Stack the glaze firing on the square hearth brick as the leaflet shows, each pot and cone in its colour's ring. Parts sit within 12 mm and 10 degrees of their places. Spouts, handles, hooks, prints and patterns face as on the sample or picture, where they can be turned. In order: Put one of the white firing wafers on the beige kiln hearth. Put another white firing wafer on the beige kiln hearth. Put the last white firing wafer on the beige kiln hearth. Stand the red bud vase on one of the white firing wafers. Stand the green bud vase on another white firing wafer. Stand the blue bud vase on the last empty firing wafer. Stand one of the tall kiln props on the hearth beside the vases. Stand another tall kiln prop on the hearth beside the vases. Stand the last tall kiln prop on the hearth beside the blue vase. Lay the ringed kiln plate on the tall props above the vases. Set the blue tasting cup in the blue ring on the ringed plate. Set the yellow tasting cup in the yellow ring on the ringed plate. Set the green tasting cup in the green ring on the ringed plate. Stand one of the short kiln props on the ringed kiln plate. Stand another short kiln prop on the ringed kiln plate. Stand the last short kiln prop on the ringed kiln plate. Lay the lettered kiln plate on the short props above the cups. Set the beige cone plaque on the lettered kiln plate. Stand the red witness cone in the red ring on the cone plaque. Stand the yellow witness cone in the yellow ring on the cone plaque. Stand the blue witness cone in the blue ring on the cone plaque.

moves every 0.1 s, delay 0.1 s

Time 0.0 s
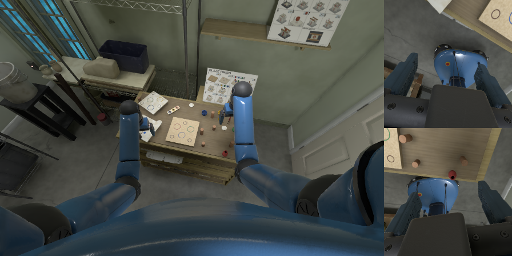C560 R550677365500600500600500509094e551644289 L434691352500600500600500509094e442646273 E495560

hold
B501502498
B505507494
B511513489
R498500501 B517519483
B522525478
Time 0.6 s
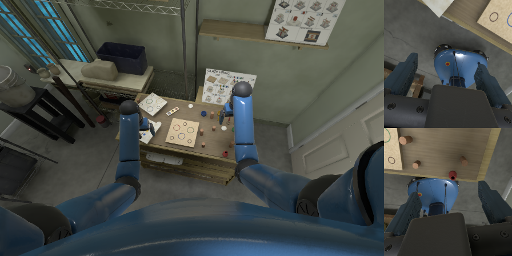C559 R549677365500600500600500509094e550644290 L433690353500600500600500509094e440646275 E495560

B526530474
B529534470
B531536467
B533537466
B534538466
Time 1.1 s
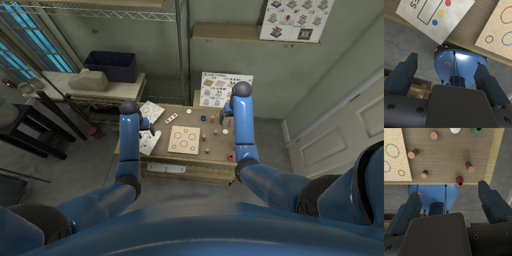C559 R550677365500600500600500509094e552644289 L434691352500600500600500509094e442646274 E495560

B533538466
B532536466
B530534468
L501499499 B527531472
B523527476
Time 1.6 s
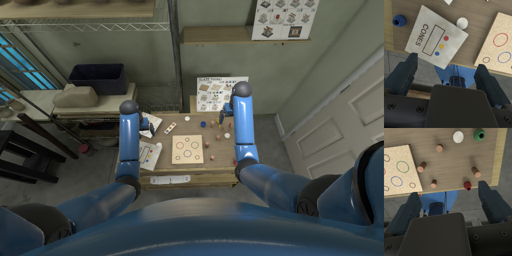C560 R550677364500600500600500509094e553644287 L434691352500600500600500509094e444646271 E495560

B518522481
B513516486
B508510491
hold
hold
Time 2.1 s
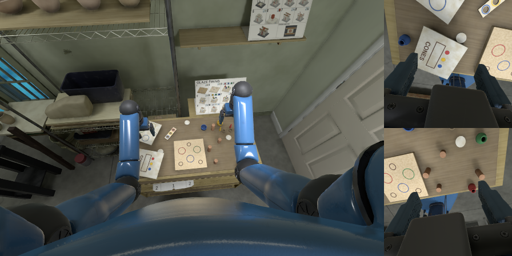C560 R550677364500600500600500509094e552643288 L434691352500600500600500509094e442646273 E495560

hold
hold
hold
hold
hold
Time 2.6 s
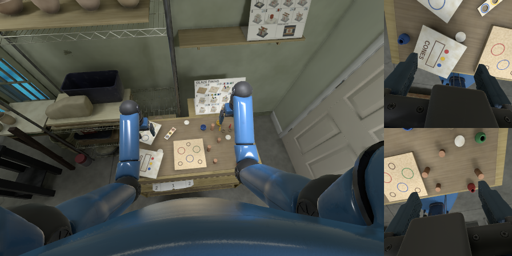C560 R550677365500600500600500509094e551644289 L434691352500600500600500509094e442646274 E495560

R500503500e500503500 L500503500e500503500
R501508499e500509500 L501508499e500509500
R501514499e500515500 L501513499e500515500
R500519500e500519500 L500518500e500519500
R500524500e500521499 L500524500e500521500
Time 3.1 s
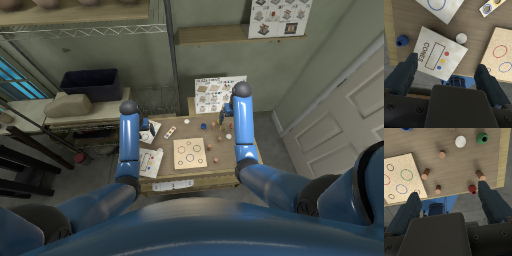C559 R550677365500600500600500509094e551644289 L434691352500600500600500509094e441646274 E495560

R500526500e500521498 L500527500e500521499
R500523500e500520499 L500523500e500520500
R500519500e500520500 L500519500e500520500
R500519500e500520500 L500519500e500520500
R500518500e500520500 L500518499e500520500
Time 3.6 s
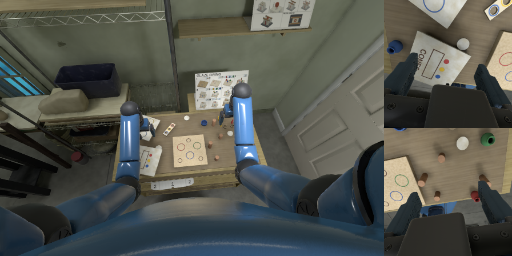C560 R550679365500600500600500509094e551643288 L434693352500600500600500509094e442645273 E495560

R500518500e500520500 L500518500e500520500
R500519500e500520500 L500520500e500520500
R500520500e500520500 L500520500e500520500
R500519499e500520500 L500519499e500520500
R500519499e500520500 L500519500e500520500
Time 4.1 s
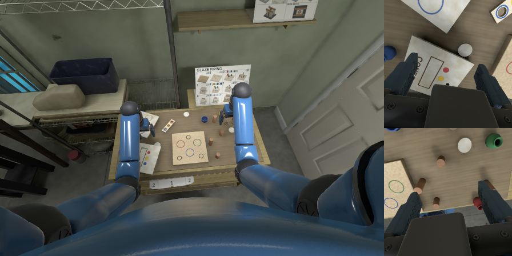C560 R550679364500600500600500509094e551644288 L434692352500600500600500509094e442646273 E495560

R500520500e500520500 L500520500e500520500
R500520500e500520500 L500520500e500520500
R500519500e500520500 L500519500e500520500
R500517500e500520501 L500517500e500520500
R500513500e500519502 L500513500e500520501
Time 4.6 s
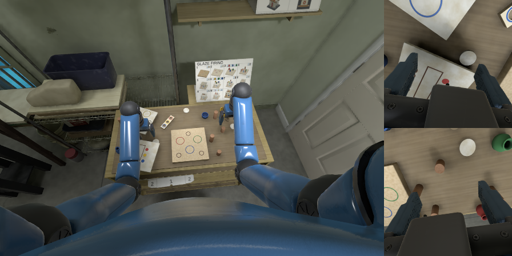C560 R550678365500600500600500509094e551644288 L434692352500600500600500509094e442646273 E495560

R500507500e500512501 L500507499e500513501
L500502500
R500500499
R500501499
hold
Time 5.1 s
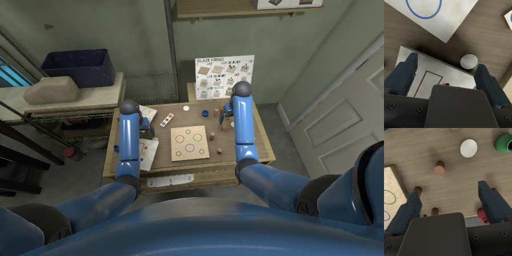C560 R550677365500600500600500509094e551644289 L434691352500600500600500509094e442646274 E495560

hold
R503505503
R507510506
R512516509
R515521513500500500463
R516523515
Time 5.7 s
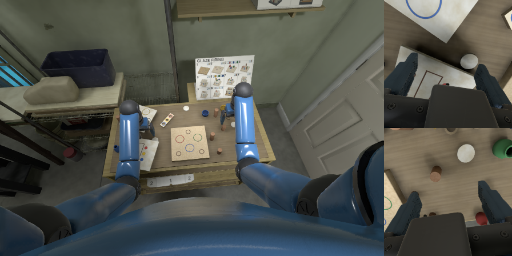C560 R554683368500600500600500509094e553643291 L434691352500600500600500509094e442646274 E495560

R517523515501499500500
R515521512
R512516509
R508511507
R505507505
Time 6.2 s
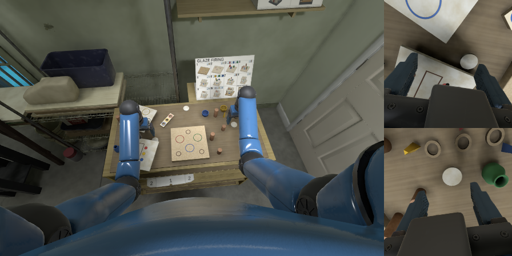C560 R562694374500600500600500510057e556640295 L434691352500600500600500509094e442646273 E495560

R503504502
hold
hold
hold
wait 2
R500499500
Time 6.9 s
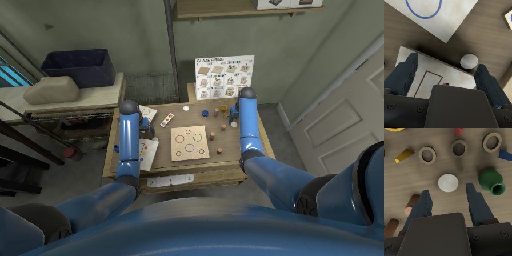C560 R563695375500600500600500510057e556640296 L434691352500600500600500509094e442646274 E495560

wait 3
R500501500
R500504500
R500505499
R500505499
R500505500
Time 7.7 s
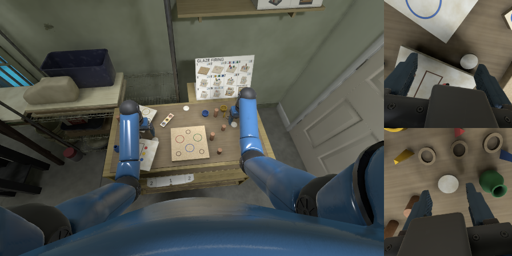C560 R563697375500600500600500510057e556640296 L434691352500600500600500509094e442646273 E495560

R500505500
R500505500
R500506500
R500506500
R500505500
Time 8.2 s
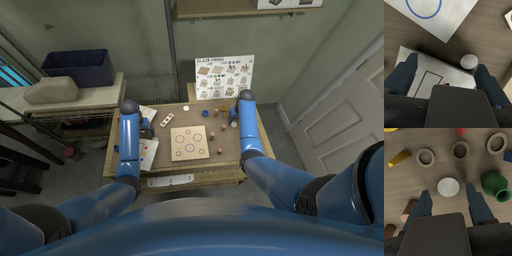C560 R563700376500600500600500510057e556640296 L434691352500600500600500509094e442646274 E495560

R500505500
R500505499
R500505499
R500505500
R500505500
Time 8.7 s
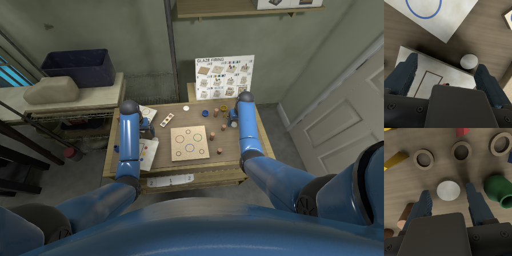C560 R563703375500600500600500510057e556640296 L434691352500600500600500509094e442646274 E495560

R500505500
R500506500
R500500500
hold
hold
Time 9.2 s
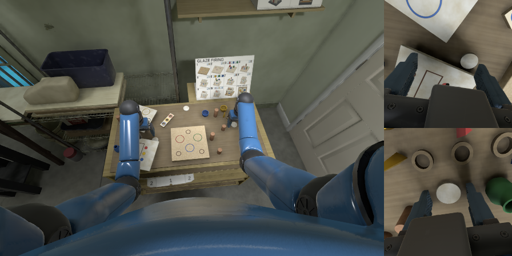C559 R563705376500600500600500510057e556640296 L434691352500600500600500509094e442646274 E495560

hold
hold
hold
R501498500
R501498501500500500474
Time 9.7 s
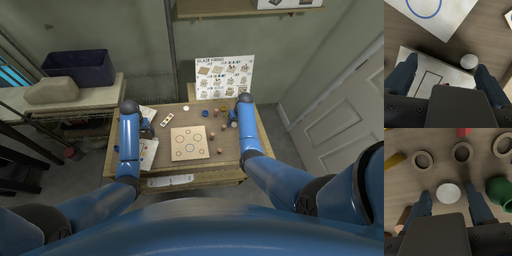C560 R563705376500600500600500510057e556640296 L434691352500600500600500509094e442646274 E495560

hold
hold
hold
hold
hold
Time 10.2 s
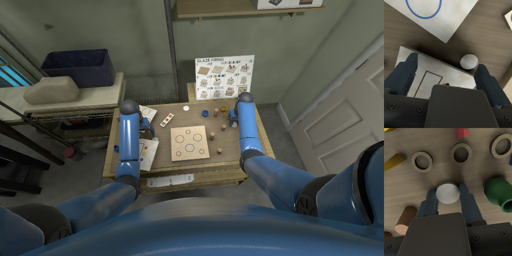C560 R563704376500600500600500510036e556640296 L434691352500600500600500509094e442646274 E495560

hold
R500500500500500500493
R500500500500500500504
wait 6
R499492500
R498482500
R493472497
R486466493
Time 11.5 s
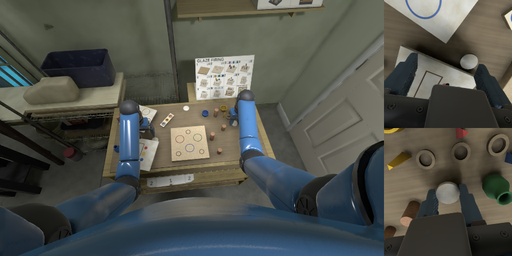C560 R562697375500600500600500510036e555640295 L434691352500600500600500509094e442646273 E495560

R475465489
R465469485
R459477481
R455485480
R453491479
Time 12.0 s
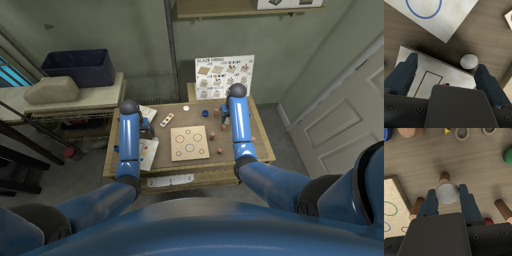C560 R542682367500600500600500510036e549643289 L434691352500600500600500509094e442646274 E495560

R452495479
R452499479
R453503479
R456510480
R462515483
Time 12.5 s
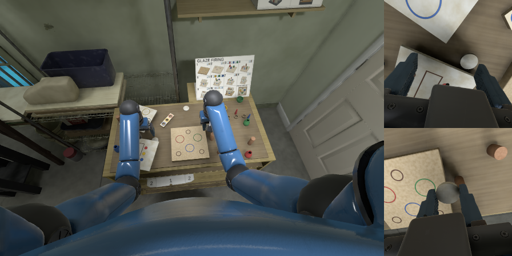C560 R516683355501600500600499510036e541645282 L434691352500600500600500509094e442646274 E495560

R473520488
R483523492
R491519496
R497513499
R500507500
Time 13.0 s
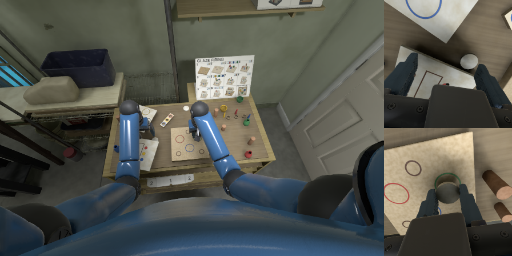C560 R507693351500600500600500510036e540646279 L434691352500600500600500509094e442646273 E495560

hold
hold
hold
R500503500
R500506500
R500506500
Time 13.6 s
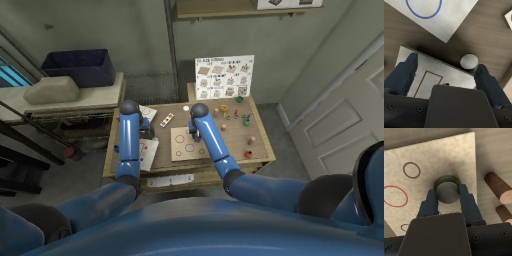C560 R507695351500600500600500510036e540646279 L434691352500600500600500509094e442646274 E495560

R500505500
R500505500
R500504500500499500515
R500502499
R500500499500500500500
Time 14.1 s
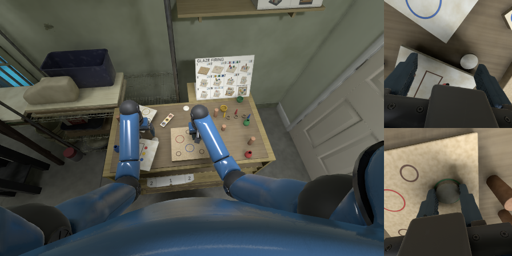C560 R507698351500600500599500510036e540646279 L434691352500600500600500509094e442646274 E495560

R500500500
R500500500
hold
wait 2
R499493502
R498487507
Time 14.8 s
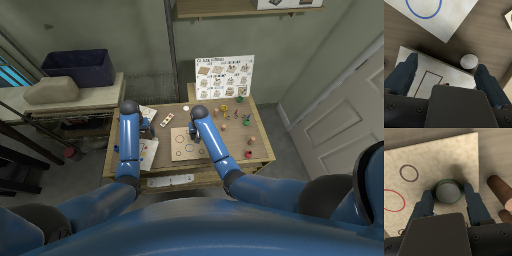C560 R507697352500600500599500510051e540646279 L434691352500600500600500509094e442646274 E495560

R494487519502499500500
R490491531505498501506
R488494540509496502500
R487497545513493502500
R486499546516492502500
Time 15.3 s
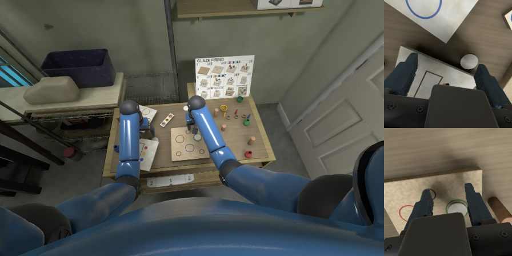C560 R503692367498599510599501515057e536643287 L434691352500600500600500509094e442646273 E495560

R485499546516493503500
R485500546515493504500
R486501546515492504500
R487502543515493504500
R487502539513494504500
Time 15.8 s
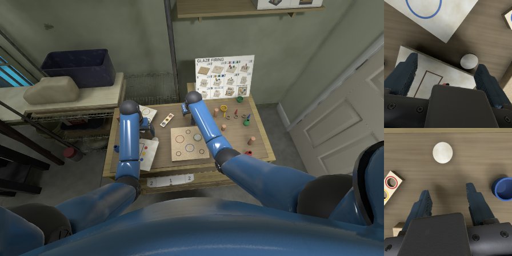C560 R495693392489592536596500530057e533637297 L434691352500600500600500509094e442646274 E495560

R489501532509495503500
R491501526506497502500
R493501519
R496501513
R498500506
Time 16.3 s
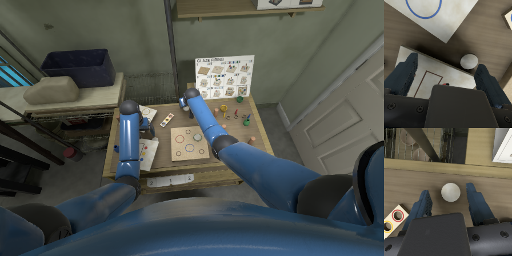C560 R489694408483587546594500535057e529628308 L434691352500600500600500509094e442646273 E495560

hold
hold
hold
R500500500
R501504500
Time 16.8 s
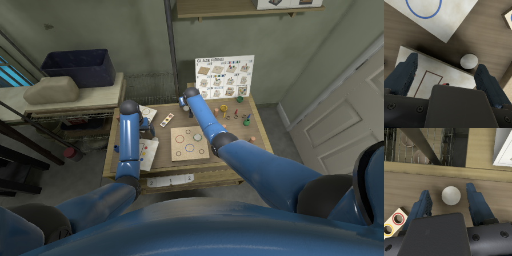C560 R489694408483587546594500535057e529628308 L434691352500600500600500509094e442646274 E495560

R501509499
R501513499501500501500
R501514499
R501512499
R500509500
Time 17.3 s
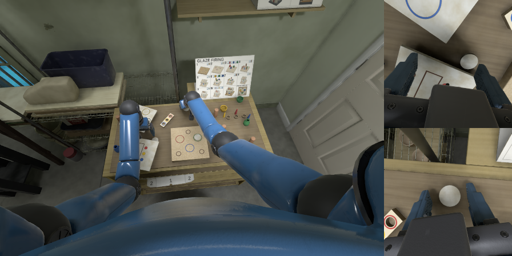C560 R490700408482586547594500535057e529628309 L434691352500600500600500509094e442646274 E495560

R500506500500500500473
R500503500
hold
hold
hold
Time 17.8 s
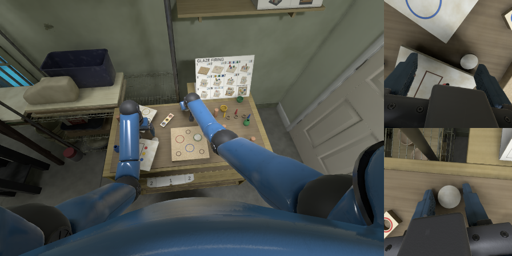C560 R490703408482586547594500535036e528626310 L434691352500600500600500509094e442646274 E495560

hold
hold
R500500500500500500494
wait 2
R500493498
R500485495
R498480486
R496479475
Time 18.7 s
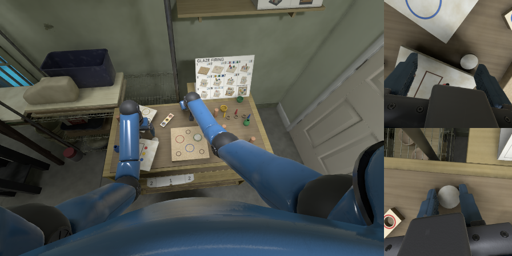C560 R490699407482586547594500535036e529629307 L434691352500600500600500509094e442646273 E495560

R495482464
R494487455
R493493451
R493496451
R492499451
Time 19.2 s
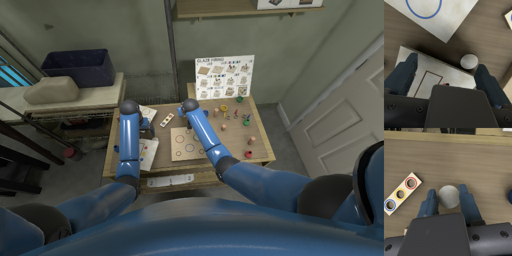C560 R487691387482586547594500535036e534642288 L434691352500600500600500509094e442646274 E495560

R492501451
R493502454
R495503459499500499500
R495503466
R496502473
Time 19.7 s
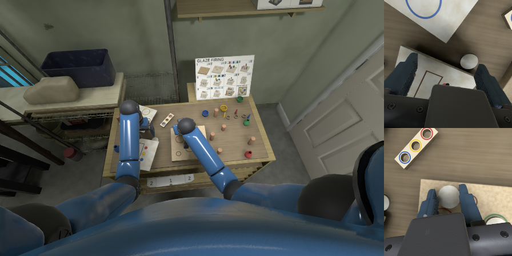C560 R483691361483587547594500535036e540649269 L434691352500600500600500509094e442646274 E495560

R497501481
R498501487
R499501493
hold
hold
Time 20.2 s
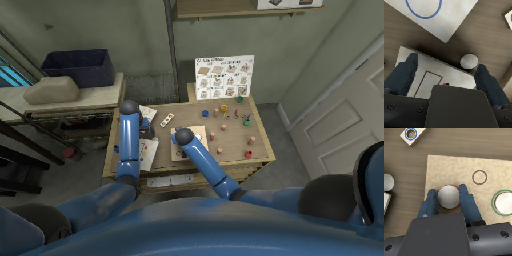C560 R482692351483587547594500535036e543650263 L434691352500600500600500509094e442646274 E495560

hold
R500503500
R500506500
R500506500
R500505500
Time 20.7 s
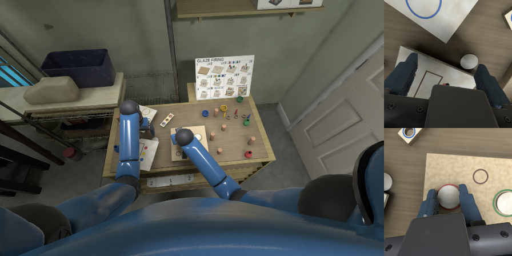C560 R482694351483587547594500535036e543650263 L434691352500600500600500509094e442646274 E495560

R500505500
R500504500500500500516
R500502500
hold
hold
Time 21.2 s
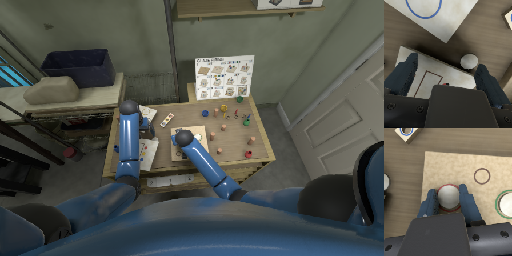C560 R482696351483587547594500535036e543650263 L434691352500600500600500509094e442646274 E495560

hold
hold
hold
hold
R497493500 L493498499
R491486500500499500500 L484496498
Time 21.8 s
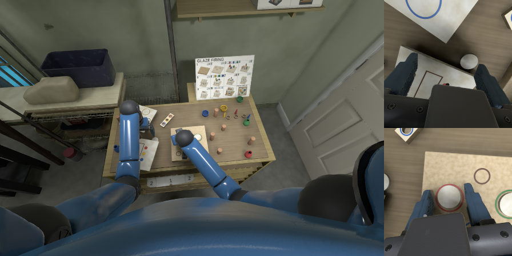C560 R481695351483587547594500535052e543650263 L433691352500600500600500509094e441646273 E495560

R480485501499494500500 L474493498
R470489501498489500460 L466491497
R469493501498486499460 L459490496
R472496501498483498460 L454489496
R474497501497481498460 L456488496
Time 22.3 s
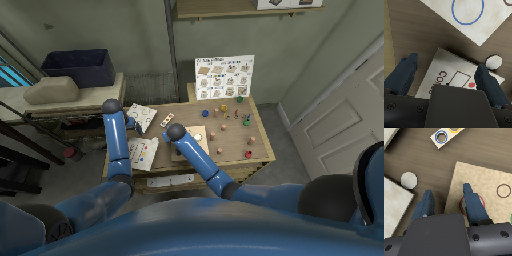C560 R469690352476588541586500551041e537649268 L416686350500600500600500509094e437645274 E495560

R474498500497481499466 L460489496
R475499500498482498500 L467491497
R475499500498482498500 L473493497
R474498500498482498500 L481495498
R475499500498482498500 L488496499
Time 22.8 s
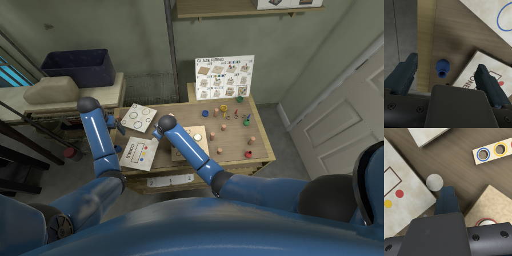C560 R453689352467591525559500580000e526643279 L396681348500600500600500509094e428642278 E495560

R475499500498481498500 L494498499
R476499500499481497500
R477500500499483497500 L500500500
R477500500499484498500
R476499501499487498500
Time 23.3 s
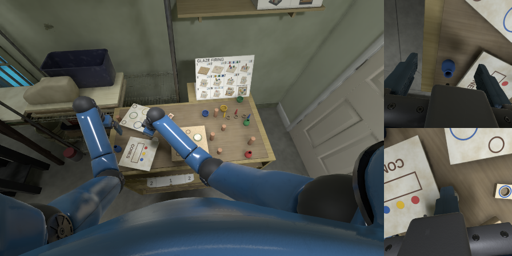C560 R440689352465593512531500595000e518637287 L394681348500600500600500509094e427642278 E495560

R477500502499490498500
R480500501
R486499501500498500500
R493499500
hold
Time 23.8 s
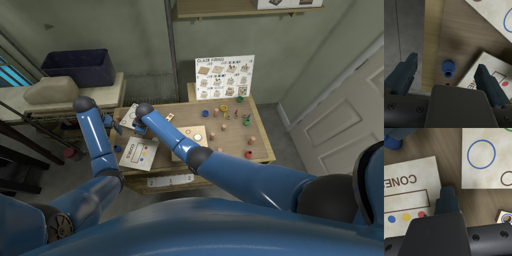C560 R430689353466594506518500598000e507627294 L394681348500600500600500509094e428642278 E495560

hold
hold
R500508501
R500516502501501500500
R500518502
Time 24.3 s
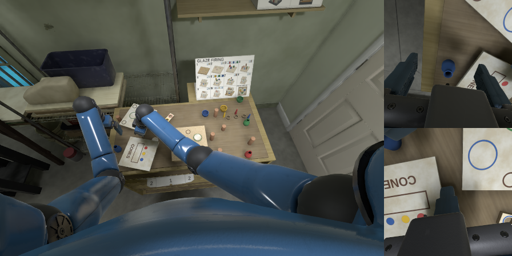C560 R430693353466594507519500598000e507627295 L394681348500600500600500509094e428642278 E495560

R500517501
R500514501
R501510500
R500504496
R499501492
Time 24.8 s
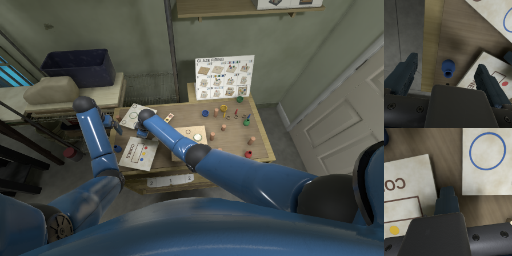C560 R430700353466594507519500598000e506626295 L394681348500600500600500509094e428642278 E495560

R498500490
R498499491
R499493495
R500486501
R501480502
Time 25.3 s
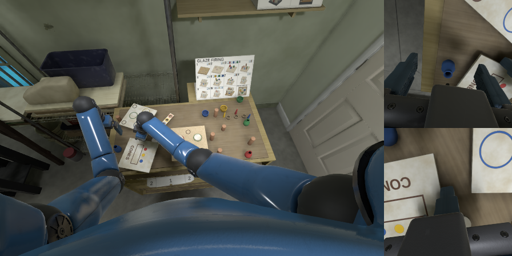C560 R429697350466594507519499598000e507628293 L394681348500600500600500509094e428642278 E495560

R501478501
R501482500
R500487500
R500494500
hold
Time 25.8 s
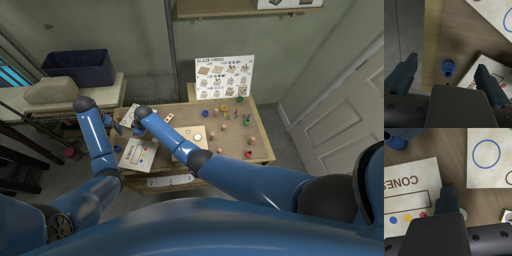C560 R429688351466594507520499598000e508629292 L394681348500600500600500509094e427642278 E495560

hold
R507499496
R516499491
R527500486
R534500481500500499500 L502500500
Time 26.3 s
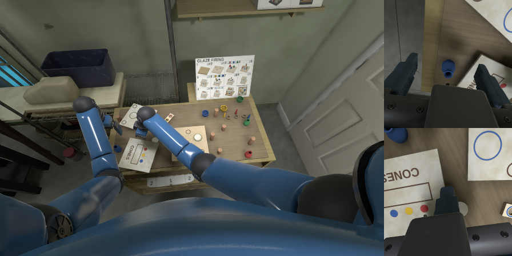C560 R436688347466594507520499598000e514635288 L394681348500600500600500509094e428642278 E495560

R541500477499499498500 L508501500
R545501475499499497500 L516504500
R547501474499498496500 L526507501501502500500
R547501474499498495500 L535509502503504500463
R547501474499498495500 L543511502505506500500
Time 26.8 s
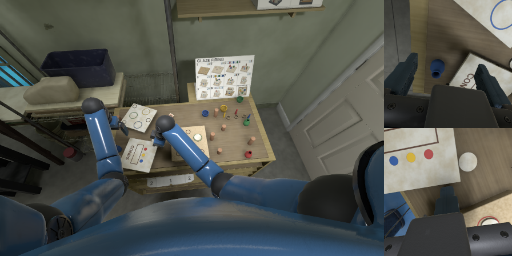C560 R461688333472596506517499599000e532646273 L406684349500600502600500506094e433644275 E495560

R548501474499498495500 L547513503506508500500
R548500474499498495500 L549513503506509500500
R547500474498498495500 L549513503506509499500
R547501474498498494500 L546512503506509499500
R547501474499498494500 L542511503506508499500
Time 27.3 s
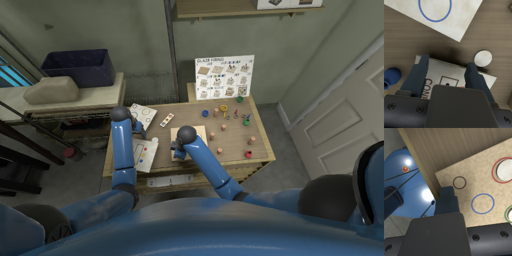C560 R487688319480598503514500599000e547651258 L432691351501599513599500489057e442648265 E495560

R547501474499498495500 L535509502504505499500
R547501474499498495500 L528507501502503499500
R547501475500497494500 L520506500
R547500475500497494500 L513504500
R547500475499498495500 L506501501
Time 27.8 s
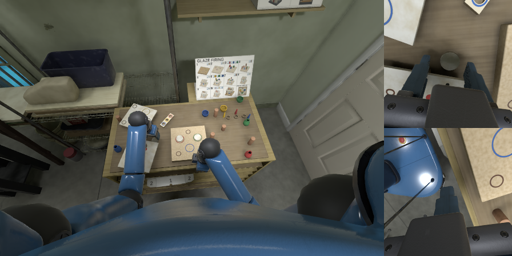C560 R511688306489599502509499600000e558651243 L446695351503599517599500484057e444649262 E495560

R547501475499499495500
R547501474499498494500 L500500500
R546500474499498495500
R544500476500499496500
R541500478500499497500
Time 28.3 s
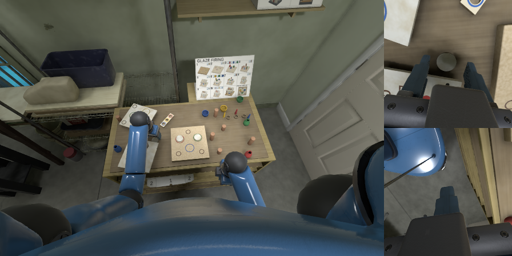C560 R539688291497600500506500600000e563643215 L447695351503599517599500484057e445649263 E495560

R535500481500499497500
R528501485
R521501490
R514501493
R507500497
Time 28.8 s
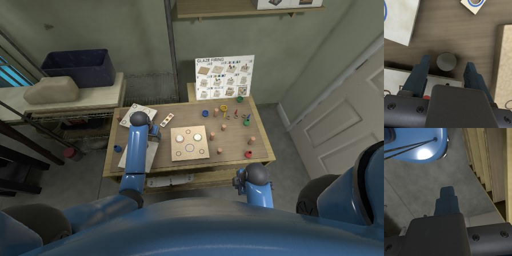C560 R553689283500600500505500600000e550637204 L447695351503599517599500484057e445649263 E495560

hold
hold
hold
L500506500
L500512499501500500500
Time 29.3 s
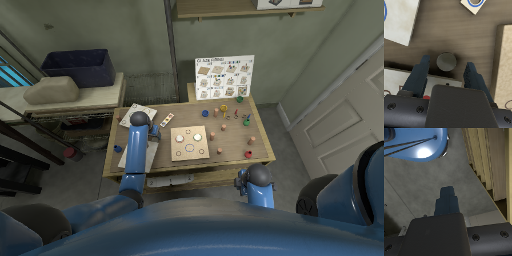C560 R553689283500600500505500600000e550637204 L447696352503599517599500484057e445649262 E495560

L500514499
L500513499
L500511500
L500508500500500500474
L500504500
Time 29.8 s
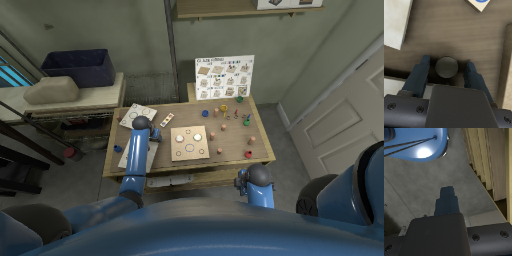C560 R553689283500600500505500600000e550637204 L447703351503598518599500484057e445649261 E495560

L500502499
hold
L500500500
hold
hold
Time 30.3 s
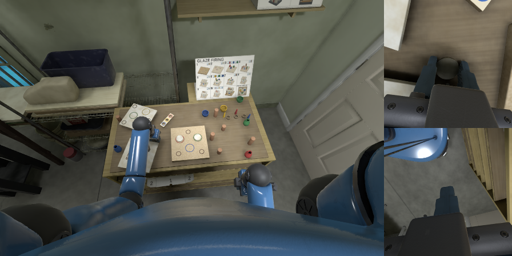C560 R553689283500600500505500600000e550637204 L447704351503598518599500484036e445649261 E495560

hold
L500500500500500500494
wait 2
L501494500501500500500
L503488500503500500500
L510484499507500500500
L518482497511501499500
L531481495513501498500
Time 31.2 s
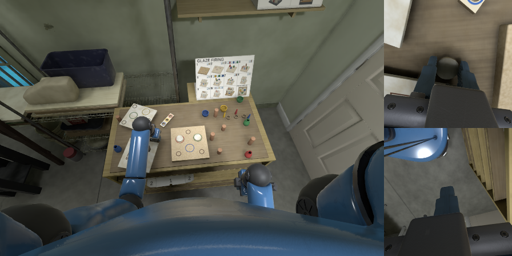C560 R553689283500600500505500600000e550637203 L450698351503597525599501484036e445650255 E495560

L542481492513500497500
L547484489509500496500
L549488488504501496500
L549492487498501497500
L549495486493500498500
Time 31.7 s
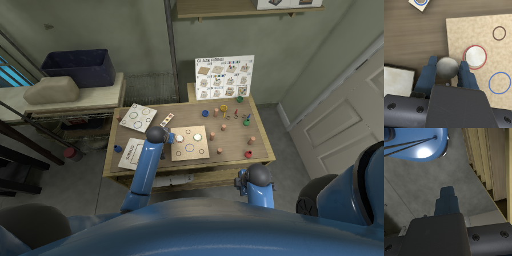C559 R553689283500600500505500600000e550637204 L471690346508591541599499483036e446651247 E495560

L545498486489500501500
L539502486487500503500
L528506489488500504500
L517508492490500504500
L509509496494500502500
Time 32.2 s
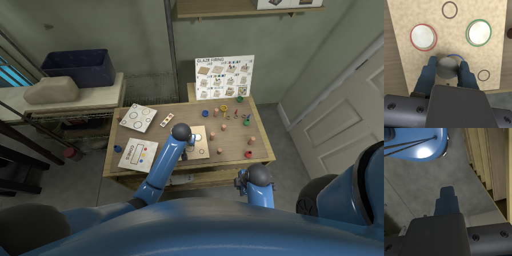C560 R553689283500600500505500600000e550637203 L494690339505597523599499484036e453650257 E495560

L504508498497501501500
L501504499
hold
L500500500
hold
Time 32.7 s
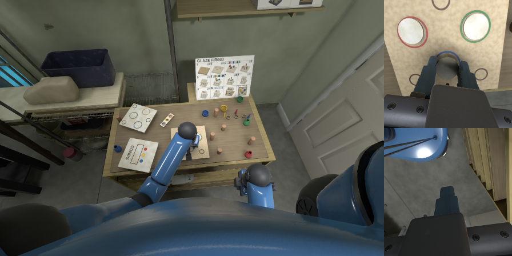C560 R553689283500600500505500600000e550637204 L496693337503598517599500483036e455649259 E495560

hold
L500503500
L500506500
L500506500
L500505500
L500505500
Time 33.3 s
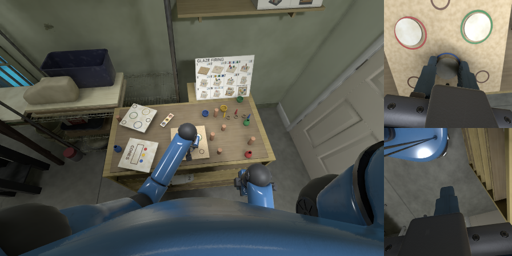C560 R553689283500600500505500600000e550637204 L497696337503598517599500483036e455649259 E495560

L500504500500500500515
L500502500
hold
hold
hold
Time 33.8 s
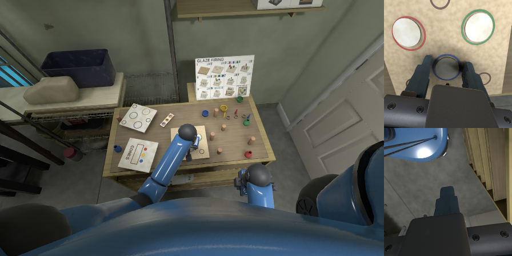C560 R553689283500600500505500600000e550637204 L497697338503598517599500483051e455649259 E495560

hold
R499500508501500500500 L499493497
R498500517503501500500 L496485492
R499500527505504501500 L489484481
R500499535507508503540 L483486469
R502499537507512504540 L478489460
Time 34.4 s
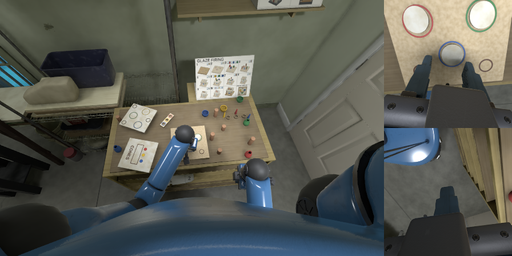C560 R553689294498600507512493599000e550642211 L492691329503598517599500483051e450651252 E495560

R504499536506515505540 L475492455
R508499536504516505540 L474495453
R513499535503516505540 L474496453
R518499533501517506535 L476497456
R521500530500517506500 L478499459
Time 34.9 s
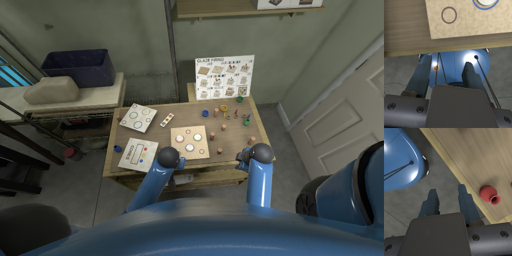C560 R559688314491598515542490590047e547648229 L478687304503598518599500483051e436650228 E495560

R523500526499516505500 L481499465
R523499522498514504500 L485499472
R522499518497510503500 L489500480
R521500515496507502500 L493500487
R517500510496504502500 L496500494
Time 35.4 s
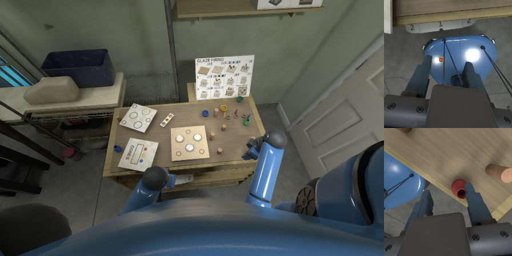C559 R570688325488598514562497579054e549651244 L471687290503598517599500483051e427645215 E495560

R512500506
R506500503499500500500 L500499500
hold
R500499500
hold
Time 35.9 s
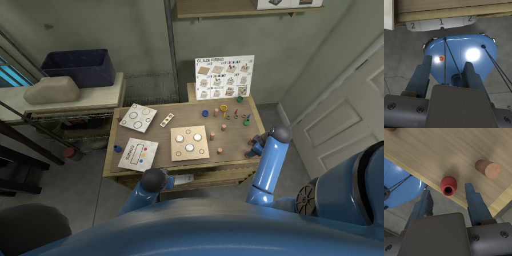C560 R575688328486598511564500577054e551651251 L470687289503598517599500483051e426645214 E495560

R500501500
R500506500
R500512500
R499518500
R499521500
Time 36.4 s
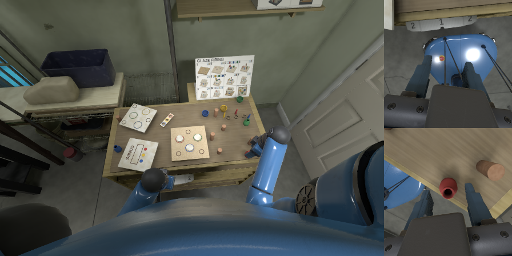C560 R574693328486598511564500577054e551651250 L470687289503598517599500483051e426645214 E495560

R500519500
R500515500
R500511500
R500507500500500499474
R500504500
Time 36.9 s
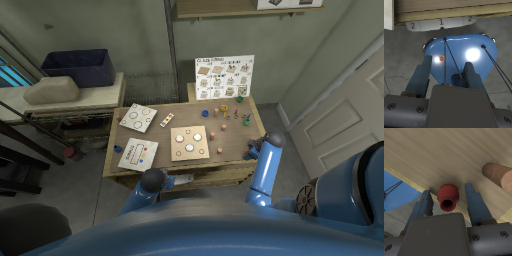C560 R574701328487599511564500577054e550651249 L470687289503598517599500483051e426645214 E495560

R500502500
hold
R500500500
hold
hold
R500500500501500500492
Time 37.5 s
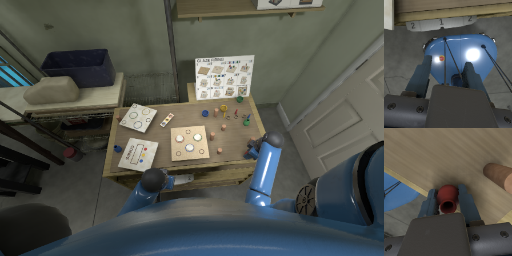C560 R574702328487599511564500577034e550651248 L470687289503598517599500483051e426645214 E495560

hold
hold
R498492500
R495483501
R486478504
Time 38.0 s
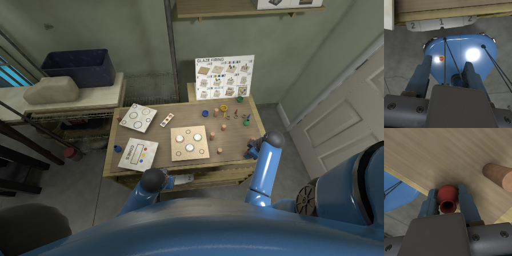C560 R573698328487599512564499577034e550651248 L470687289503598517599500483051e426645214 E495560

R474475506
R462477508
R455482510499499501500
R451487512
R450490512500500501500 L500500500
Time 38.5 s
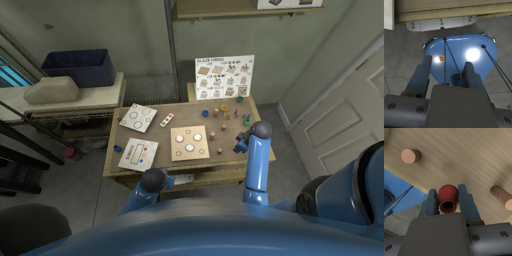C560 R555688332488599511563499578034e552651249 L470687289503598517599500483051e426645214 E495560

R449493512
R449494512
R449496512
R449497512
R449498512
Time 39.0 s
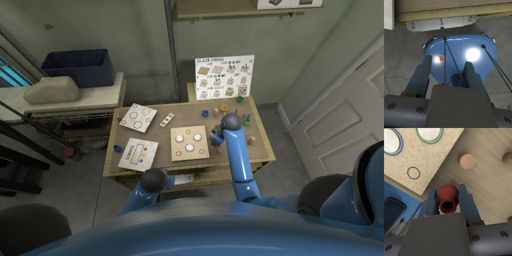C560 R527685339488599511563499577034e551651257 L470687289503598517599500483051e426645214 E495560

R449499512
R448499512500500502500
R449500512
R452502512
R456504511
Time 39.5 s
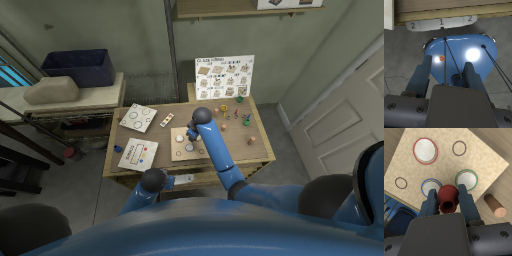C560 R496684346486598511563500577034e541648272 L470687289503598517599500483051e426645214 E495560

R463507509
R471509507
R482509505
R491509502
R496506500
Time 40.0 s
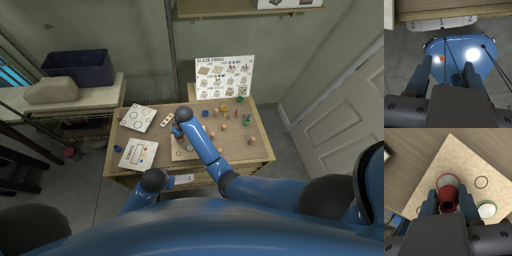C560 R483689349486598511563500577034e535646278 L470687289503598517599500483051e426645214 E495560

hold
hold
R501503501
R501507502
R501507502
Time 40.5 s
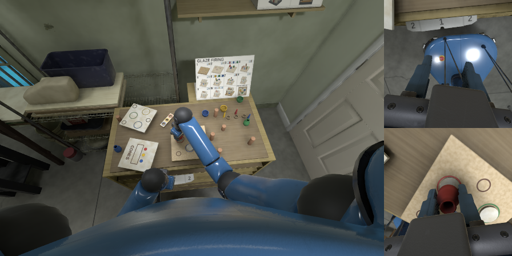C560 R482691350486598511563501577034e535646278 L470687289503598517599500483051e426645214 E495560

R500505501
R500504500
R500504500500500500514
R500503500
hold
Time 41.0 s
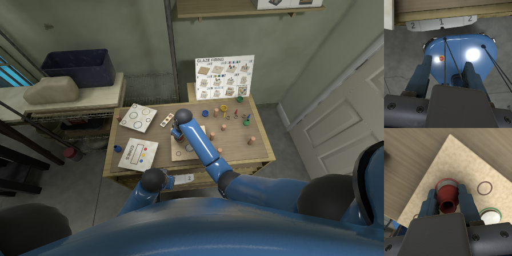C560 R482694350486598511563501577034e535646278 L470687289503598517599500483051e426645214 E495560

hold
hold
hold
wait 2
R500492500
R501482500
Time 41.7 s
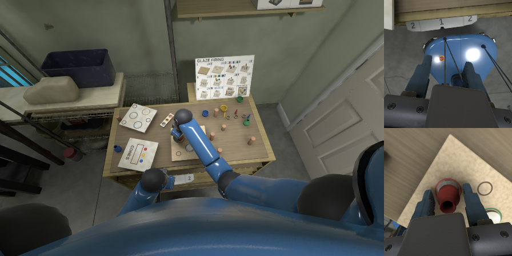C560 R482693350486598511563501577048e535646278 L470687289503598517599500483051e426645214 E495560

R505472501
R511467503
R526473507500503500500
R541482512500506500506
R549491514499510499500
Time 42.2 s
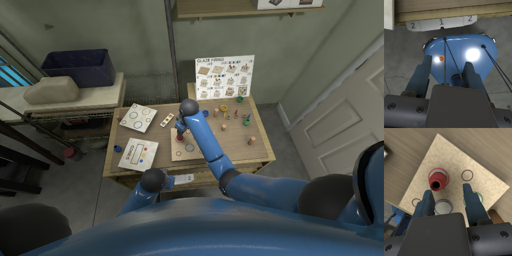C560 R491679352486598512566500575048e536646279 L470687289503598517599500483051e426645214 E495560

R551497514500513499500
R550501514500513500500
R549503515500514500500
R550505515500514499500
R550507514500514499500
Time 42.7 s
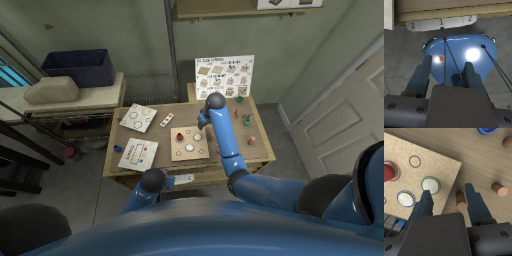C560 R519678361489598514582501557054e544647279 L470687289503598517599500483051e426645214 E495560

R550507514500514499500
R550507514500514499500
R549507514500514499500
R549507514501514499500
R549507514501514500500
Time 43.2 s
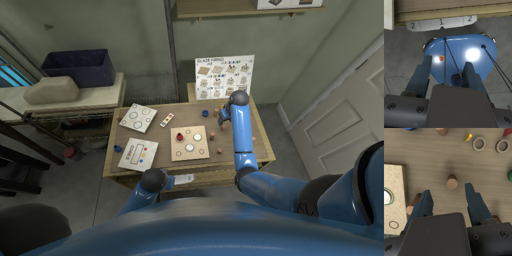C560 R549683369495599516595500530054e552646282 L470687289503598517599500483051e426645214 E495560

R549507514500514500500
R547507513500512499500
R543506512500509499500
R536506510500505499500
R529504508500503499500
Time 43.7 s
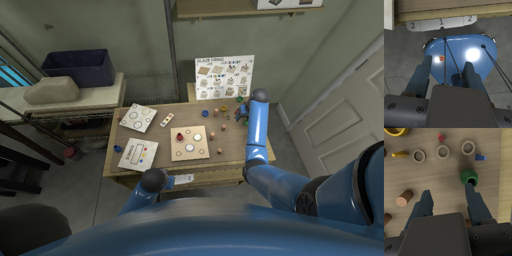C560 R574687376498599517599500511054e559643289 L470687289503598517599500483051e426645213 E495560

R521502506
R514501504
R506501501
R502500500501500500500
hold
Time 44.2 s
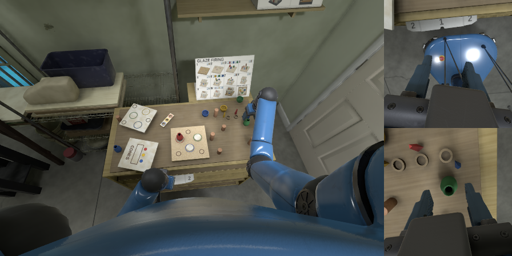C560 R581688378499599517600500510054e562642291 L470687289503598517599500483051e426645214 E495560

hold
R499505501
R499513501
R499519500
R499521500
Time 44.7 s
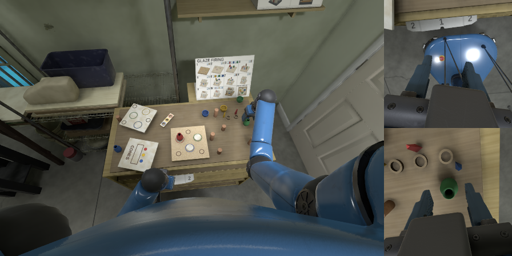C560 R581693378499598517600500510054e562642291 L470687289503598517599500483051e426645214 E495560

R500519500
R500515499
R500511499
R500508500500500500474
R500504500
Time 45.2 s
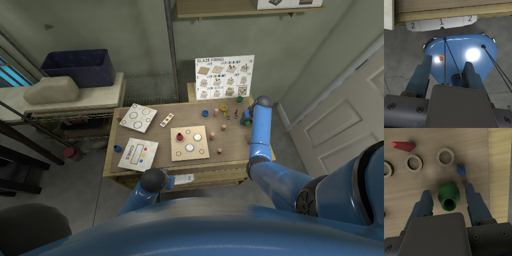C560 R581701378499598517600500510054e562642290 L470687289503598517599500483051e426645214 E495560

R500501500
R500501500
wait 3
R500500500500500500493
hold
hold
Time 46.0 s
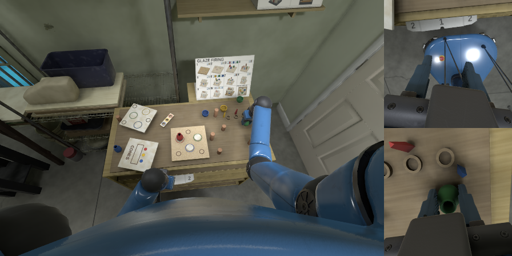C560 R581702378499598517600500510033e562642290 L470687289503598517599500483051e426645214 E495560

R498493499
R493485498500500500504
R483481494
R473480490
R463480487
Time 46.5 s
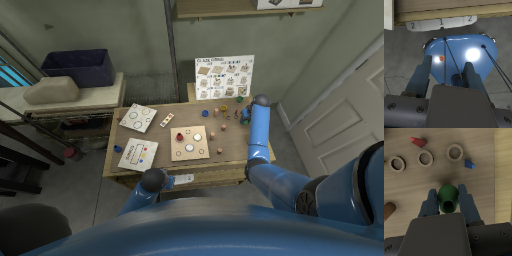C560 R573694376499598518600499510033e559644287 L470687289503598517599500483051e426645213 E495560

R457481485
R455483485
R454485484499500501500
R454487484
R454488484
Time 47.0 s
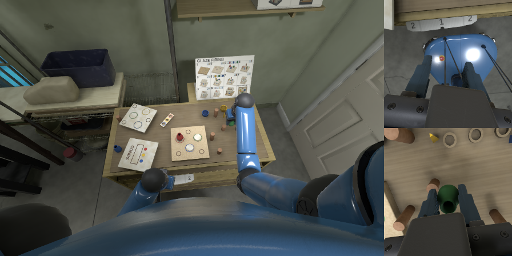C560 R551686368499599517600500510033e553647281 L470687289503598517599500483051e426645214 E495560

R453489484
R452491484
R452493483
R453496483
R456501485
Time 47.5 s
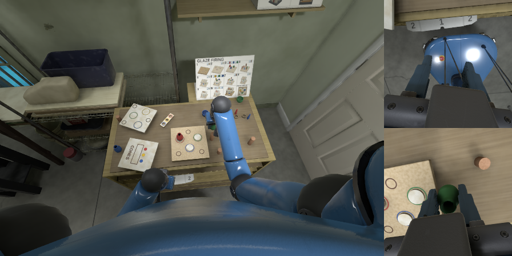C560 R522680358499599517600500510033e545648275 L470687289503598517599500483051e426645214 E495560

R461507487
R471513490
R481517493
R490517496
R496513498
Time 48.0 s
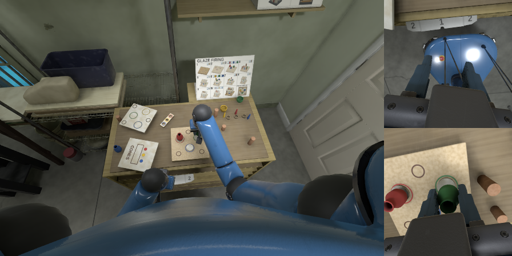C560 R508688353499599517600500510033e542648273 L470687289503598517599500483051e426645214 E495560

R499507499
hold
hold
hold
R500503501
R500506501
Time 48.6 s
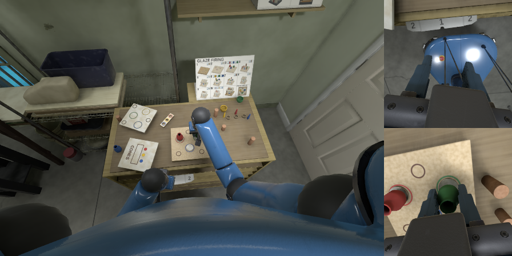C560 R507690353498599517600500510033e542649272 L470687289503598517599500483051e426645214 E495560

R500507501
R500506500
R500504500
R500503500500500500514
R500502500
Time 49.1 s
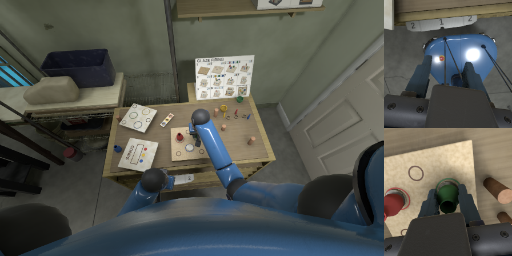C560 R507693353498599517600500510033e542649272 L470687289503598517599500483051e426645214 E495560

R500501500
hold
hold
hold
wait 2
R500492500 L493500504
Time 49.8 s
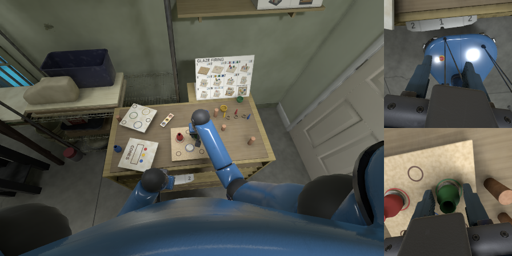C560 R507694353498599517600500510047e542649272 L470687289503598517599500483051e426645214 E495560

R501483499 L485500510500499500500
R503474497 L476501515500496500500
R507469492 L468501520500493500503
R516473481 L465500522500488500500
R526482470500500500500 L465500522500484501500
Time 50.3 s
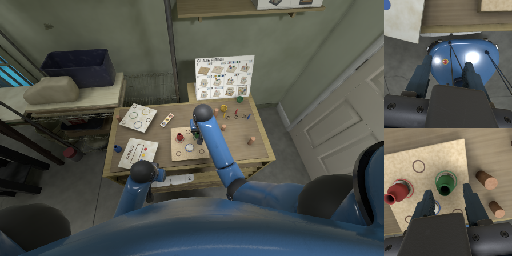C560 R511680348498599517600500510047e544649270 L456687298501599517600500494051e438646212 E495560

R532491464 L465500522500482501500
R534498461 L466500522500481501500
R534502461 L466500521500481501500
R533505462 L466500521500482500500
R532507463 L466500522500482500500
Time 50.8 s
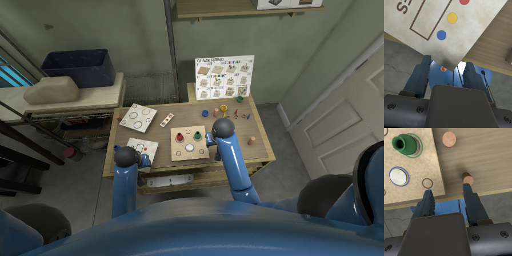C560 R527678330498598517600501510047e552651252 L439688309496599516597500525054e445649221 E495560

R532507463 L466501522500482501500
R531507465 L467501521500482501500
R528507468 L467500520500482501500
R523506473 L466500521500482501500
R518505479 L466500521500482500500
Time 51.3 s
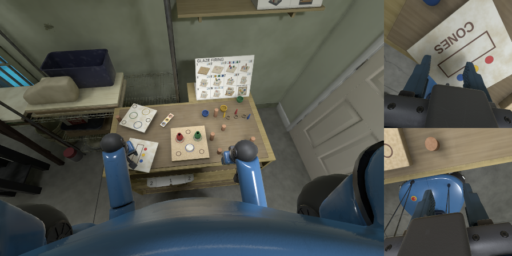C560 R544682311498598517600501510047e556648226 L420688321490599514582500557054e446651237 E495560

R513504485 L466500521501483500500
R509503490 L467500521501485501500
R504501495 L471500519500490501500
L475500516500494500500
L481500512
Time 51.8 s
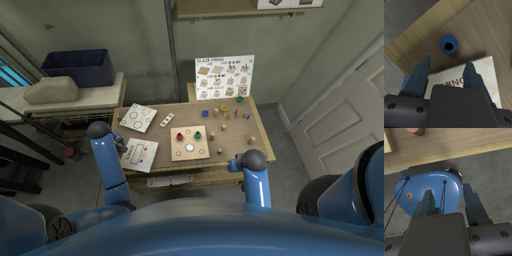C560 R549684304498598517600500510047e553644216 L402688332487599511564500576054e440651253 E495560

R501500500 L488499508
L494499503500500501500
hold
hold
L501500500
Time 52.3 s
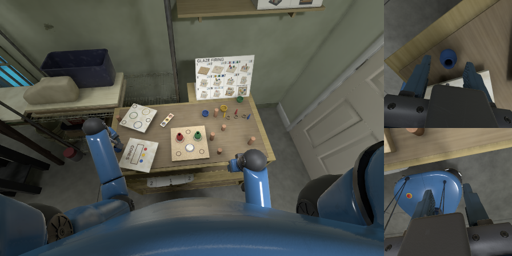C560 R550684304498599517600500510047e553644217 L397688335486598511563500578054e437650258 E495560

hold
hold
L500506500
L500512500
L500518501
L501521501
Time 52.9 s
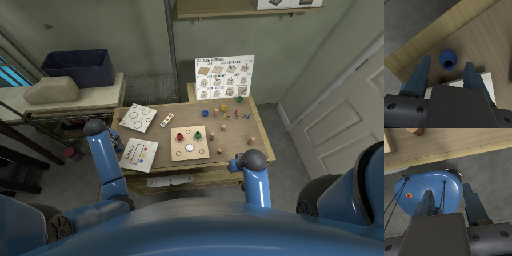C560 R550684304498599517600500510047e553644216 L397691335486598511563500578054e438650258 E495560

L501519501
L500514500
L500510500
L500508500500500499473
L500505500
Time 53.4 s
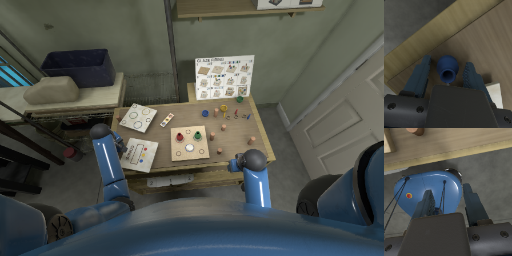C560 R550684304498599517600500510047e553644216 L398701336486599511563500577054e438650257 E495560

L500502500
hold
hold
hold
hold
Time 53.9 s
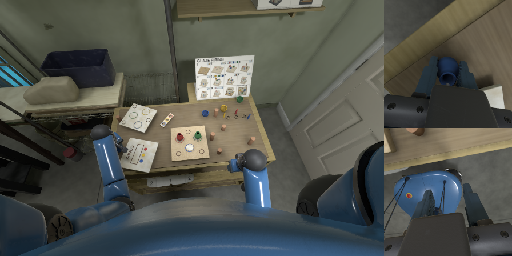C560 R550684304498599517600500510047e553644216 L398702336487599511563500577033e438650257 E495560

L500500500500500500493
L500500500500500500504
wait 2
L501491500
L503481500
L512472500500502500500
L524468500500503500500
L537471500500505500500
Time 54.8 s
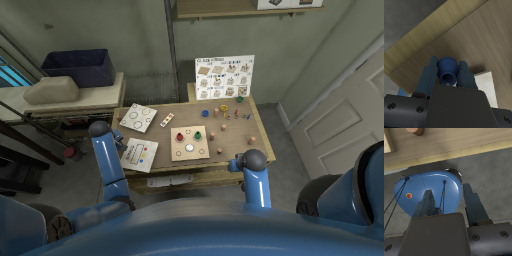C560 R550684304498599517600500510047e553644216 L402693336487599511565500576033e439650257 E495560

L547477500500507500500
L552484500500509500500
L554489500500510500500
L555494500500510499500
L555497501500510499500
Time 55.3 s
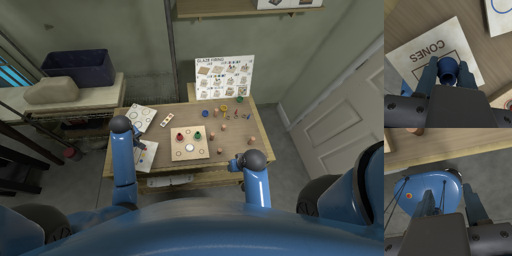C560 R550684304498599517600500510047e553644216 L429682336488598513576500565033e443651253 E495560

L555499501500510500500
L556500500500510500500
L556501500500510499500
L556502501500510499500
L556504501500509499500
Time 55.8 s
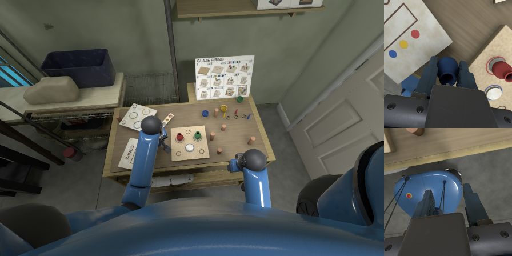C560 R550684304498599517600500510047e553644217 L459682336490598515587501550033e447651253 E495560

L555505501500509499500
L553506501500509499500
L550508501500507499500
L542510500500505500500
L532511500500503500500
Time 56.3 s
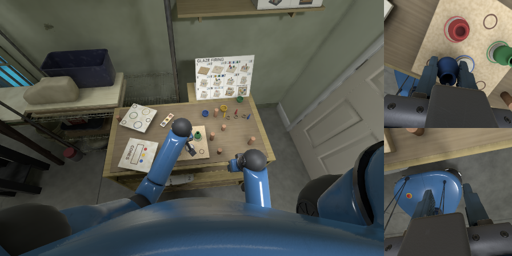C560 R550684304498599517600500510047e553644216 L488686336493598517593501537033e453649259 E495560

L521511500
L512510500
L505506500
hold
hold
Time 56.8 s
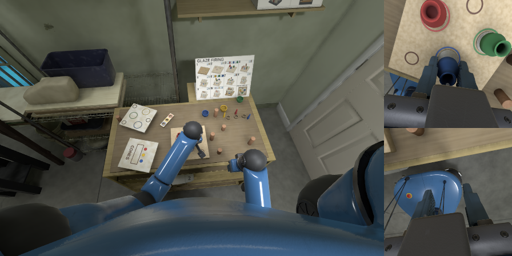C560 R550684304498599517600500510047e553644216 L496690336493598517594501535033e457649261 E495560

hold
L500503501
L500506502
L500506502
L500504501
L500504500
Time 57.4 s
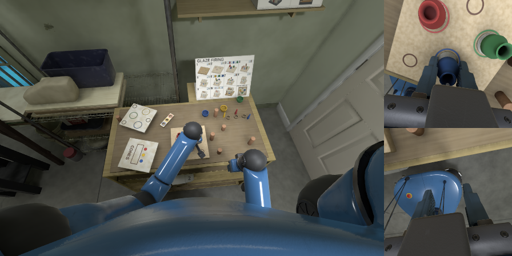C560 R550684304498599517600500510047e553644216 L496693337493598517594501535033e457648261 E495560

L499504499500500500514
hold
L500500500
hold
hold
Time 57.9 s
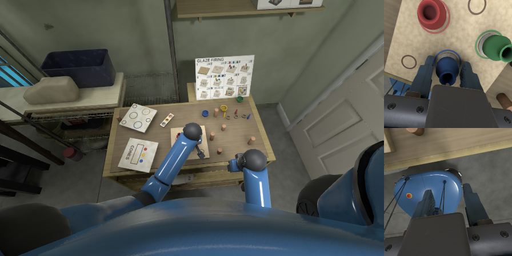C560 R550684304498599517600500510047e553644216 L496694337493598517594501535047e457649261 E495560

L500500500
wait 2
L500492500
L500483500
L502474503
L505469508500501500495
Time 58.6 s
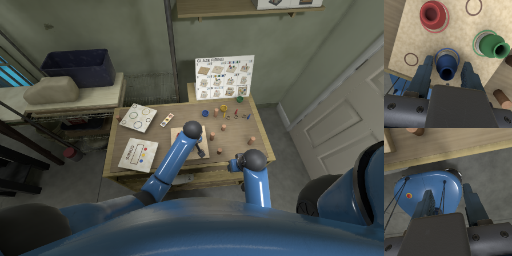C560 R550684304498599517600500510047e553644216 L496689337493598517594501535047e457648261 E495560

L513473519503506501500
L520481530506510502500
R500500500 L522490533508512502500
L521495531509514501500
L520498529510515501500
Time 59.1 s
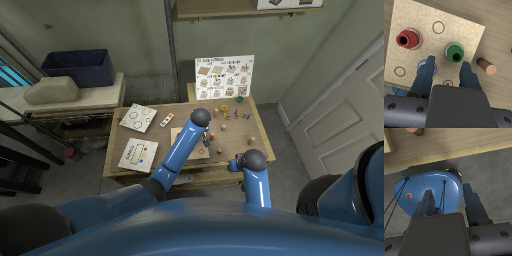C560 R549684304498599517600500510047e553644216 L506678352495596529599500517042e465644272 E495560

L520499528511515501500
L520501528510514500500
L521502529510514499500
L521502529510514499500
L521502529510515498500
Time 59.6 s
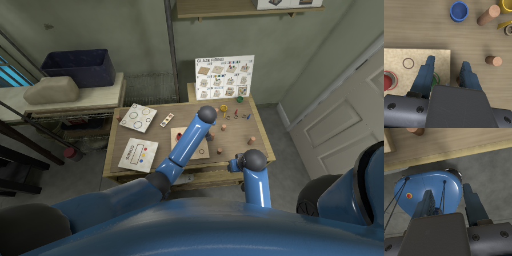C560 R550684304498599517600500510047e553644216 L518678368505589546599500489042e469641277 E495560

L521504528510515498500
L521504527510514497500
L520504526509513497500
L519503526508512497500
L518504524506509497500
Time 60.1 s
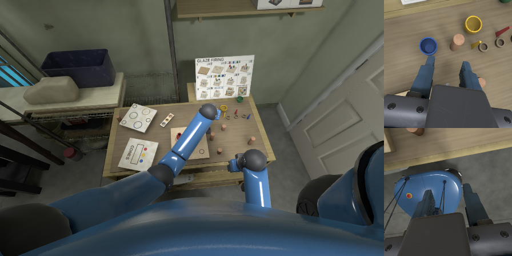C560 R550684304498599517600500510047e553644216 L529680383522579557593500464042e472637283 E495560

L516504521504506498500
L512503516
L508502510
L504501505
hold
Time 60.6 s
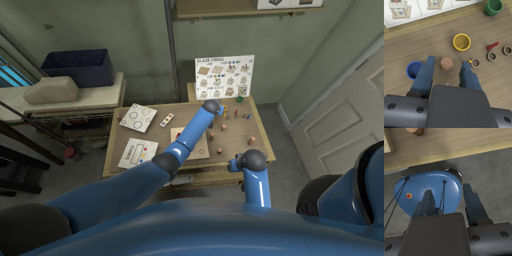C560 R550684304498599517600500510047e553644216 L535682391526577558591500459042e476631290 E495560

hold
L500508502
L502517504
L502520505
L502521504
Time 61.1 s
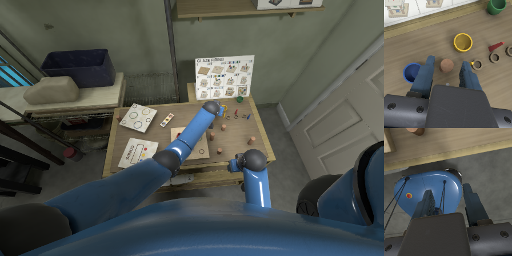C560 R550684304498599517600500510047e553644216 L536687393527577558591500459042e477630292 E495560

L501516503
L501510502500501500473
L501505502
L500503501
hold
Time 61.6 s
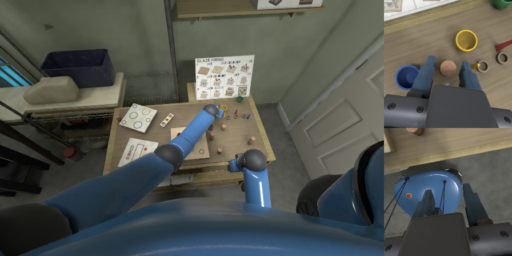C560 R550684304498599517600500510047e553644216 L537694394527577558591500458027e479625296 E495560

hold
hold
hold
L500499500500500500492
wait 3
L499491498
L496483496
L486480489
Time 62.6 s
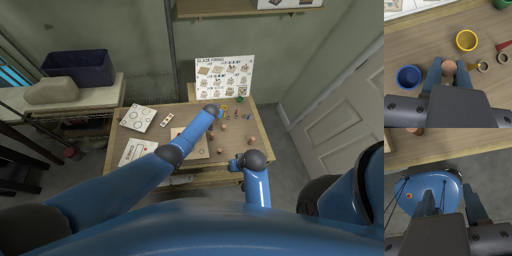C560 R550684304498599517600500510047e553644216 L536692394527577558591500458022e478626295 E495560

L475478481
L466483474
L460489470
L457495468501499500500
L458498468
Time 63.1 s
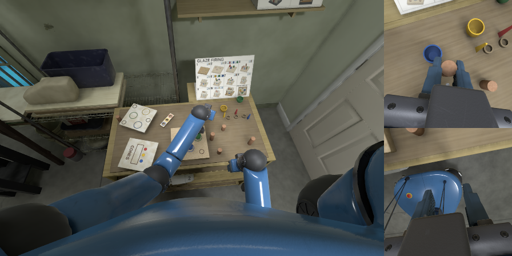C560 R550684304498599517600500510047e553644216 L519682381527577558591500458022e463643275 E495560

L460501469
L462502471
L468503476
L474503481
L482502486
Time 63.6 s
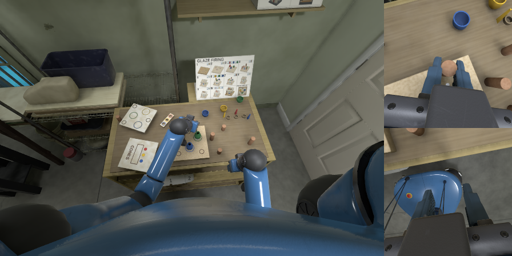C560 R550684304498599517600500510047e553644217 L499683365527576559591500459022e451650257 E495560

L488502491
L494501496
hold
hold
L500503500
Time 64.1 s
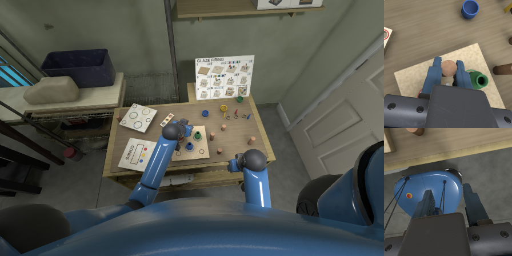C560 R550684304498599517600500510047e553644216 L494683362527576559591500459022e449650254 E495560

L500507500
L500507500
L500505499
L500504500
L500504500500500500514
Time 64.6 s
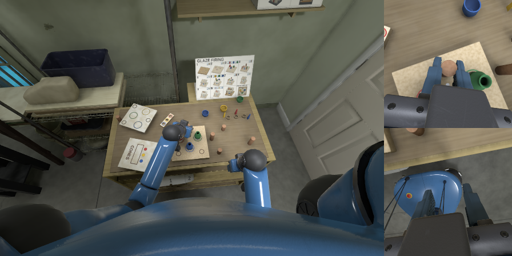C560 R550684304498599517600500510047e553644216 L495687362526576559591500459022e449650254 E495560

hold
hold
L499500500
hold
hold
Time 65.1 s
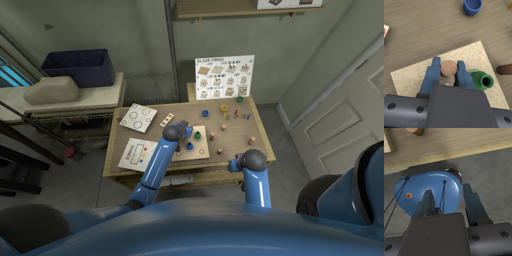C560 R550684304498599517600500510047e553644216 L494687362526576559591500459033e449650254 E495560

hold
hold
R505500506 L500491499
R510500513 L499482499
R516500521 L493473498
R521500528500500500495 L484468496
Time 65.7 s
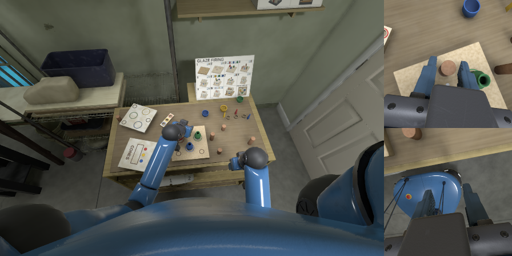C559 R553684308498599517600500510047e550646223 L494682362526576559591500459036e449650254 E495560

R525500534 L469474491
R528499537 L456484487
R529499538 L450493485
R529499539 L449498484
R527500536 L449502484
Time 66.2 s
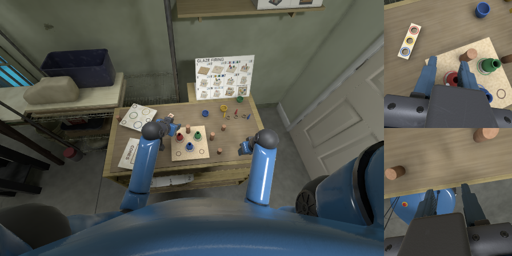C560 R568684328498599517600501510042e551651247 L473672355527576559591500459036e445651244 E495560

R525500533 L449504484
R521499528 L449506484
R517499522 L449507484
R512500515 L451507485
R508499510 L455507485
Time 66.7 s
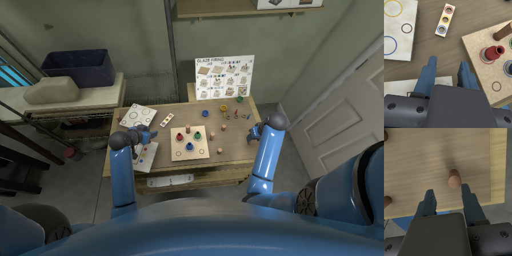C560 R580684344498599517600501510042e556651263 L444675346527576559591500459036e446651236 E495560

L461507488
R501500501 L469505491
R500500500 L478503493
L485503496
L492502498
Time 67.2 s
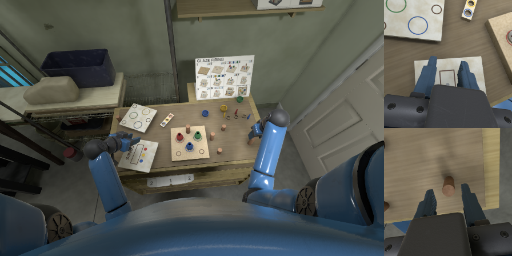C560 R581684346498599517600500510042e556650264 L428677341527576559591500459036e447651237 E495560

hold
hold
hold
R500507500
R500514500
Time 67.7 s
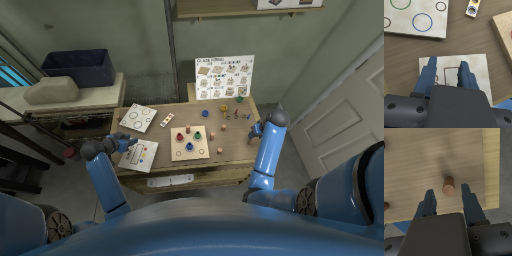C560 R581684346498598517600500510042e556650264 L425678340526576559591500459036e447651237 E495560

R500516500
R499516499
R499513499
R500509500501500499473
R500505500
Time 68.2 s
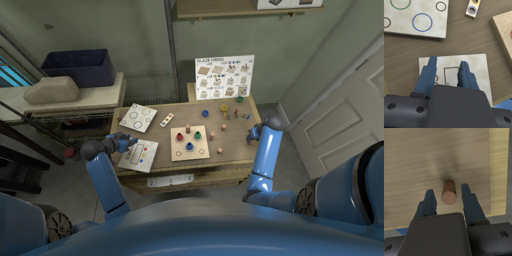C560 R581693346499598517600500510042e555651261 L425678340526576559591500459036e447651237 E495560

R500502500500500500500
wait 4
R500500500500500500492
hold
hold
R499492500
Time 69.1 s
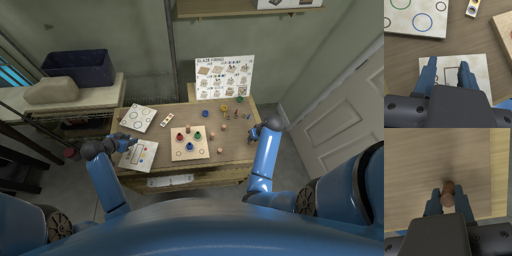C560 R581693346498598517600500510022e555651262 L425678340526576559591500459036e447651237 E495560

R496483499
R487476497500499500500
R476473495500498500500
R464476492500496500500
R455481490500495500500
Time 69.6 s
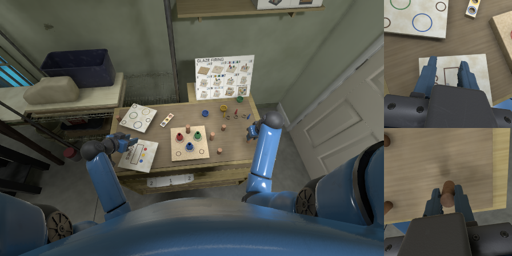C560 R575684344499598517599499511022e554651261 L425678340526576559591500459036e447651237 E495560

R451487490500494501500
R450492490500493501500
R449495489499493501500
R448497489500493501500
R448499489500494501500
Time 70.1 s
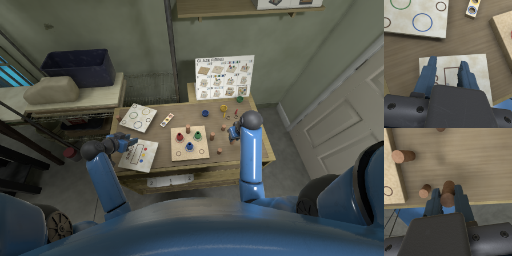C560 R548677339497599517597499522022e552651256 L425678340526576559591500459036e447651237 E495560

R449500489500494501500
R452502490500494501500
R456505491500495501500
R463508493500496501500
R471510494
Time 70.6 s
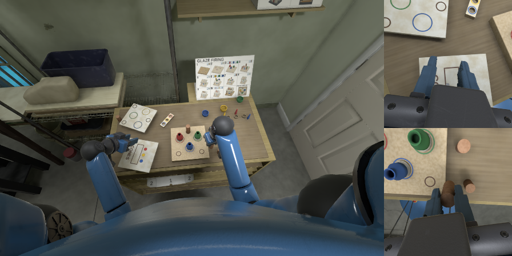C560 R519678333494598517594500534022e551651255 L425678340526576559591500459036e447651237 E495560

R482511496
R491510498
R497506499500499500500
hold
hold
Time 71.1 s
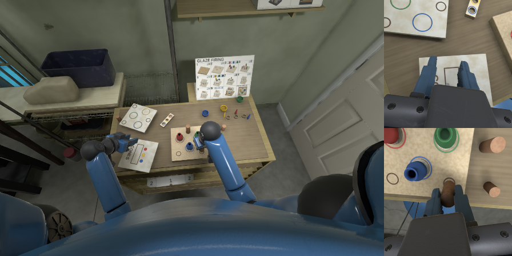C560 R512683331494598517594500535022e551651254 L425678340526576559591500459036e447651237 E495560

R500503500
R500506500
R500506500
R500505500
R500504500
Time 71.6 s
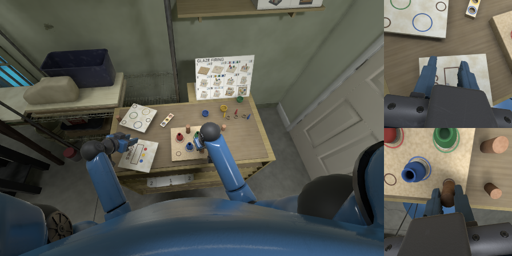C560 R512685331494598516594500535022e551651254 L425678340526576559591500459036e447651237 E495560

R500504500500500500514
hold
hold
hold
R500500500
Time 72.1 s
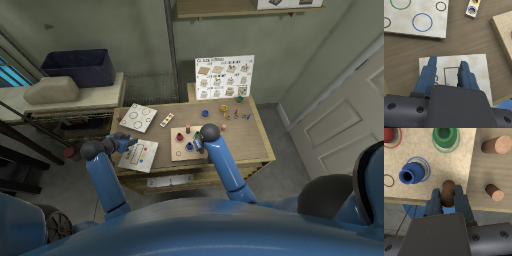C560 R512687331494598516594500535027e551651253 L425678340526576559591500459036e447651237 E495560

hold
hold
hold
R500493500
R500485500
R502477503
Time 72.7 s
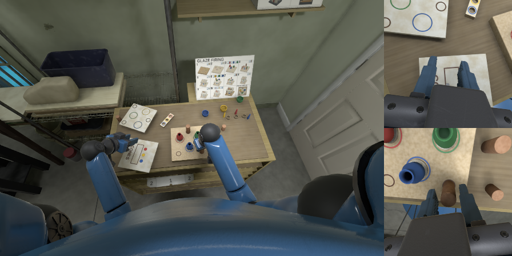C560 R512685331494598517594500535036e551651254 L425678340526576559591500459036e447651237 E495560

R506474509500500500506
R514484520
R521496530
R523506532
R521512528
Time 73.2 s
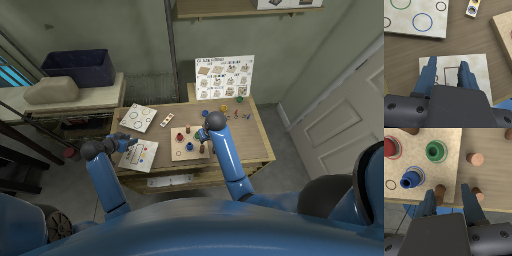C559 R518677340494598516594500535042e548651262 L426678340526576559591500459036e447651237 E495560

R516513522500501500500
R512510517
R509508512
R506505508
R503502504
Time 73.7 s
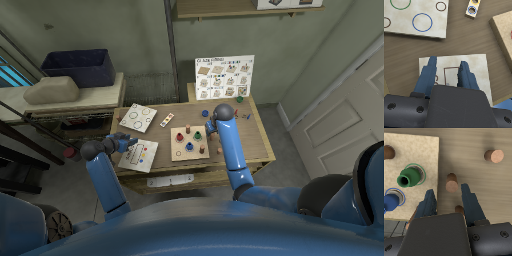C560 R527683352494599516594501535042e548650268 L425678340526576559591500459036e447651237 E495560

hold
R500500500
hold
R500501500
R500507500
R500513500
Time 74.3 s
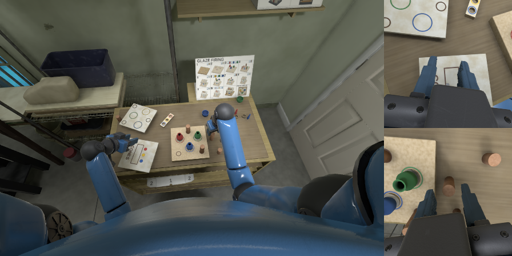C560 R527684353494598516594500535042e548650269 L425678340526576559591500459036e447651237 E495560

R500516500500499500500
R500516499
R500513499
R500509500500500499473
R500505500
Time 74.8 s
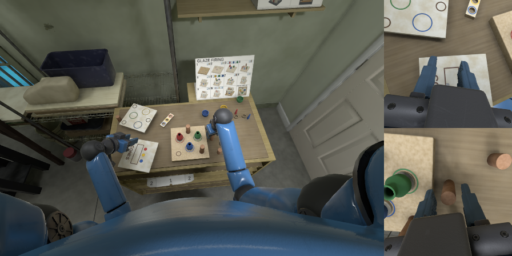C560 R527693353494599516593500535042e549650267 L425678340526576559591500459036e447651237 E495560

R500502500
hold
R500500500
hold
hold
R500500500500500500492
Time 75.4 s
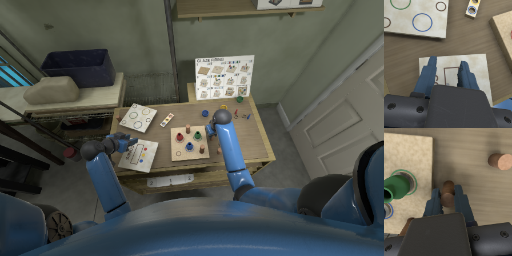C560 R527693353494599516594500535022e549650267 L425678340526576559591500459036e447651237 E495560

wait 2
R500492500501500501500
R499482500502500501500
R497472499504500501500
R493463497505500501500
R485459493505500502500
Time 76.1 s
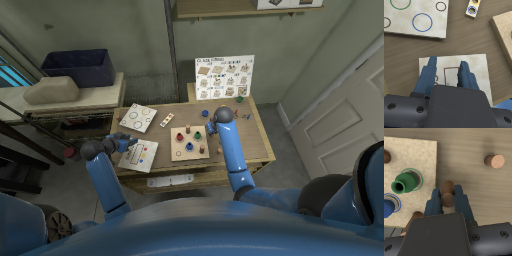C560 R526682352493597521594499535022e548650266 L425678340526576559591500459036e447651237 E495560

R477459489505500502500
R468467484503500502500
R461478480502500503500
R457489478500500502500
R455498476498500502500
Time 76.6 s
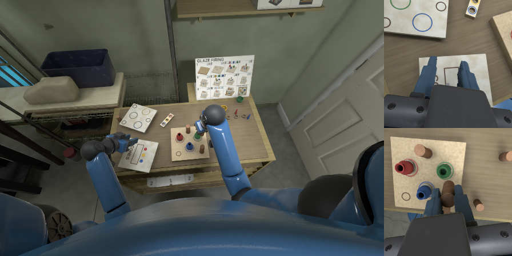C560 R507666343489596527594501535022e545650265 L425678340526576559591500459036e447651237 E495560

R455505476497500501500
R456510476497500500500
R461516478496500499500
R467522481495499499500
R477525487496499498500
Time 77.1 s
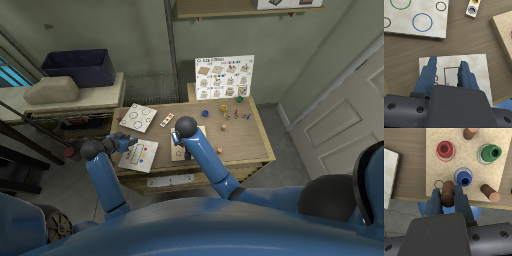C560 R485673330490597520594502535022e540650265 L426678340526576559591500459036e447651237 E495560

R488524492497500498500
R495519496497500498500
R498514498
R500507500
hold
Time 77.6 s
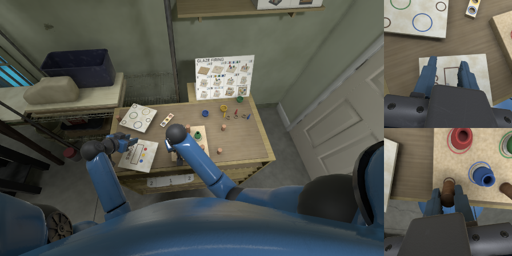C560 R481683328493598517594500535022e539650264 L425678340526576559591500459036e447651237 E495560

hold
hold
R500503499
R500507499
R500507500
R500505500
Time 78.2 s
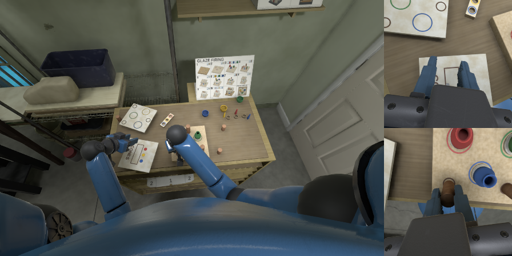C560 R481685328493598517594500535022e540650264 L425678340526576559591500459036e447651237 E495560

R500504500
R500503500500500500514
R500502500
hold
hold
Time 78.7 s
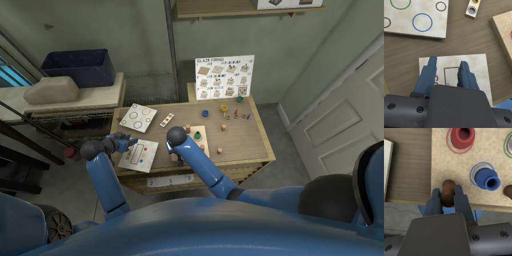C560 R481687328493598517594500535022e540650264 L425678340526576559591500459036e447651237 E495560

hold
hold
hold
hold
R500492499
R502484499
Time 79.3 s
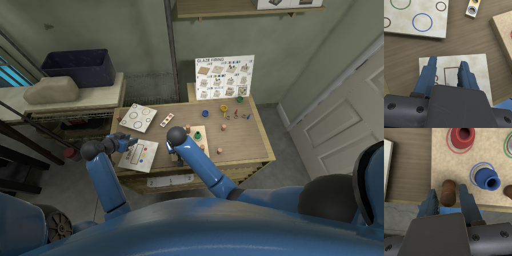C560 R481687328493598516594500535036e540650264 L425678340526576559591500459036e447651237 E495560

R510480497
R521480493
R533485488
R542490485
R546495484
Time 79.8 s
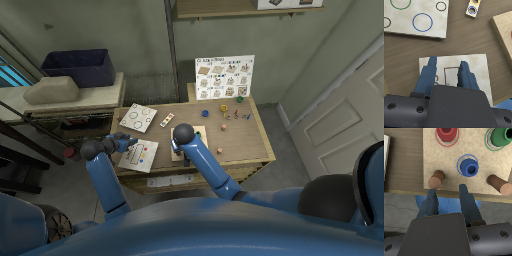C560 R490677325493598517594501535036e544651260 L426678340527576559591500459036e448651237 E495560

R547498484
R547499483
R547500484
R547501484
R546501484
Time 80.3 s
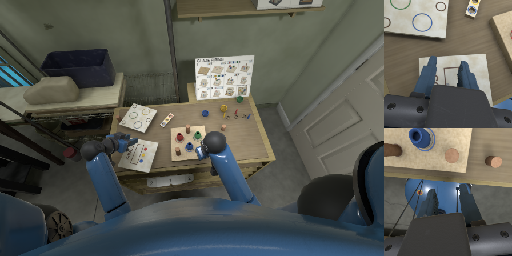C560 R519676315493598516594501535036e559650239 L425678340527576559591500459036e447651237 E495560

R543501485
R539502486
R533502489
R526501491
R519501494
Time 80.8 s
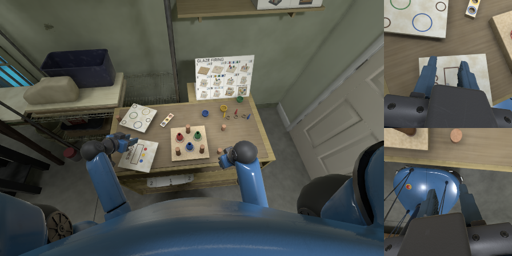C560 R539677308493598517594501535036e557647225 L425678340526576559591500459036e447651237 E495560

R513501496
hold
R502500500
hold
hold
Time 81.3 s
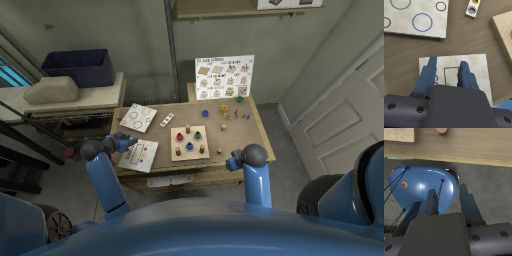C560 R545677306493598516594501535036e554646221 L425678340526576559591500459036e447651237 E495560

hold
B500503499
B499508498
B498514496
B497520494
B497525492
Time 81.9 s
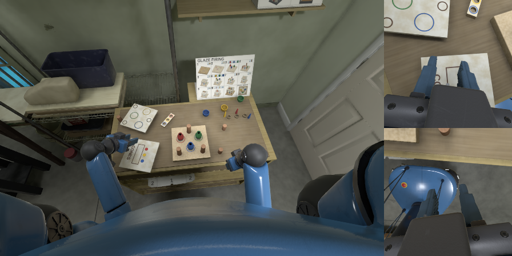C560 R545677306493598516594501535036e552646220 L425678340526577559591500459036e445651237 E495560

B496530491
B496535490
B495539488
B495542487
B495546486
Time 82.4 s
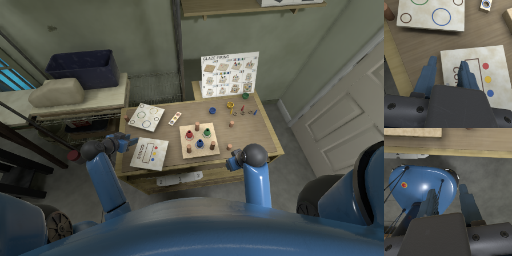C560 R545677306493598516594501535036e551646220 L425678340526576559591500459036e444651237 E495560

B494549485
B494551485
B494553485
B494554484
B493555483
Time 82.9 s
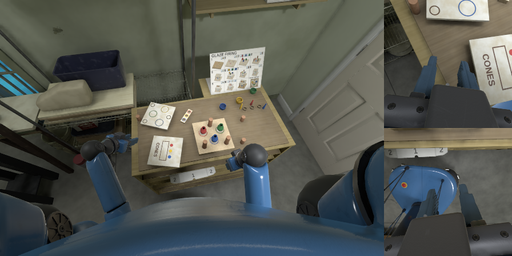C559 R545677306493598517594501535036e551646220 L425678340526576559591500459036e444651237 E495560

B493555483
B494554483
B494552484
B494551485
B494548486
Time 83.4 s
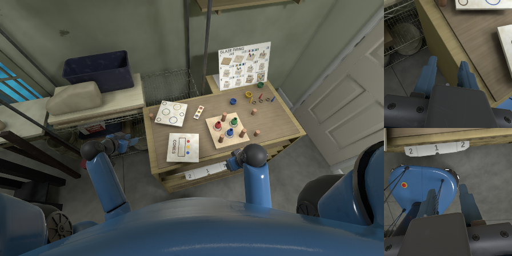C559 R545677306493598517594500535036e551646220 L426678340526576559591500459036e445651237 E495560

R500500500 B495545486
L501499500 B495542487
B495539488
B496534490
B497529491
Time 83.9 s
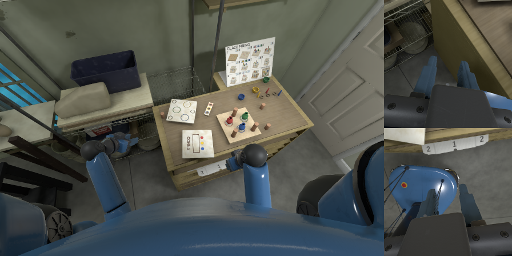C560 R545677306493598517594500535036e554646221 L426678340527576559591500459036e448651237 E495560

B497524493
B497519494
B498513496
B499508498
hold
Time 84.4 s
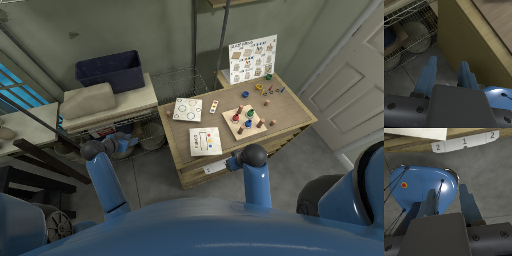C559 R545677306494598517594500535036e554646221 L426678340527576559591500459036e448651237 E495560

hold
hold
hold
hold
hold
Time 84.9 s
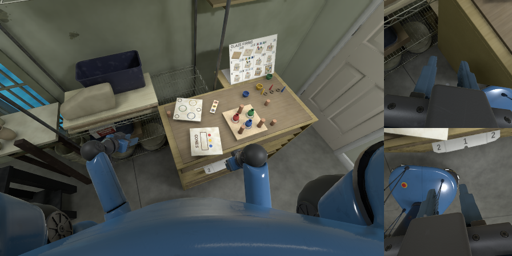C560 R545677306493598516594501535036e554646221 L425678340526576559591500459036e447651237 E495560

L507502504
L516505508500500501500
L522508512502502505500
L525509514504505510500
L523508514506506513500
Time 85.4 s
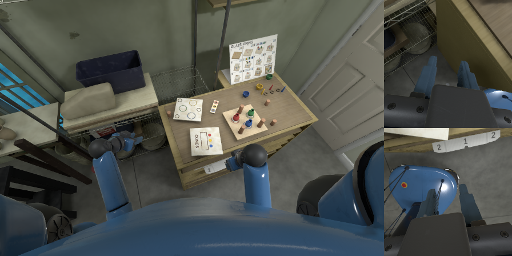C560 R545677306493598516594500535036e554646221 L432680344525577559591504458036e447651236 E495560

L520507512507507515514
L517506511507507515500
L516505511508507515500
L517505511509507515500
L517505511509507514500
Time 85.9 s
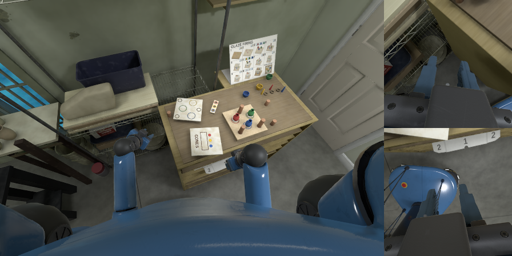C560 R545677306493598516594500535036e554646221 L444684351510573568577537449050e445651232 E495560

L517505510509507514500
L517505510509507514500
L518505511510507514500
L518504512510507514500
L517504511510507513500
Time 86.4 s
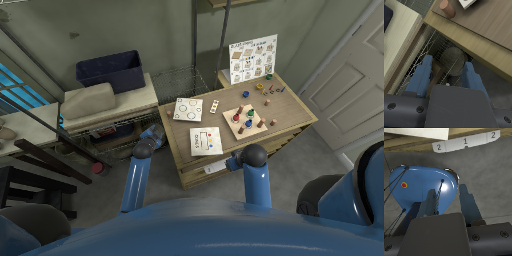C560 R545677306493598516594500535036e554646221 L454687358501561579556565449050e443651232 E495560

L517504511511507513500
L518504511512507513500
L519503511512507512500
L519503511512507512500
L518503511512507512500
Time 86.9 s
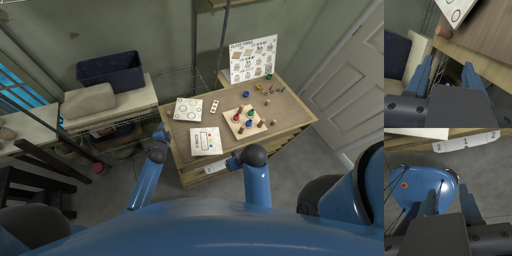C560 R545677306493598517594500535036e554646221 L464689364500542591530586460050e443651235 E495560

L516503510511507510500
L514502508510506508500
L514502507509505508500
L514502508509504507500
L513502508508504507500
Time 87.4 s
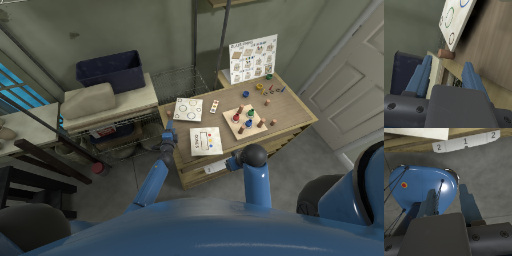C560 R545677306493598517594500535036e554646221 L473691369505524597510596476050e444651242 E495560

L515503508508504507500
L519504510508504505500
L522505511506504504500
L518504509503502502500
L511502505
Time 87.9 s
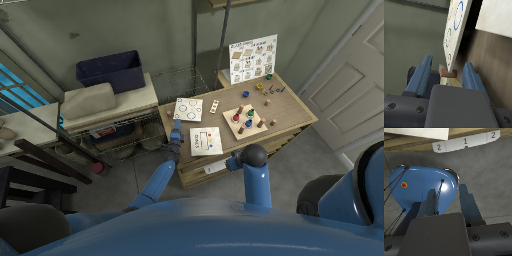C560 R545677306493598516594500535036e554646221 L482694374510512599499599488050e449651251 E495560

L504501502
hold
hold
L501500508
L502500517
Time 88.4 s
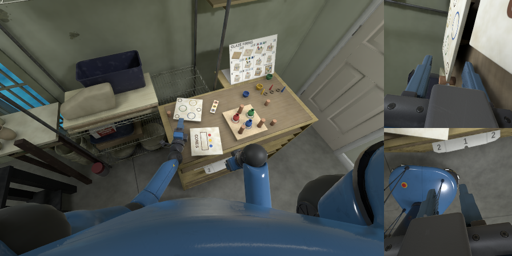C560 R545677306493598517594500535036e554646221 L484694376510511599499599489050e450650254 E495560

L503500521
L503500521500501501500
L502500517
L501500511500500500460
L500500506500500500460
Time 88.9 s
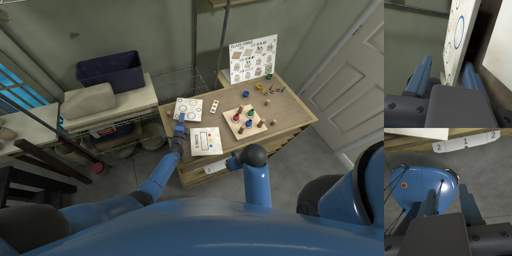C560 R545677306493598516594500535036e554646221 L486694385511511599498599489050e453649262 E495560

L500499502500500500460
hold
L500500500500500500462
hold
hold
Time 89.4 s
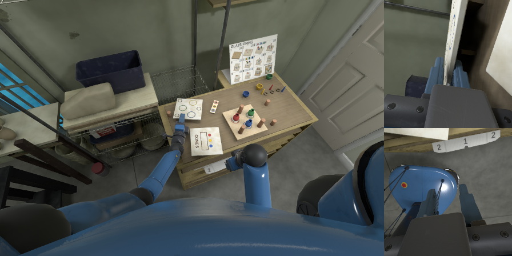C560 R545677306493598516594500535036e554646221 L486694387511511599498599489008e454648264 E495560

hold
hold
L500494500501500500500
L500488500502500500500
L498480499506500499500
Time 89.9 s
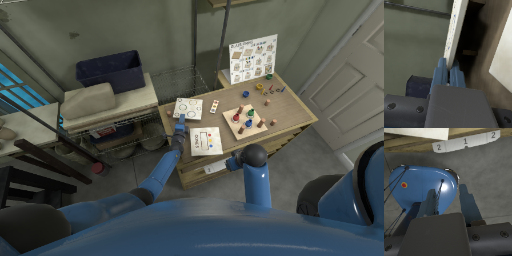C560 R545677306493598516594501535036e554646221 L486693387511512599498599488007e453648263 E495560

L494474496510499498500
L484470490512496498500
L474468485512492499500
L470471483508487500500
L469476483504484499500
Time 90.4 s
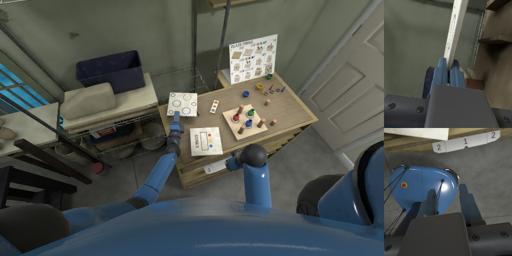C560 R545677306493598516594501535036e554646221 L477680382502497600499600503007e450650256 E495560

L470479484503483499500
L470480484503483500500
L470481483502483500500
L470482482502483500500
L469482482502482501500
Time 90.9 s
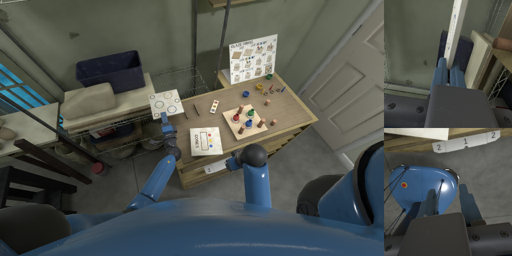C560 R545677306493598516594501535036e554646221 L458670372465497594498600503007e447651246 E495560

L469482482503482501500
L470483482503483501500
L470483482502483501500
L470483481502483501500
L470484481502483501500
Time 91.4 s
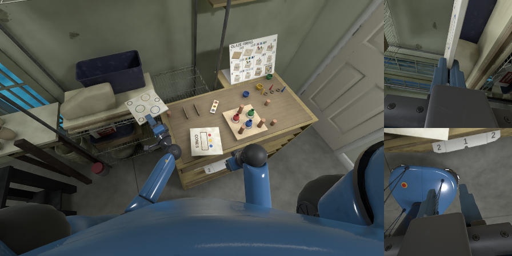C560 R545677306493598516594500535036e554646221 L442662363438496578497600502007e446651245 E495560

L470484481502484501500
L471483481503485502500
L473484483502489502500
L477486485502494501500
L483489489502497502500
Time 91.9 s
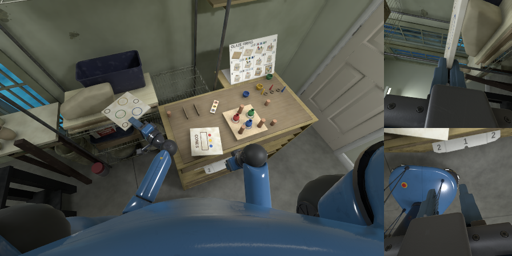C560 R545677306493598516594500535036e554646221 L426655353419496559496600501007e445651244 E495560

L489492492502499502500
L495494496
hold
L500498500502500502500
hold
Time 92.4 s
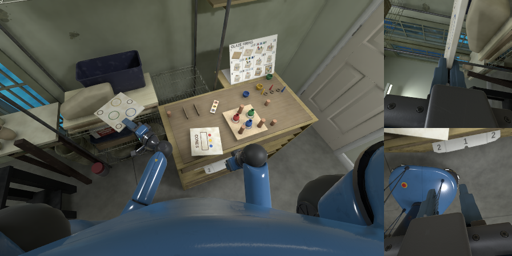C560 R545677306493598516594500535036e554646221 L422653350419495558496600502007e444651240 E495560

L500498499502500502500
hold
hold
L501497500
hold
L500498499503500502500 B500499500
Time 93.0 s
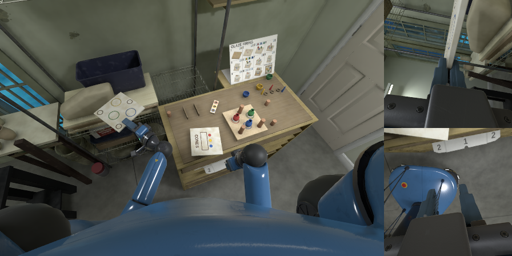C560 R545677306493598516594500535036e554646221 L422653350419495558495600502007e444651240 E495560

L500498499 B501496501
B501492501
B502487502
B502483503
B503479503
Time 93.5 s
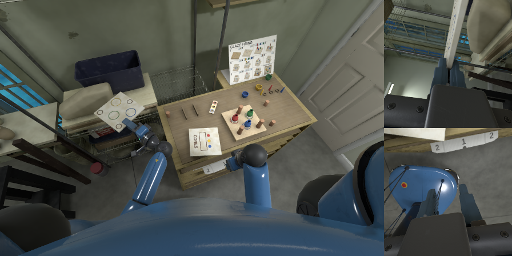C560 R545677306494598516594500535036e556646221 L422653350419494558495600503007e446651241 E495560

B503475503
B504471505
B504467506
B505464506
B505461506
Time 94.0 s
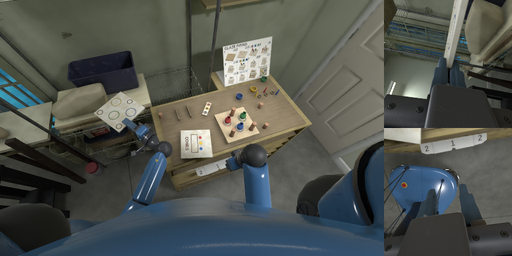C560 R545677306494598516594500535036e557646221 L422653350419494558495600503007e447651241 E495560

B506458506
B507454507
B507451508
B507448508
B507446508
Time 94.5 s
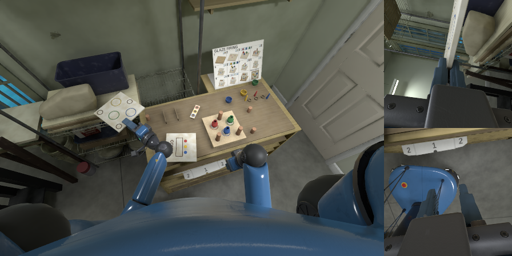C560 R545677306493598516594500535036e555646221 L422653350419494558495600503007e445651241 E495560

B508443509
B508441510
B509439510
B509438510
B509437510
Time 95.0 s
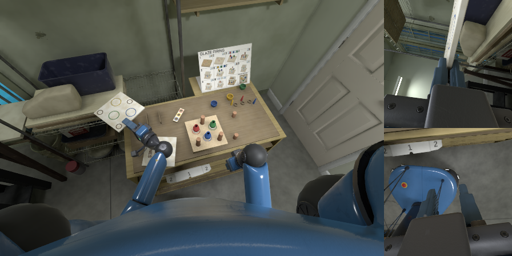C560 R545677306493598516594500535036e558646222 L422653350419494558495600503007e448651241 E495560

B509435510
B509434510
B509434510
B509433511
B510433511
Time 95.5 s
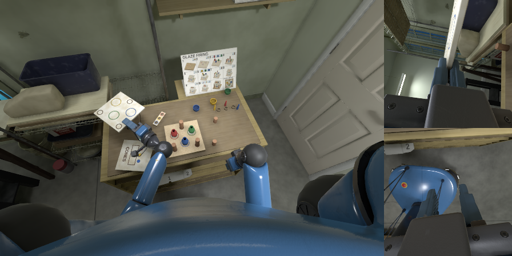C560 R545677306493598516594500535036e558646222 L422653350419494558495600503007e448651241 E495560

B510433511
B509434510
B509434510
B509435510
B509437510
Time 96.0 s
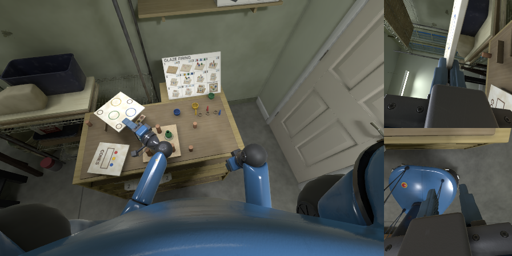C560 R545677306493598516594501535036e554646221 L422653350419494558494600503007e444651240 E495560

B509438510
B509440510
B508442509
B507444509
B507446509
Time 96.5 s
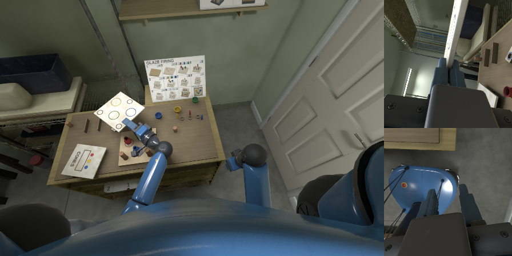C560 R545677306493598516594501535036e554646221 L422653350419494558494600503007e444651240 E495560

B507449508
B507452507
B507455507
B506458507
B505462506
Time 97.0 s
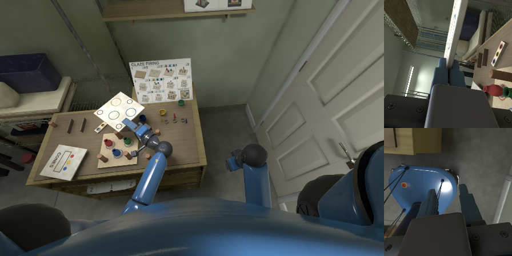C560 R545677306493598516594501535036e554646221 L422653350419493558494600503007e444651240 E495560

B504465505
B504469505
B504473505
B503477504
B503480503
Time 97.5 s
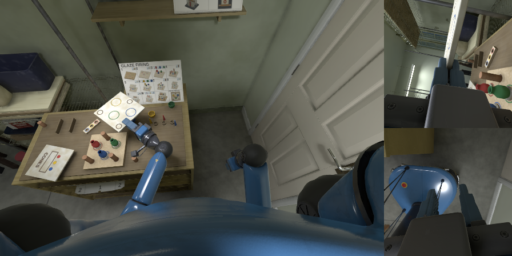C560 R545677306493598516594501535036e555646221 L421653350419493558494600503007e445651241 E495560

B502484502
B502489502
B501493501
hold
hold
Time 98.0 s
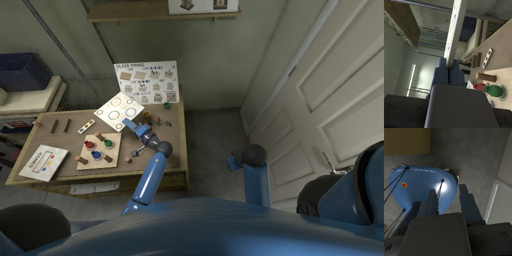C560 R545677306493598516594501535036e554646221 L422653350419493558494600503007e444651240 E495560

hold
hold
hold
hold
L501498500 E507499
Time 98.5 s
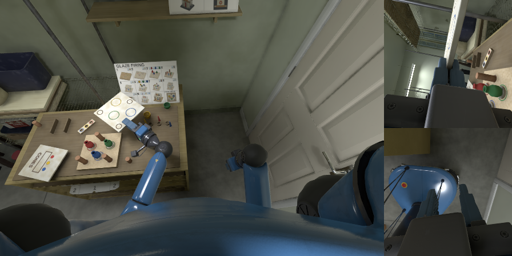C560 R545677306493598516594500535036e554646221 L422653350419494558495600503007e444651241 E495560

E529496
L500498499 E562492
E592488
E610485
E609485
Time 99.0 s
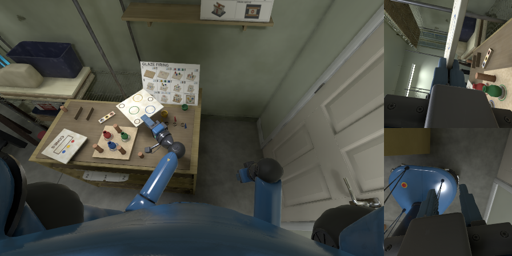C558 R559677294497598517599500514036e550646209 L449654364433494574495600504007e447652252 E507558

E589488
E556493
hold
hold
hold
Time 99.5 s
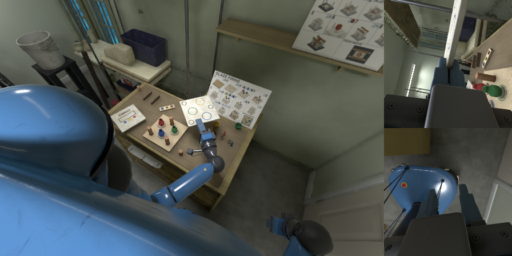C555 R579678261505598517596500471036e534647189 L509655372471494596498600506007e459653272 E533555

hold
hold
hold
L493502500
L486507501502499500500
L479511501502494500500
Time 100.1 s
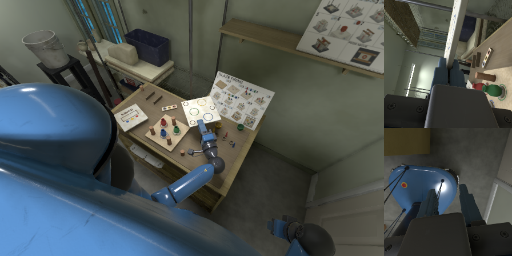C555 R579678261505598517595500470036e534647188 L507656372471494596498600506007e459653271 E533555

L475513501501489499500
L474514501501486499500
L475514500501484499500
L475514499500483500500
L476513499500483500500
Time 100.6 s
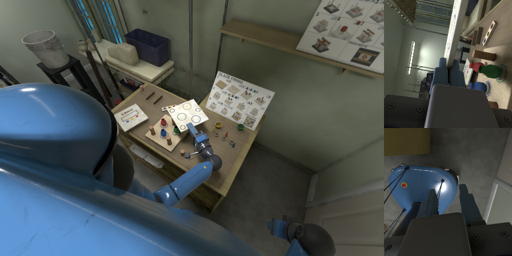C555 R579678261505598517595500470036e534647188 L492666373445496584498600503007e463653274 E533555

L475512499501483499500
L476513499501484499500
L477512498501485500500
L479511498501486500500
L480511499501488500500
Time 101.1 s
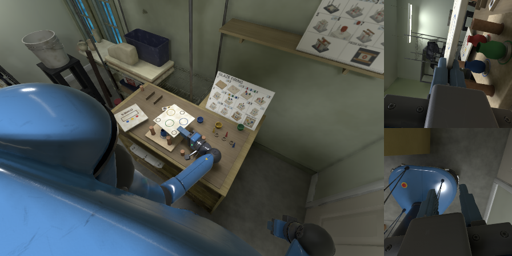C555 R579678261505598517595500470036e534647188 L479674372422499563500600501007e470652282 E533555

L482510499502491500500
L485508500
L489506500501499501500
L494502499
hold
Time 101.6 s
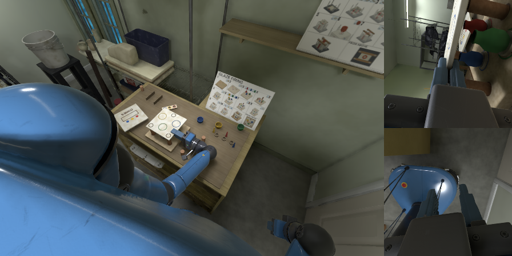C555 R579678261505598517595500470036e534647188 L472679373417500556501600501007e471652284 E533555

hold
L501497499502500502500
hold
L500498500
L499500500501500502500
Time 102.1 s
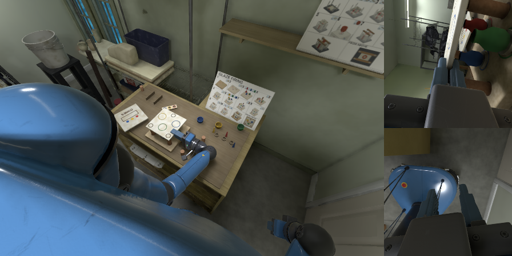C555 R579678261505598517595500470036e534647188 L472679373417500556500600501007e471652284 E533555

L499503500
L499503500502500502500
L499502500502500502500
L500502500
L500502500500500500517
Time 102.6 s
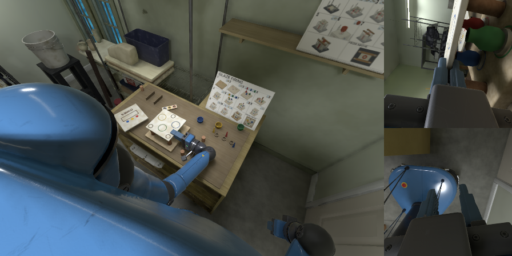C555 R579678261505598517595500470036e534647188 L471681373417499556499600500007e471651285 E533555

L500501500
hold
hold
L500500499
hold
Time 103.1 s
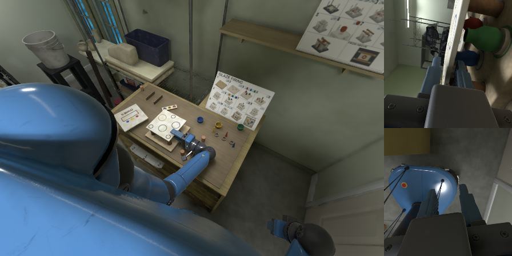C554 R579678261505598517595500470036e534647189 L471682373417499555499600500024e472651285 E533555

hold
hold
L507500495
L515501490
L523499485
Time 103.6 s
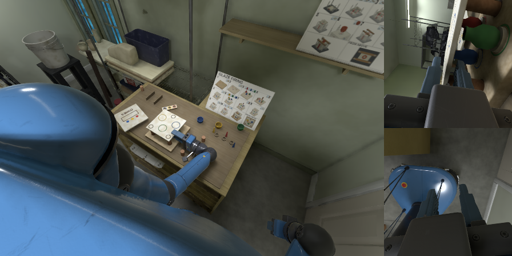C554 R579678261505598517595500470036e534647189 L475682371417499556499600501024e473651285 E533555

L528494484500500500536
L525488500499500495500
L518484518497500490500
L513489524496501486500
L510497521496501483500
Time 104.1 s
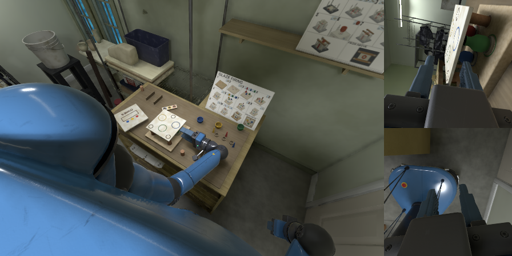C554 R579678261505598517595500470036e534647189 L487677374418512556512599497058e478650288 E533555

L509501518496501482500
L510502516495501483500
L510501516495501483500
L511501517496501482500
L511502516495501482500
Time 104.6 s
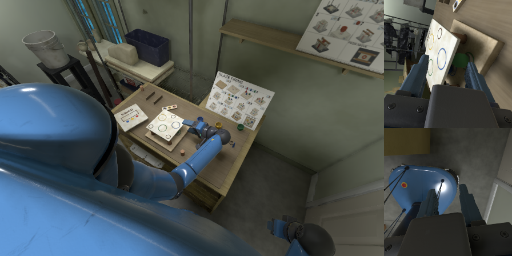C554 R579678261505598517595500470036e534647189 L492678383429544555545589488060e480649293 E533555

L511502516495501482500
L511501516495501482500
L511502516495502483500
L512502516495501483500
L512502516495501482500
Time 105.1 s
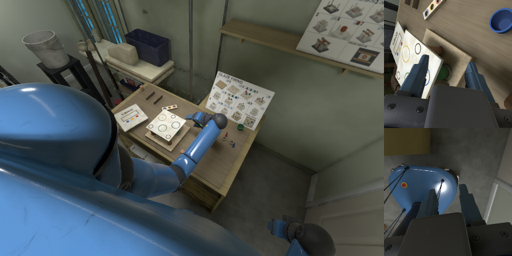C554 R579678261505598517595500470036e534647189 L499679392449570550571567479060e481646299 E533555

L512502516495501482500
L512504515495501482500
L512505515495501483500
L512505515494501483500
L512506515494501482500
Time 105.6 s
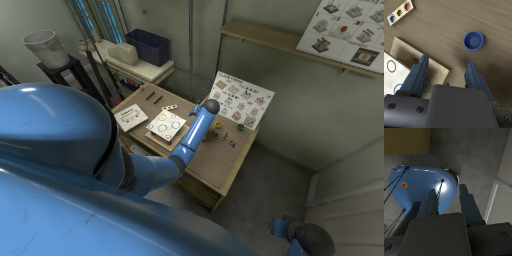C554 R579678261505598517595500470036e534647189 L506681401477588542589537472060e480644308 E533555

L512507515495501482500
L511510513495501484500
L510512512495501485500
L509515510496501487500
L507518508497501490500
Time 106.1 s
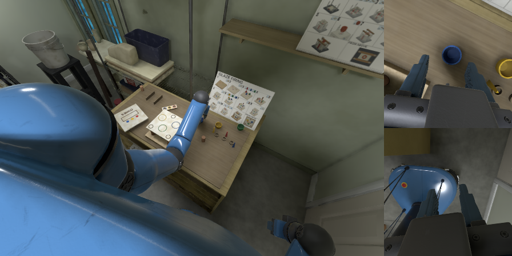C554 R579678261505598517595500470036e534647189 L512688408505594534595506469060e478641315 E533555

L504517505498500494500
L502513502500500498500
L501507500
hold
hold
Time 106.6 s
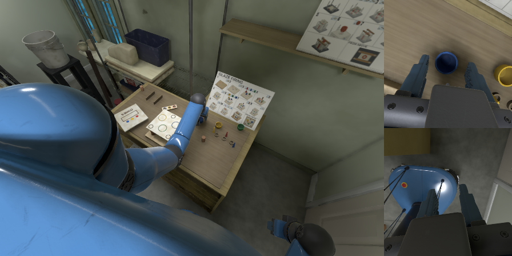C554 R579678261505598517595500470036e534647189 L513694410510594533595501468060e478640316 E533555

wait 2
L499507501
L499513502
L500514503
L500514502500500499500
L499512501
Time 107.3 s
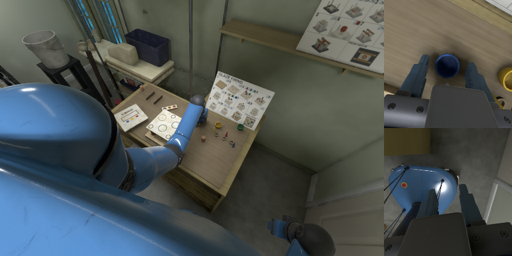C554 R579678261505598517595500470036e534647189 L513699411510594532595500468060e478639317 E533555

L499508500500500500474
L500504500
L500502500
hold
L500500500
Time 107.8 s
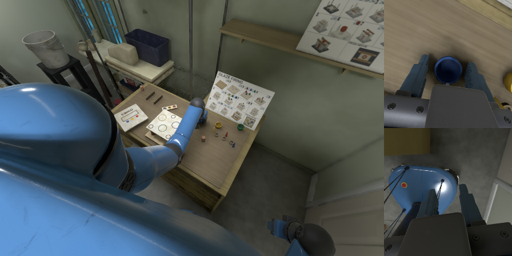C554 R579678261505598517595500470036e534647189 L513703411511594532595500468057e478639318 E533555

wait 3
L500500500500500500493
hold
hold
L500492500
L499483499
L497474497
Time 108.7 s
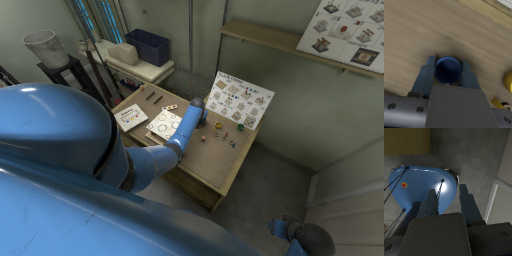C554 R579678261505598517595500470036e534647189 L513701411511594532595500468040e478639317 E533555

L493467495
L486462491
L479461486
L472466480
L467472477
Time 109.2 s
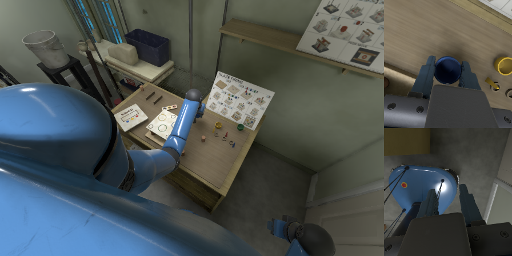C554 R579678261505598517595500470036e534647189 L505681406511594533595500468040e473643311 E533555

L464478475
L462482474
L464487475
L467492477
L472499481
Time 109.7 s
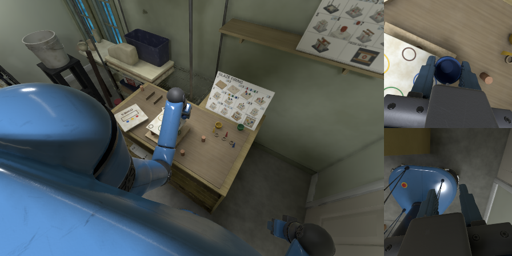C554 R579678261505598517595500470036e534647189 L485670392511594533595500468040e465649300 E533555

L478504485
L487508491
L494509496
L497506498
hold
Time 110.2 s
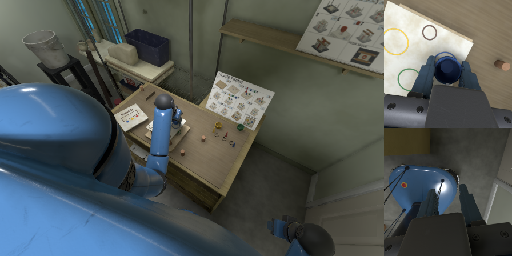C554 R579678261505598517595500470036e534647189 L477673386511594532595500468040e463650294 E533555

L500500500
hold
hold
L500504500
L500507501
L500507500
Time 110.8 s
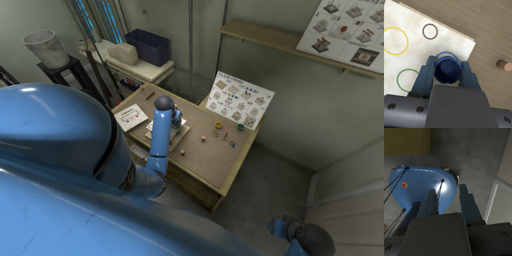C554 R579678261505598517595500470036e534647189 L477675386511594532595500468040e463650293 E533555

L500505500
L500504500
L500504500500500500514
hold
hold
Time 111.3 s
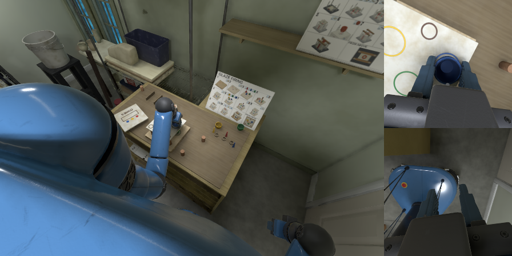C554 R579678261505598517595500470036e534647189 L477678386511594532595500468040e463651293 E533555

L500500500
hold
hold
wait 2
L500491500
L502482500
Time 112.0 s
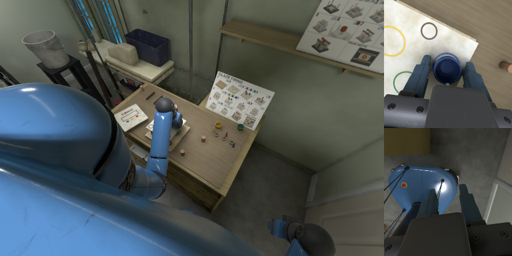C554 R579678261505598517595500470036e534647189 L477678386511594532595500468054e463650293 E533555

L511475502
L523474505499499500506
L536486508497497501500
L546500510496495501500
L551509510496494501500
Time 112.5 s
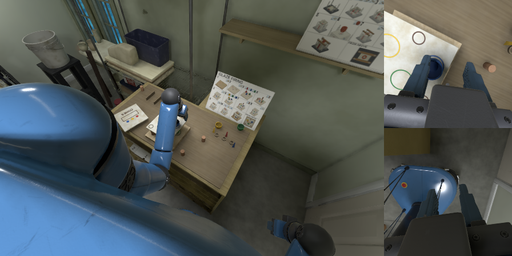C554 R579678261505598517595500470036e534647189 L489667389509595530596500472060e469647303 E533555

L550514510496494501500
L549517509496494501500
L548519509496493500500
L547521509496493500500
L547522509496494500500
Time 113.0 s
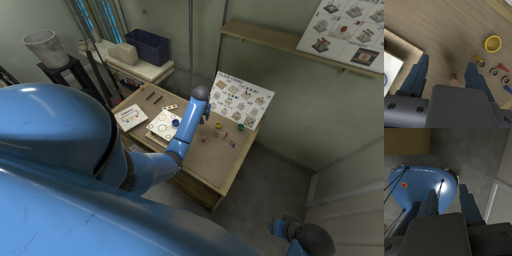C554 R579678261505598517595500470036e534647189 L514675394504597524599500483060e479642311 E533555

L544523509497494500500
L540523508497495500500
L532522506498497500500
L523520505499498499500
L513517503
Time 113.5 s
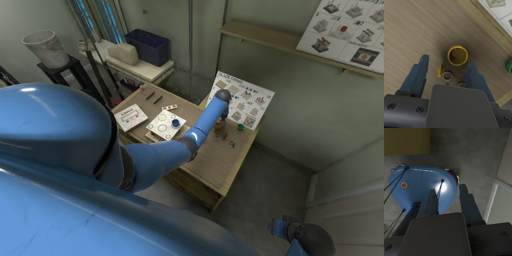C555 R579678261505598517595500470036e534647189 L539689398500598517600501493060e494630322 E533555

L506513501
L502507500
hold
L500500500
hold
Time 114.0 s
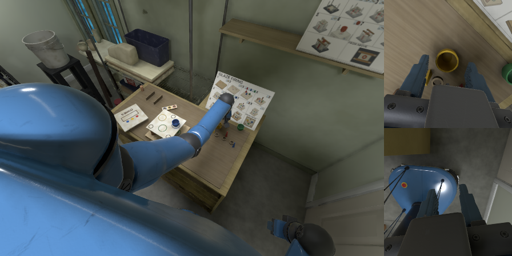C554 R579678261505598517595500470036e534647189 L542694399501598517600500494060e496629323 E533555

L500500500
L500506501
L499512501
L499514501
L500513501
L500510501
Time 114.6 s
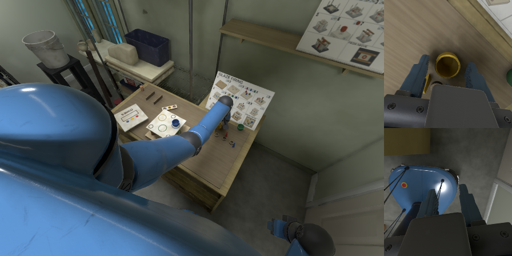C554 R579678261505598517595500470036e534647189 L541699399501598517600500494060e496628324 E533555

L500507500500500500474
L500505500
hold
L500501500
hold
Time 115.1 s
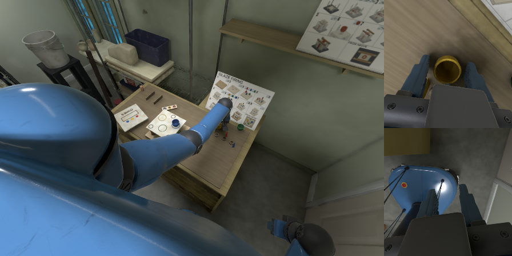C554 R579678261505598517595500470036e534647189 L541703400501598517600500494044e497627325 E533555

hold
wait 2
L500499499500500500494
hold
L500500500
hold
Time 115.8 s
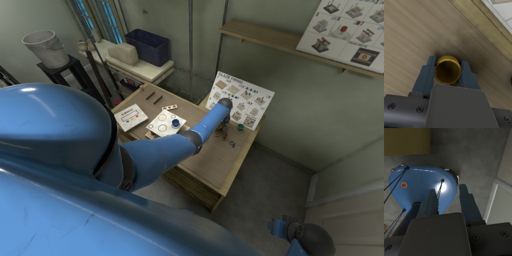C554 R579678261505598517595500470036e534647189 L541703399501598517600500494039e497627325 E533555

hold
L499491500
L497482500
L491474500
L484467500
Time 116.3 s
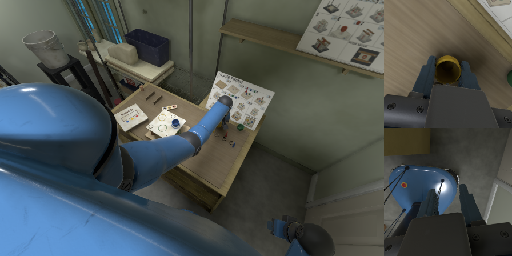C555 R579678261505598517595500470036e534647188 L540697399501598517600500494039e496629324 E533555

L474466499
L464468500
L457473500
L453478500
L452483500499499501500
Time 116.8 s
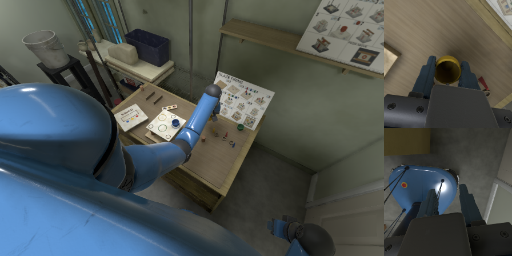C554 R579678261505598517595501470036e534647189 L522680399502598518600499494039e486636320 E533555

L451486500
L450488501
L449490500
L449491500
L450492500
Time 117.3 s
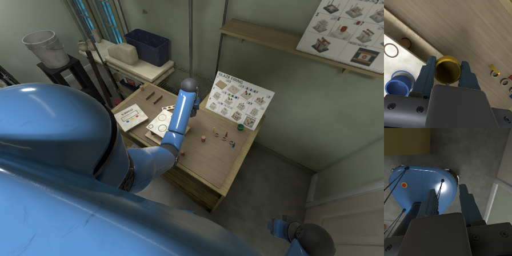C554 R579678261505598517595501470036e534647189 L494673399501599517600500494039e474640317 E533555

L450493500
L450494500
L452495500
L456498500
L464502500
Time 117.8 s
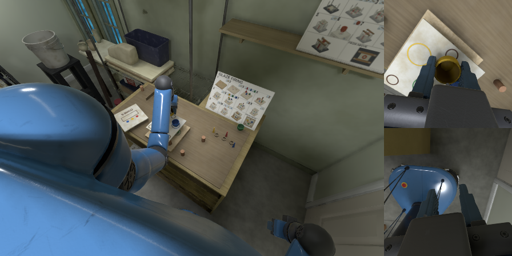C554 R579678261505598517595501470036e534647189 L467670399501599517600500494039e464642316 E533555

L472505499
L482507499
L490508500
L496505500
hold
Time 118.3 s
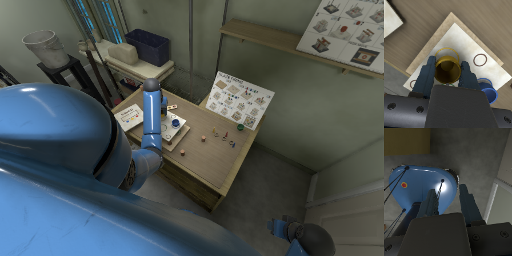C554 R579678261505598517595500470036e534647189 L455674399501599517600500494039e459643314 E533555

hold
L501504501
L500507502
L500507501
L500505500
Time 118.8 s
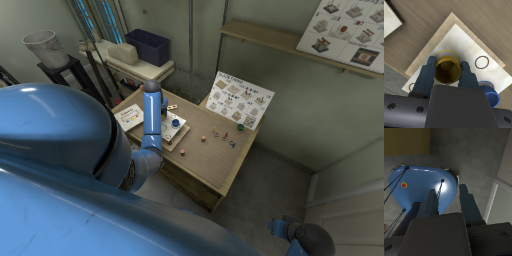C554 R579678261505598517595500470036e534647189 L455676400501599517600500494039e459643314 E533555

L500504500
L500504500500500500516
hold
hold
hold
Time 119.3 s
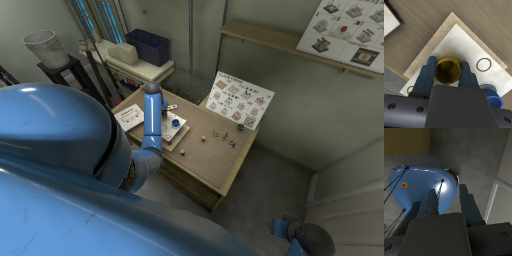C554 R579678261505598517595500470036e534647189 L456678400501599517600500494039e459643314 E533555

L500500500
hold
hold
hold
L500491500
L502482500
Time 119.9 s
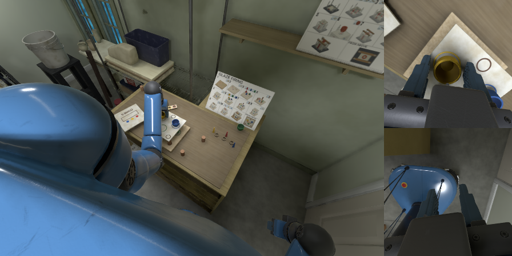C554 R579678261505598517595500470036e534647189 L456678400501599516600500494055e459643314 E533555

L513477499501500500500
L526476498501501500500
L539484498501503500500
L549495498503504499506
L553503498504506499500
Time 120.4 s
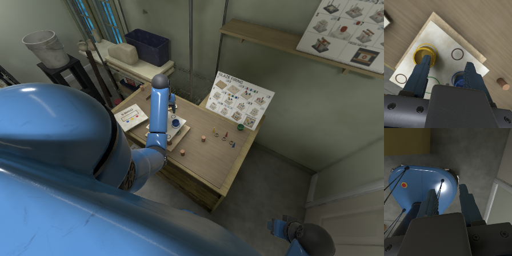C554 R579678261505598517595500470036e534647189 L469667399501598519600500492055e463642316 E533555

L553507498505508499500
L552510498505508499500
L551511499505508499500
L552512499506508498500
L552513498506508498500
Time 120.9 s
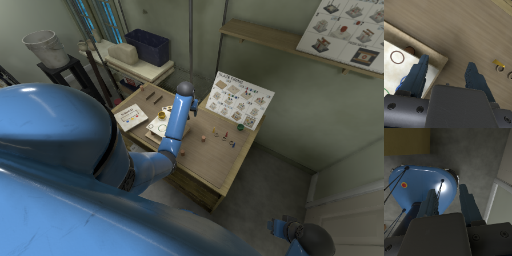C554 R579678261505598517595500470036e534647189 L499672399506596528597501477061e472644311 E533555

L552514498505509498500
L552513498505508498500
L551513498505508498500
L551513498506508497500
L552513498505508497500
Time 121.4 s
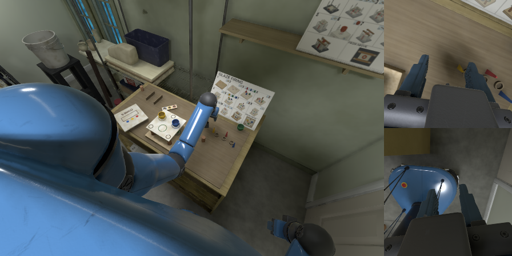C554 R579678261505598517595500470036e534647189 L528680397514592536593501462061e480643309 E533555

L552513498505509497500
L552513498505509497500
L551513499505508497500
L549513499504506497500
L545511498503505498500
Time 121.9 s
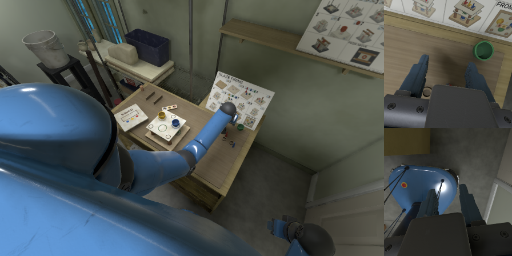C554 R579678261505598517595500470036e534647189 L559689396525588541585500448061e493638311 E533555

L539509498502503498500
L531507499
L521505499500501499500
L514503499
L507502500
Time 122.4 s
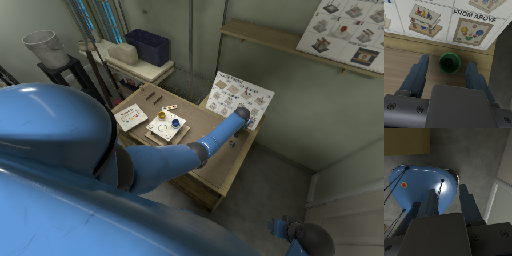C554 R579678261505598517595500470036e534647189 L575693395528586542583500445061e503631315 E533555

L502500500
hold
hold
L500507501
L501514502500500501500
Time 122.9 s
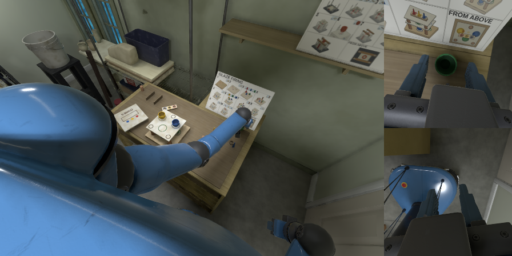C554 R579678261505598517595500470036e534647189 L576694395528586542583500445061e503630315 E533555

L501516503
L501516503
L500512502
L500508501500500500473
L500505500
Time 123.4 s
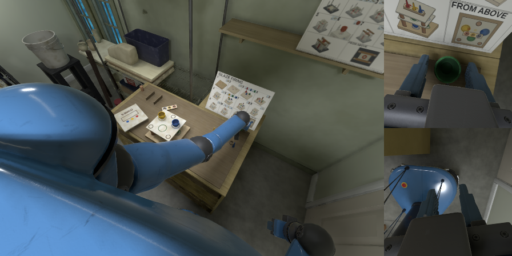C555 R579678261505598517595500470036e534647189 L576702397527587542583500445061e506626318 E533555

L500502500
L500501500
hold
hold
hold
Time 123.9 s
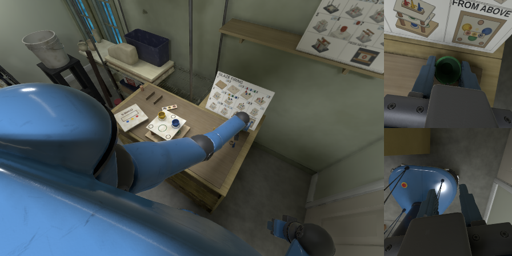C554 R579678261505598517595500470036e534647189 L576702397527587542583500445040e507626319 E533555

hold
L500499500501500500494
hold
L500500500500500500500
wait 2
L499491500
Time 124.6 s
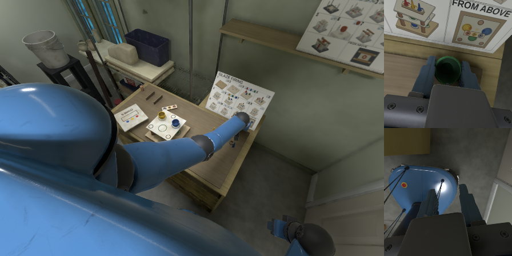C554 R579678261505598517595500470036e534647189 L576702397527587542583501445040e507626319 E533555

L497482499
L491474499
L483468498
L472466496
L462469495
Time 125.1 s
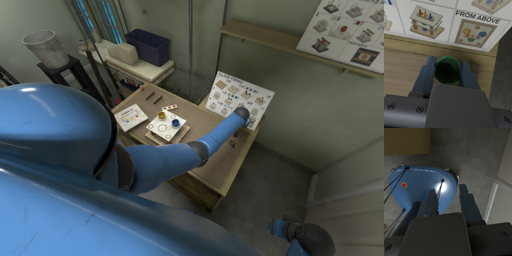C554 R579678261505598517595501470036e534647189 L571689396527586542583500445040e498635313 E533555

L457473494
L454478494
L452482494
L451485494
L450487494
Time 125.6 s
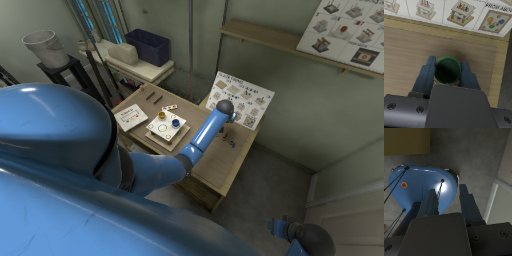C554 R579678261505598517595501470036e534647189 L549677393528586542583500445040e485643306 E533555

L449488494
L449490494
L450491494
L450491494
L449491494
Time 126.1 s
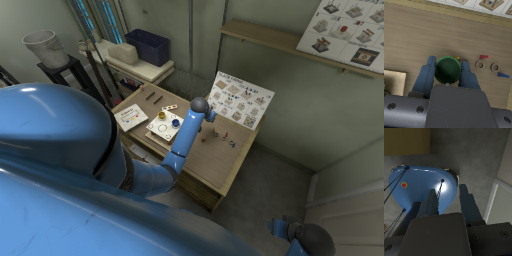C554 R579678261505598517595501470036e534647189 L521670389528586542583500445040e473649297 E533555

L449491494499500500500
L449492493
L449493493
L449494494
L449496494
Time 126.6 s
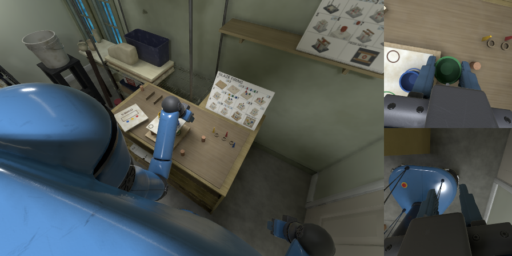C554 R579678261505598517595501470036e534647189 L490665385528587542583500445040e463651290 E533555

L449499494
L452503494
L457508495
L466514496
L477517497
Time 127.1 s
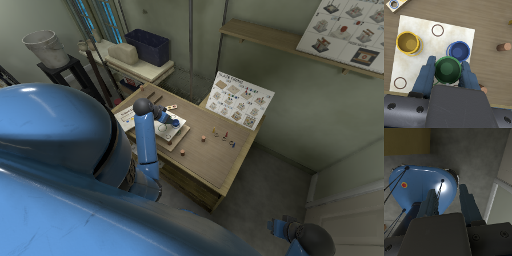C554 R579678261505598517595500470036e534647189 L464667382528587541583500445040e459652286 E533555

L487516498
L495512499
L499507499
hold
hold
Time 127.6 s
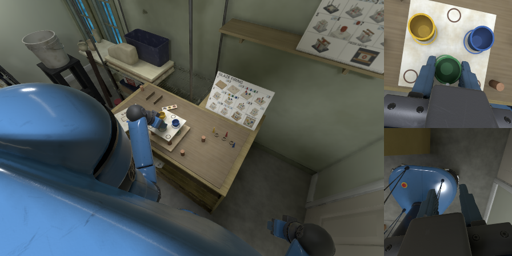C554 R579678261505598517595500470036e534647189 L459674381528587541583500445040e458652284 E533555

hold
hold
hold
L500499501
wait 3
L500503500
L500507499
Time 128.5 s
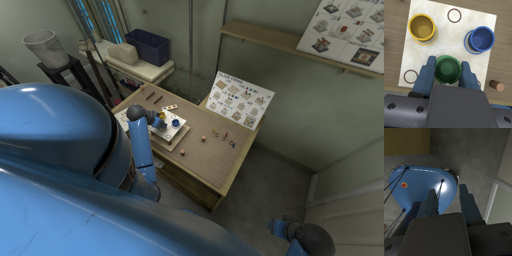C554 R579678261505598517595500470036e534647189 L459673381528587541583500445040e458652284 E533555

L500507499
L499505500
L499505500
L500504500500500500515
L500502500
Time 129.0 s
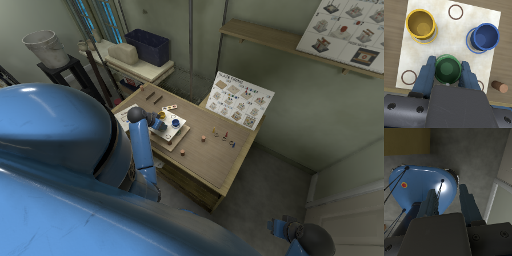C554 R579678261505598517595500470036e534647189 L458677381528587541583500445040e459652283 E533555

hold
L500500500
hold
hold
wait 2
L500492500
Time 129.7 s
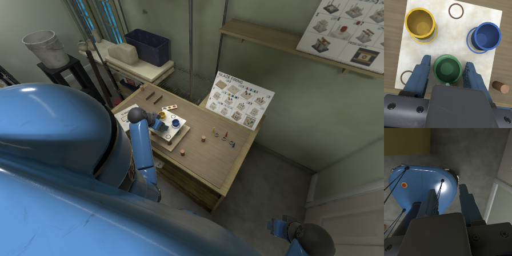C554 R579678261505598517595500470036e534647189 L458677381528587541583500445055e459652283 E533555

L501483499
L504475496500499500500
L509471491499498500488
L519479480498496501500
L528492470497494502500
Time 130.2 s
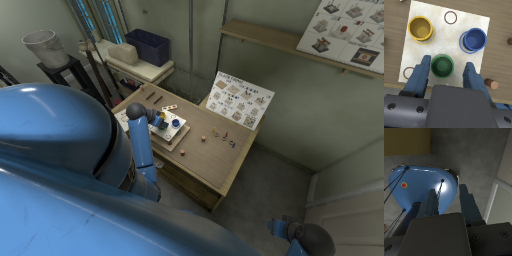C555 R579678261505598517595500470036e534647189 L460667379527587541584500446055e459652284 E533555

L532505465496493503500
L532514465495492502500
L530521467495492502500
L528526470495492502500
L523530475495493501500
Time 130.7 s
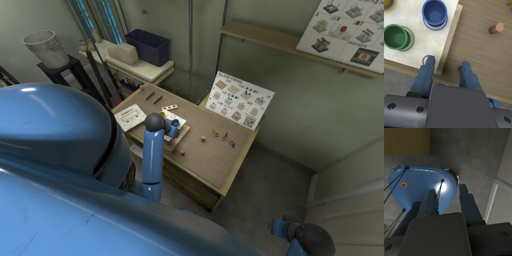C554 R579678261505598517595500470036e534647189 L479672359516592537592501460043e459652264 E533555

L518531480495494501500
L512529486497495501500
L507526492
L503520496499499500500
L501513499
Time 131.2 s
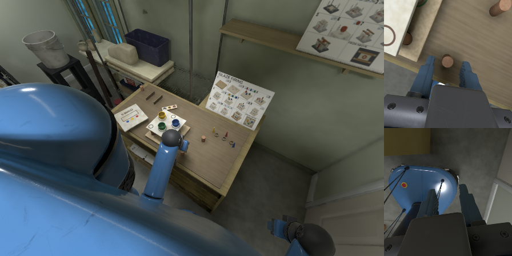C554 R579678261505598517595500470036e534647189 L486688351511594533595500469043e456651257 E533555

L501506500
hold
L500500500
hold
L500501500
L500507500
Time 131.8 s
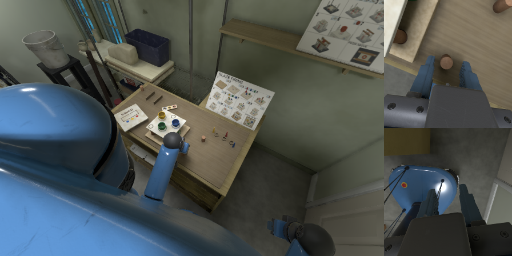C554 R579678261505598517595500470036e534647189 L486691351510594533595500469043e456651257 E533555

L500514501
L500517502500501499500
L500517501
L500514501500500500500
L500509501500500500473
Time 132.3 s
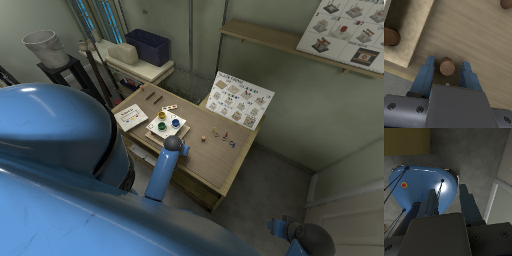C554 R579678261505598517595500470036e534647189 L486700352511594532595500468043e456651257 E533555

L500505501
hold
hold
L500500500
hold
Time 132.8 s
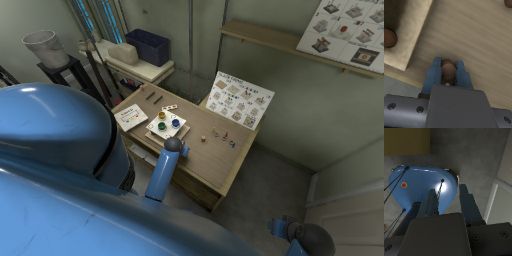C554 R579678261505598517595500470036e534647189 L486701352512594532595499468022e456651257 E533555

hold
L500500500500500500492
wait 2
L500492500
L499481500
L498469501
L497460503
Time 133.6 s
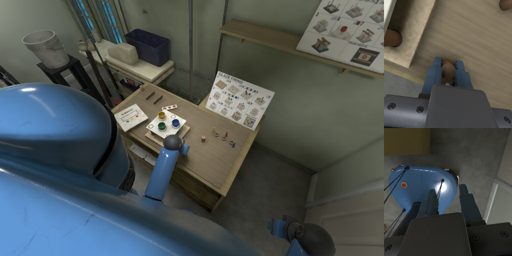C554 R579678261505598517595500470036e534647189 L486693352512594533595499468022e456651257 E533555

L492454507500500501500
L486452511
L478461517
L472474522
L471488522
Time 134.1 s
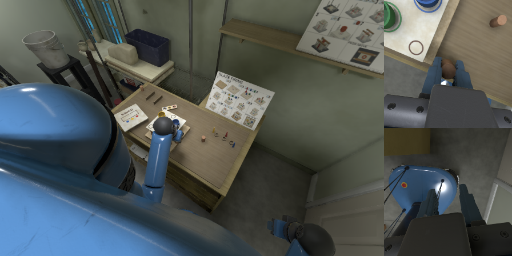C554 R579678261505598517595501470036e534647189 L476671359511594533595500468022e460653270 E533555

L475499519
L482504514
L488504509
L494502504
hold
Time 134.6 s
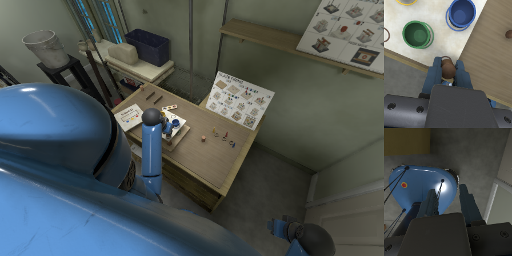C554 R579678261505598517595500470036e534647189 L467672366511594533595500468022e461653276 E533555

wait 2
L500499500
L500501500
L500505500
L500506500
L500505500
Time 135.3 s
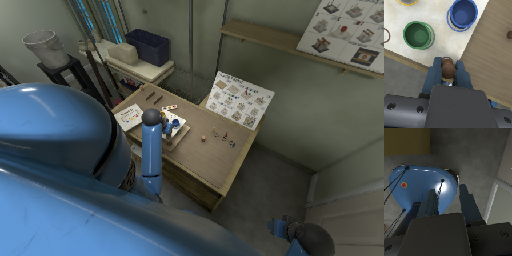C554 R579678261505598517595500470036e534647189 L467674366511594532595500468022e461653275 E533555

L500504501
L501504500
L501503500500500500514
L500502500
hold
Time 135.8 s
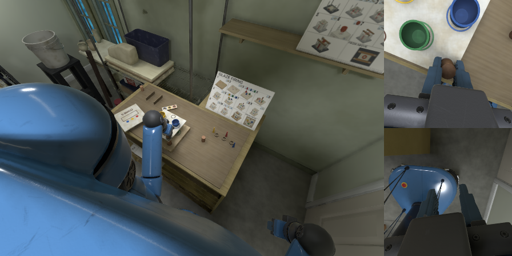C554 R579678261505598517595500470036e534647189 L468676367511594533595500468022e461653274 E533555

hold
hold
hold
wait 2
L500492500
L501483500
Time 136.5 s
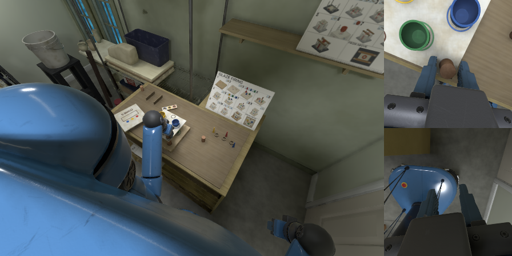C554 R579678261505598517595500470036e534647189 L468676367511594533595500468036e461653274 E533555

L508475501
L518471502500501500500
L533479503500504500500
L546489505501507500506
L552497505502510499500
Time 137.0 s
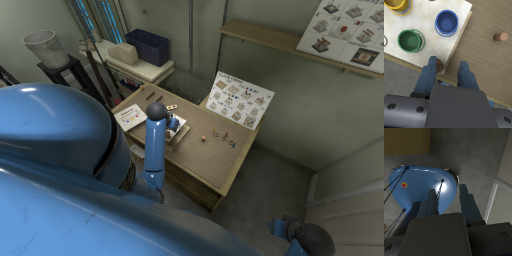C554 R579678261505598517595500470036e534647189 L476664367512594533594500466036e462652281 E533555

L553503505502512498500
L552506505502513498500
L552508505503514498500
L552509505503514497500
L552510504502514497500
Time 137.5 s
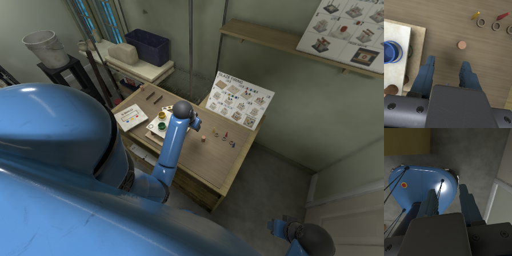C554 R579678261505598517595500470036e534647189 L508666371522592533582501443042e468651288 E533555

L552511504502514497500
L552512505503514497500
L552512505503514497500
L551511504502514497500
L551511504502514497500
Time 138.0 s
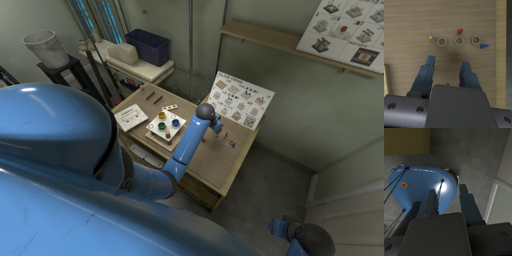C554 R579678261505598517595500470036e534647189 L537672373534589529565500424042e476649295 E533555

L551511504502513497500
L548511504501511497500
L543510504501509498500
L536509503501506498500
L529507503
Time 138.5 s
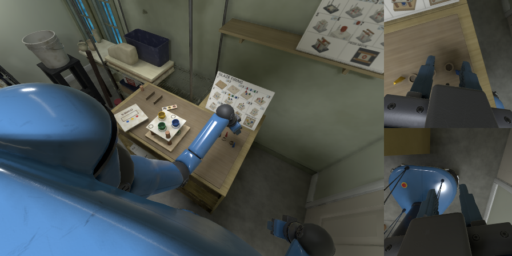C554 R579678261505598517595500470036e534647189 L563678375543587523547500412042e487643303 E533555

L521505503
L514503502
L507501500500501500500
hold
hold
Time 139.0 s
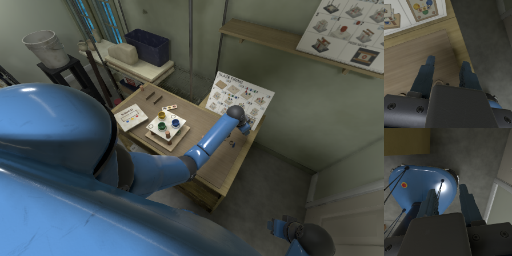C554 R579678261505598517595500470036e534647189 L572680375544587522546500411042e492641305 E533555

hold
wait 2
B500503500
B500507500
L499500501 B500512500
B500516500
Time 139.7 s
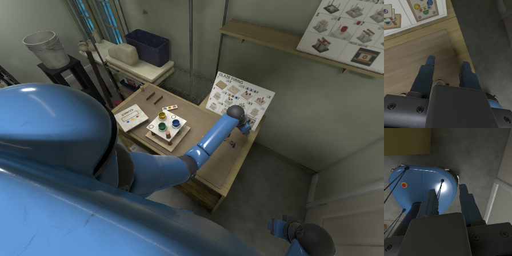C554 R579678261505598517595501470036e533647189 L572680376544587522546500411042e491641306 E533555

B500521500
B500525500
B500529500
B500533500
B500537500
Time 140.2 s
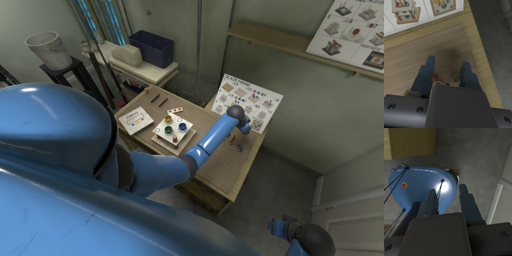C554 R579678261505598517595501470036e532647190 L572680376544587522546500411042e490641307 E533555

B500541500
B500545500
B500548500
B500551500
B500553500
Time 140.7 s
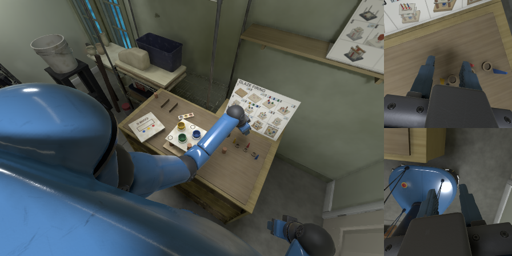C554 R579678261505598517595501470036e534647189 L572680376544587522546500411042e491641305 E533555

B500556500
B500558500
B500560500
B500562500
B500563500
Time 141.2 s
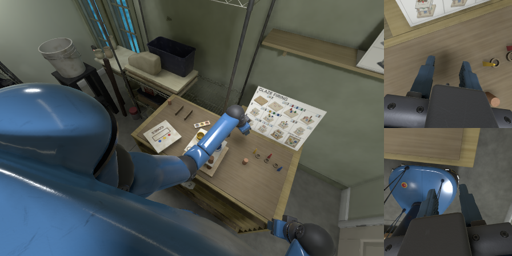C554 R579678261505598517595501470036e531647191 L572680376544587522546500411042e489641307 E533555

B500564500
B499565500
B499565500
B500565500
B500564500
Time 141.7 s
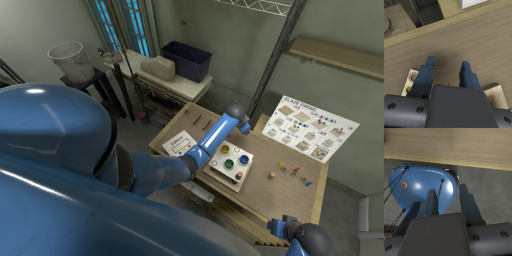C554 R579678261505598517595500470036e531647191 L572680376544587522546500411042e489641307 E533555

B500564500
B500563500
B500561500
B500559500
B500558500
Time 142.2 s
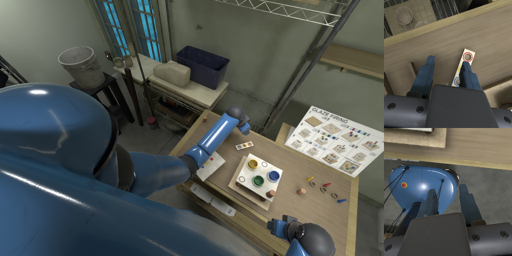C555 R579678261505598517595500470036e534647188 L572680376544587522546500411042e492641305 E533555

B500555500
B500552500
B500549500
B500547500
B500544500
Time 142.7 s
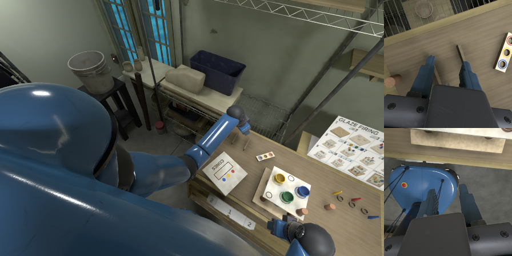C555 R579678261505598517595500470036e534647188 L572680376544587522546500411042e492641305 E533555

B500540500
B500535500
B500531500
B500527500
B500523500
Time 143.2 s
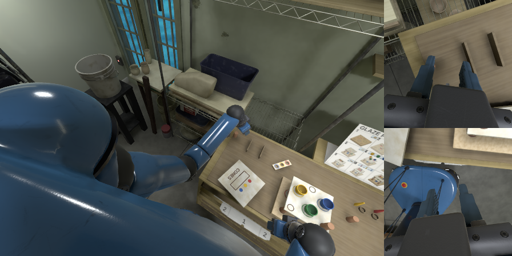C555 R579678261505598517595500470036e533647189 L572680376544587522545500411042e491641306 E533555

B500519500
B500515500
B500510500
B500505500
hold
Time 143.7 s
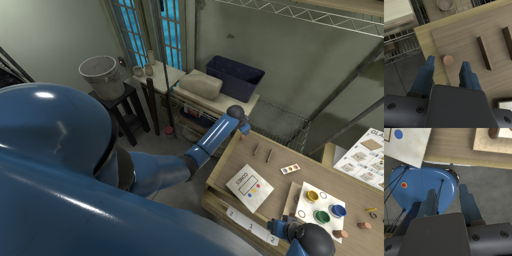C555 R579678261505598517595500470036e535647188 L572680375544587522545499411042e492641305 E533555

hold
hold
hold
hold
E498500
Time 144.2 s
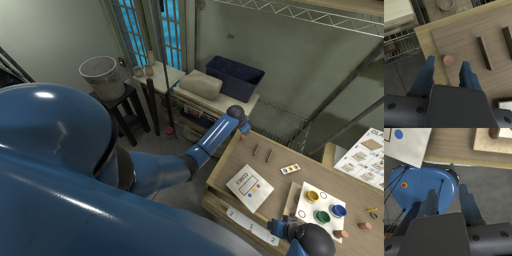C554 R579678261505598517595501470036e534647189 L572680376544587522545500411042e491641305 E533555

E483500
E456501
E423502
E393503
E371504
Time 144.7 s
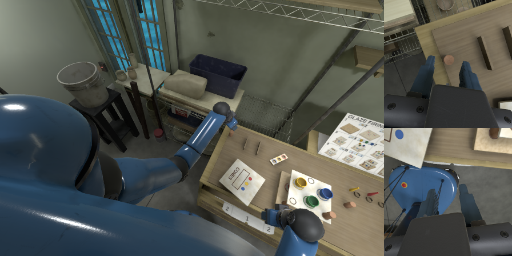C555 R571678278501598518600501491036e543647197 L540680388538587531564500423042e476641302 E520555

E361504
E365504
E381503
E409503
E444502
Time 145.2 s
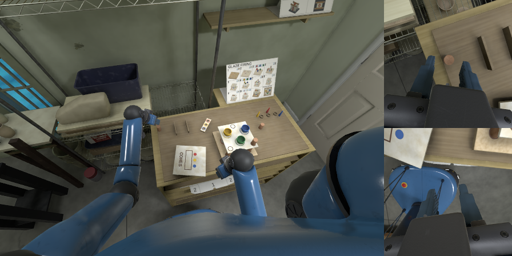C556 R525678314489598514581500558036e556647235 L429680377509587549599500483042e437641271 E480556

hold
hold
hold
hold
hold
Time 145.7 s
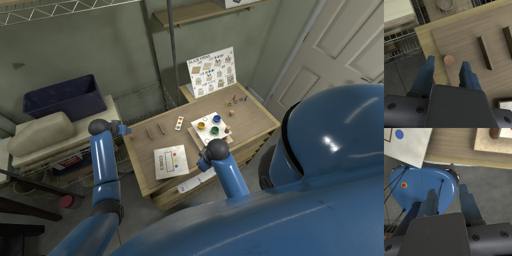C556 R513678317487598513572500569036e555647243 L409680366502587549600500497042e432641262 E472557

hold
R505503495 L501506501
R509507490500499500500 L502512502
R512509486498495498500 L503516502
R514510484497490496500 L502518503501501500500
R516511482496487495500 L502516503
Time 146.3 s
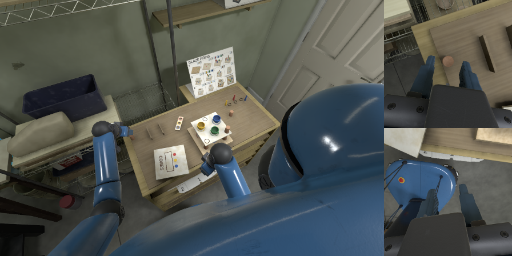C556 R518682311489599509566500575036e557644236 L410687367502587550600500496042e433640262 E472557

R516511482496486495500 L501510502
R515510484496486494500 L501505501
R515509485497487494500 L500501500
R513508487498489495500
R511508488498492496500
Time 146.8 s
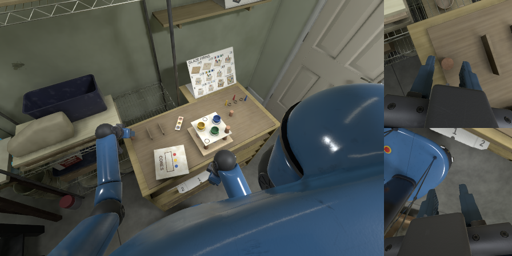C556 R527687303498600501546500589036e558640229 L411690368502587550600500496042e433640262 E472557

R509506490499495498500
R508505492
hold
hold
R500500499
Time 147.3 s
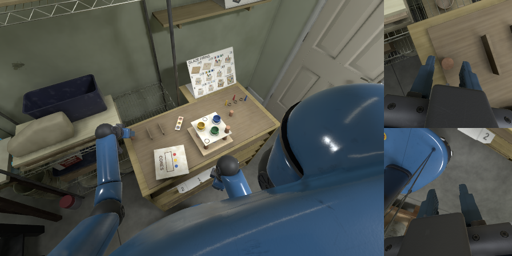C556 R530689299500600500542500591036e558638225 L411690368502587550600500496042e433640262 E472557

hold
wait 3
L501500500
hold
hold
hold
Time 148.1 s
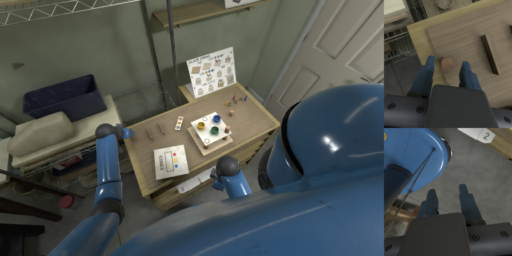C556 R530690299500600500542500591036e558638225 L411690368502587550600500496042e433640262 E472557

L500508501
L501516502
L501518503
L501518503
L501515503
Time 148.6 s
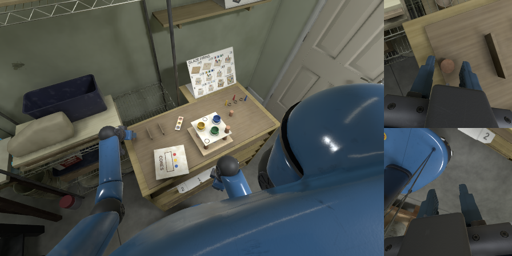C556 R530690299500600500542500591036e558638225 L411698369502587550600500496042e433640263 E472557

L500510502500500501474
L500505501
hold
hold
hold
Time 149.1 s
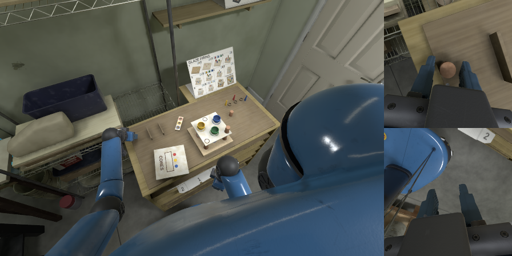C556 R530690299500600500542500591036e558638225 L411700370501587550600500496027e433639264 E472557

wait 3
L500500500500500500492
hold
hold
L503493499
L509485498
L521480497500502500500
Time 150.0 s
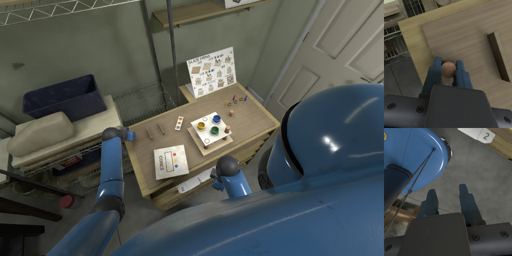C556 R530690299500600500542500591036e558638224 L412698369501587550600500496022e433639264 E472557

L533478496500505500500
L542479494500510500500
L546480494500515499500
L546484493500517499500
L544486494500518500500
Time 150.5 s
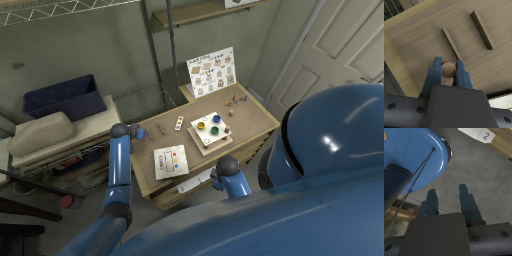C556 R530690299500600500542500591036e558638225 L436686366512587549597500475022e440643259 E472557

L544487494500519500500
L544487493500519499500
L544488492500519499500
L544488493500519500500
L543488493500518500500
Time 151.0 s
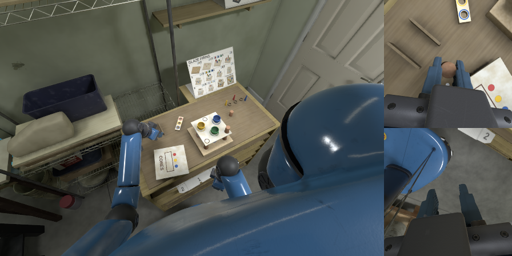C556 R530690299500600500542500591036e558638225 L460680362529587541582500442022e445643259 E472557

L543488492500518499500
L544488492500519499500
L543489493500519500500
L543489492500518500500
L543489492500518500500
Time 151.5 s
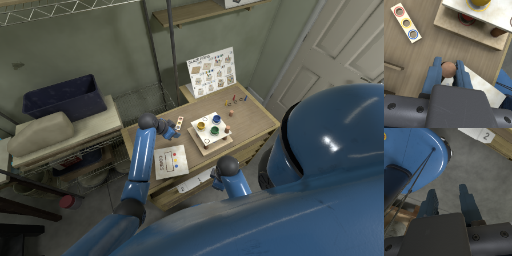C556 R530690299500600500542500591036e558638225 L485673358541587528556500417022e451640264 E472557

L543491492499518500500
L543491492500518499500
L545492491500516499500
L544494492500514500500
L539496493500509500500
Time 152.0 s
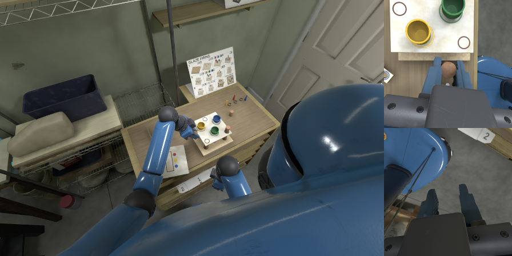C556 R530690299500600500542500591036e558638224 L507669354548586515529500404022e458636269 E472557

L532500494500505500500
L521505497
L511508498
L504505499
hold
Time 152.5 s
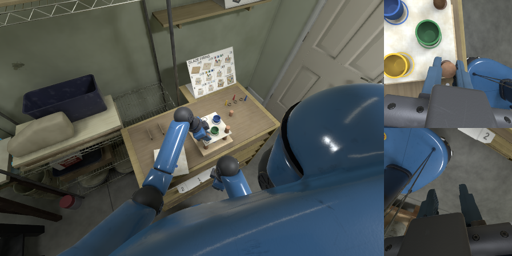C556 R530690299500600500542500591036e558638225 L520671351549587511522500403022e464634271 E472557

hold
L500500500500500501500
L501502500500500503500
L501502499500500504500
L500501499500500504500
L500501500500500504500
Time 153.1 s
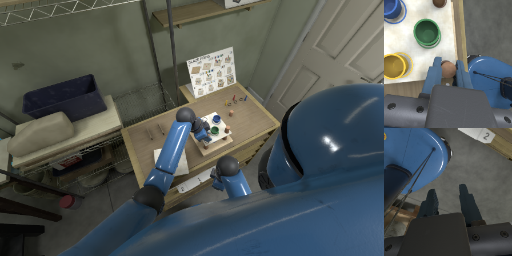C556 R530690299500600500542500591036e558638224 L520672351545589511522501403022e466633271 E472557

L500501500500500503500
L500501500500500503500
L500502500499500503500
L500501499499500502500
L499501499500500502500
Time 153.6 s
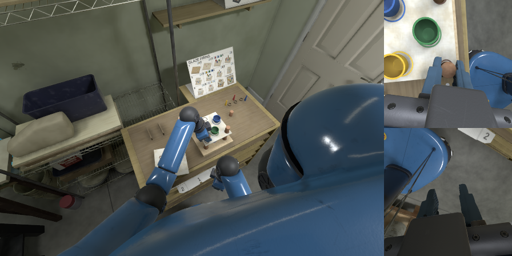C556 R530690299500600500542500591036e558638225 L520673351539591510522501403022e468632272 E472557

L499501500500500502500
L499501500500500502500
L500501500500500502500
L500501500500500502500
L500502500
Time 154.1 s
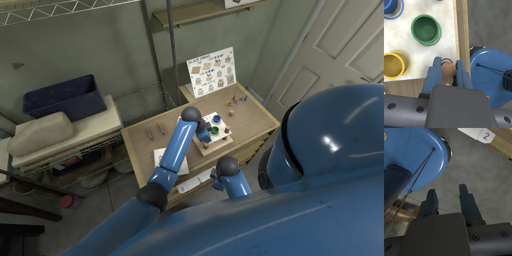C556 R530690299500600500542500591036e558638225 L520674351536593510522502403022e468632272 E472557

L500504500500500500514
hold
L500501500
hold
hold
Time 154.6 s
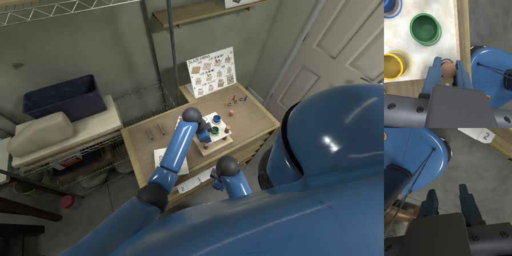C556 R530690299500600500542500591036e558638225 L520676351535593510522502403029e468632272 E472557

hold
hold
hold
R498500507 L500491499
R495501514 L498482498
R493503521 L488477494500499500500
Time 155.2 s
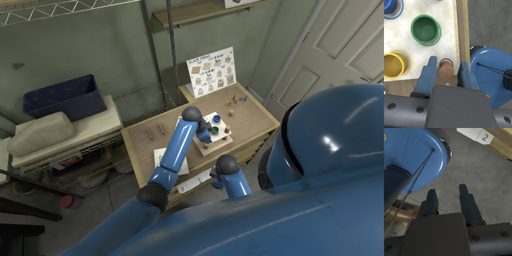C556 R529690302500600500542500591036e557640228 L520671351536593511522503403036e468632272 E472557

R491503526 L476477488500498500500
R491503526 L464485482500495500500
R491502522 L456493477499492500500
R494501516 L453499475499491500500
R497500512 L456501477500492500500
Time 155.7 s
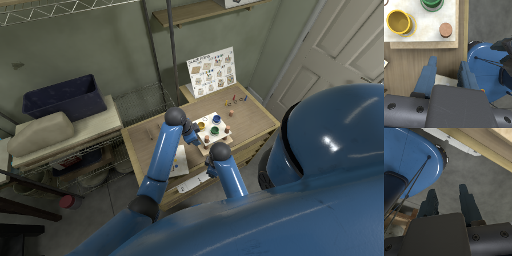C556 R525691315500600500542500591036e552647241 L500664341534593515533502406036e459641261 E472557

R500498512501503500500 L463502480500494501500
R504496515502505501500 L470503484499495501500
R510492523504508501500 L479503489
R515489531506511501500 L487502492
R520486537507514501500 L493501496500500500500
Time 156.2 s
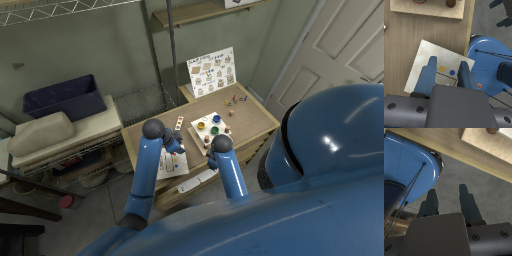C556 R528688326499600506553496585036e546649247 L485665333533593517540502408036e452646253 E472557

R525485539508515501506
R531484539508515501500
R534484537507515500500
R536485536507515500500
R537486535507515500500
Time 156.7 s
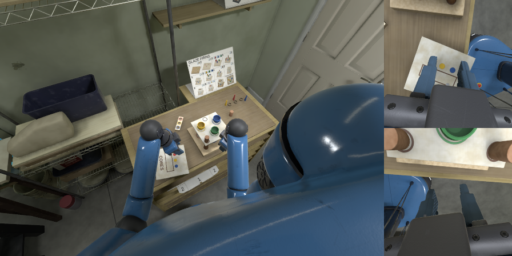C556 R543680345500598519573487567042e541651258 L485665333533593517540503408036e452646252 E472557

R537486534508514499500
R538488535508513499500 L500500500
R538491537507513501500
R536494538506513502500
R532497540506511502500
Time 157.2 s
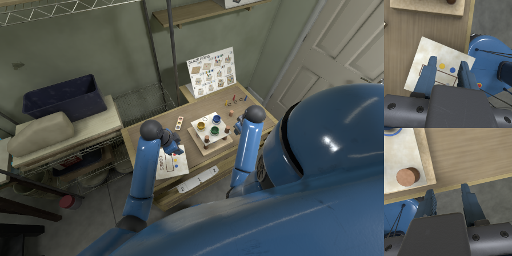C556 R565674366505595531588481543042e542652275 L485665333533593517540503408036e452646252 E472557

R527501543505510502500
R518507546504509504500
R509512548503507505500
R499517547501505506500
R490520545500503506500
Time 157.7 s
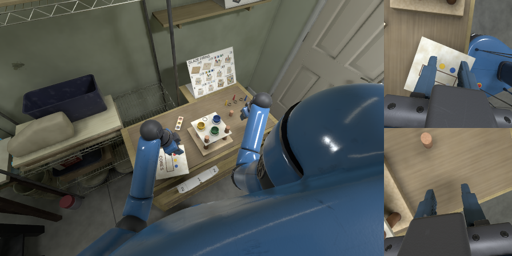C556 R575679393503593536596487526042e550647299 L485665333533593517540503408036e452646252 E472557

R483520540499502506500
R478519534499501506500
R478517527499501505500
R480514520499501504500
R485509514499501504500
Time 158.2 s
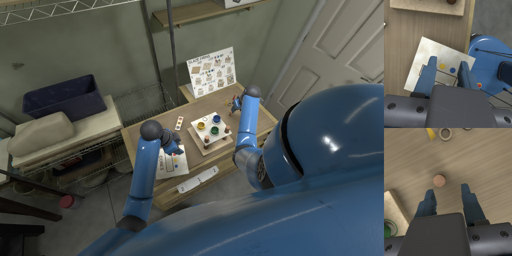C556 R566689410495594534597497523042e551641313 L485665333533593517540503408036e452646252 E472557

R489506509
hold
hold
hold
hold
R499507501
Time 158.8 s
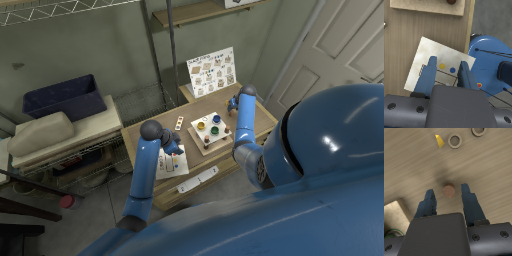C556 R563690413493594533598500522042e550640315 L485665333533593517540503408036e452646252 E472557

R499515501
R499518501500500501500
R499517501
R500513500
R500509500500500500474
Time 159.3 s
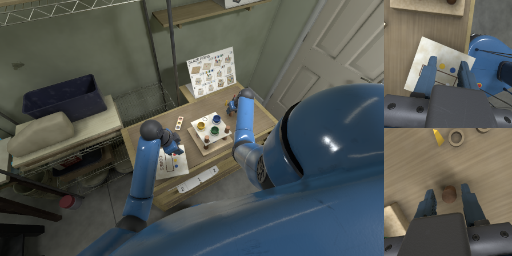C556 R563698413492594533597500522042e551639316 L485665333533593517540503408036e452646252 E472557

R500505500
hold
hold
hold
hold
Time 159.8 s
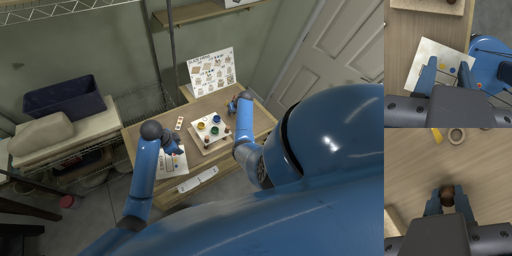C556 R563700414492594533597500522022e551639316 L485665333533593517540503408036e452646252 E472557

hold
R500500500500500500492
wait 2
R499493499
R499484499
R496473497
R491464495
R484460491
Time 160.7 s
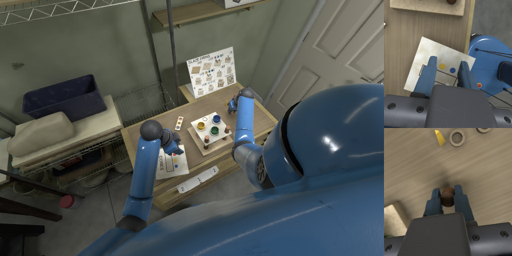C556 R562694413492594533598500522022e550640315 L485665332533593517540502408036e452646252 E472557

R477460486
R471464482
R466468481
R463473479
R461477477
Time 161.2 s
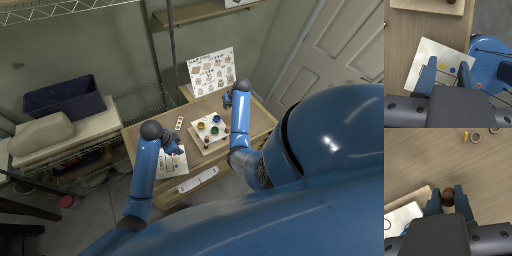C556 R546672404492594534598500522022e544644308 L485665333533593517540502408036e452646252 E472557

R459481476
R458484476
R460491477
R464500479
R474510485
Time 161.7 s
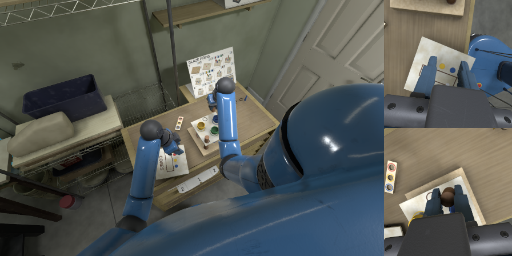C556 R524664391492594534598500522022e537647301 L485665333533593517540503408036e452646252 E472557

R484518490
R492517495500499500500
R497513498
R499507499
hold
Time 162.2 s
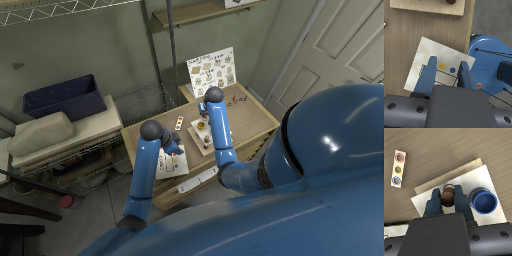C556 R518671387492594533597500523022e536648296 L485665333533593517540503408036e452646252 E472557

hold
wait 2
R501499500
hold
hold
R500499500
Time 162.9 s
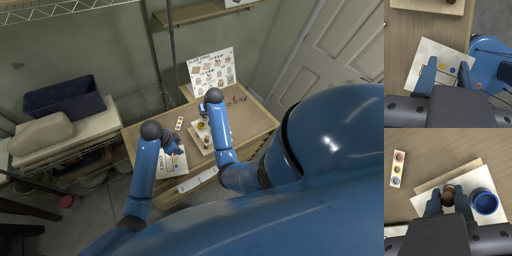C556 R518671387492594533597500523022e536648296 L485665333533593517540503408036e452646252 E472557

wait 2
R500503501
R500507501
R500507500
R500505500
R500504500
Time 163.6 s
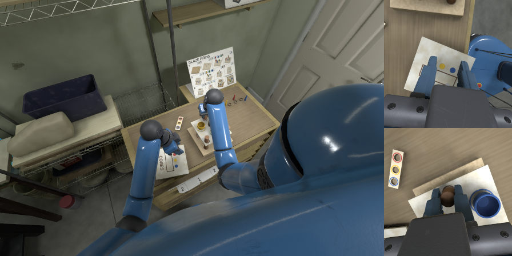C556 R518674387492594533597500523022e536649295 L485665333533593517540503408036e452646252 E472557

R500503500500500500514
R500502500
hold
hold
hold
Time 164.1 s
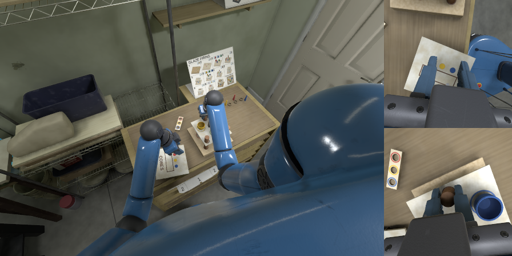C556 R518676388492594533597500523034e536649295 L485665333533593517540503408036e452646252 E472557

hold
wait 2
R500491500 L492504502
R500481499 L484508505499499500500
R500471494502500500500 L479510505495496498500
R501466487504500501500 L477512505491493496500
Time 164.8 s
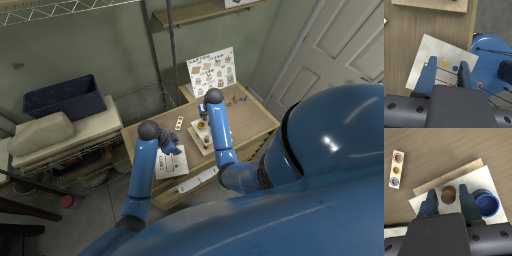C556 R518670387492594534597500523036e536648296 L480668334533593516541501409036e450646253 E472557

R504472472503500501500 L479511503488491495500
R506482457501499500500 L483509501487490494518
R507494450499498499500 L486507500487489493500
R508505447497498499500 L487507499487489492500
R507512446495497499500 L487507499487489492500
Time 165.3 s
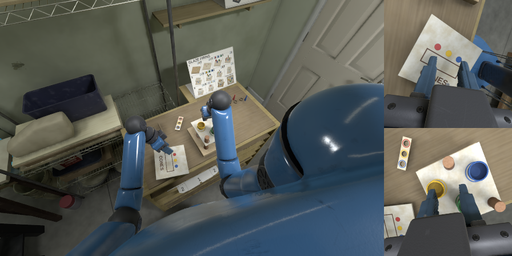C556 R520659367491593536597499525036e539652279 L470673335543590501556474421046e445643259 E472557

R507515447494497498500 L486507499488489491500
R507517447493497498500 L486507499488489490500
R507519448492497498500 L487507498488489490500
R507520448491497497500 L488507497489489490500
R507520448491497497500 L488507496490490490500
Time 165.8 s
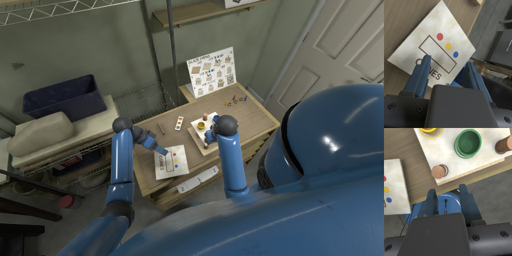C556 R524669338493597524595499530036e545650253 L463678334560580491563447443054e439642261 E472557

R508521449490498497500 L488507496490490489500
R508521450489498497500 L489506495491489488500
R506522453491498497500 L489506493491489488500
R505522457492498498500 L490506491491489488500
R505521464494499498500 L492506490492489488500
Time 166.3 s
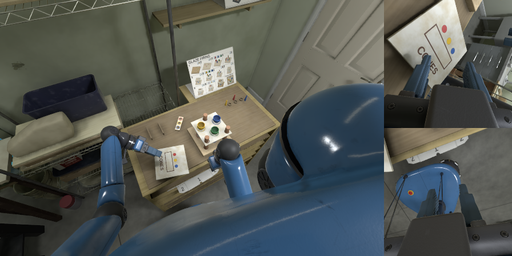C556 R528681310498600507594499534036e554642231 L456681331578562492557424468054e433642259 E472557

R504519473496500499500 L492506489493490487500
R503516484497500499500 L492505489493489486500
R501512492498500499500 L493505489493489486500
R500507497 L493506490494490486500
R500502499 L493506490495490486500
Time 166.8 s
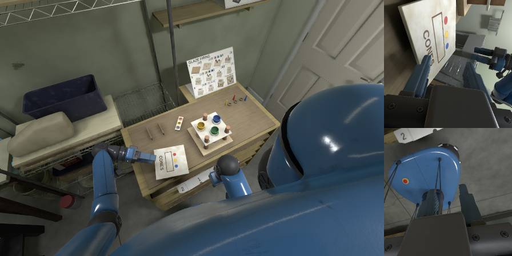C556 R530690299500600500594500535036e558638225 L452685325592539503539408490054e430644252 E472557

L493507489496489487500
L493508490497490488500
L493512490497492489500
L494516491498494492500
L496516494499497496500
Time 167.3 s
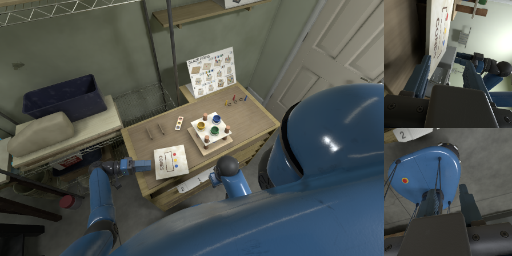C556 R530690299500600500594500535036e558638225 L448690320597517518517401502054e428646248 E472557

L497513497
L499507499500500500500
hold
hold
L508500501
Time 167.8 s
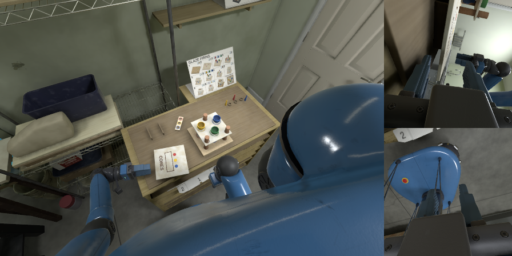C556 R530690299500600500594500535036e558638225 L447695318597515520514401503054e427645249 E472557

L517500503
L521499504
L521499504
L516500503
L511500501500500500460
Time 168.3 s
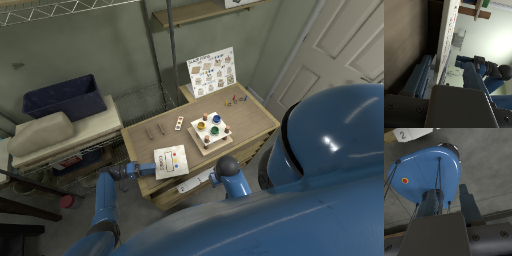C556 R530690299500600500594500535036e558638225 L456695320597515519515401503054e432647247 E472557

L506500501500500500460
L502500501500500500460
hold
L500499500500500500460
L501499500500500500472
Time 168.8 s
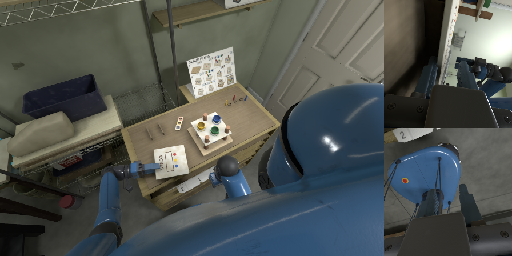C556 R530690299500600500594500535036e559638225 L458695321597515519515401503020e433647246 E472557

hold
hold
hold
hold
L500494500501500499500
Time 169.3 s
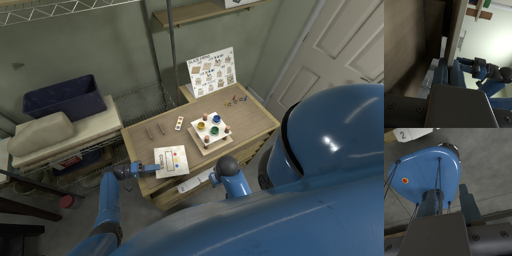C556 R530690299500600500594500535036e559638225 L459695321597515519515401503007e433647246 E472557

L500489500501500497500
L500483500502500494500
L500480499503499491500
L498475498503497489500
L497472497503493488500
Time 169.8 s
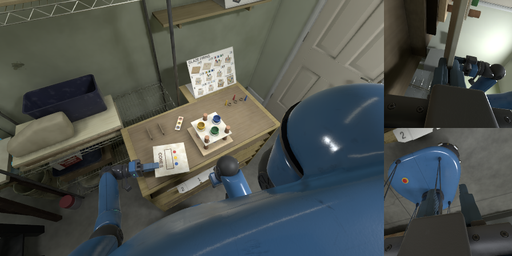C556 R530690299500600500594500535036e559638224 L458686320597505522505400502007e434648243 E472557

L496475498504488490500
L496479499503485492500
L496480499502484495500
L496481498502483498500
L495481498502483499500
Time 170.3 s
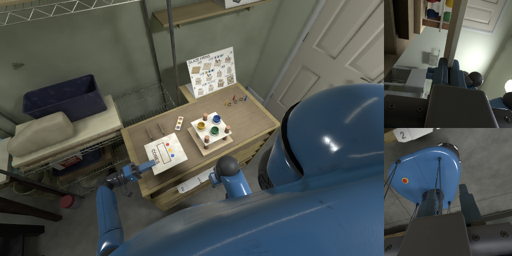C556 R530690299500600500594500535036e559638225 L456675320587496550496400498007e443652225 E472557

L494481498502483498500
L494481498502483498500
L494481498502483499500
L493481498502483499500
L493482497502483499500
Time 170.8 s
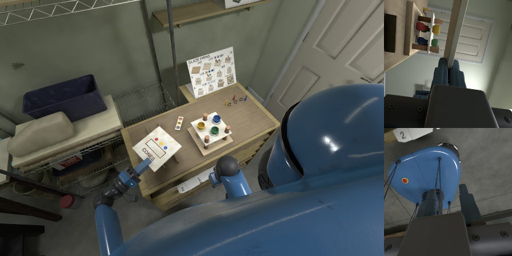C556 R530690299500600500594500535036e559638225 L452665319564496577497400497007e453651206 E472557

L494483497502484499500
L494484497502486499500
L494483496503488500500
L494482495503490500500
L496484495502495500500
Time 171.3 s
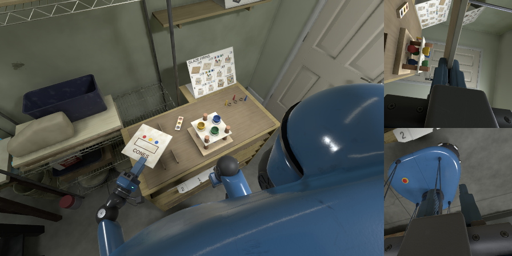C556 R530690299500600500594500535036e559638225 L448658317542495591498400496007e458648195 E472557

L498486496502499500500
L499491498
hold
L500498500
hold
L500497500503500499500
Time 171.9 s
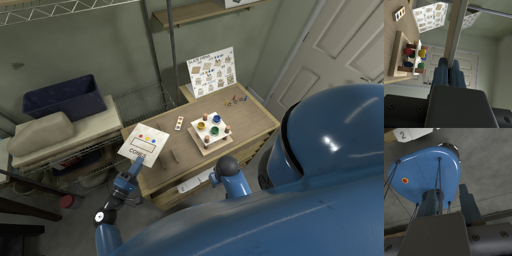C556 R530690299500600500594500535036e559638224 L447654316540495592498400496007e460647191 E472557

B500497500
L500498499503500500500 B499493501
B498489503
B498485504
B498481504
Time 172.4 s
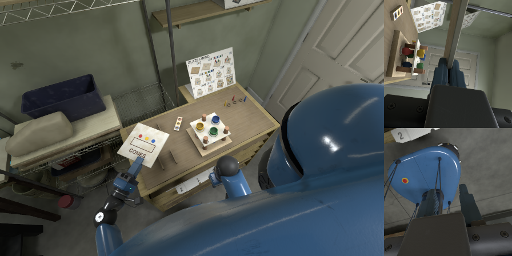C556 R530690299500600500594499535036e558638224 L447654316540494592497400495007e460647192 E472557

B497477505
B496473506
B496470507
B496466508
B495463509
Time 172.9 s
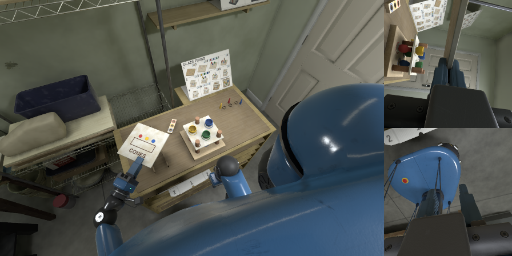C556 R530690299500600500594500535036e557638224 L447654316540494592497400495007e459647191 E472557

B495460509
B495457509
B494454510
B494452511
B494450512
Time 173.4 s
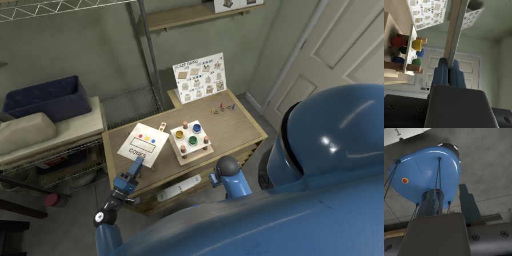C556 R530690299500600500594500535036e559638225 L447654316540494592497400495007e460647192 E472557

B494448512
B493447512
B493446512
B493445513
B493445513
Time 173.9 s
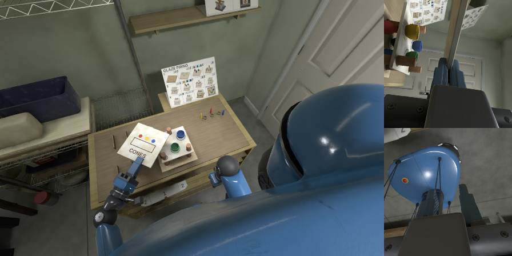C556 R530690299500600500594500535036e556638223 L447654316540494592497400495007e457647191 E472557

B493445513
B493446512
L500498500 B494446512
B494447512
B494448512
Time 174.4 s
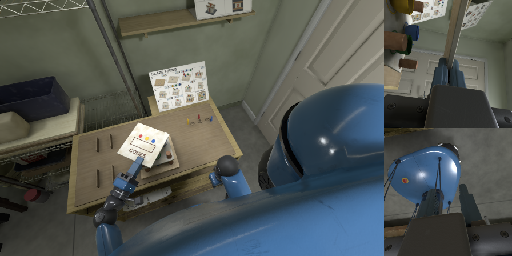C556 R530690299500600500594500535036e558638225 L447654316540494592497400495007e460647192 E472557

B493450512
B494452511
B494454510
B494456510
B495459510
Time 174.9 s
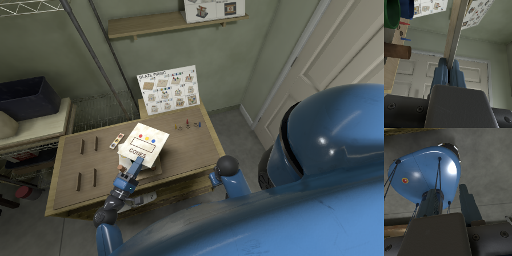C556 R530690299500600500594500535036e558638224 L447654316540494592497400495007e460647192 E472557

B495463509
B496466508
B496469507
B497473506
B497477505
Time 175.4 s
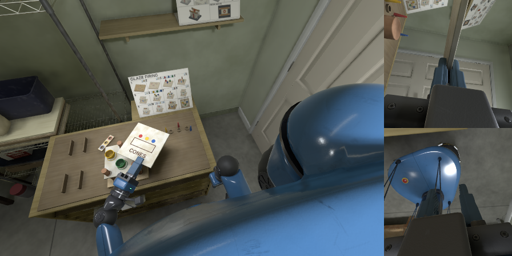C556 R530690299500600500594500535036e558638224 L447654316540494592497400495007e460647192 E472557

B497481504
B497485504
B498489503
B499493501
hold
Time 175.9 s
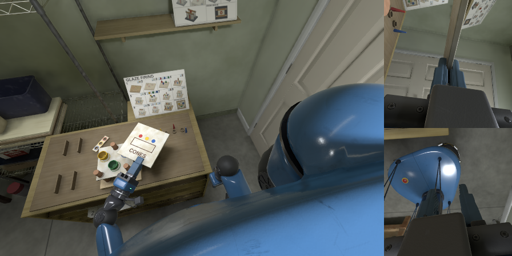C556 R530690299500600500594500535036e558638224 L447654316540494592497400495007e459647192 E472557

hold
hold
hold
hold
hold
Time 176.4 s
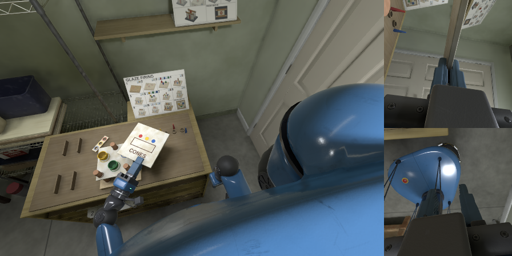C556 R530690299500600500594500535036e559638225 L447654316540494592497400495007e460647192 E472557

L501499500 E502500
E519500
E549501
E581502
E602503
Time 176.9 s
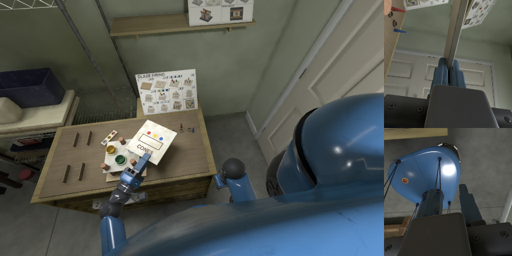C556 R541690293500600500598500518036e556638215 L462654324555494583496400495007e454647199 E482557

E605503
E587503
E555502
hold
hold
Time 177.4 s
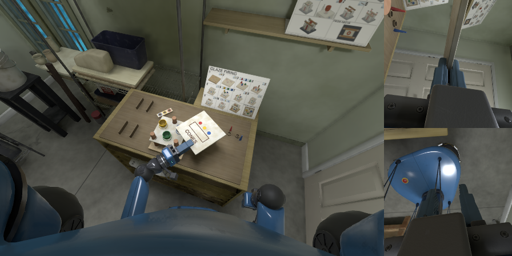C557 R561689271500600500597500476036e543638193 L502654331584494554495400497007e443647221 E506558

hold
hold
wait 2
L492500503
L485504507502498499500
L482506510501492499500
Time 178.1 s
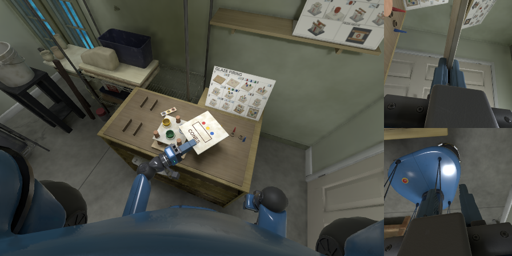C557 R562689271500600500597500475036e543638193 L501655332585494553495400497007e445647223 E506558

L481506510501487499500
L480506510501484500500
L480506510501482500500
L481506510501482500500
L481506510501483500500
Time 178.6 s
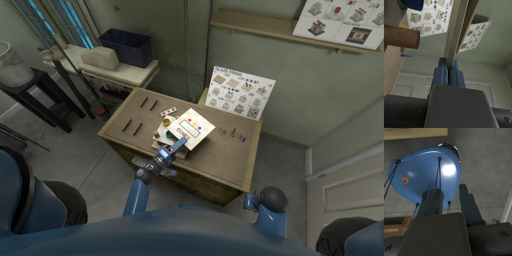C557 R562689271500600500597500475036e543638193 L491659338568495573497400497007e444645217 E506558

L481505510501483500500
L482505509500484500500
L484505507500487500500
L485504506501491500500
L487503506502495500500
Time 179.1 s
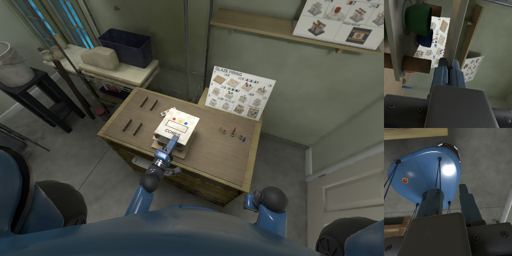C557 R562689270500600500597500475036e543638193 L480664343541498591498400499007e438643215 E506558

L489502505
L494500503502499500500
hold
L499496500
hold
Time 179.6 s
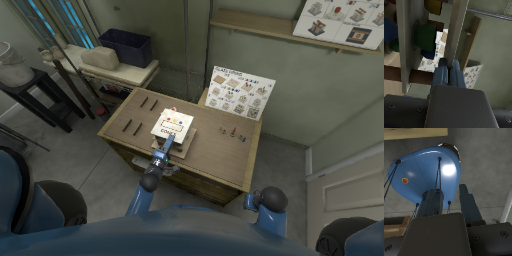C557 R562689270500600500597500475036e543638193 L476666345536499593499400499007e440644215 E506558

hold
L499497500503501501500
hold
L498499501
L497501501
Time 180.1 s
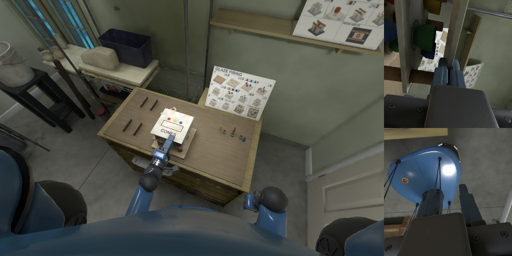C557 R562689270500600500597500475036e543638193 L476666345537498593500400498007e440644215 E506558

L497502501502500501500
L498502501
L499501500
L499501500
L499501500501501500516
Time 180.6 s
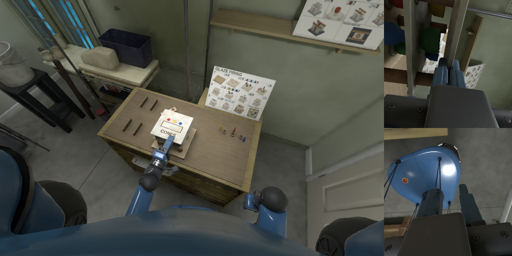C557 R562689270500600500597500475036e543638193 L475668345537499593501400498007e441644216 E506558

hold
L499498500501500500500
hold
hold
hold
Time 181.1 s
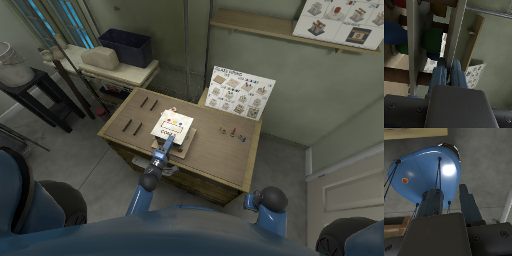C557 R562689271500600500597500475036e543638193 L475668346538499593501400499018e441644216 E506558

hold
L499501500
hold
hold
hold
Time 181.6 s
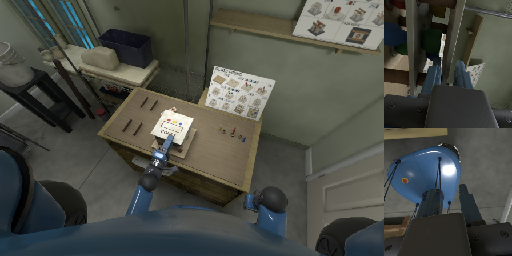C557 R562689271500600500597500475036e543638193 L475669346537498593501400498023e442644216 E506558

hold
hold
L499500500
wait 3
L497501493
L494501484
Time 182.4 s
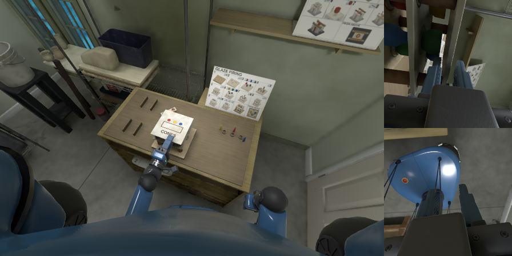C557 R562689271500600500597500475036e543638193 L475669346537499593501400498023e442644216 E506558

L491498475
L489494472
L492484480
L496476491
L499479498
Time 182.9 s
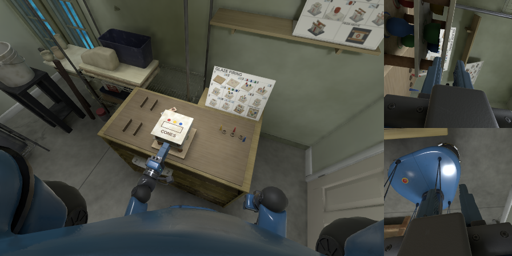C557 R562689271500600500597500475036e543638193 L470666334537499593501400498023e445639205 E506558

L500485500
L499492500
hold
L500499500
hold
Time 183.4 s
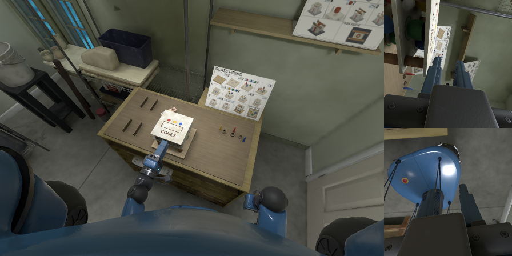C557 R562689271500600500597500475036e543638193 L470659333537499593501400498023e446637202 E506558

B500501501
B502504508
B506509520
B510516534
B513522547
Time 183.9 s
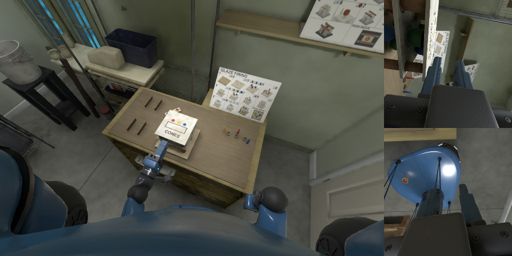C557 R561690271500600501597500475036e542638194 L469658334537498593501400498023e445637203 E506558

B515528558
B517531565
B518533569
B518533570
B517532568
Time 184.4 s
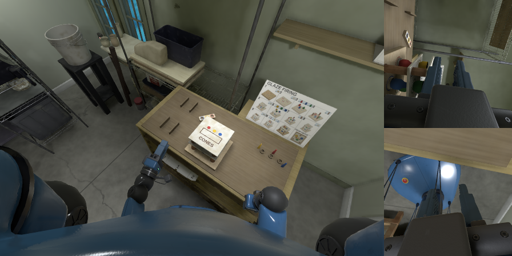C557 R562689271500600500597500475036e543638193 L470659333537499593501400498023e446637202 E506558

B515529563
B514525555
B512521545
B509515533
B505508519
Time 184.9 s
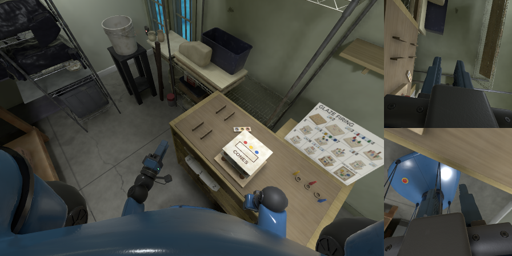C557 R562689270501600500597499475036e544638191 L470659333537499593501400498023e447637202 E506558

hold
hold
hold
hold
hold
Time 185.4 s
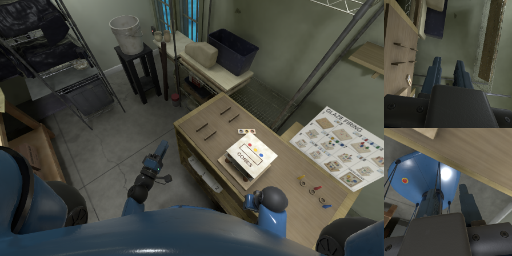C557 R561690271500600500597500475036e542638193 L470659334537498593501400498023e445637203 E506558

hold
hold
hold
hold
E495500
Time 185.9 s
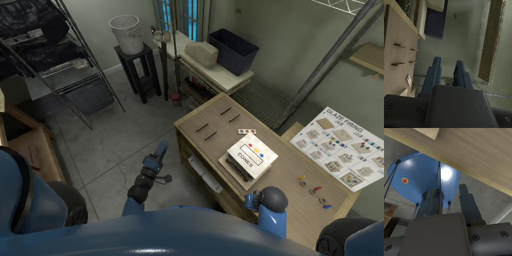C557 R562689271500600500597500475036e543638193 L470659334537499593501400498023e446637202 E506558

E474500
E442501
E410502
E388502
E382503
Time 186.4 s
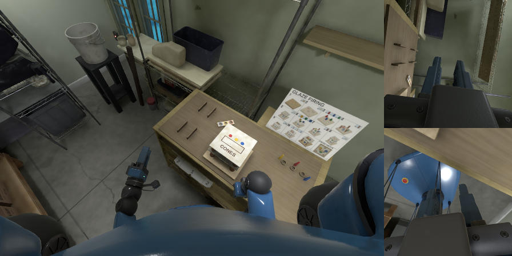C558 R546689289500600500600500509036e554638210 L439659318505499600501400498023e459637187 E487558

E394502
E423502
hold
hold
hold
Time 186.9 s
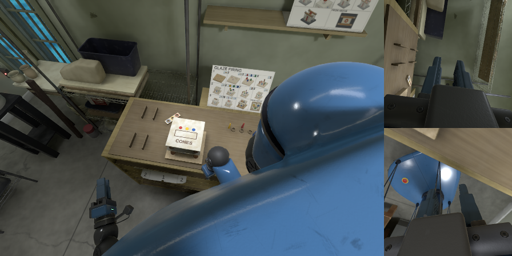C558 R522689303500600500589500546036e559637233 L411658289466499594502400499023e480637175 E465558

hold
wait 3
B501502496
B505507484
B512515466
B517522451
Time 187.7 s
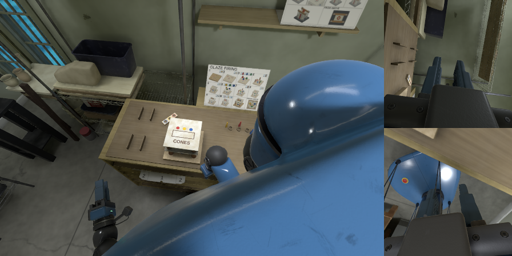C558 R520689303500600501588500547036e556638232 L410658288465498594502400499023e477637175 E464558

B520525443
B520525444
B517522451
B512515464
B505506482
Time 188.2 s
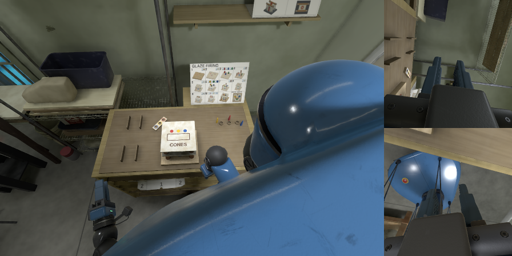C558 R522689303501600501588499547036e560637233 L411659288465499594501400499023e481637175 E464558

hold
hold
hold
hold
hold
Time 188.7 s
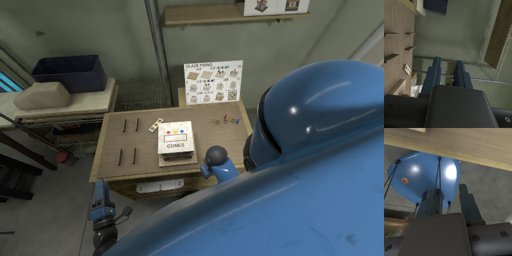C558 R520689303500600501588500547036e558637233 L410658288465498594502400499023e480637175 E464558

hold
hold
hold
hold
R497499507501501500500
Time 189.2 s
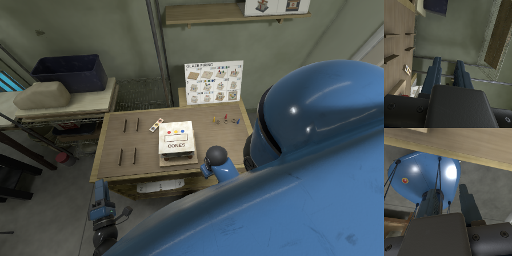C558 R521689303500600500588500547036e559637233 L410658288465499594502400499023e481637175 E464558

R494498516502502501500
R492496527503504502500
R491494536504505502500
R491491543505506502500
R492488547506507503500
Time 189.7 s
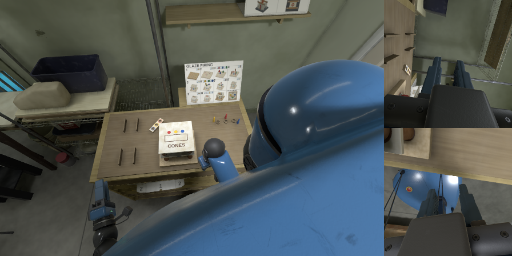C558 R517687317498600506591500541036e550645244 L411658288465499594502400499023e481637175 E464558

R494485549507507503500
R496483550507506502500
R499482548507506502500
R502480548507507502500
R504478547508507502500
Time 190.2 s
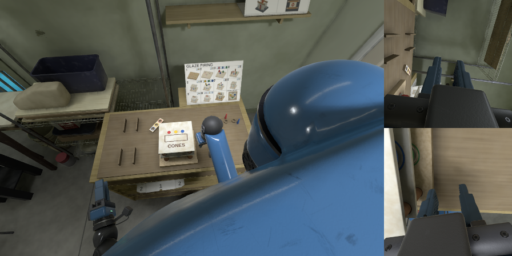C558 R515679342494598518595500530036e541650260 L411658288465499594502400499023e481637175 E464558

R506477546508506502500
R508475545508506502500
R510474543508506502500
R511474539508505501500
R511476535507505501500
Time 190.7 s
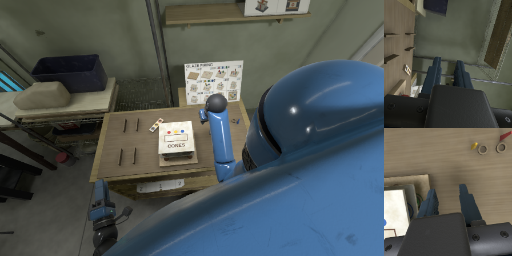C558 R519664370493594534598501517036e534651284 L411658288465499594502400499023e481637175 E464558

R510479529506504501500
R508482522505503500500
R506487515504503500500
R503492510503502500500
R494497505
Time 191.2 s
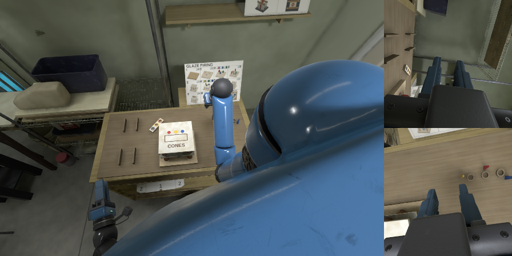C558 R524655383495590543599500511036e534650294 L411658288465499594502400499023e481637175 E464558

R482502501
R469505499501502500500
R460507499502505500513
R453508499503508500500
R449509499504512500500
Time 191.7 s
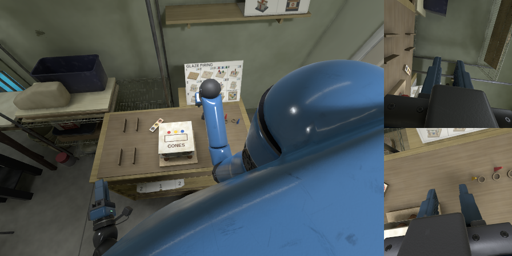C558 R509657383498589546600500505036e529650294 L410658288465499594502400499023e481637175 E464558

R448509500505514500500
R448510500505514500500
R449511500505514500500
R450512500505514500500
R451516499505514500500
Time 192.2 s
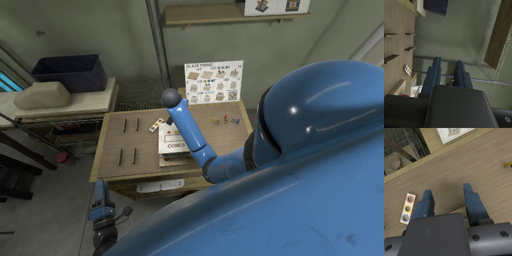C558 R480663383512584552598499478049e517647297 L410658288465499594502400499023e481637175 E464558

R452519499505514499500
R454522499505514499500
R456527499504514499500
R463532499504512499500
R471535499503510499500
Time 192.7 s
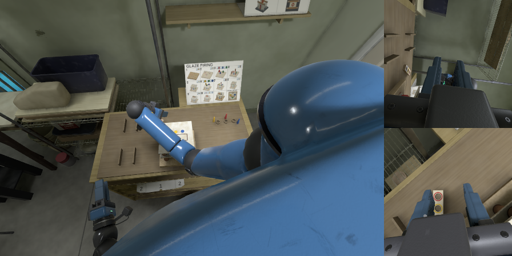C558 R454676383530578554588500452049e498639304 L411658288465499594502400499023e481637175 E464558

R481534499502507499500
R489531499501504500500
R495524499
R498515500
R500508500
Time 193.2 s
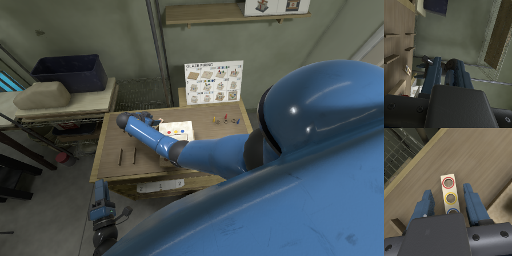C558 R446691382536576554583500444049e490633307 L411658288465499594502400499023e481637175 E464558

hold
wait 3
R500500500
hold
R499500500
hold
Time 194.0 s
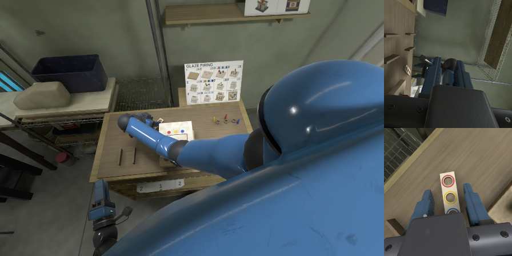C558 R446693382536577554583500444049e490633307 L411658288465499594502400499023e481637175 E464558

hold
hold
R500506500
R500512500
R501514500
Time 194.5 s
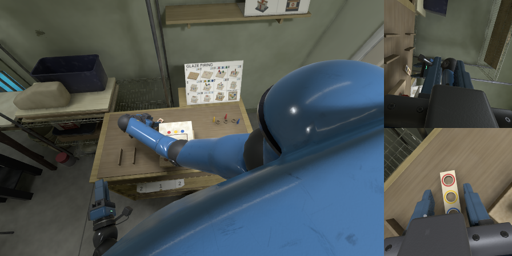C558 R446696382536577554583500444049e489632307 L411658288465499594502400499023e481637175 E464558

R500513500
R500511500
R500508499500500500473
R500505500
R500502500
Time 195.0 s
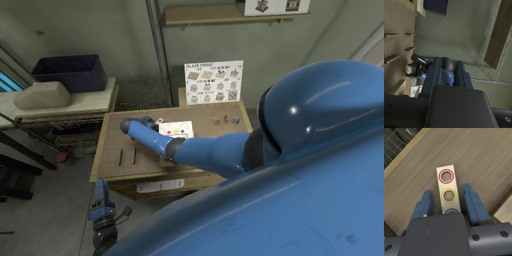C558 R446701382536576554583500444049e487631309 L411658288465499594502400499023e481637175 E464558

hold
hold
R500500500
hold
R500500500500500500492
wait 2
R500492500
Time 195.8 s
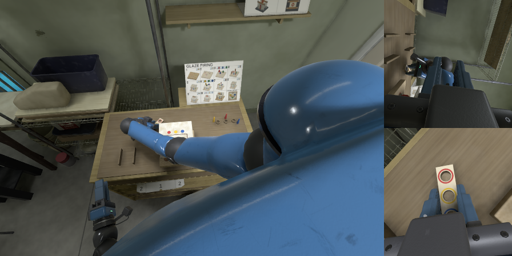C558 R446702382536576554583500444029e487631309 L411658288465499594502400499023e481637175 E464558

R500482500
R500471500500496500500
R500464500500491500500
R501466499500486500500
R500471499500483500500
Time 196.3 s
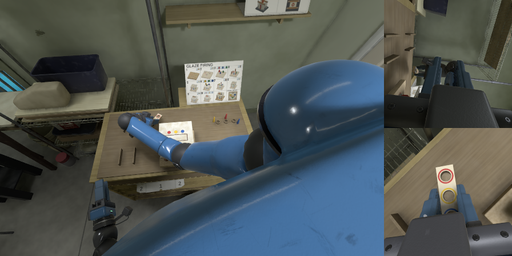C558 R446686382528577557590500456029e495638304 L411658288465499594502400499023e481637175 E464558

R500476499501482500500
R500479499501482500500
R500480499500482500500
R500480498500482500500
R501480497501483500500
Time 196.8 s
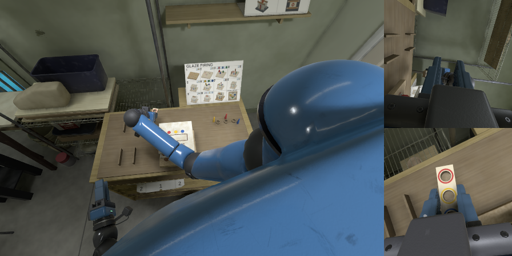C558 R446674381506577563599501490029e506644298 L411658288465499594502400499023e481637175 E464558

R502480497501482500500
R502481496500482500500
R503482494500482499500
R503482493500482499500
R504482493500482500500
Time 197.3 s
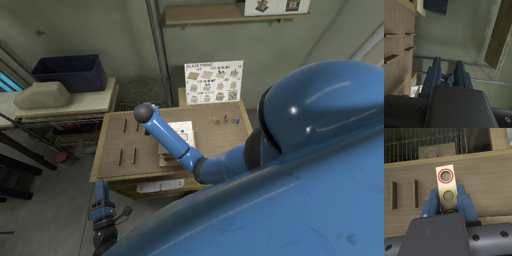C558 R447664378484577562597500525029e514647294 L411658288465499594502400499023e481637175 E464558

R506483492500482500500
R507484491500482500500
R507485490500482500500
R508486489500482500500
R510489487500483500500
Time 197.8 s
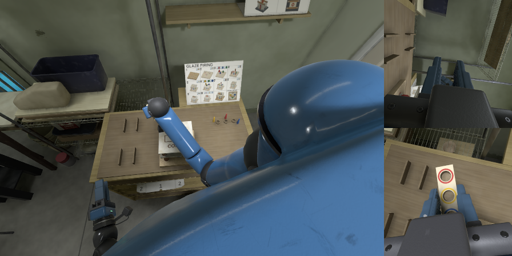C558 R451655373463577552582500557029e521649292 L411658288465499594502400499023e481637175 E464558

R511491487500483500500
R511493486500482500500
R512494485500482500500
R513496484500482500500
R513498484500482500500
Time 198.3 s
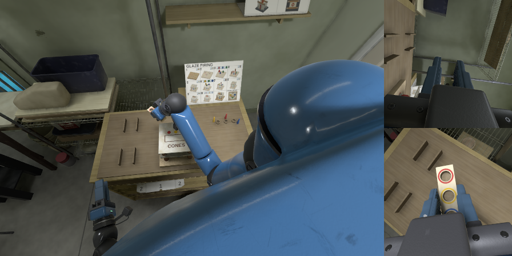C558 R457652365447577537558500582029e527650288 L411658288465499594502400499023e481637175 E464558

R513500484500482500500
R513502484500482500500
R513503484500482500500
R514504484500482500500
R514505484500482500500
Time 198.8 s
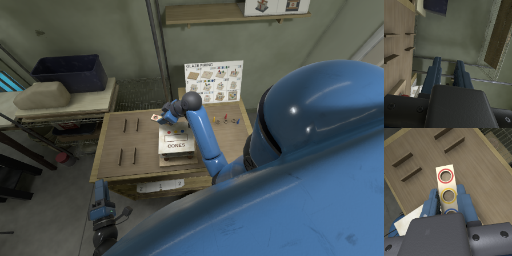C558 R465653356438576517526500597029e531651285 L411658288465499594502400499023e481637175 E464558

R514506484500482500500
R515508483500483500500
R517509482500484500500
R519510481500488500500
R519510482500492499500
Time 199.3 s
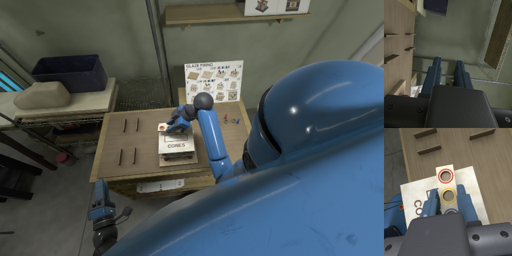C558 R473657347435576498497500600029e533651283 L411658288465499594502400499023e481637175 E464558

R515509485500495499500
R509506490
R505503495
hold
hold
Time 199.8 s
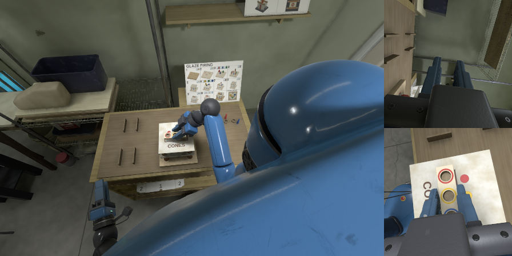C558 R479661341436577494491500600029e536652276 L411658288465499594502400499023e481637175 E464558

hold
R500503501
R501506501
R501506500
R500505500
R500504501
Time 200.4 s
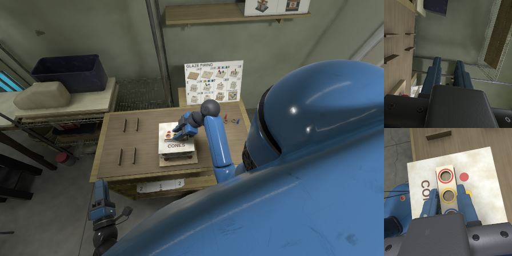C558 R479663342436577494491500600029e536652275 L411658288465499594502400499023e481637175 E464558

R500504500500500500514
hold
hold
R500500500
hold
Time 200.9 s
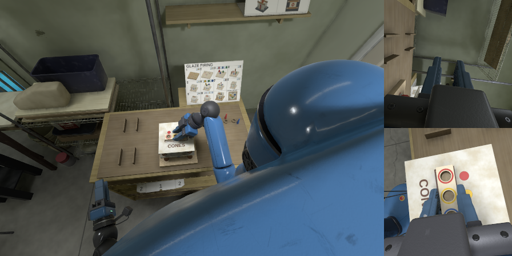C558 R479664342436577494491500600033e536652274 L411658288465499594502400499023e481637175 E464558

hold
hold
hold
R501492500500500501500
R503484502501500501500
R512482510503501501500
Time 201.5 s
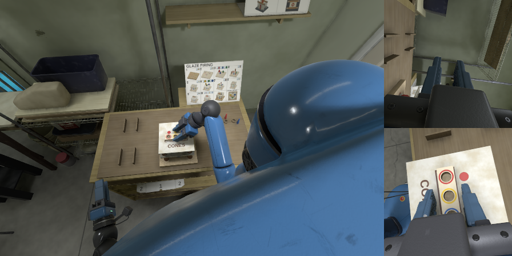C558 R480661342435576495491499600043e536652276 L411658288465499594502400499023e481637175 E464558

R522485518504502502500
R531494524504505501500
R538504529504508499490
R540510531504510498500
R540515531503511498500
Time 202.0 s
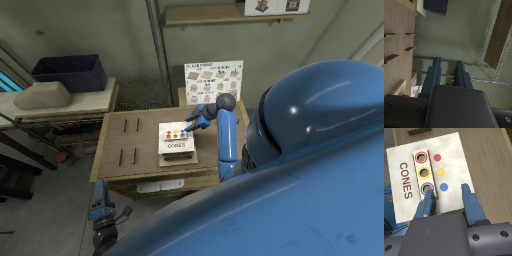C558 R495659354435575506501492600043e535652279 L411658288465499594502400499023e481637175 E464558

R539517530502511497500
R539518530501512496500
R540520529500512495500
R539521529500512496500
R539521529499512496500
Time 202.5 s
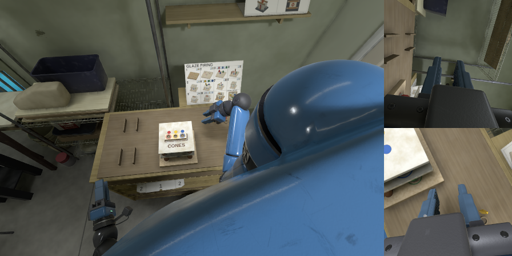C558 R519670372443579523524489597033e538651286 L411658288465499594502400499023e481637175 E464558

R539521528497512496500
R539521528496512496500
R539521527495512496500
R536520525495510497500
R533518523495508497500
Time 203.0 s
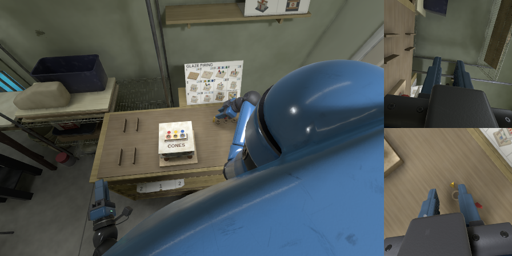C558 R540681387453584527543495590033e543649297 L411658288465499594502400499023e481637175 E464558

R527515519495505498500
R522511515496503499500
R516508511
R510505507499500500500
R505502503499500500500
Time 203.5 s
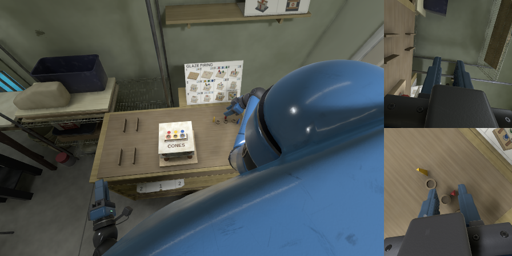C558 R552687395455586524547500588033e548645307 L410658288465499594502400499023e481637175 E464558

hold
hold
hold
hold
R498507500
R497513501
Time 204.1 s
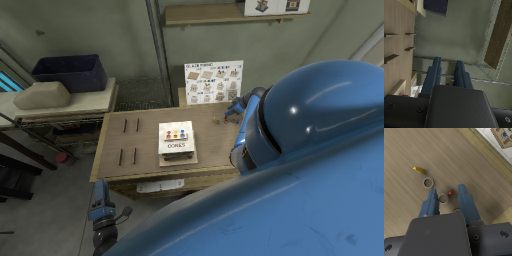C558 R552687395456586524548500588033e548645307 L411658288465499594502400499023e481637175 E464558

R498514501
R498513501500500499500
R498511501
R499508501500500500467
R500505500
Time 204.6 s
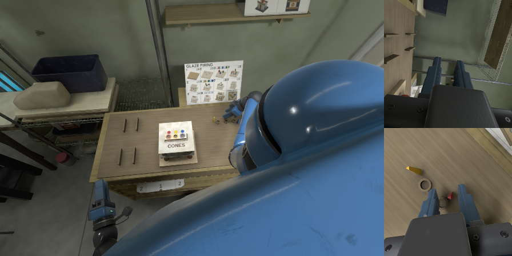C558 R551695396456587523547500588033e548645307 L411658288465499594502400499023e481637175 E464558

R500502500
R500501500
hold
hold
hold
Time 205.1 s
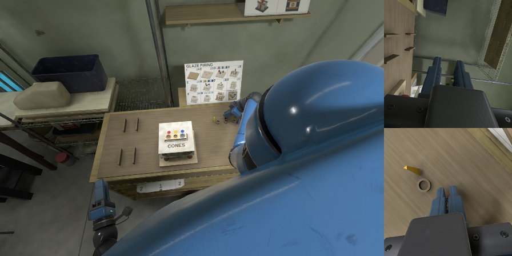C558 R550696396456587523547500588006e548645307 L411658288465499594502400499023e481637175 E464558

hold
hold
R500494500
R500489500
R498482498502500499500
R494476496503500499500
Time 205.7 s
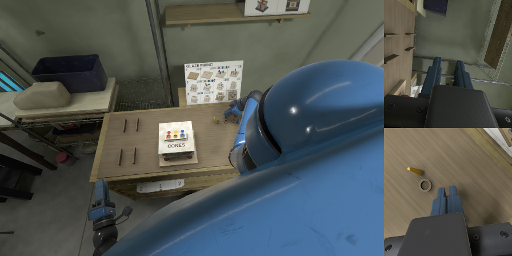C558 R550691395457587525548499588006e547646306 L410658288465499594502400499023e481637175 E464558

R485470491504499500500
R476466485504499501500
R469467480504499501500
R465470478504499501500
R463473476503499501500
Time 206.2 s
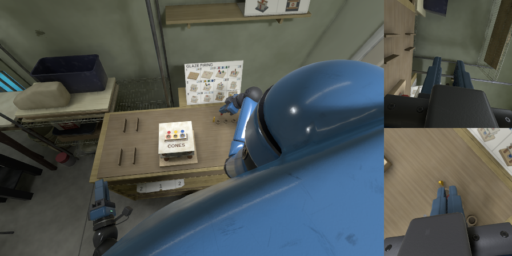C558 R537674387457585531547492588006e541649296 L410658288465499594502400499023e481637175 E464558

R462475475502499501500
R461477475502498502500
R461478474
R460479474500499502500
R460480474500499502500
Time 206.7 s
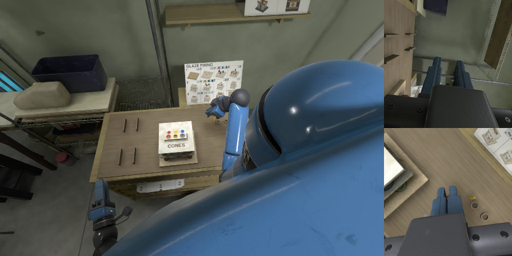C558 R518662374455583533546490588006e537651286 L410658288465499594502400499023e481637175 E464558

R460481473499498502500
R460482473498498502500
R460482473498499502500
R460484472497499501500
R459486472496498500500
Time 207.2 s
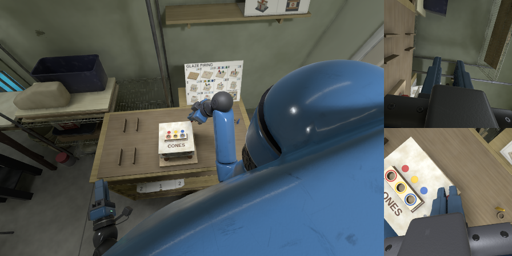C558 R495652359452582530544493589006e535652279 L410658288465499594502400499023e481637175 E464558

R459488472496498500500
R460493473496499500500
R464499475496499499500
R471506480497499498500
R479513486497500498500
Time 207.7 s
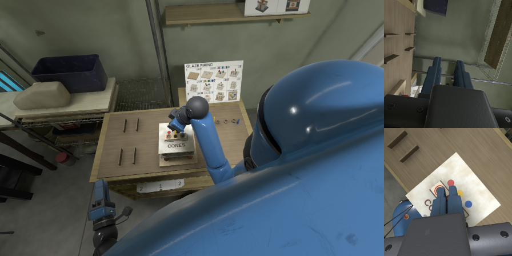C558 R474648344453585524542498591006e534652280 L411658288465499594502400499023e481637175 E464558

R489515492
R496512497499499499500
R499507499
R500502500500500500500
hold
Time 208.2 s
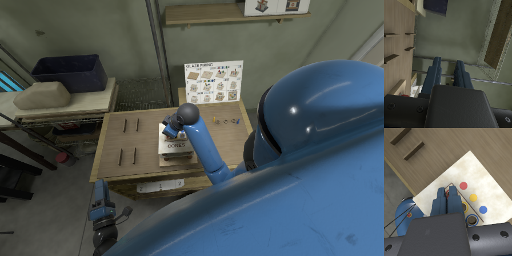C558 R470654341455587521542499591006e534652278 L410658288465499594502400499023e481637175 E464558

hold
hold
R500501501
R500502502
R500503501
R500504500
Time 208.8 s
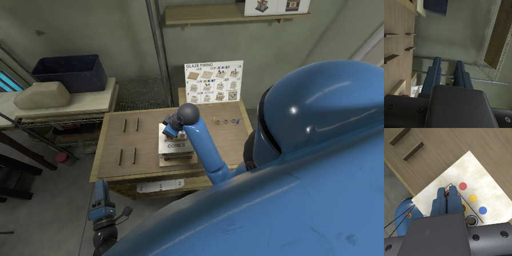C558 R470655342455587521542499591006e534652278 L411658288465499594502400499023e481637175 E464558

R500504500
R501504500
R501504500
R500503500
R500503500
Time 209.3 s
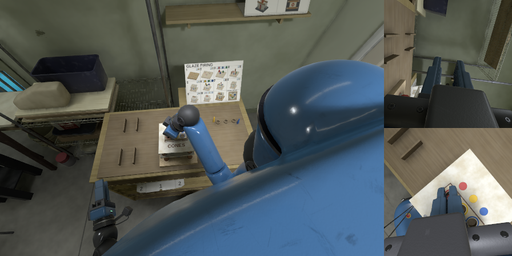C558 R470657342455587521542499591006e536652276 L411658288465499594502400499023e481637175 E464558

R500503499
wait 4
R500501500
hold
R500502500
R500502500499500500500
hold
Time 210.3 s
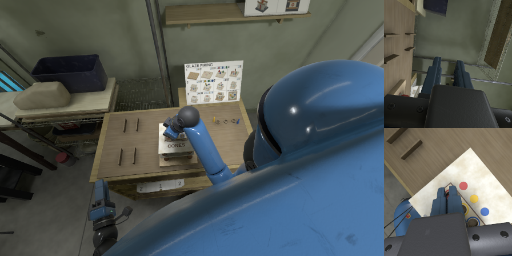C558 R470658341455587522542499591006e536652276 L410658288465498594502400499023e481637175 E464558

hold
R500500500500500500500
hold
hold
hold
R500500500500500500521
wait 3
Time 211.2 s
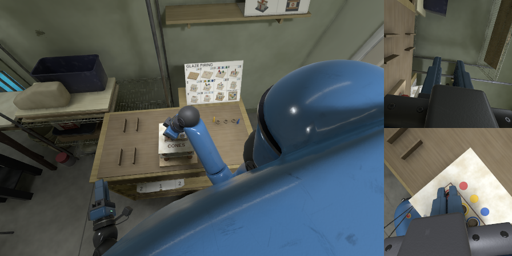C558 R470658341455587521542500591015e536652275 L411658288465499594502400499023e481637175 E464558

hold
hold
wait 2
R500492500
R501483502
R511479509
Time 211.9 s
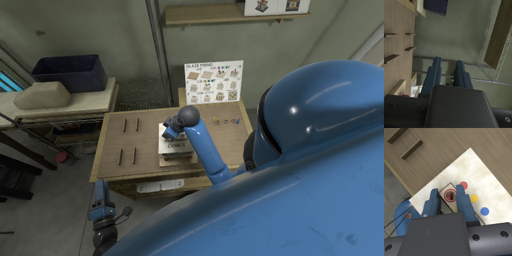C558 R470655341455587521542500591027e534652278 L411658288465499594502400499023e481637175 E464558

R522481517500501500506
R532492525
R539506530500502500500
R542516531500503499500
R541520531500503499500
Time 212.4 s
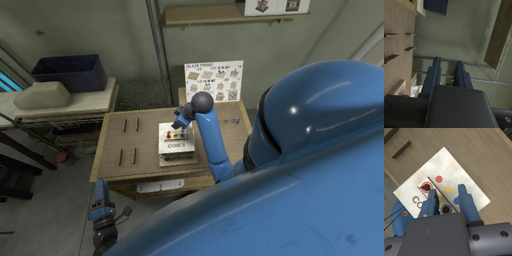C558 R486652354455586522544500590033e534651282 L411658288465499594502400499023e481637175 E464558

R540522531500504500500
R540524530500504500500
R539525530500503499500
R538526530500503499500
R538527530500504499500
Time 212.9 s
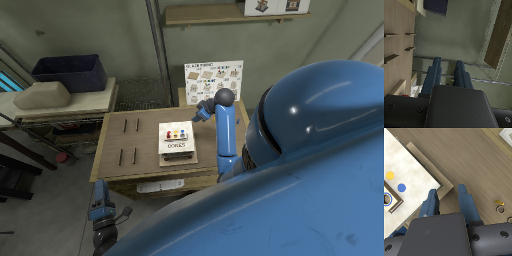C558 R508665371456587524549501587033e536651287 L411658288465499594502400499023e481637175 E464558

R538528529501504500500
R536528527501503500500
R533528525500503499500
R526526521
R519523516
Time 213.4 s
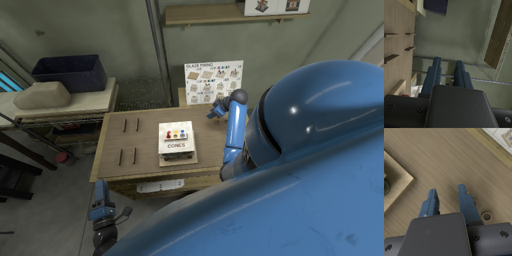C558 R528680385457587526554501584033e539650295 L411658288465499594502400499023e481637175 E464558

R512519509
R506514504501501499500
R502507501
hold
R500500500
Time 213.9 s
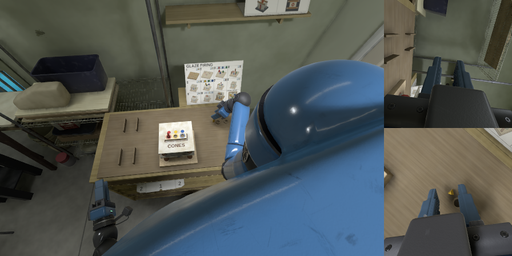C558 R533687389458587527555500584033e540649296 L411658288465499594502400499023e481637175 E464558

hold
R500501500
R499506501
R498511501
R498514501
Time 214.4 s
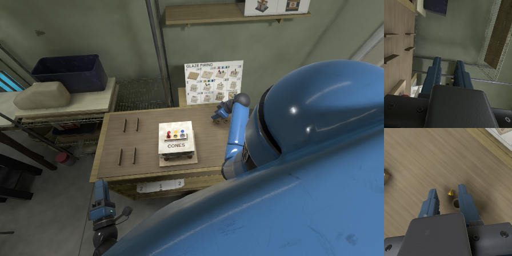C558 R532690389458587527555500584033e540649296 L411658288465499594502400499023e481637175 E464558

R499514501
R499511501
R499507501500499501467
R499504500
R500502500500500500500
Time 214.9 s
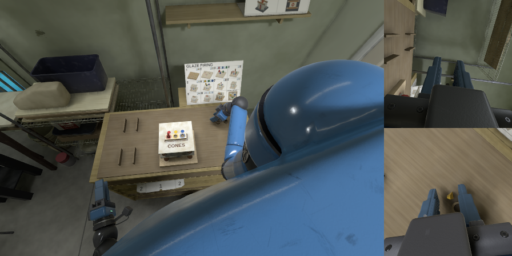C558 R531695390457586527554500584033e540649296 L411658288465499594502400499023e481637175 E464558

hold
hold
R500500500
hold
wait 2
R500495500
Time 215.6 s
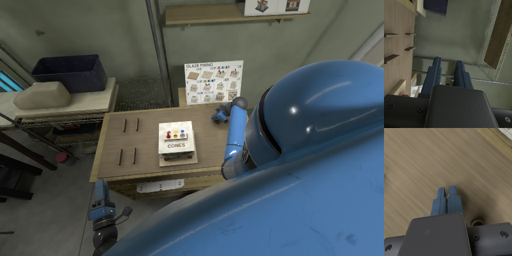C558 R531696390458586527554500584006e540649296 L411658288465499594502400499023e481637175 E464558

R500489500
R499481500
R498474498
R494465495
R490457491
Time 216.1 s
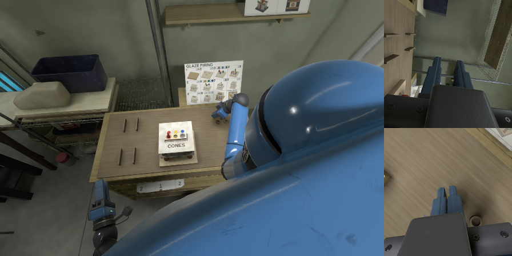C558 R531688390458587527554500584006e540649296 L410658288465499594502400499023e481637175 E464558

R484456486
R477459480
R472465476499498500500
R469470473499496500500
R466475470500496501500
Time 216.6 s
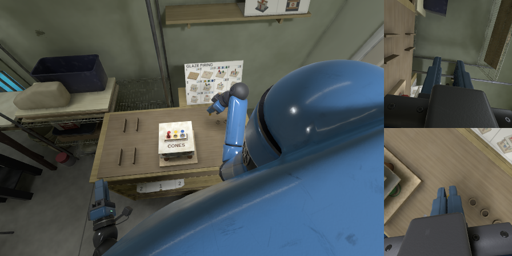C558 R519664379458587526553500585006e537650293 L410658288465499594502400499023e481637175 E464558

R464480468500496501500
R463484467500496500500
R462486466499496500500
R461488466499496501500
R462489467500496501500
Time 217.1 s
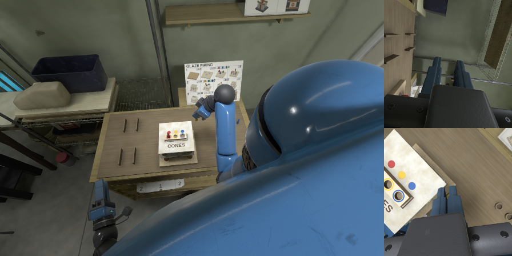C558 R499653361457587523547500588006e534651284 L410658288465499594502400499023e481637175 E464558

R464492468500496501500
R466495470499496501500
R471499475
R477503480500499500500
R486507487
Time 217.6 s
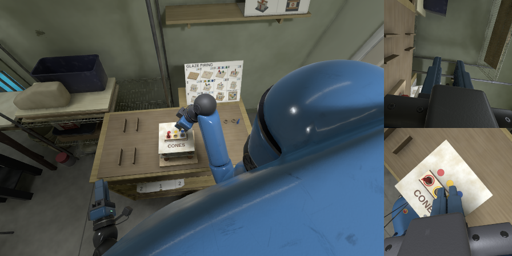C558 R482650346455587521543500591006e534652279 L411658288465499594502400499023e481637175 E464558

R493509494
R497506498
hold
R500500500
hold
hold
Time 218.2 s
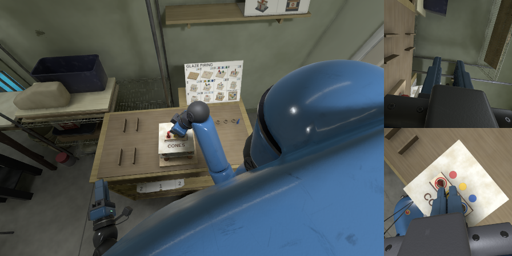C558 R478654342455587521542500591006e536652275 L411658288465499594502400499023e481637175 E464558

R501500500
R501502499
R501504499
R500505500
R500504500
R500504500
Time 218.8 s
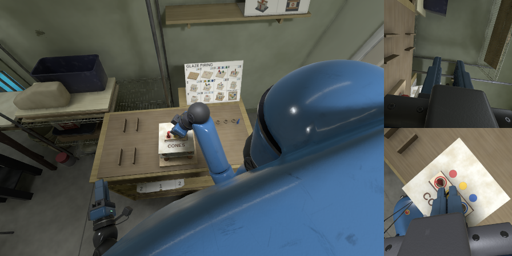C558 R478655342455587521542500591006e537652274 L411658288465499594502400499023e481637175 E464558

R500504500
R500504500
R500504500
R500503500
R500502500
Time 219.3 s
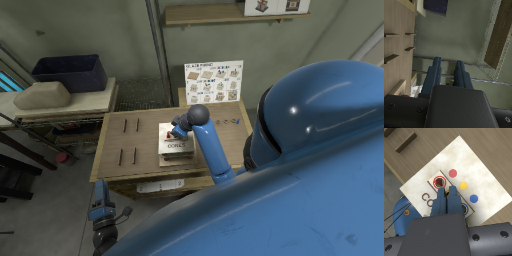C558 R478658342455587521542500591006e538652273 L411658288465499594502400499023e481637175 E464558

hold
hold
R500500500
hold
hold
hold
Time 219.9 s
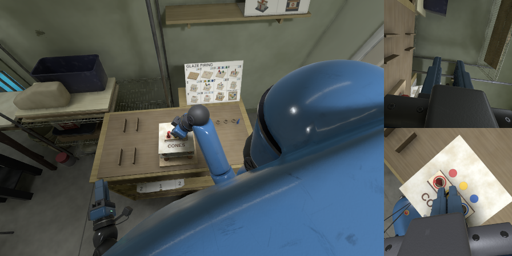C558 R478658342455587521542500591006e538652272 L411658288465499594502400499023e481637175 E464558

R500500500500500500521
hold
hold
hold
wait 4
R500492500
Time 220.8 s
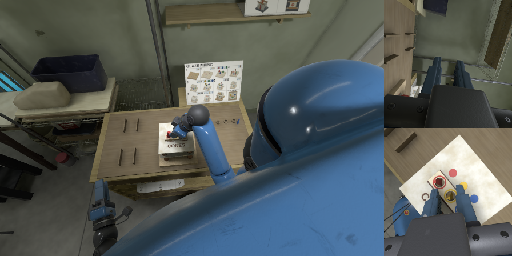C558 R478658342455587521542500591027e538652273 L411658288465499594502400499023e481637175 E464558

R503485501
R514487507
R527492513
R537501518
R543510521500501500506
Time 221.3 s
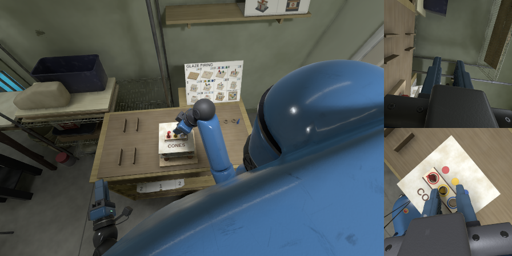C558 R485653345455587521542500591027e536652276 L411658288465499594502400499023e481637175 E464558

R544515521
R544516521500502500500
R544517522
R543519522500502499500
R543520521500502499500
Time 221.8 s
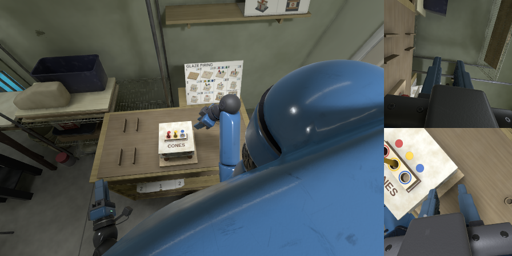C558 R511661358454586521544501590033e536652278 L411658288465499594502400499023e481637175 E464558

R543519521501502499500
R543519521501502499500
R543520521500502499500
R543520521500502499500
R543520521500502499500
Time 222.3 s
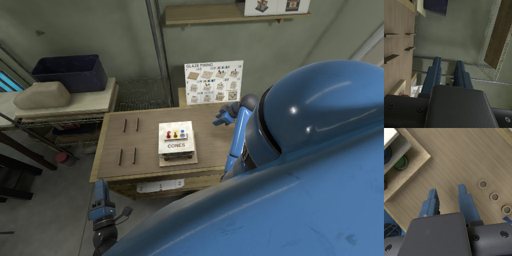C558 R535672370455586523547500588033e539651287 L411658288465499594502400499023e481637175 E464558

R543520522500502500500
R543519521500502500500
R541518520500502499500
R537517518
R531514516
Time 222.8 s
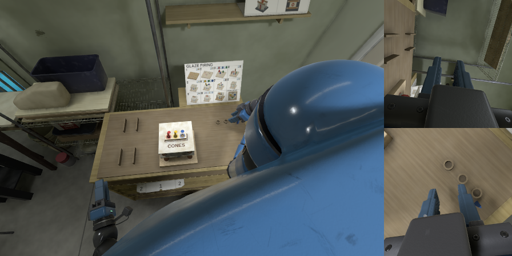C558 R557681380456586524550501587033e546649296 L411658288465499594502400499023e481637175 E464558

R525511512
R518508509501501499500
R512505506
R506502502
hold
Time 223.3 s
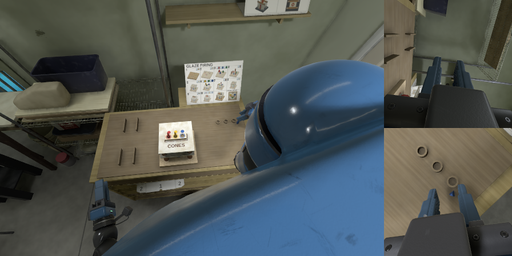C558 R569687386456586525550500587033e553646304 L410658288465499594502400499023e481637175 E464558

R500500500
hold
hold
R499506501
R498512501499500500500
R498514501
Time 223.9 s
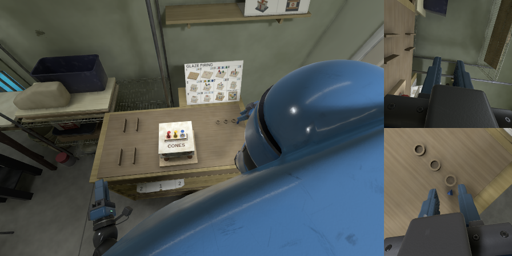C558 R569690386457587525550500586033e553646304 L411658288465499594502400499023e481637175 E464558

R498512501
R498510500
R499508500500500500467
R499505500
R500502500
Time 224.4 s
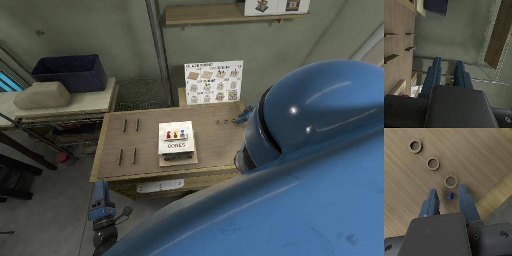C558 R569695387456587525550501586033e553646304 L411658288465499594502400499023e481637175 E464558

R500501500
hold
hold
hold
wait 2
R500495500
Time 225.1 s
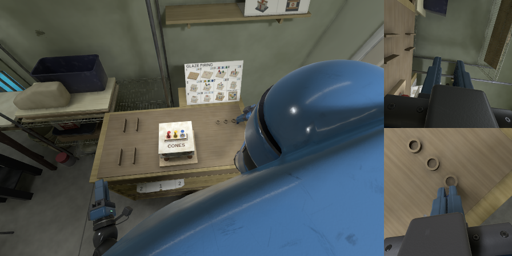C558 R569696387457587525550501586006e553646304 L411658288465499594502400499023e481637175 E464558

R499489499
R496483498502500499500
R490478495503500499500
R478475489504500499500
R468473484505499499500
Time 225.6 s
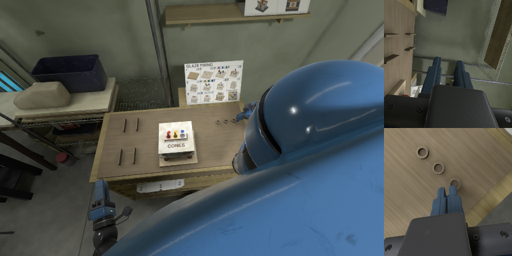C558 R563686384458586528551496586006e549648299 L410658288465499594502400499023e481637175 E464558

R462473481505498500500
R460475480504498501500
R459477479503498501500
R458478479502498501500
R458479479501498502500
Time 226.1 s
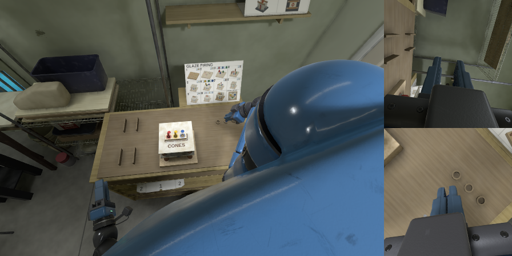C558 R541672373458584533548489587006e539651284 L410658288465499594502400499023e481637175 E464558

R458479478501498502500
R458480477501498502500
R457481477499498502500
R457481477498498502500
R457481478498498502500
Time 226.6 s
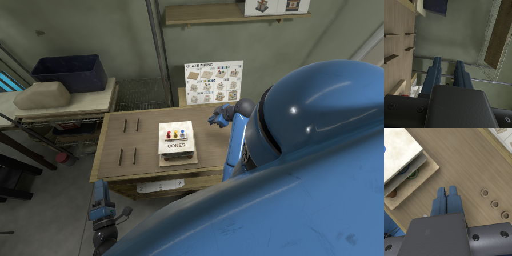C558 R518661360455583532545491589006e535652273 L411658288465499594502400499023e481637175 E464558

R457483477497498502500
R458484477496498501500
R459486478496498500500
R462489480496498500500
R468493482496499499500
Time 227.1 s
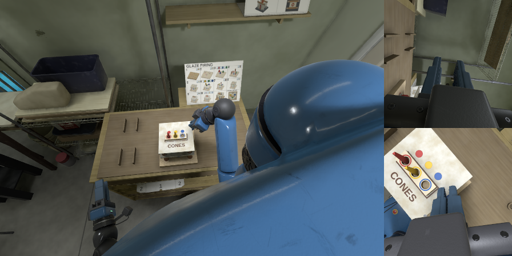C558 R497653349454585526543496590006e536652271 L411658288465499594502400499023e481637175 E464558

R474498486496499499500
R482503491497499499500
R490506495
R496505497499500500500
R499502499
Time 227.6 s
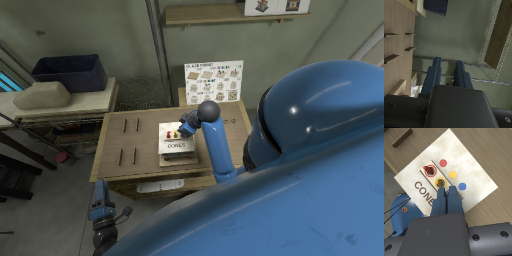C558 R486654343455587521542500591006e537652272 L411658288465499594502400499023e481637175 E464558

hold
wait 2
R501500500
R502501500
R502503500
R501504500
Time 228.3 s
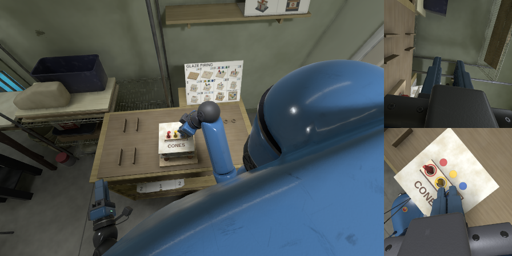C558 R487654343455587521542500591006e538652271 L411658288465499594502400499023e481637175 E464558

R500504500
R500504500
R500504500
R500504500
R500504500
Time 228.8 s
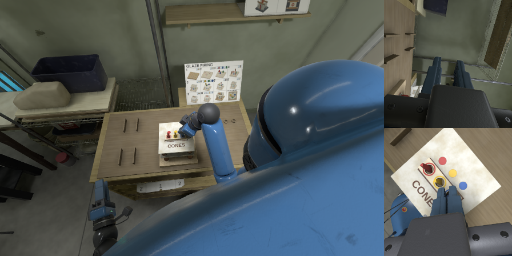C558 R487657343455587521542500591006e538651270 L411658288465499594502400499023e481637175 E464558

R500503500
R500502500
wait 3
R500501500
R500502500
hold
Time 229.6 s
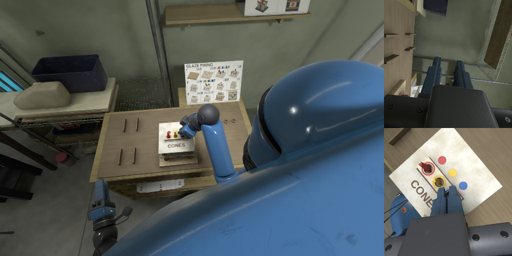C558 R487658343455587521542500591006e539651269 L411658288465499594502400499023e481637175 E464558

hold
R500500500
hold
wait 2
R500500500500500500521
hold
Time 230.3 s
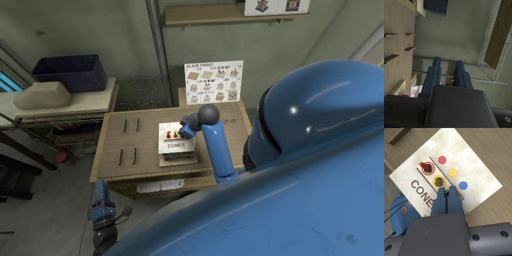C558 R487658343455587521542500591006e538651269 L411658288465499594502400499023e481637175 E464558

hold
hold
hold
hold
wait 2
R500493500 L500500500500500500540
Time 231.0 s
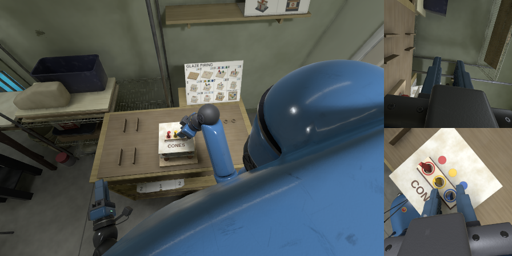C558 R487658343455587521542500591027e538651269 L411658288465499594502400499023e481637175 E464558

R502486502501500501500 L500500500500500500540
R510482508503501502500 L500500500500500500540
R519481516505503503500 L500500500500500500540
R528485523505508503500 L500499500500500500540
R534490527505513502500 L500499500500500500537
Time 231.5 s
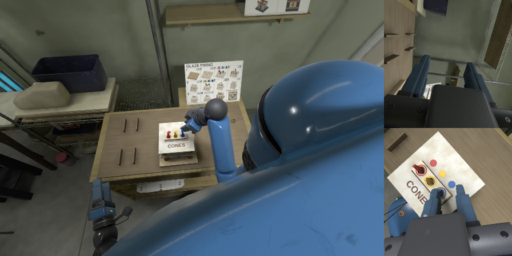C558 R495649350453583529548496588027e536652273 L411658288465499594502400499064e481637175 E464558

R536495528504515501500
R537497528503516501540
R537498528501517501540
R537499528500518500540
R537501528498518499540
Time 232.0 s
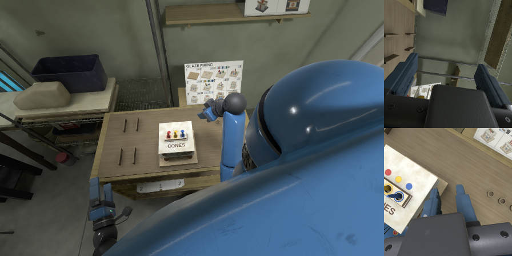C558 R513647364461581544570494571030e536652276 L410658288465499594502400499094e481637175 E464558

R537501526497517499540
R535501524496515500540
R532502521496513500528
R527501518495510499500
R522501515495506499500
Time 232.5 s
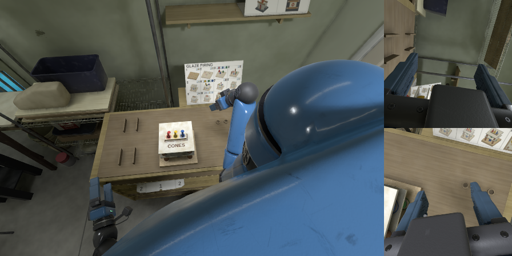C558 R532648377475584548587498549078e537651288 L410658288465499594502400499094e481637175 E464558

R516501511497502500500 L500500500
R511500507498500500500
R505499504
hold
R500500499
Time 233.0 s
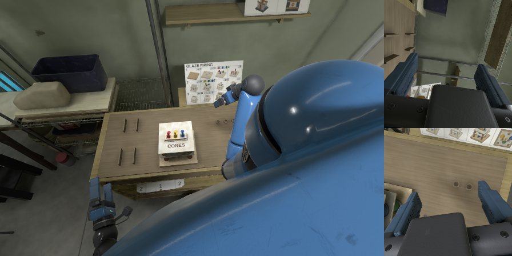C558 R539648382477587544589500546094e540649296 L410658288465499594502400499094e481637175 E464558

hold
R500500500
hold
hold
hold
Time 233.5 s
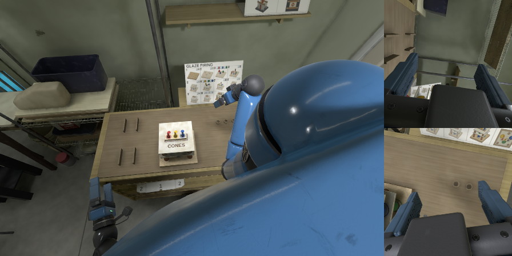C558 R539648381477587544589500546094e540649296 L410658288465499594502400499094e481637175 E464558

hold
hold
hold
hold
hold
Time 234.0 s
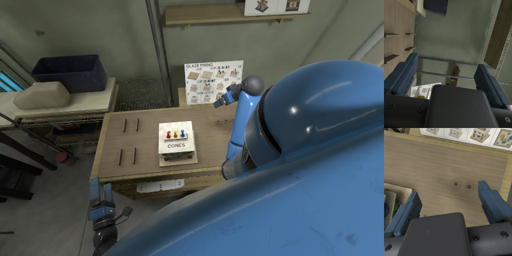C558 R539648381477587544589500546094e540649296 L411658288465499594502400499094e481637175 E464558

done
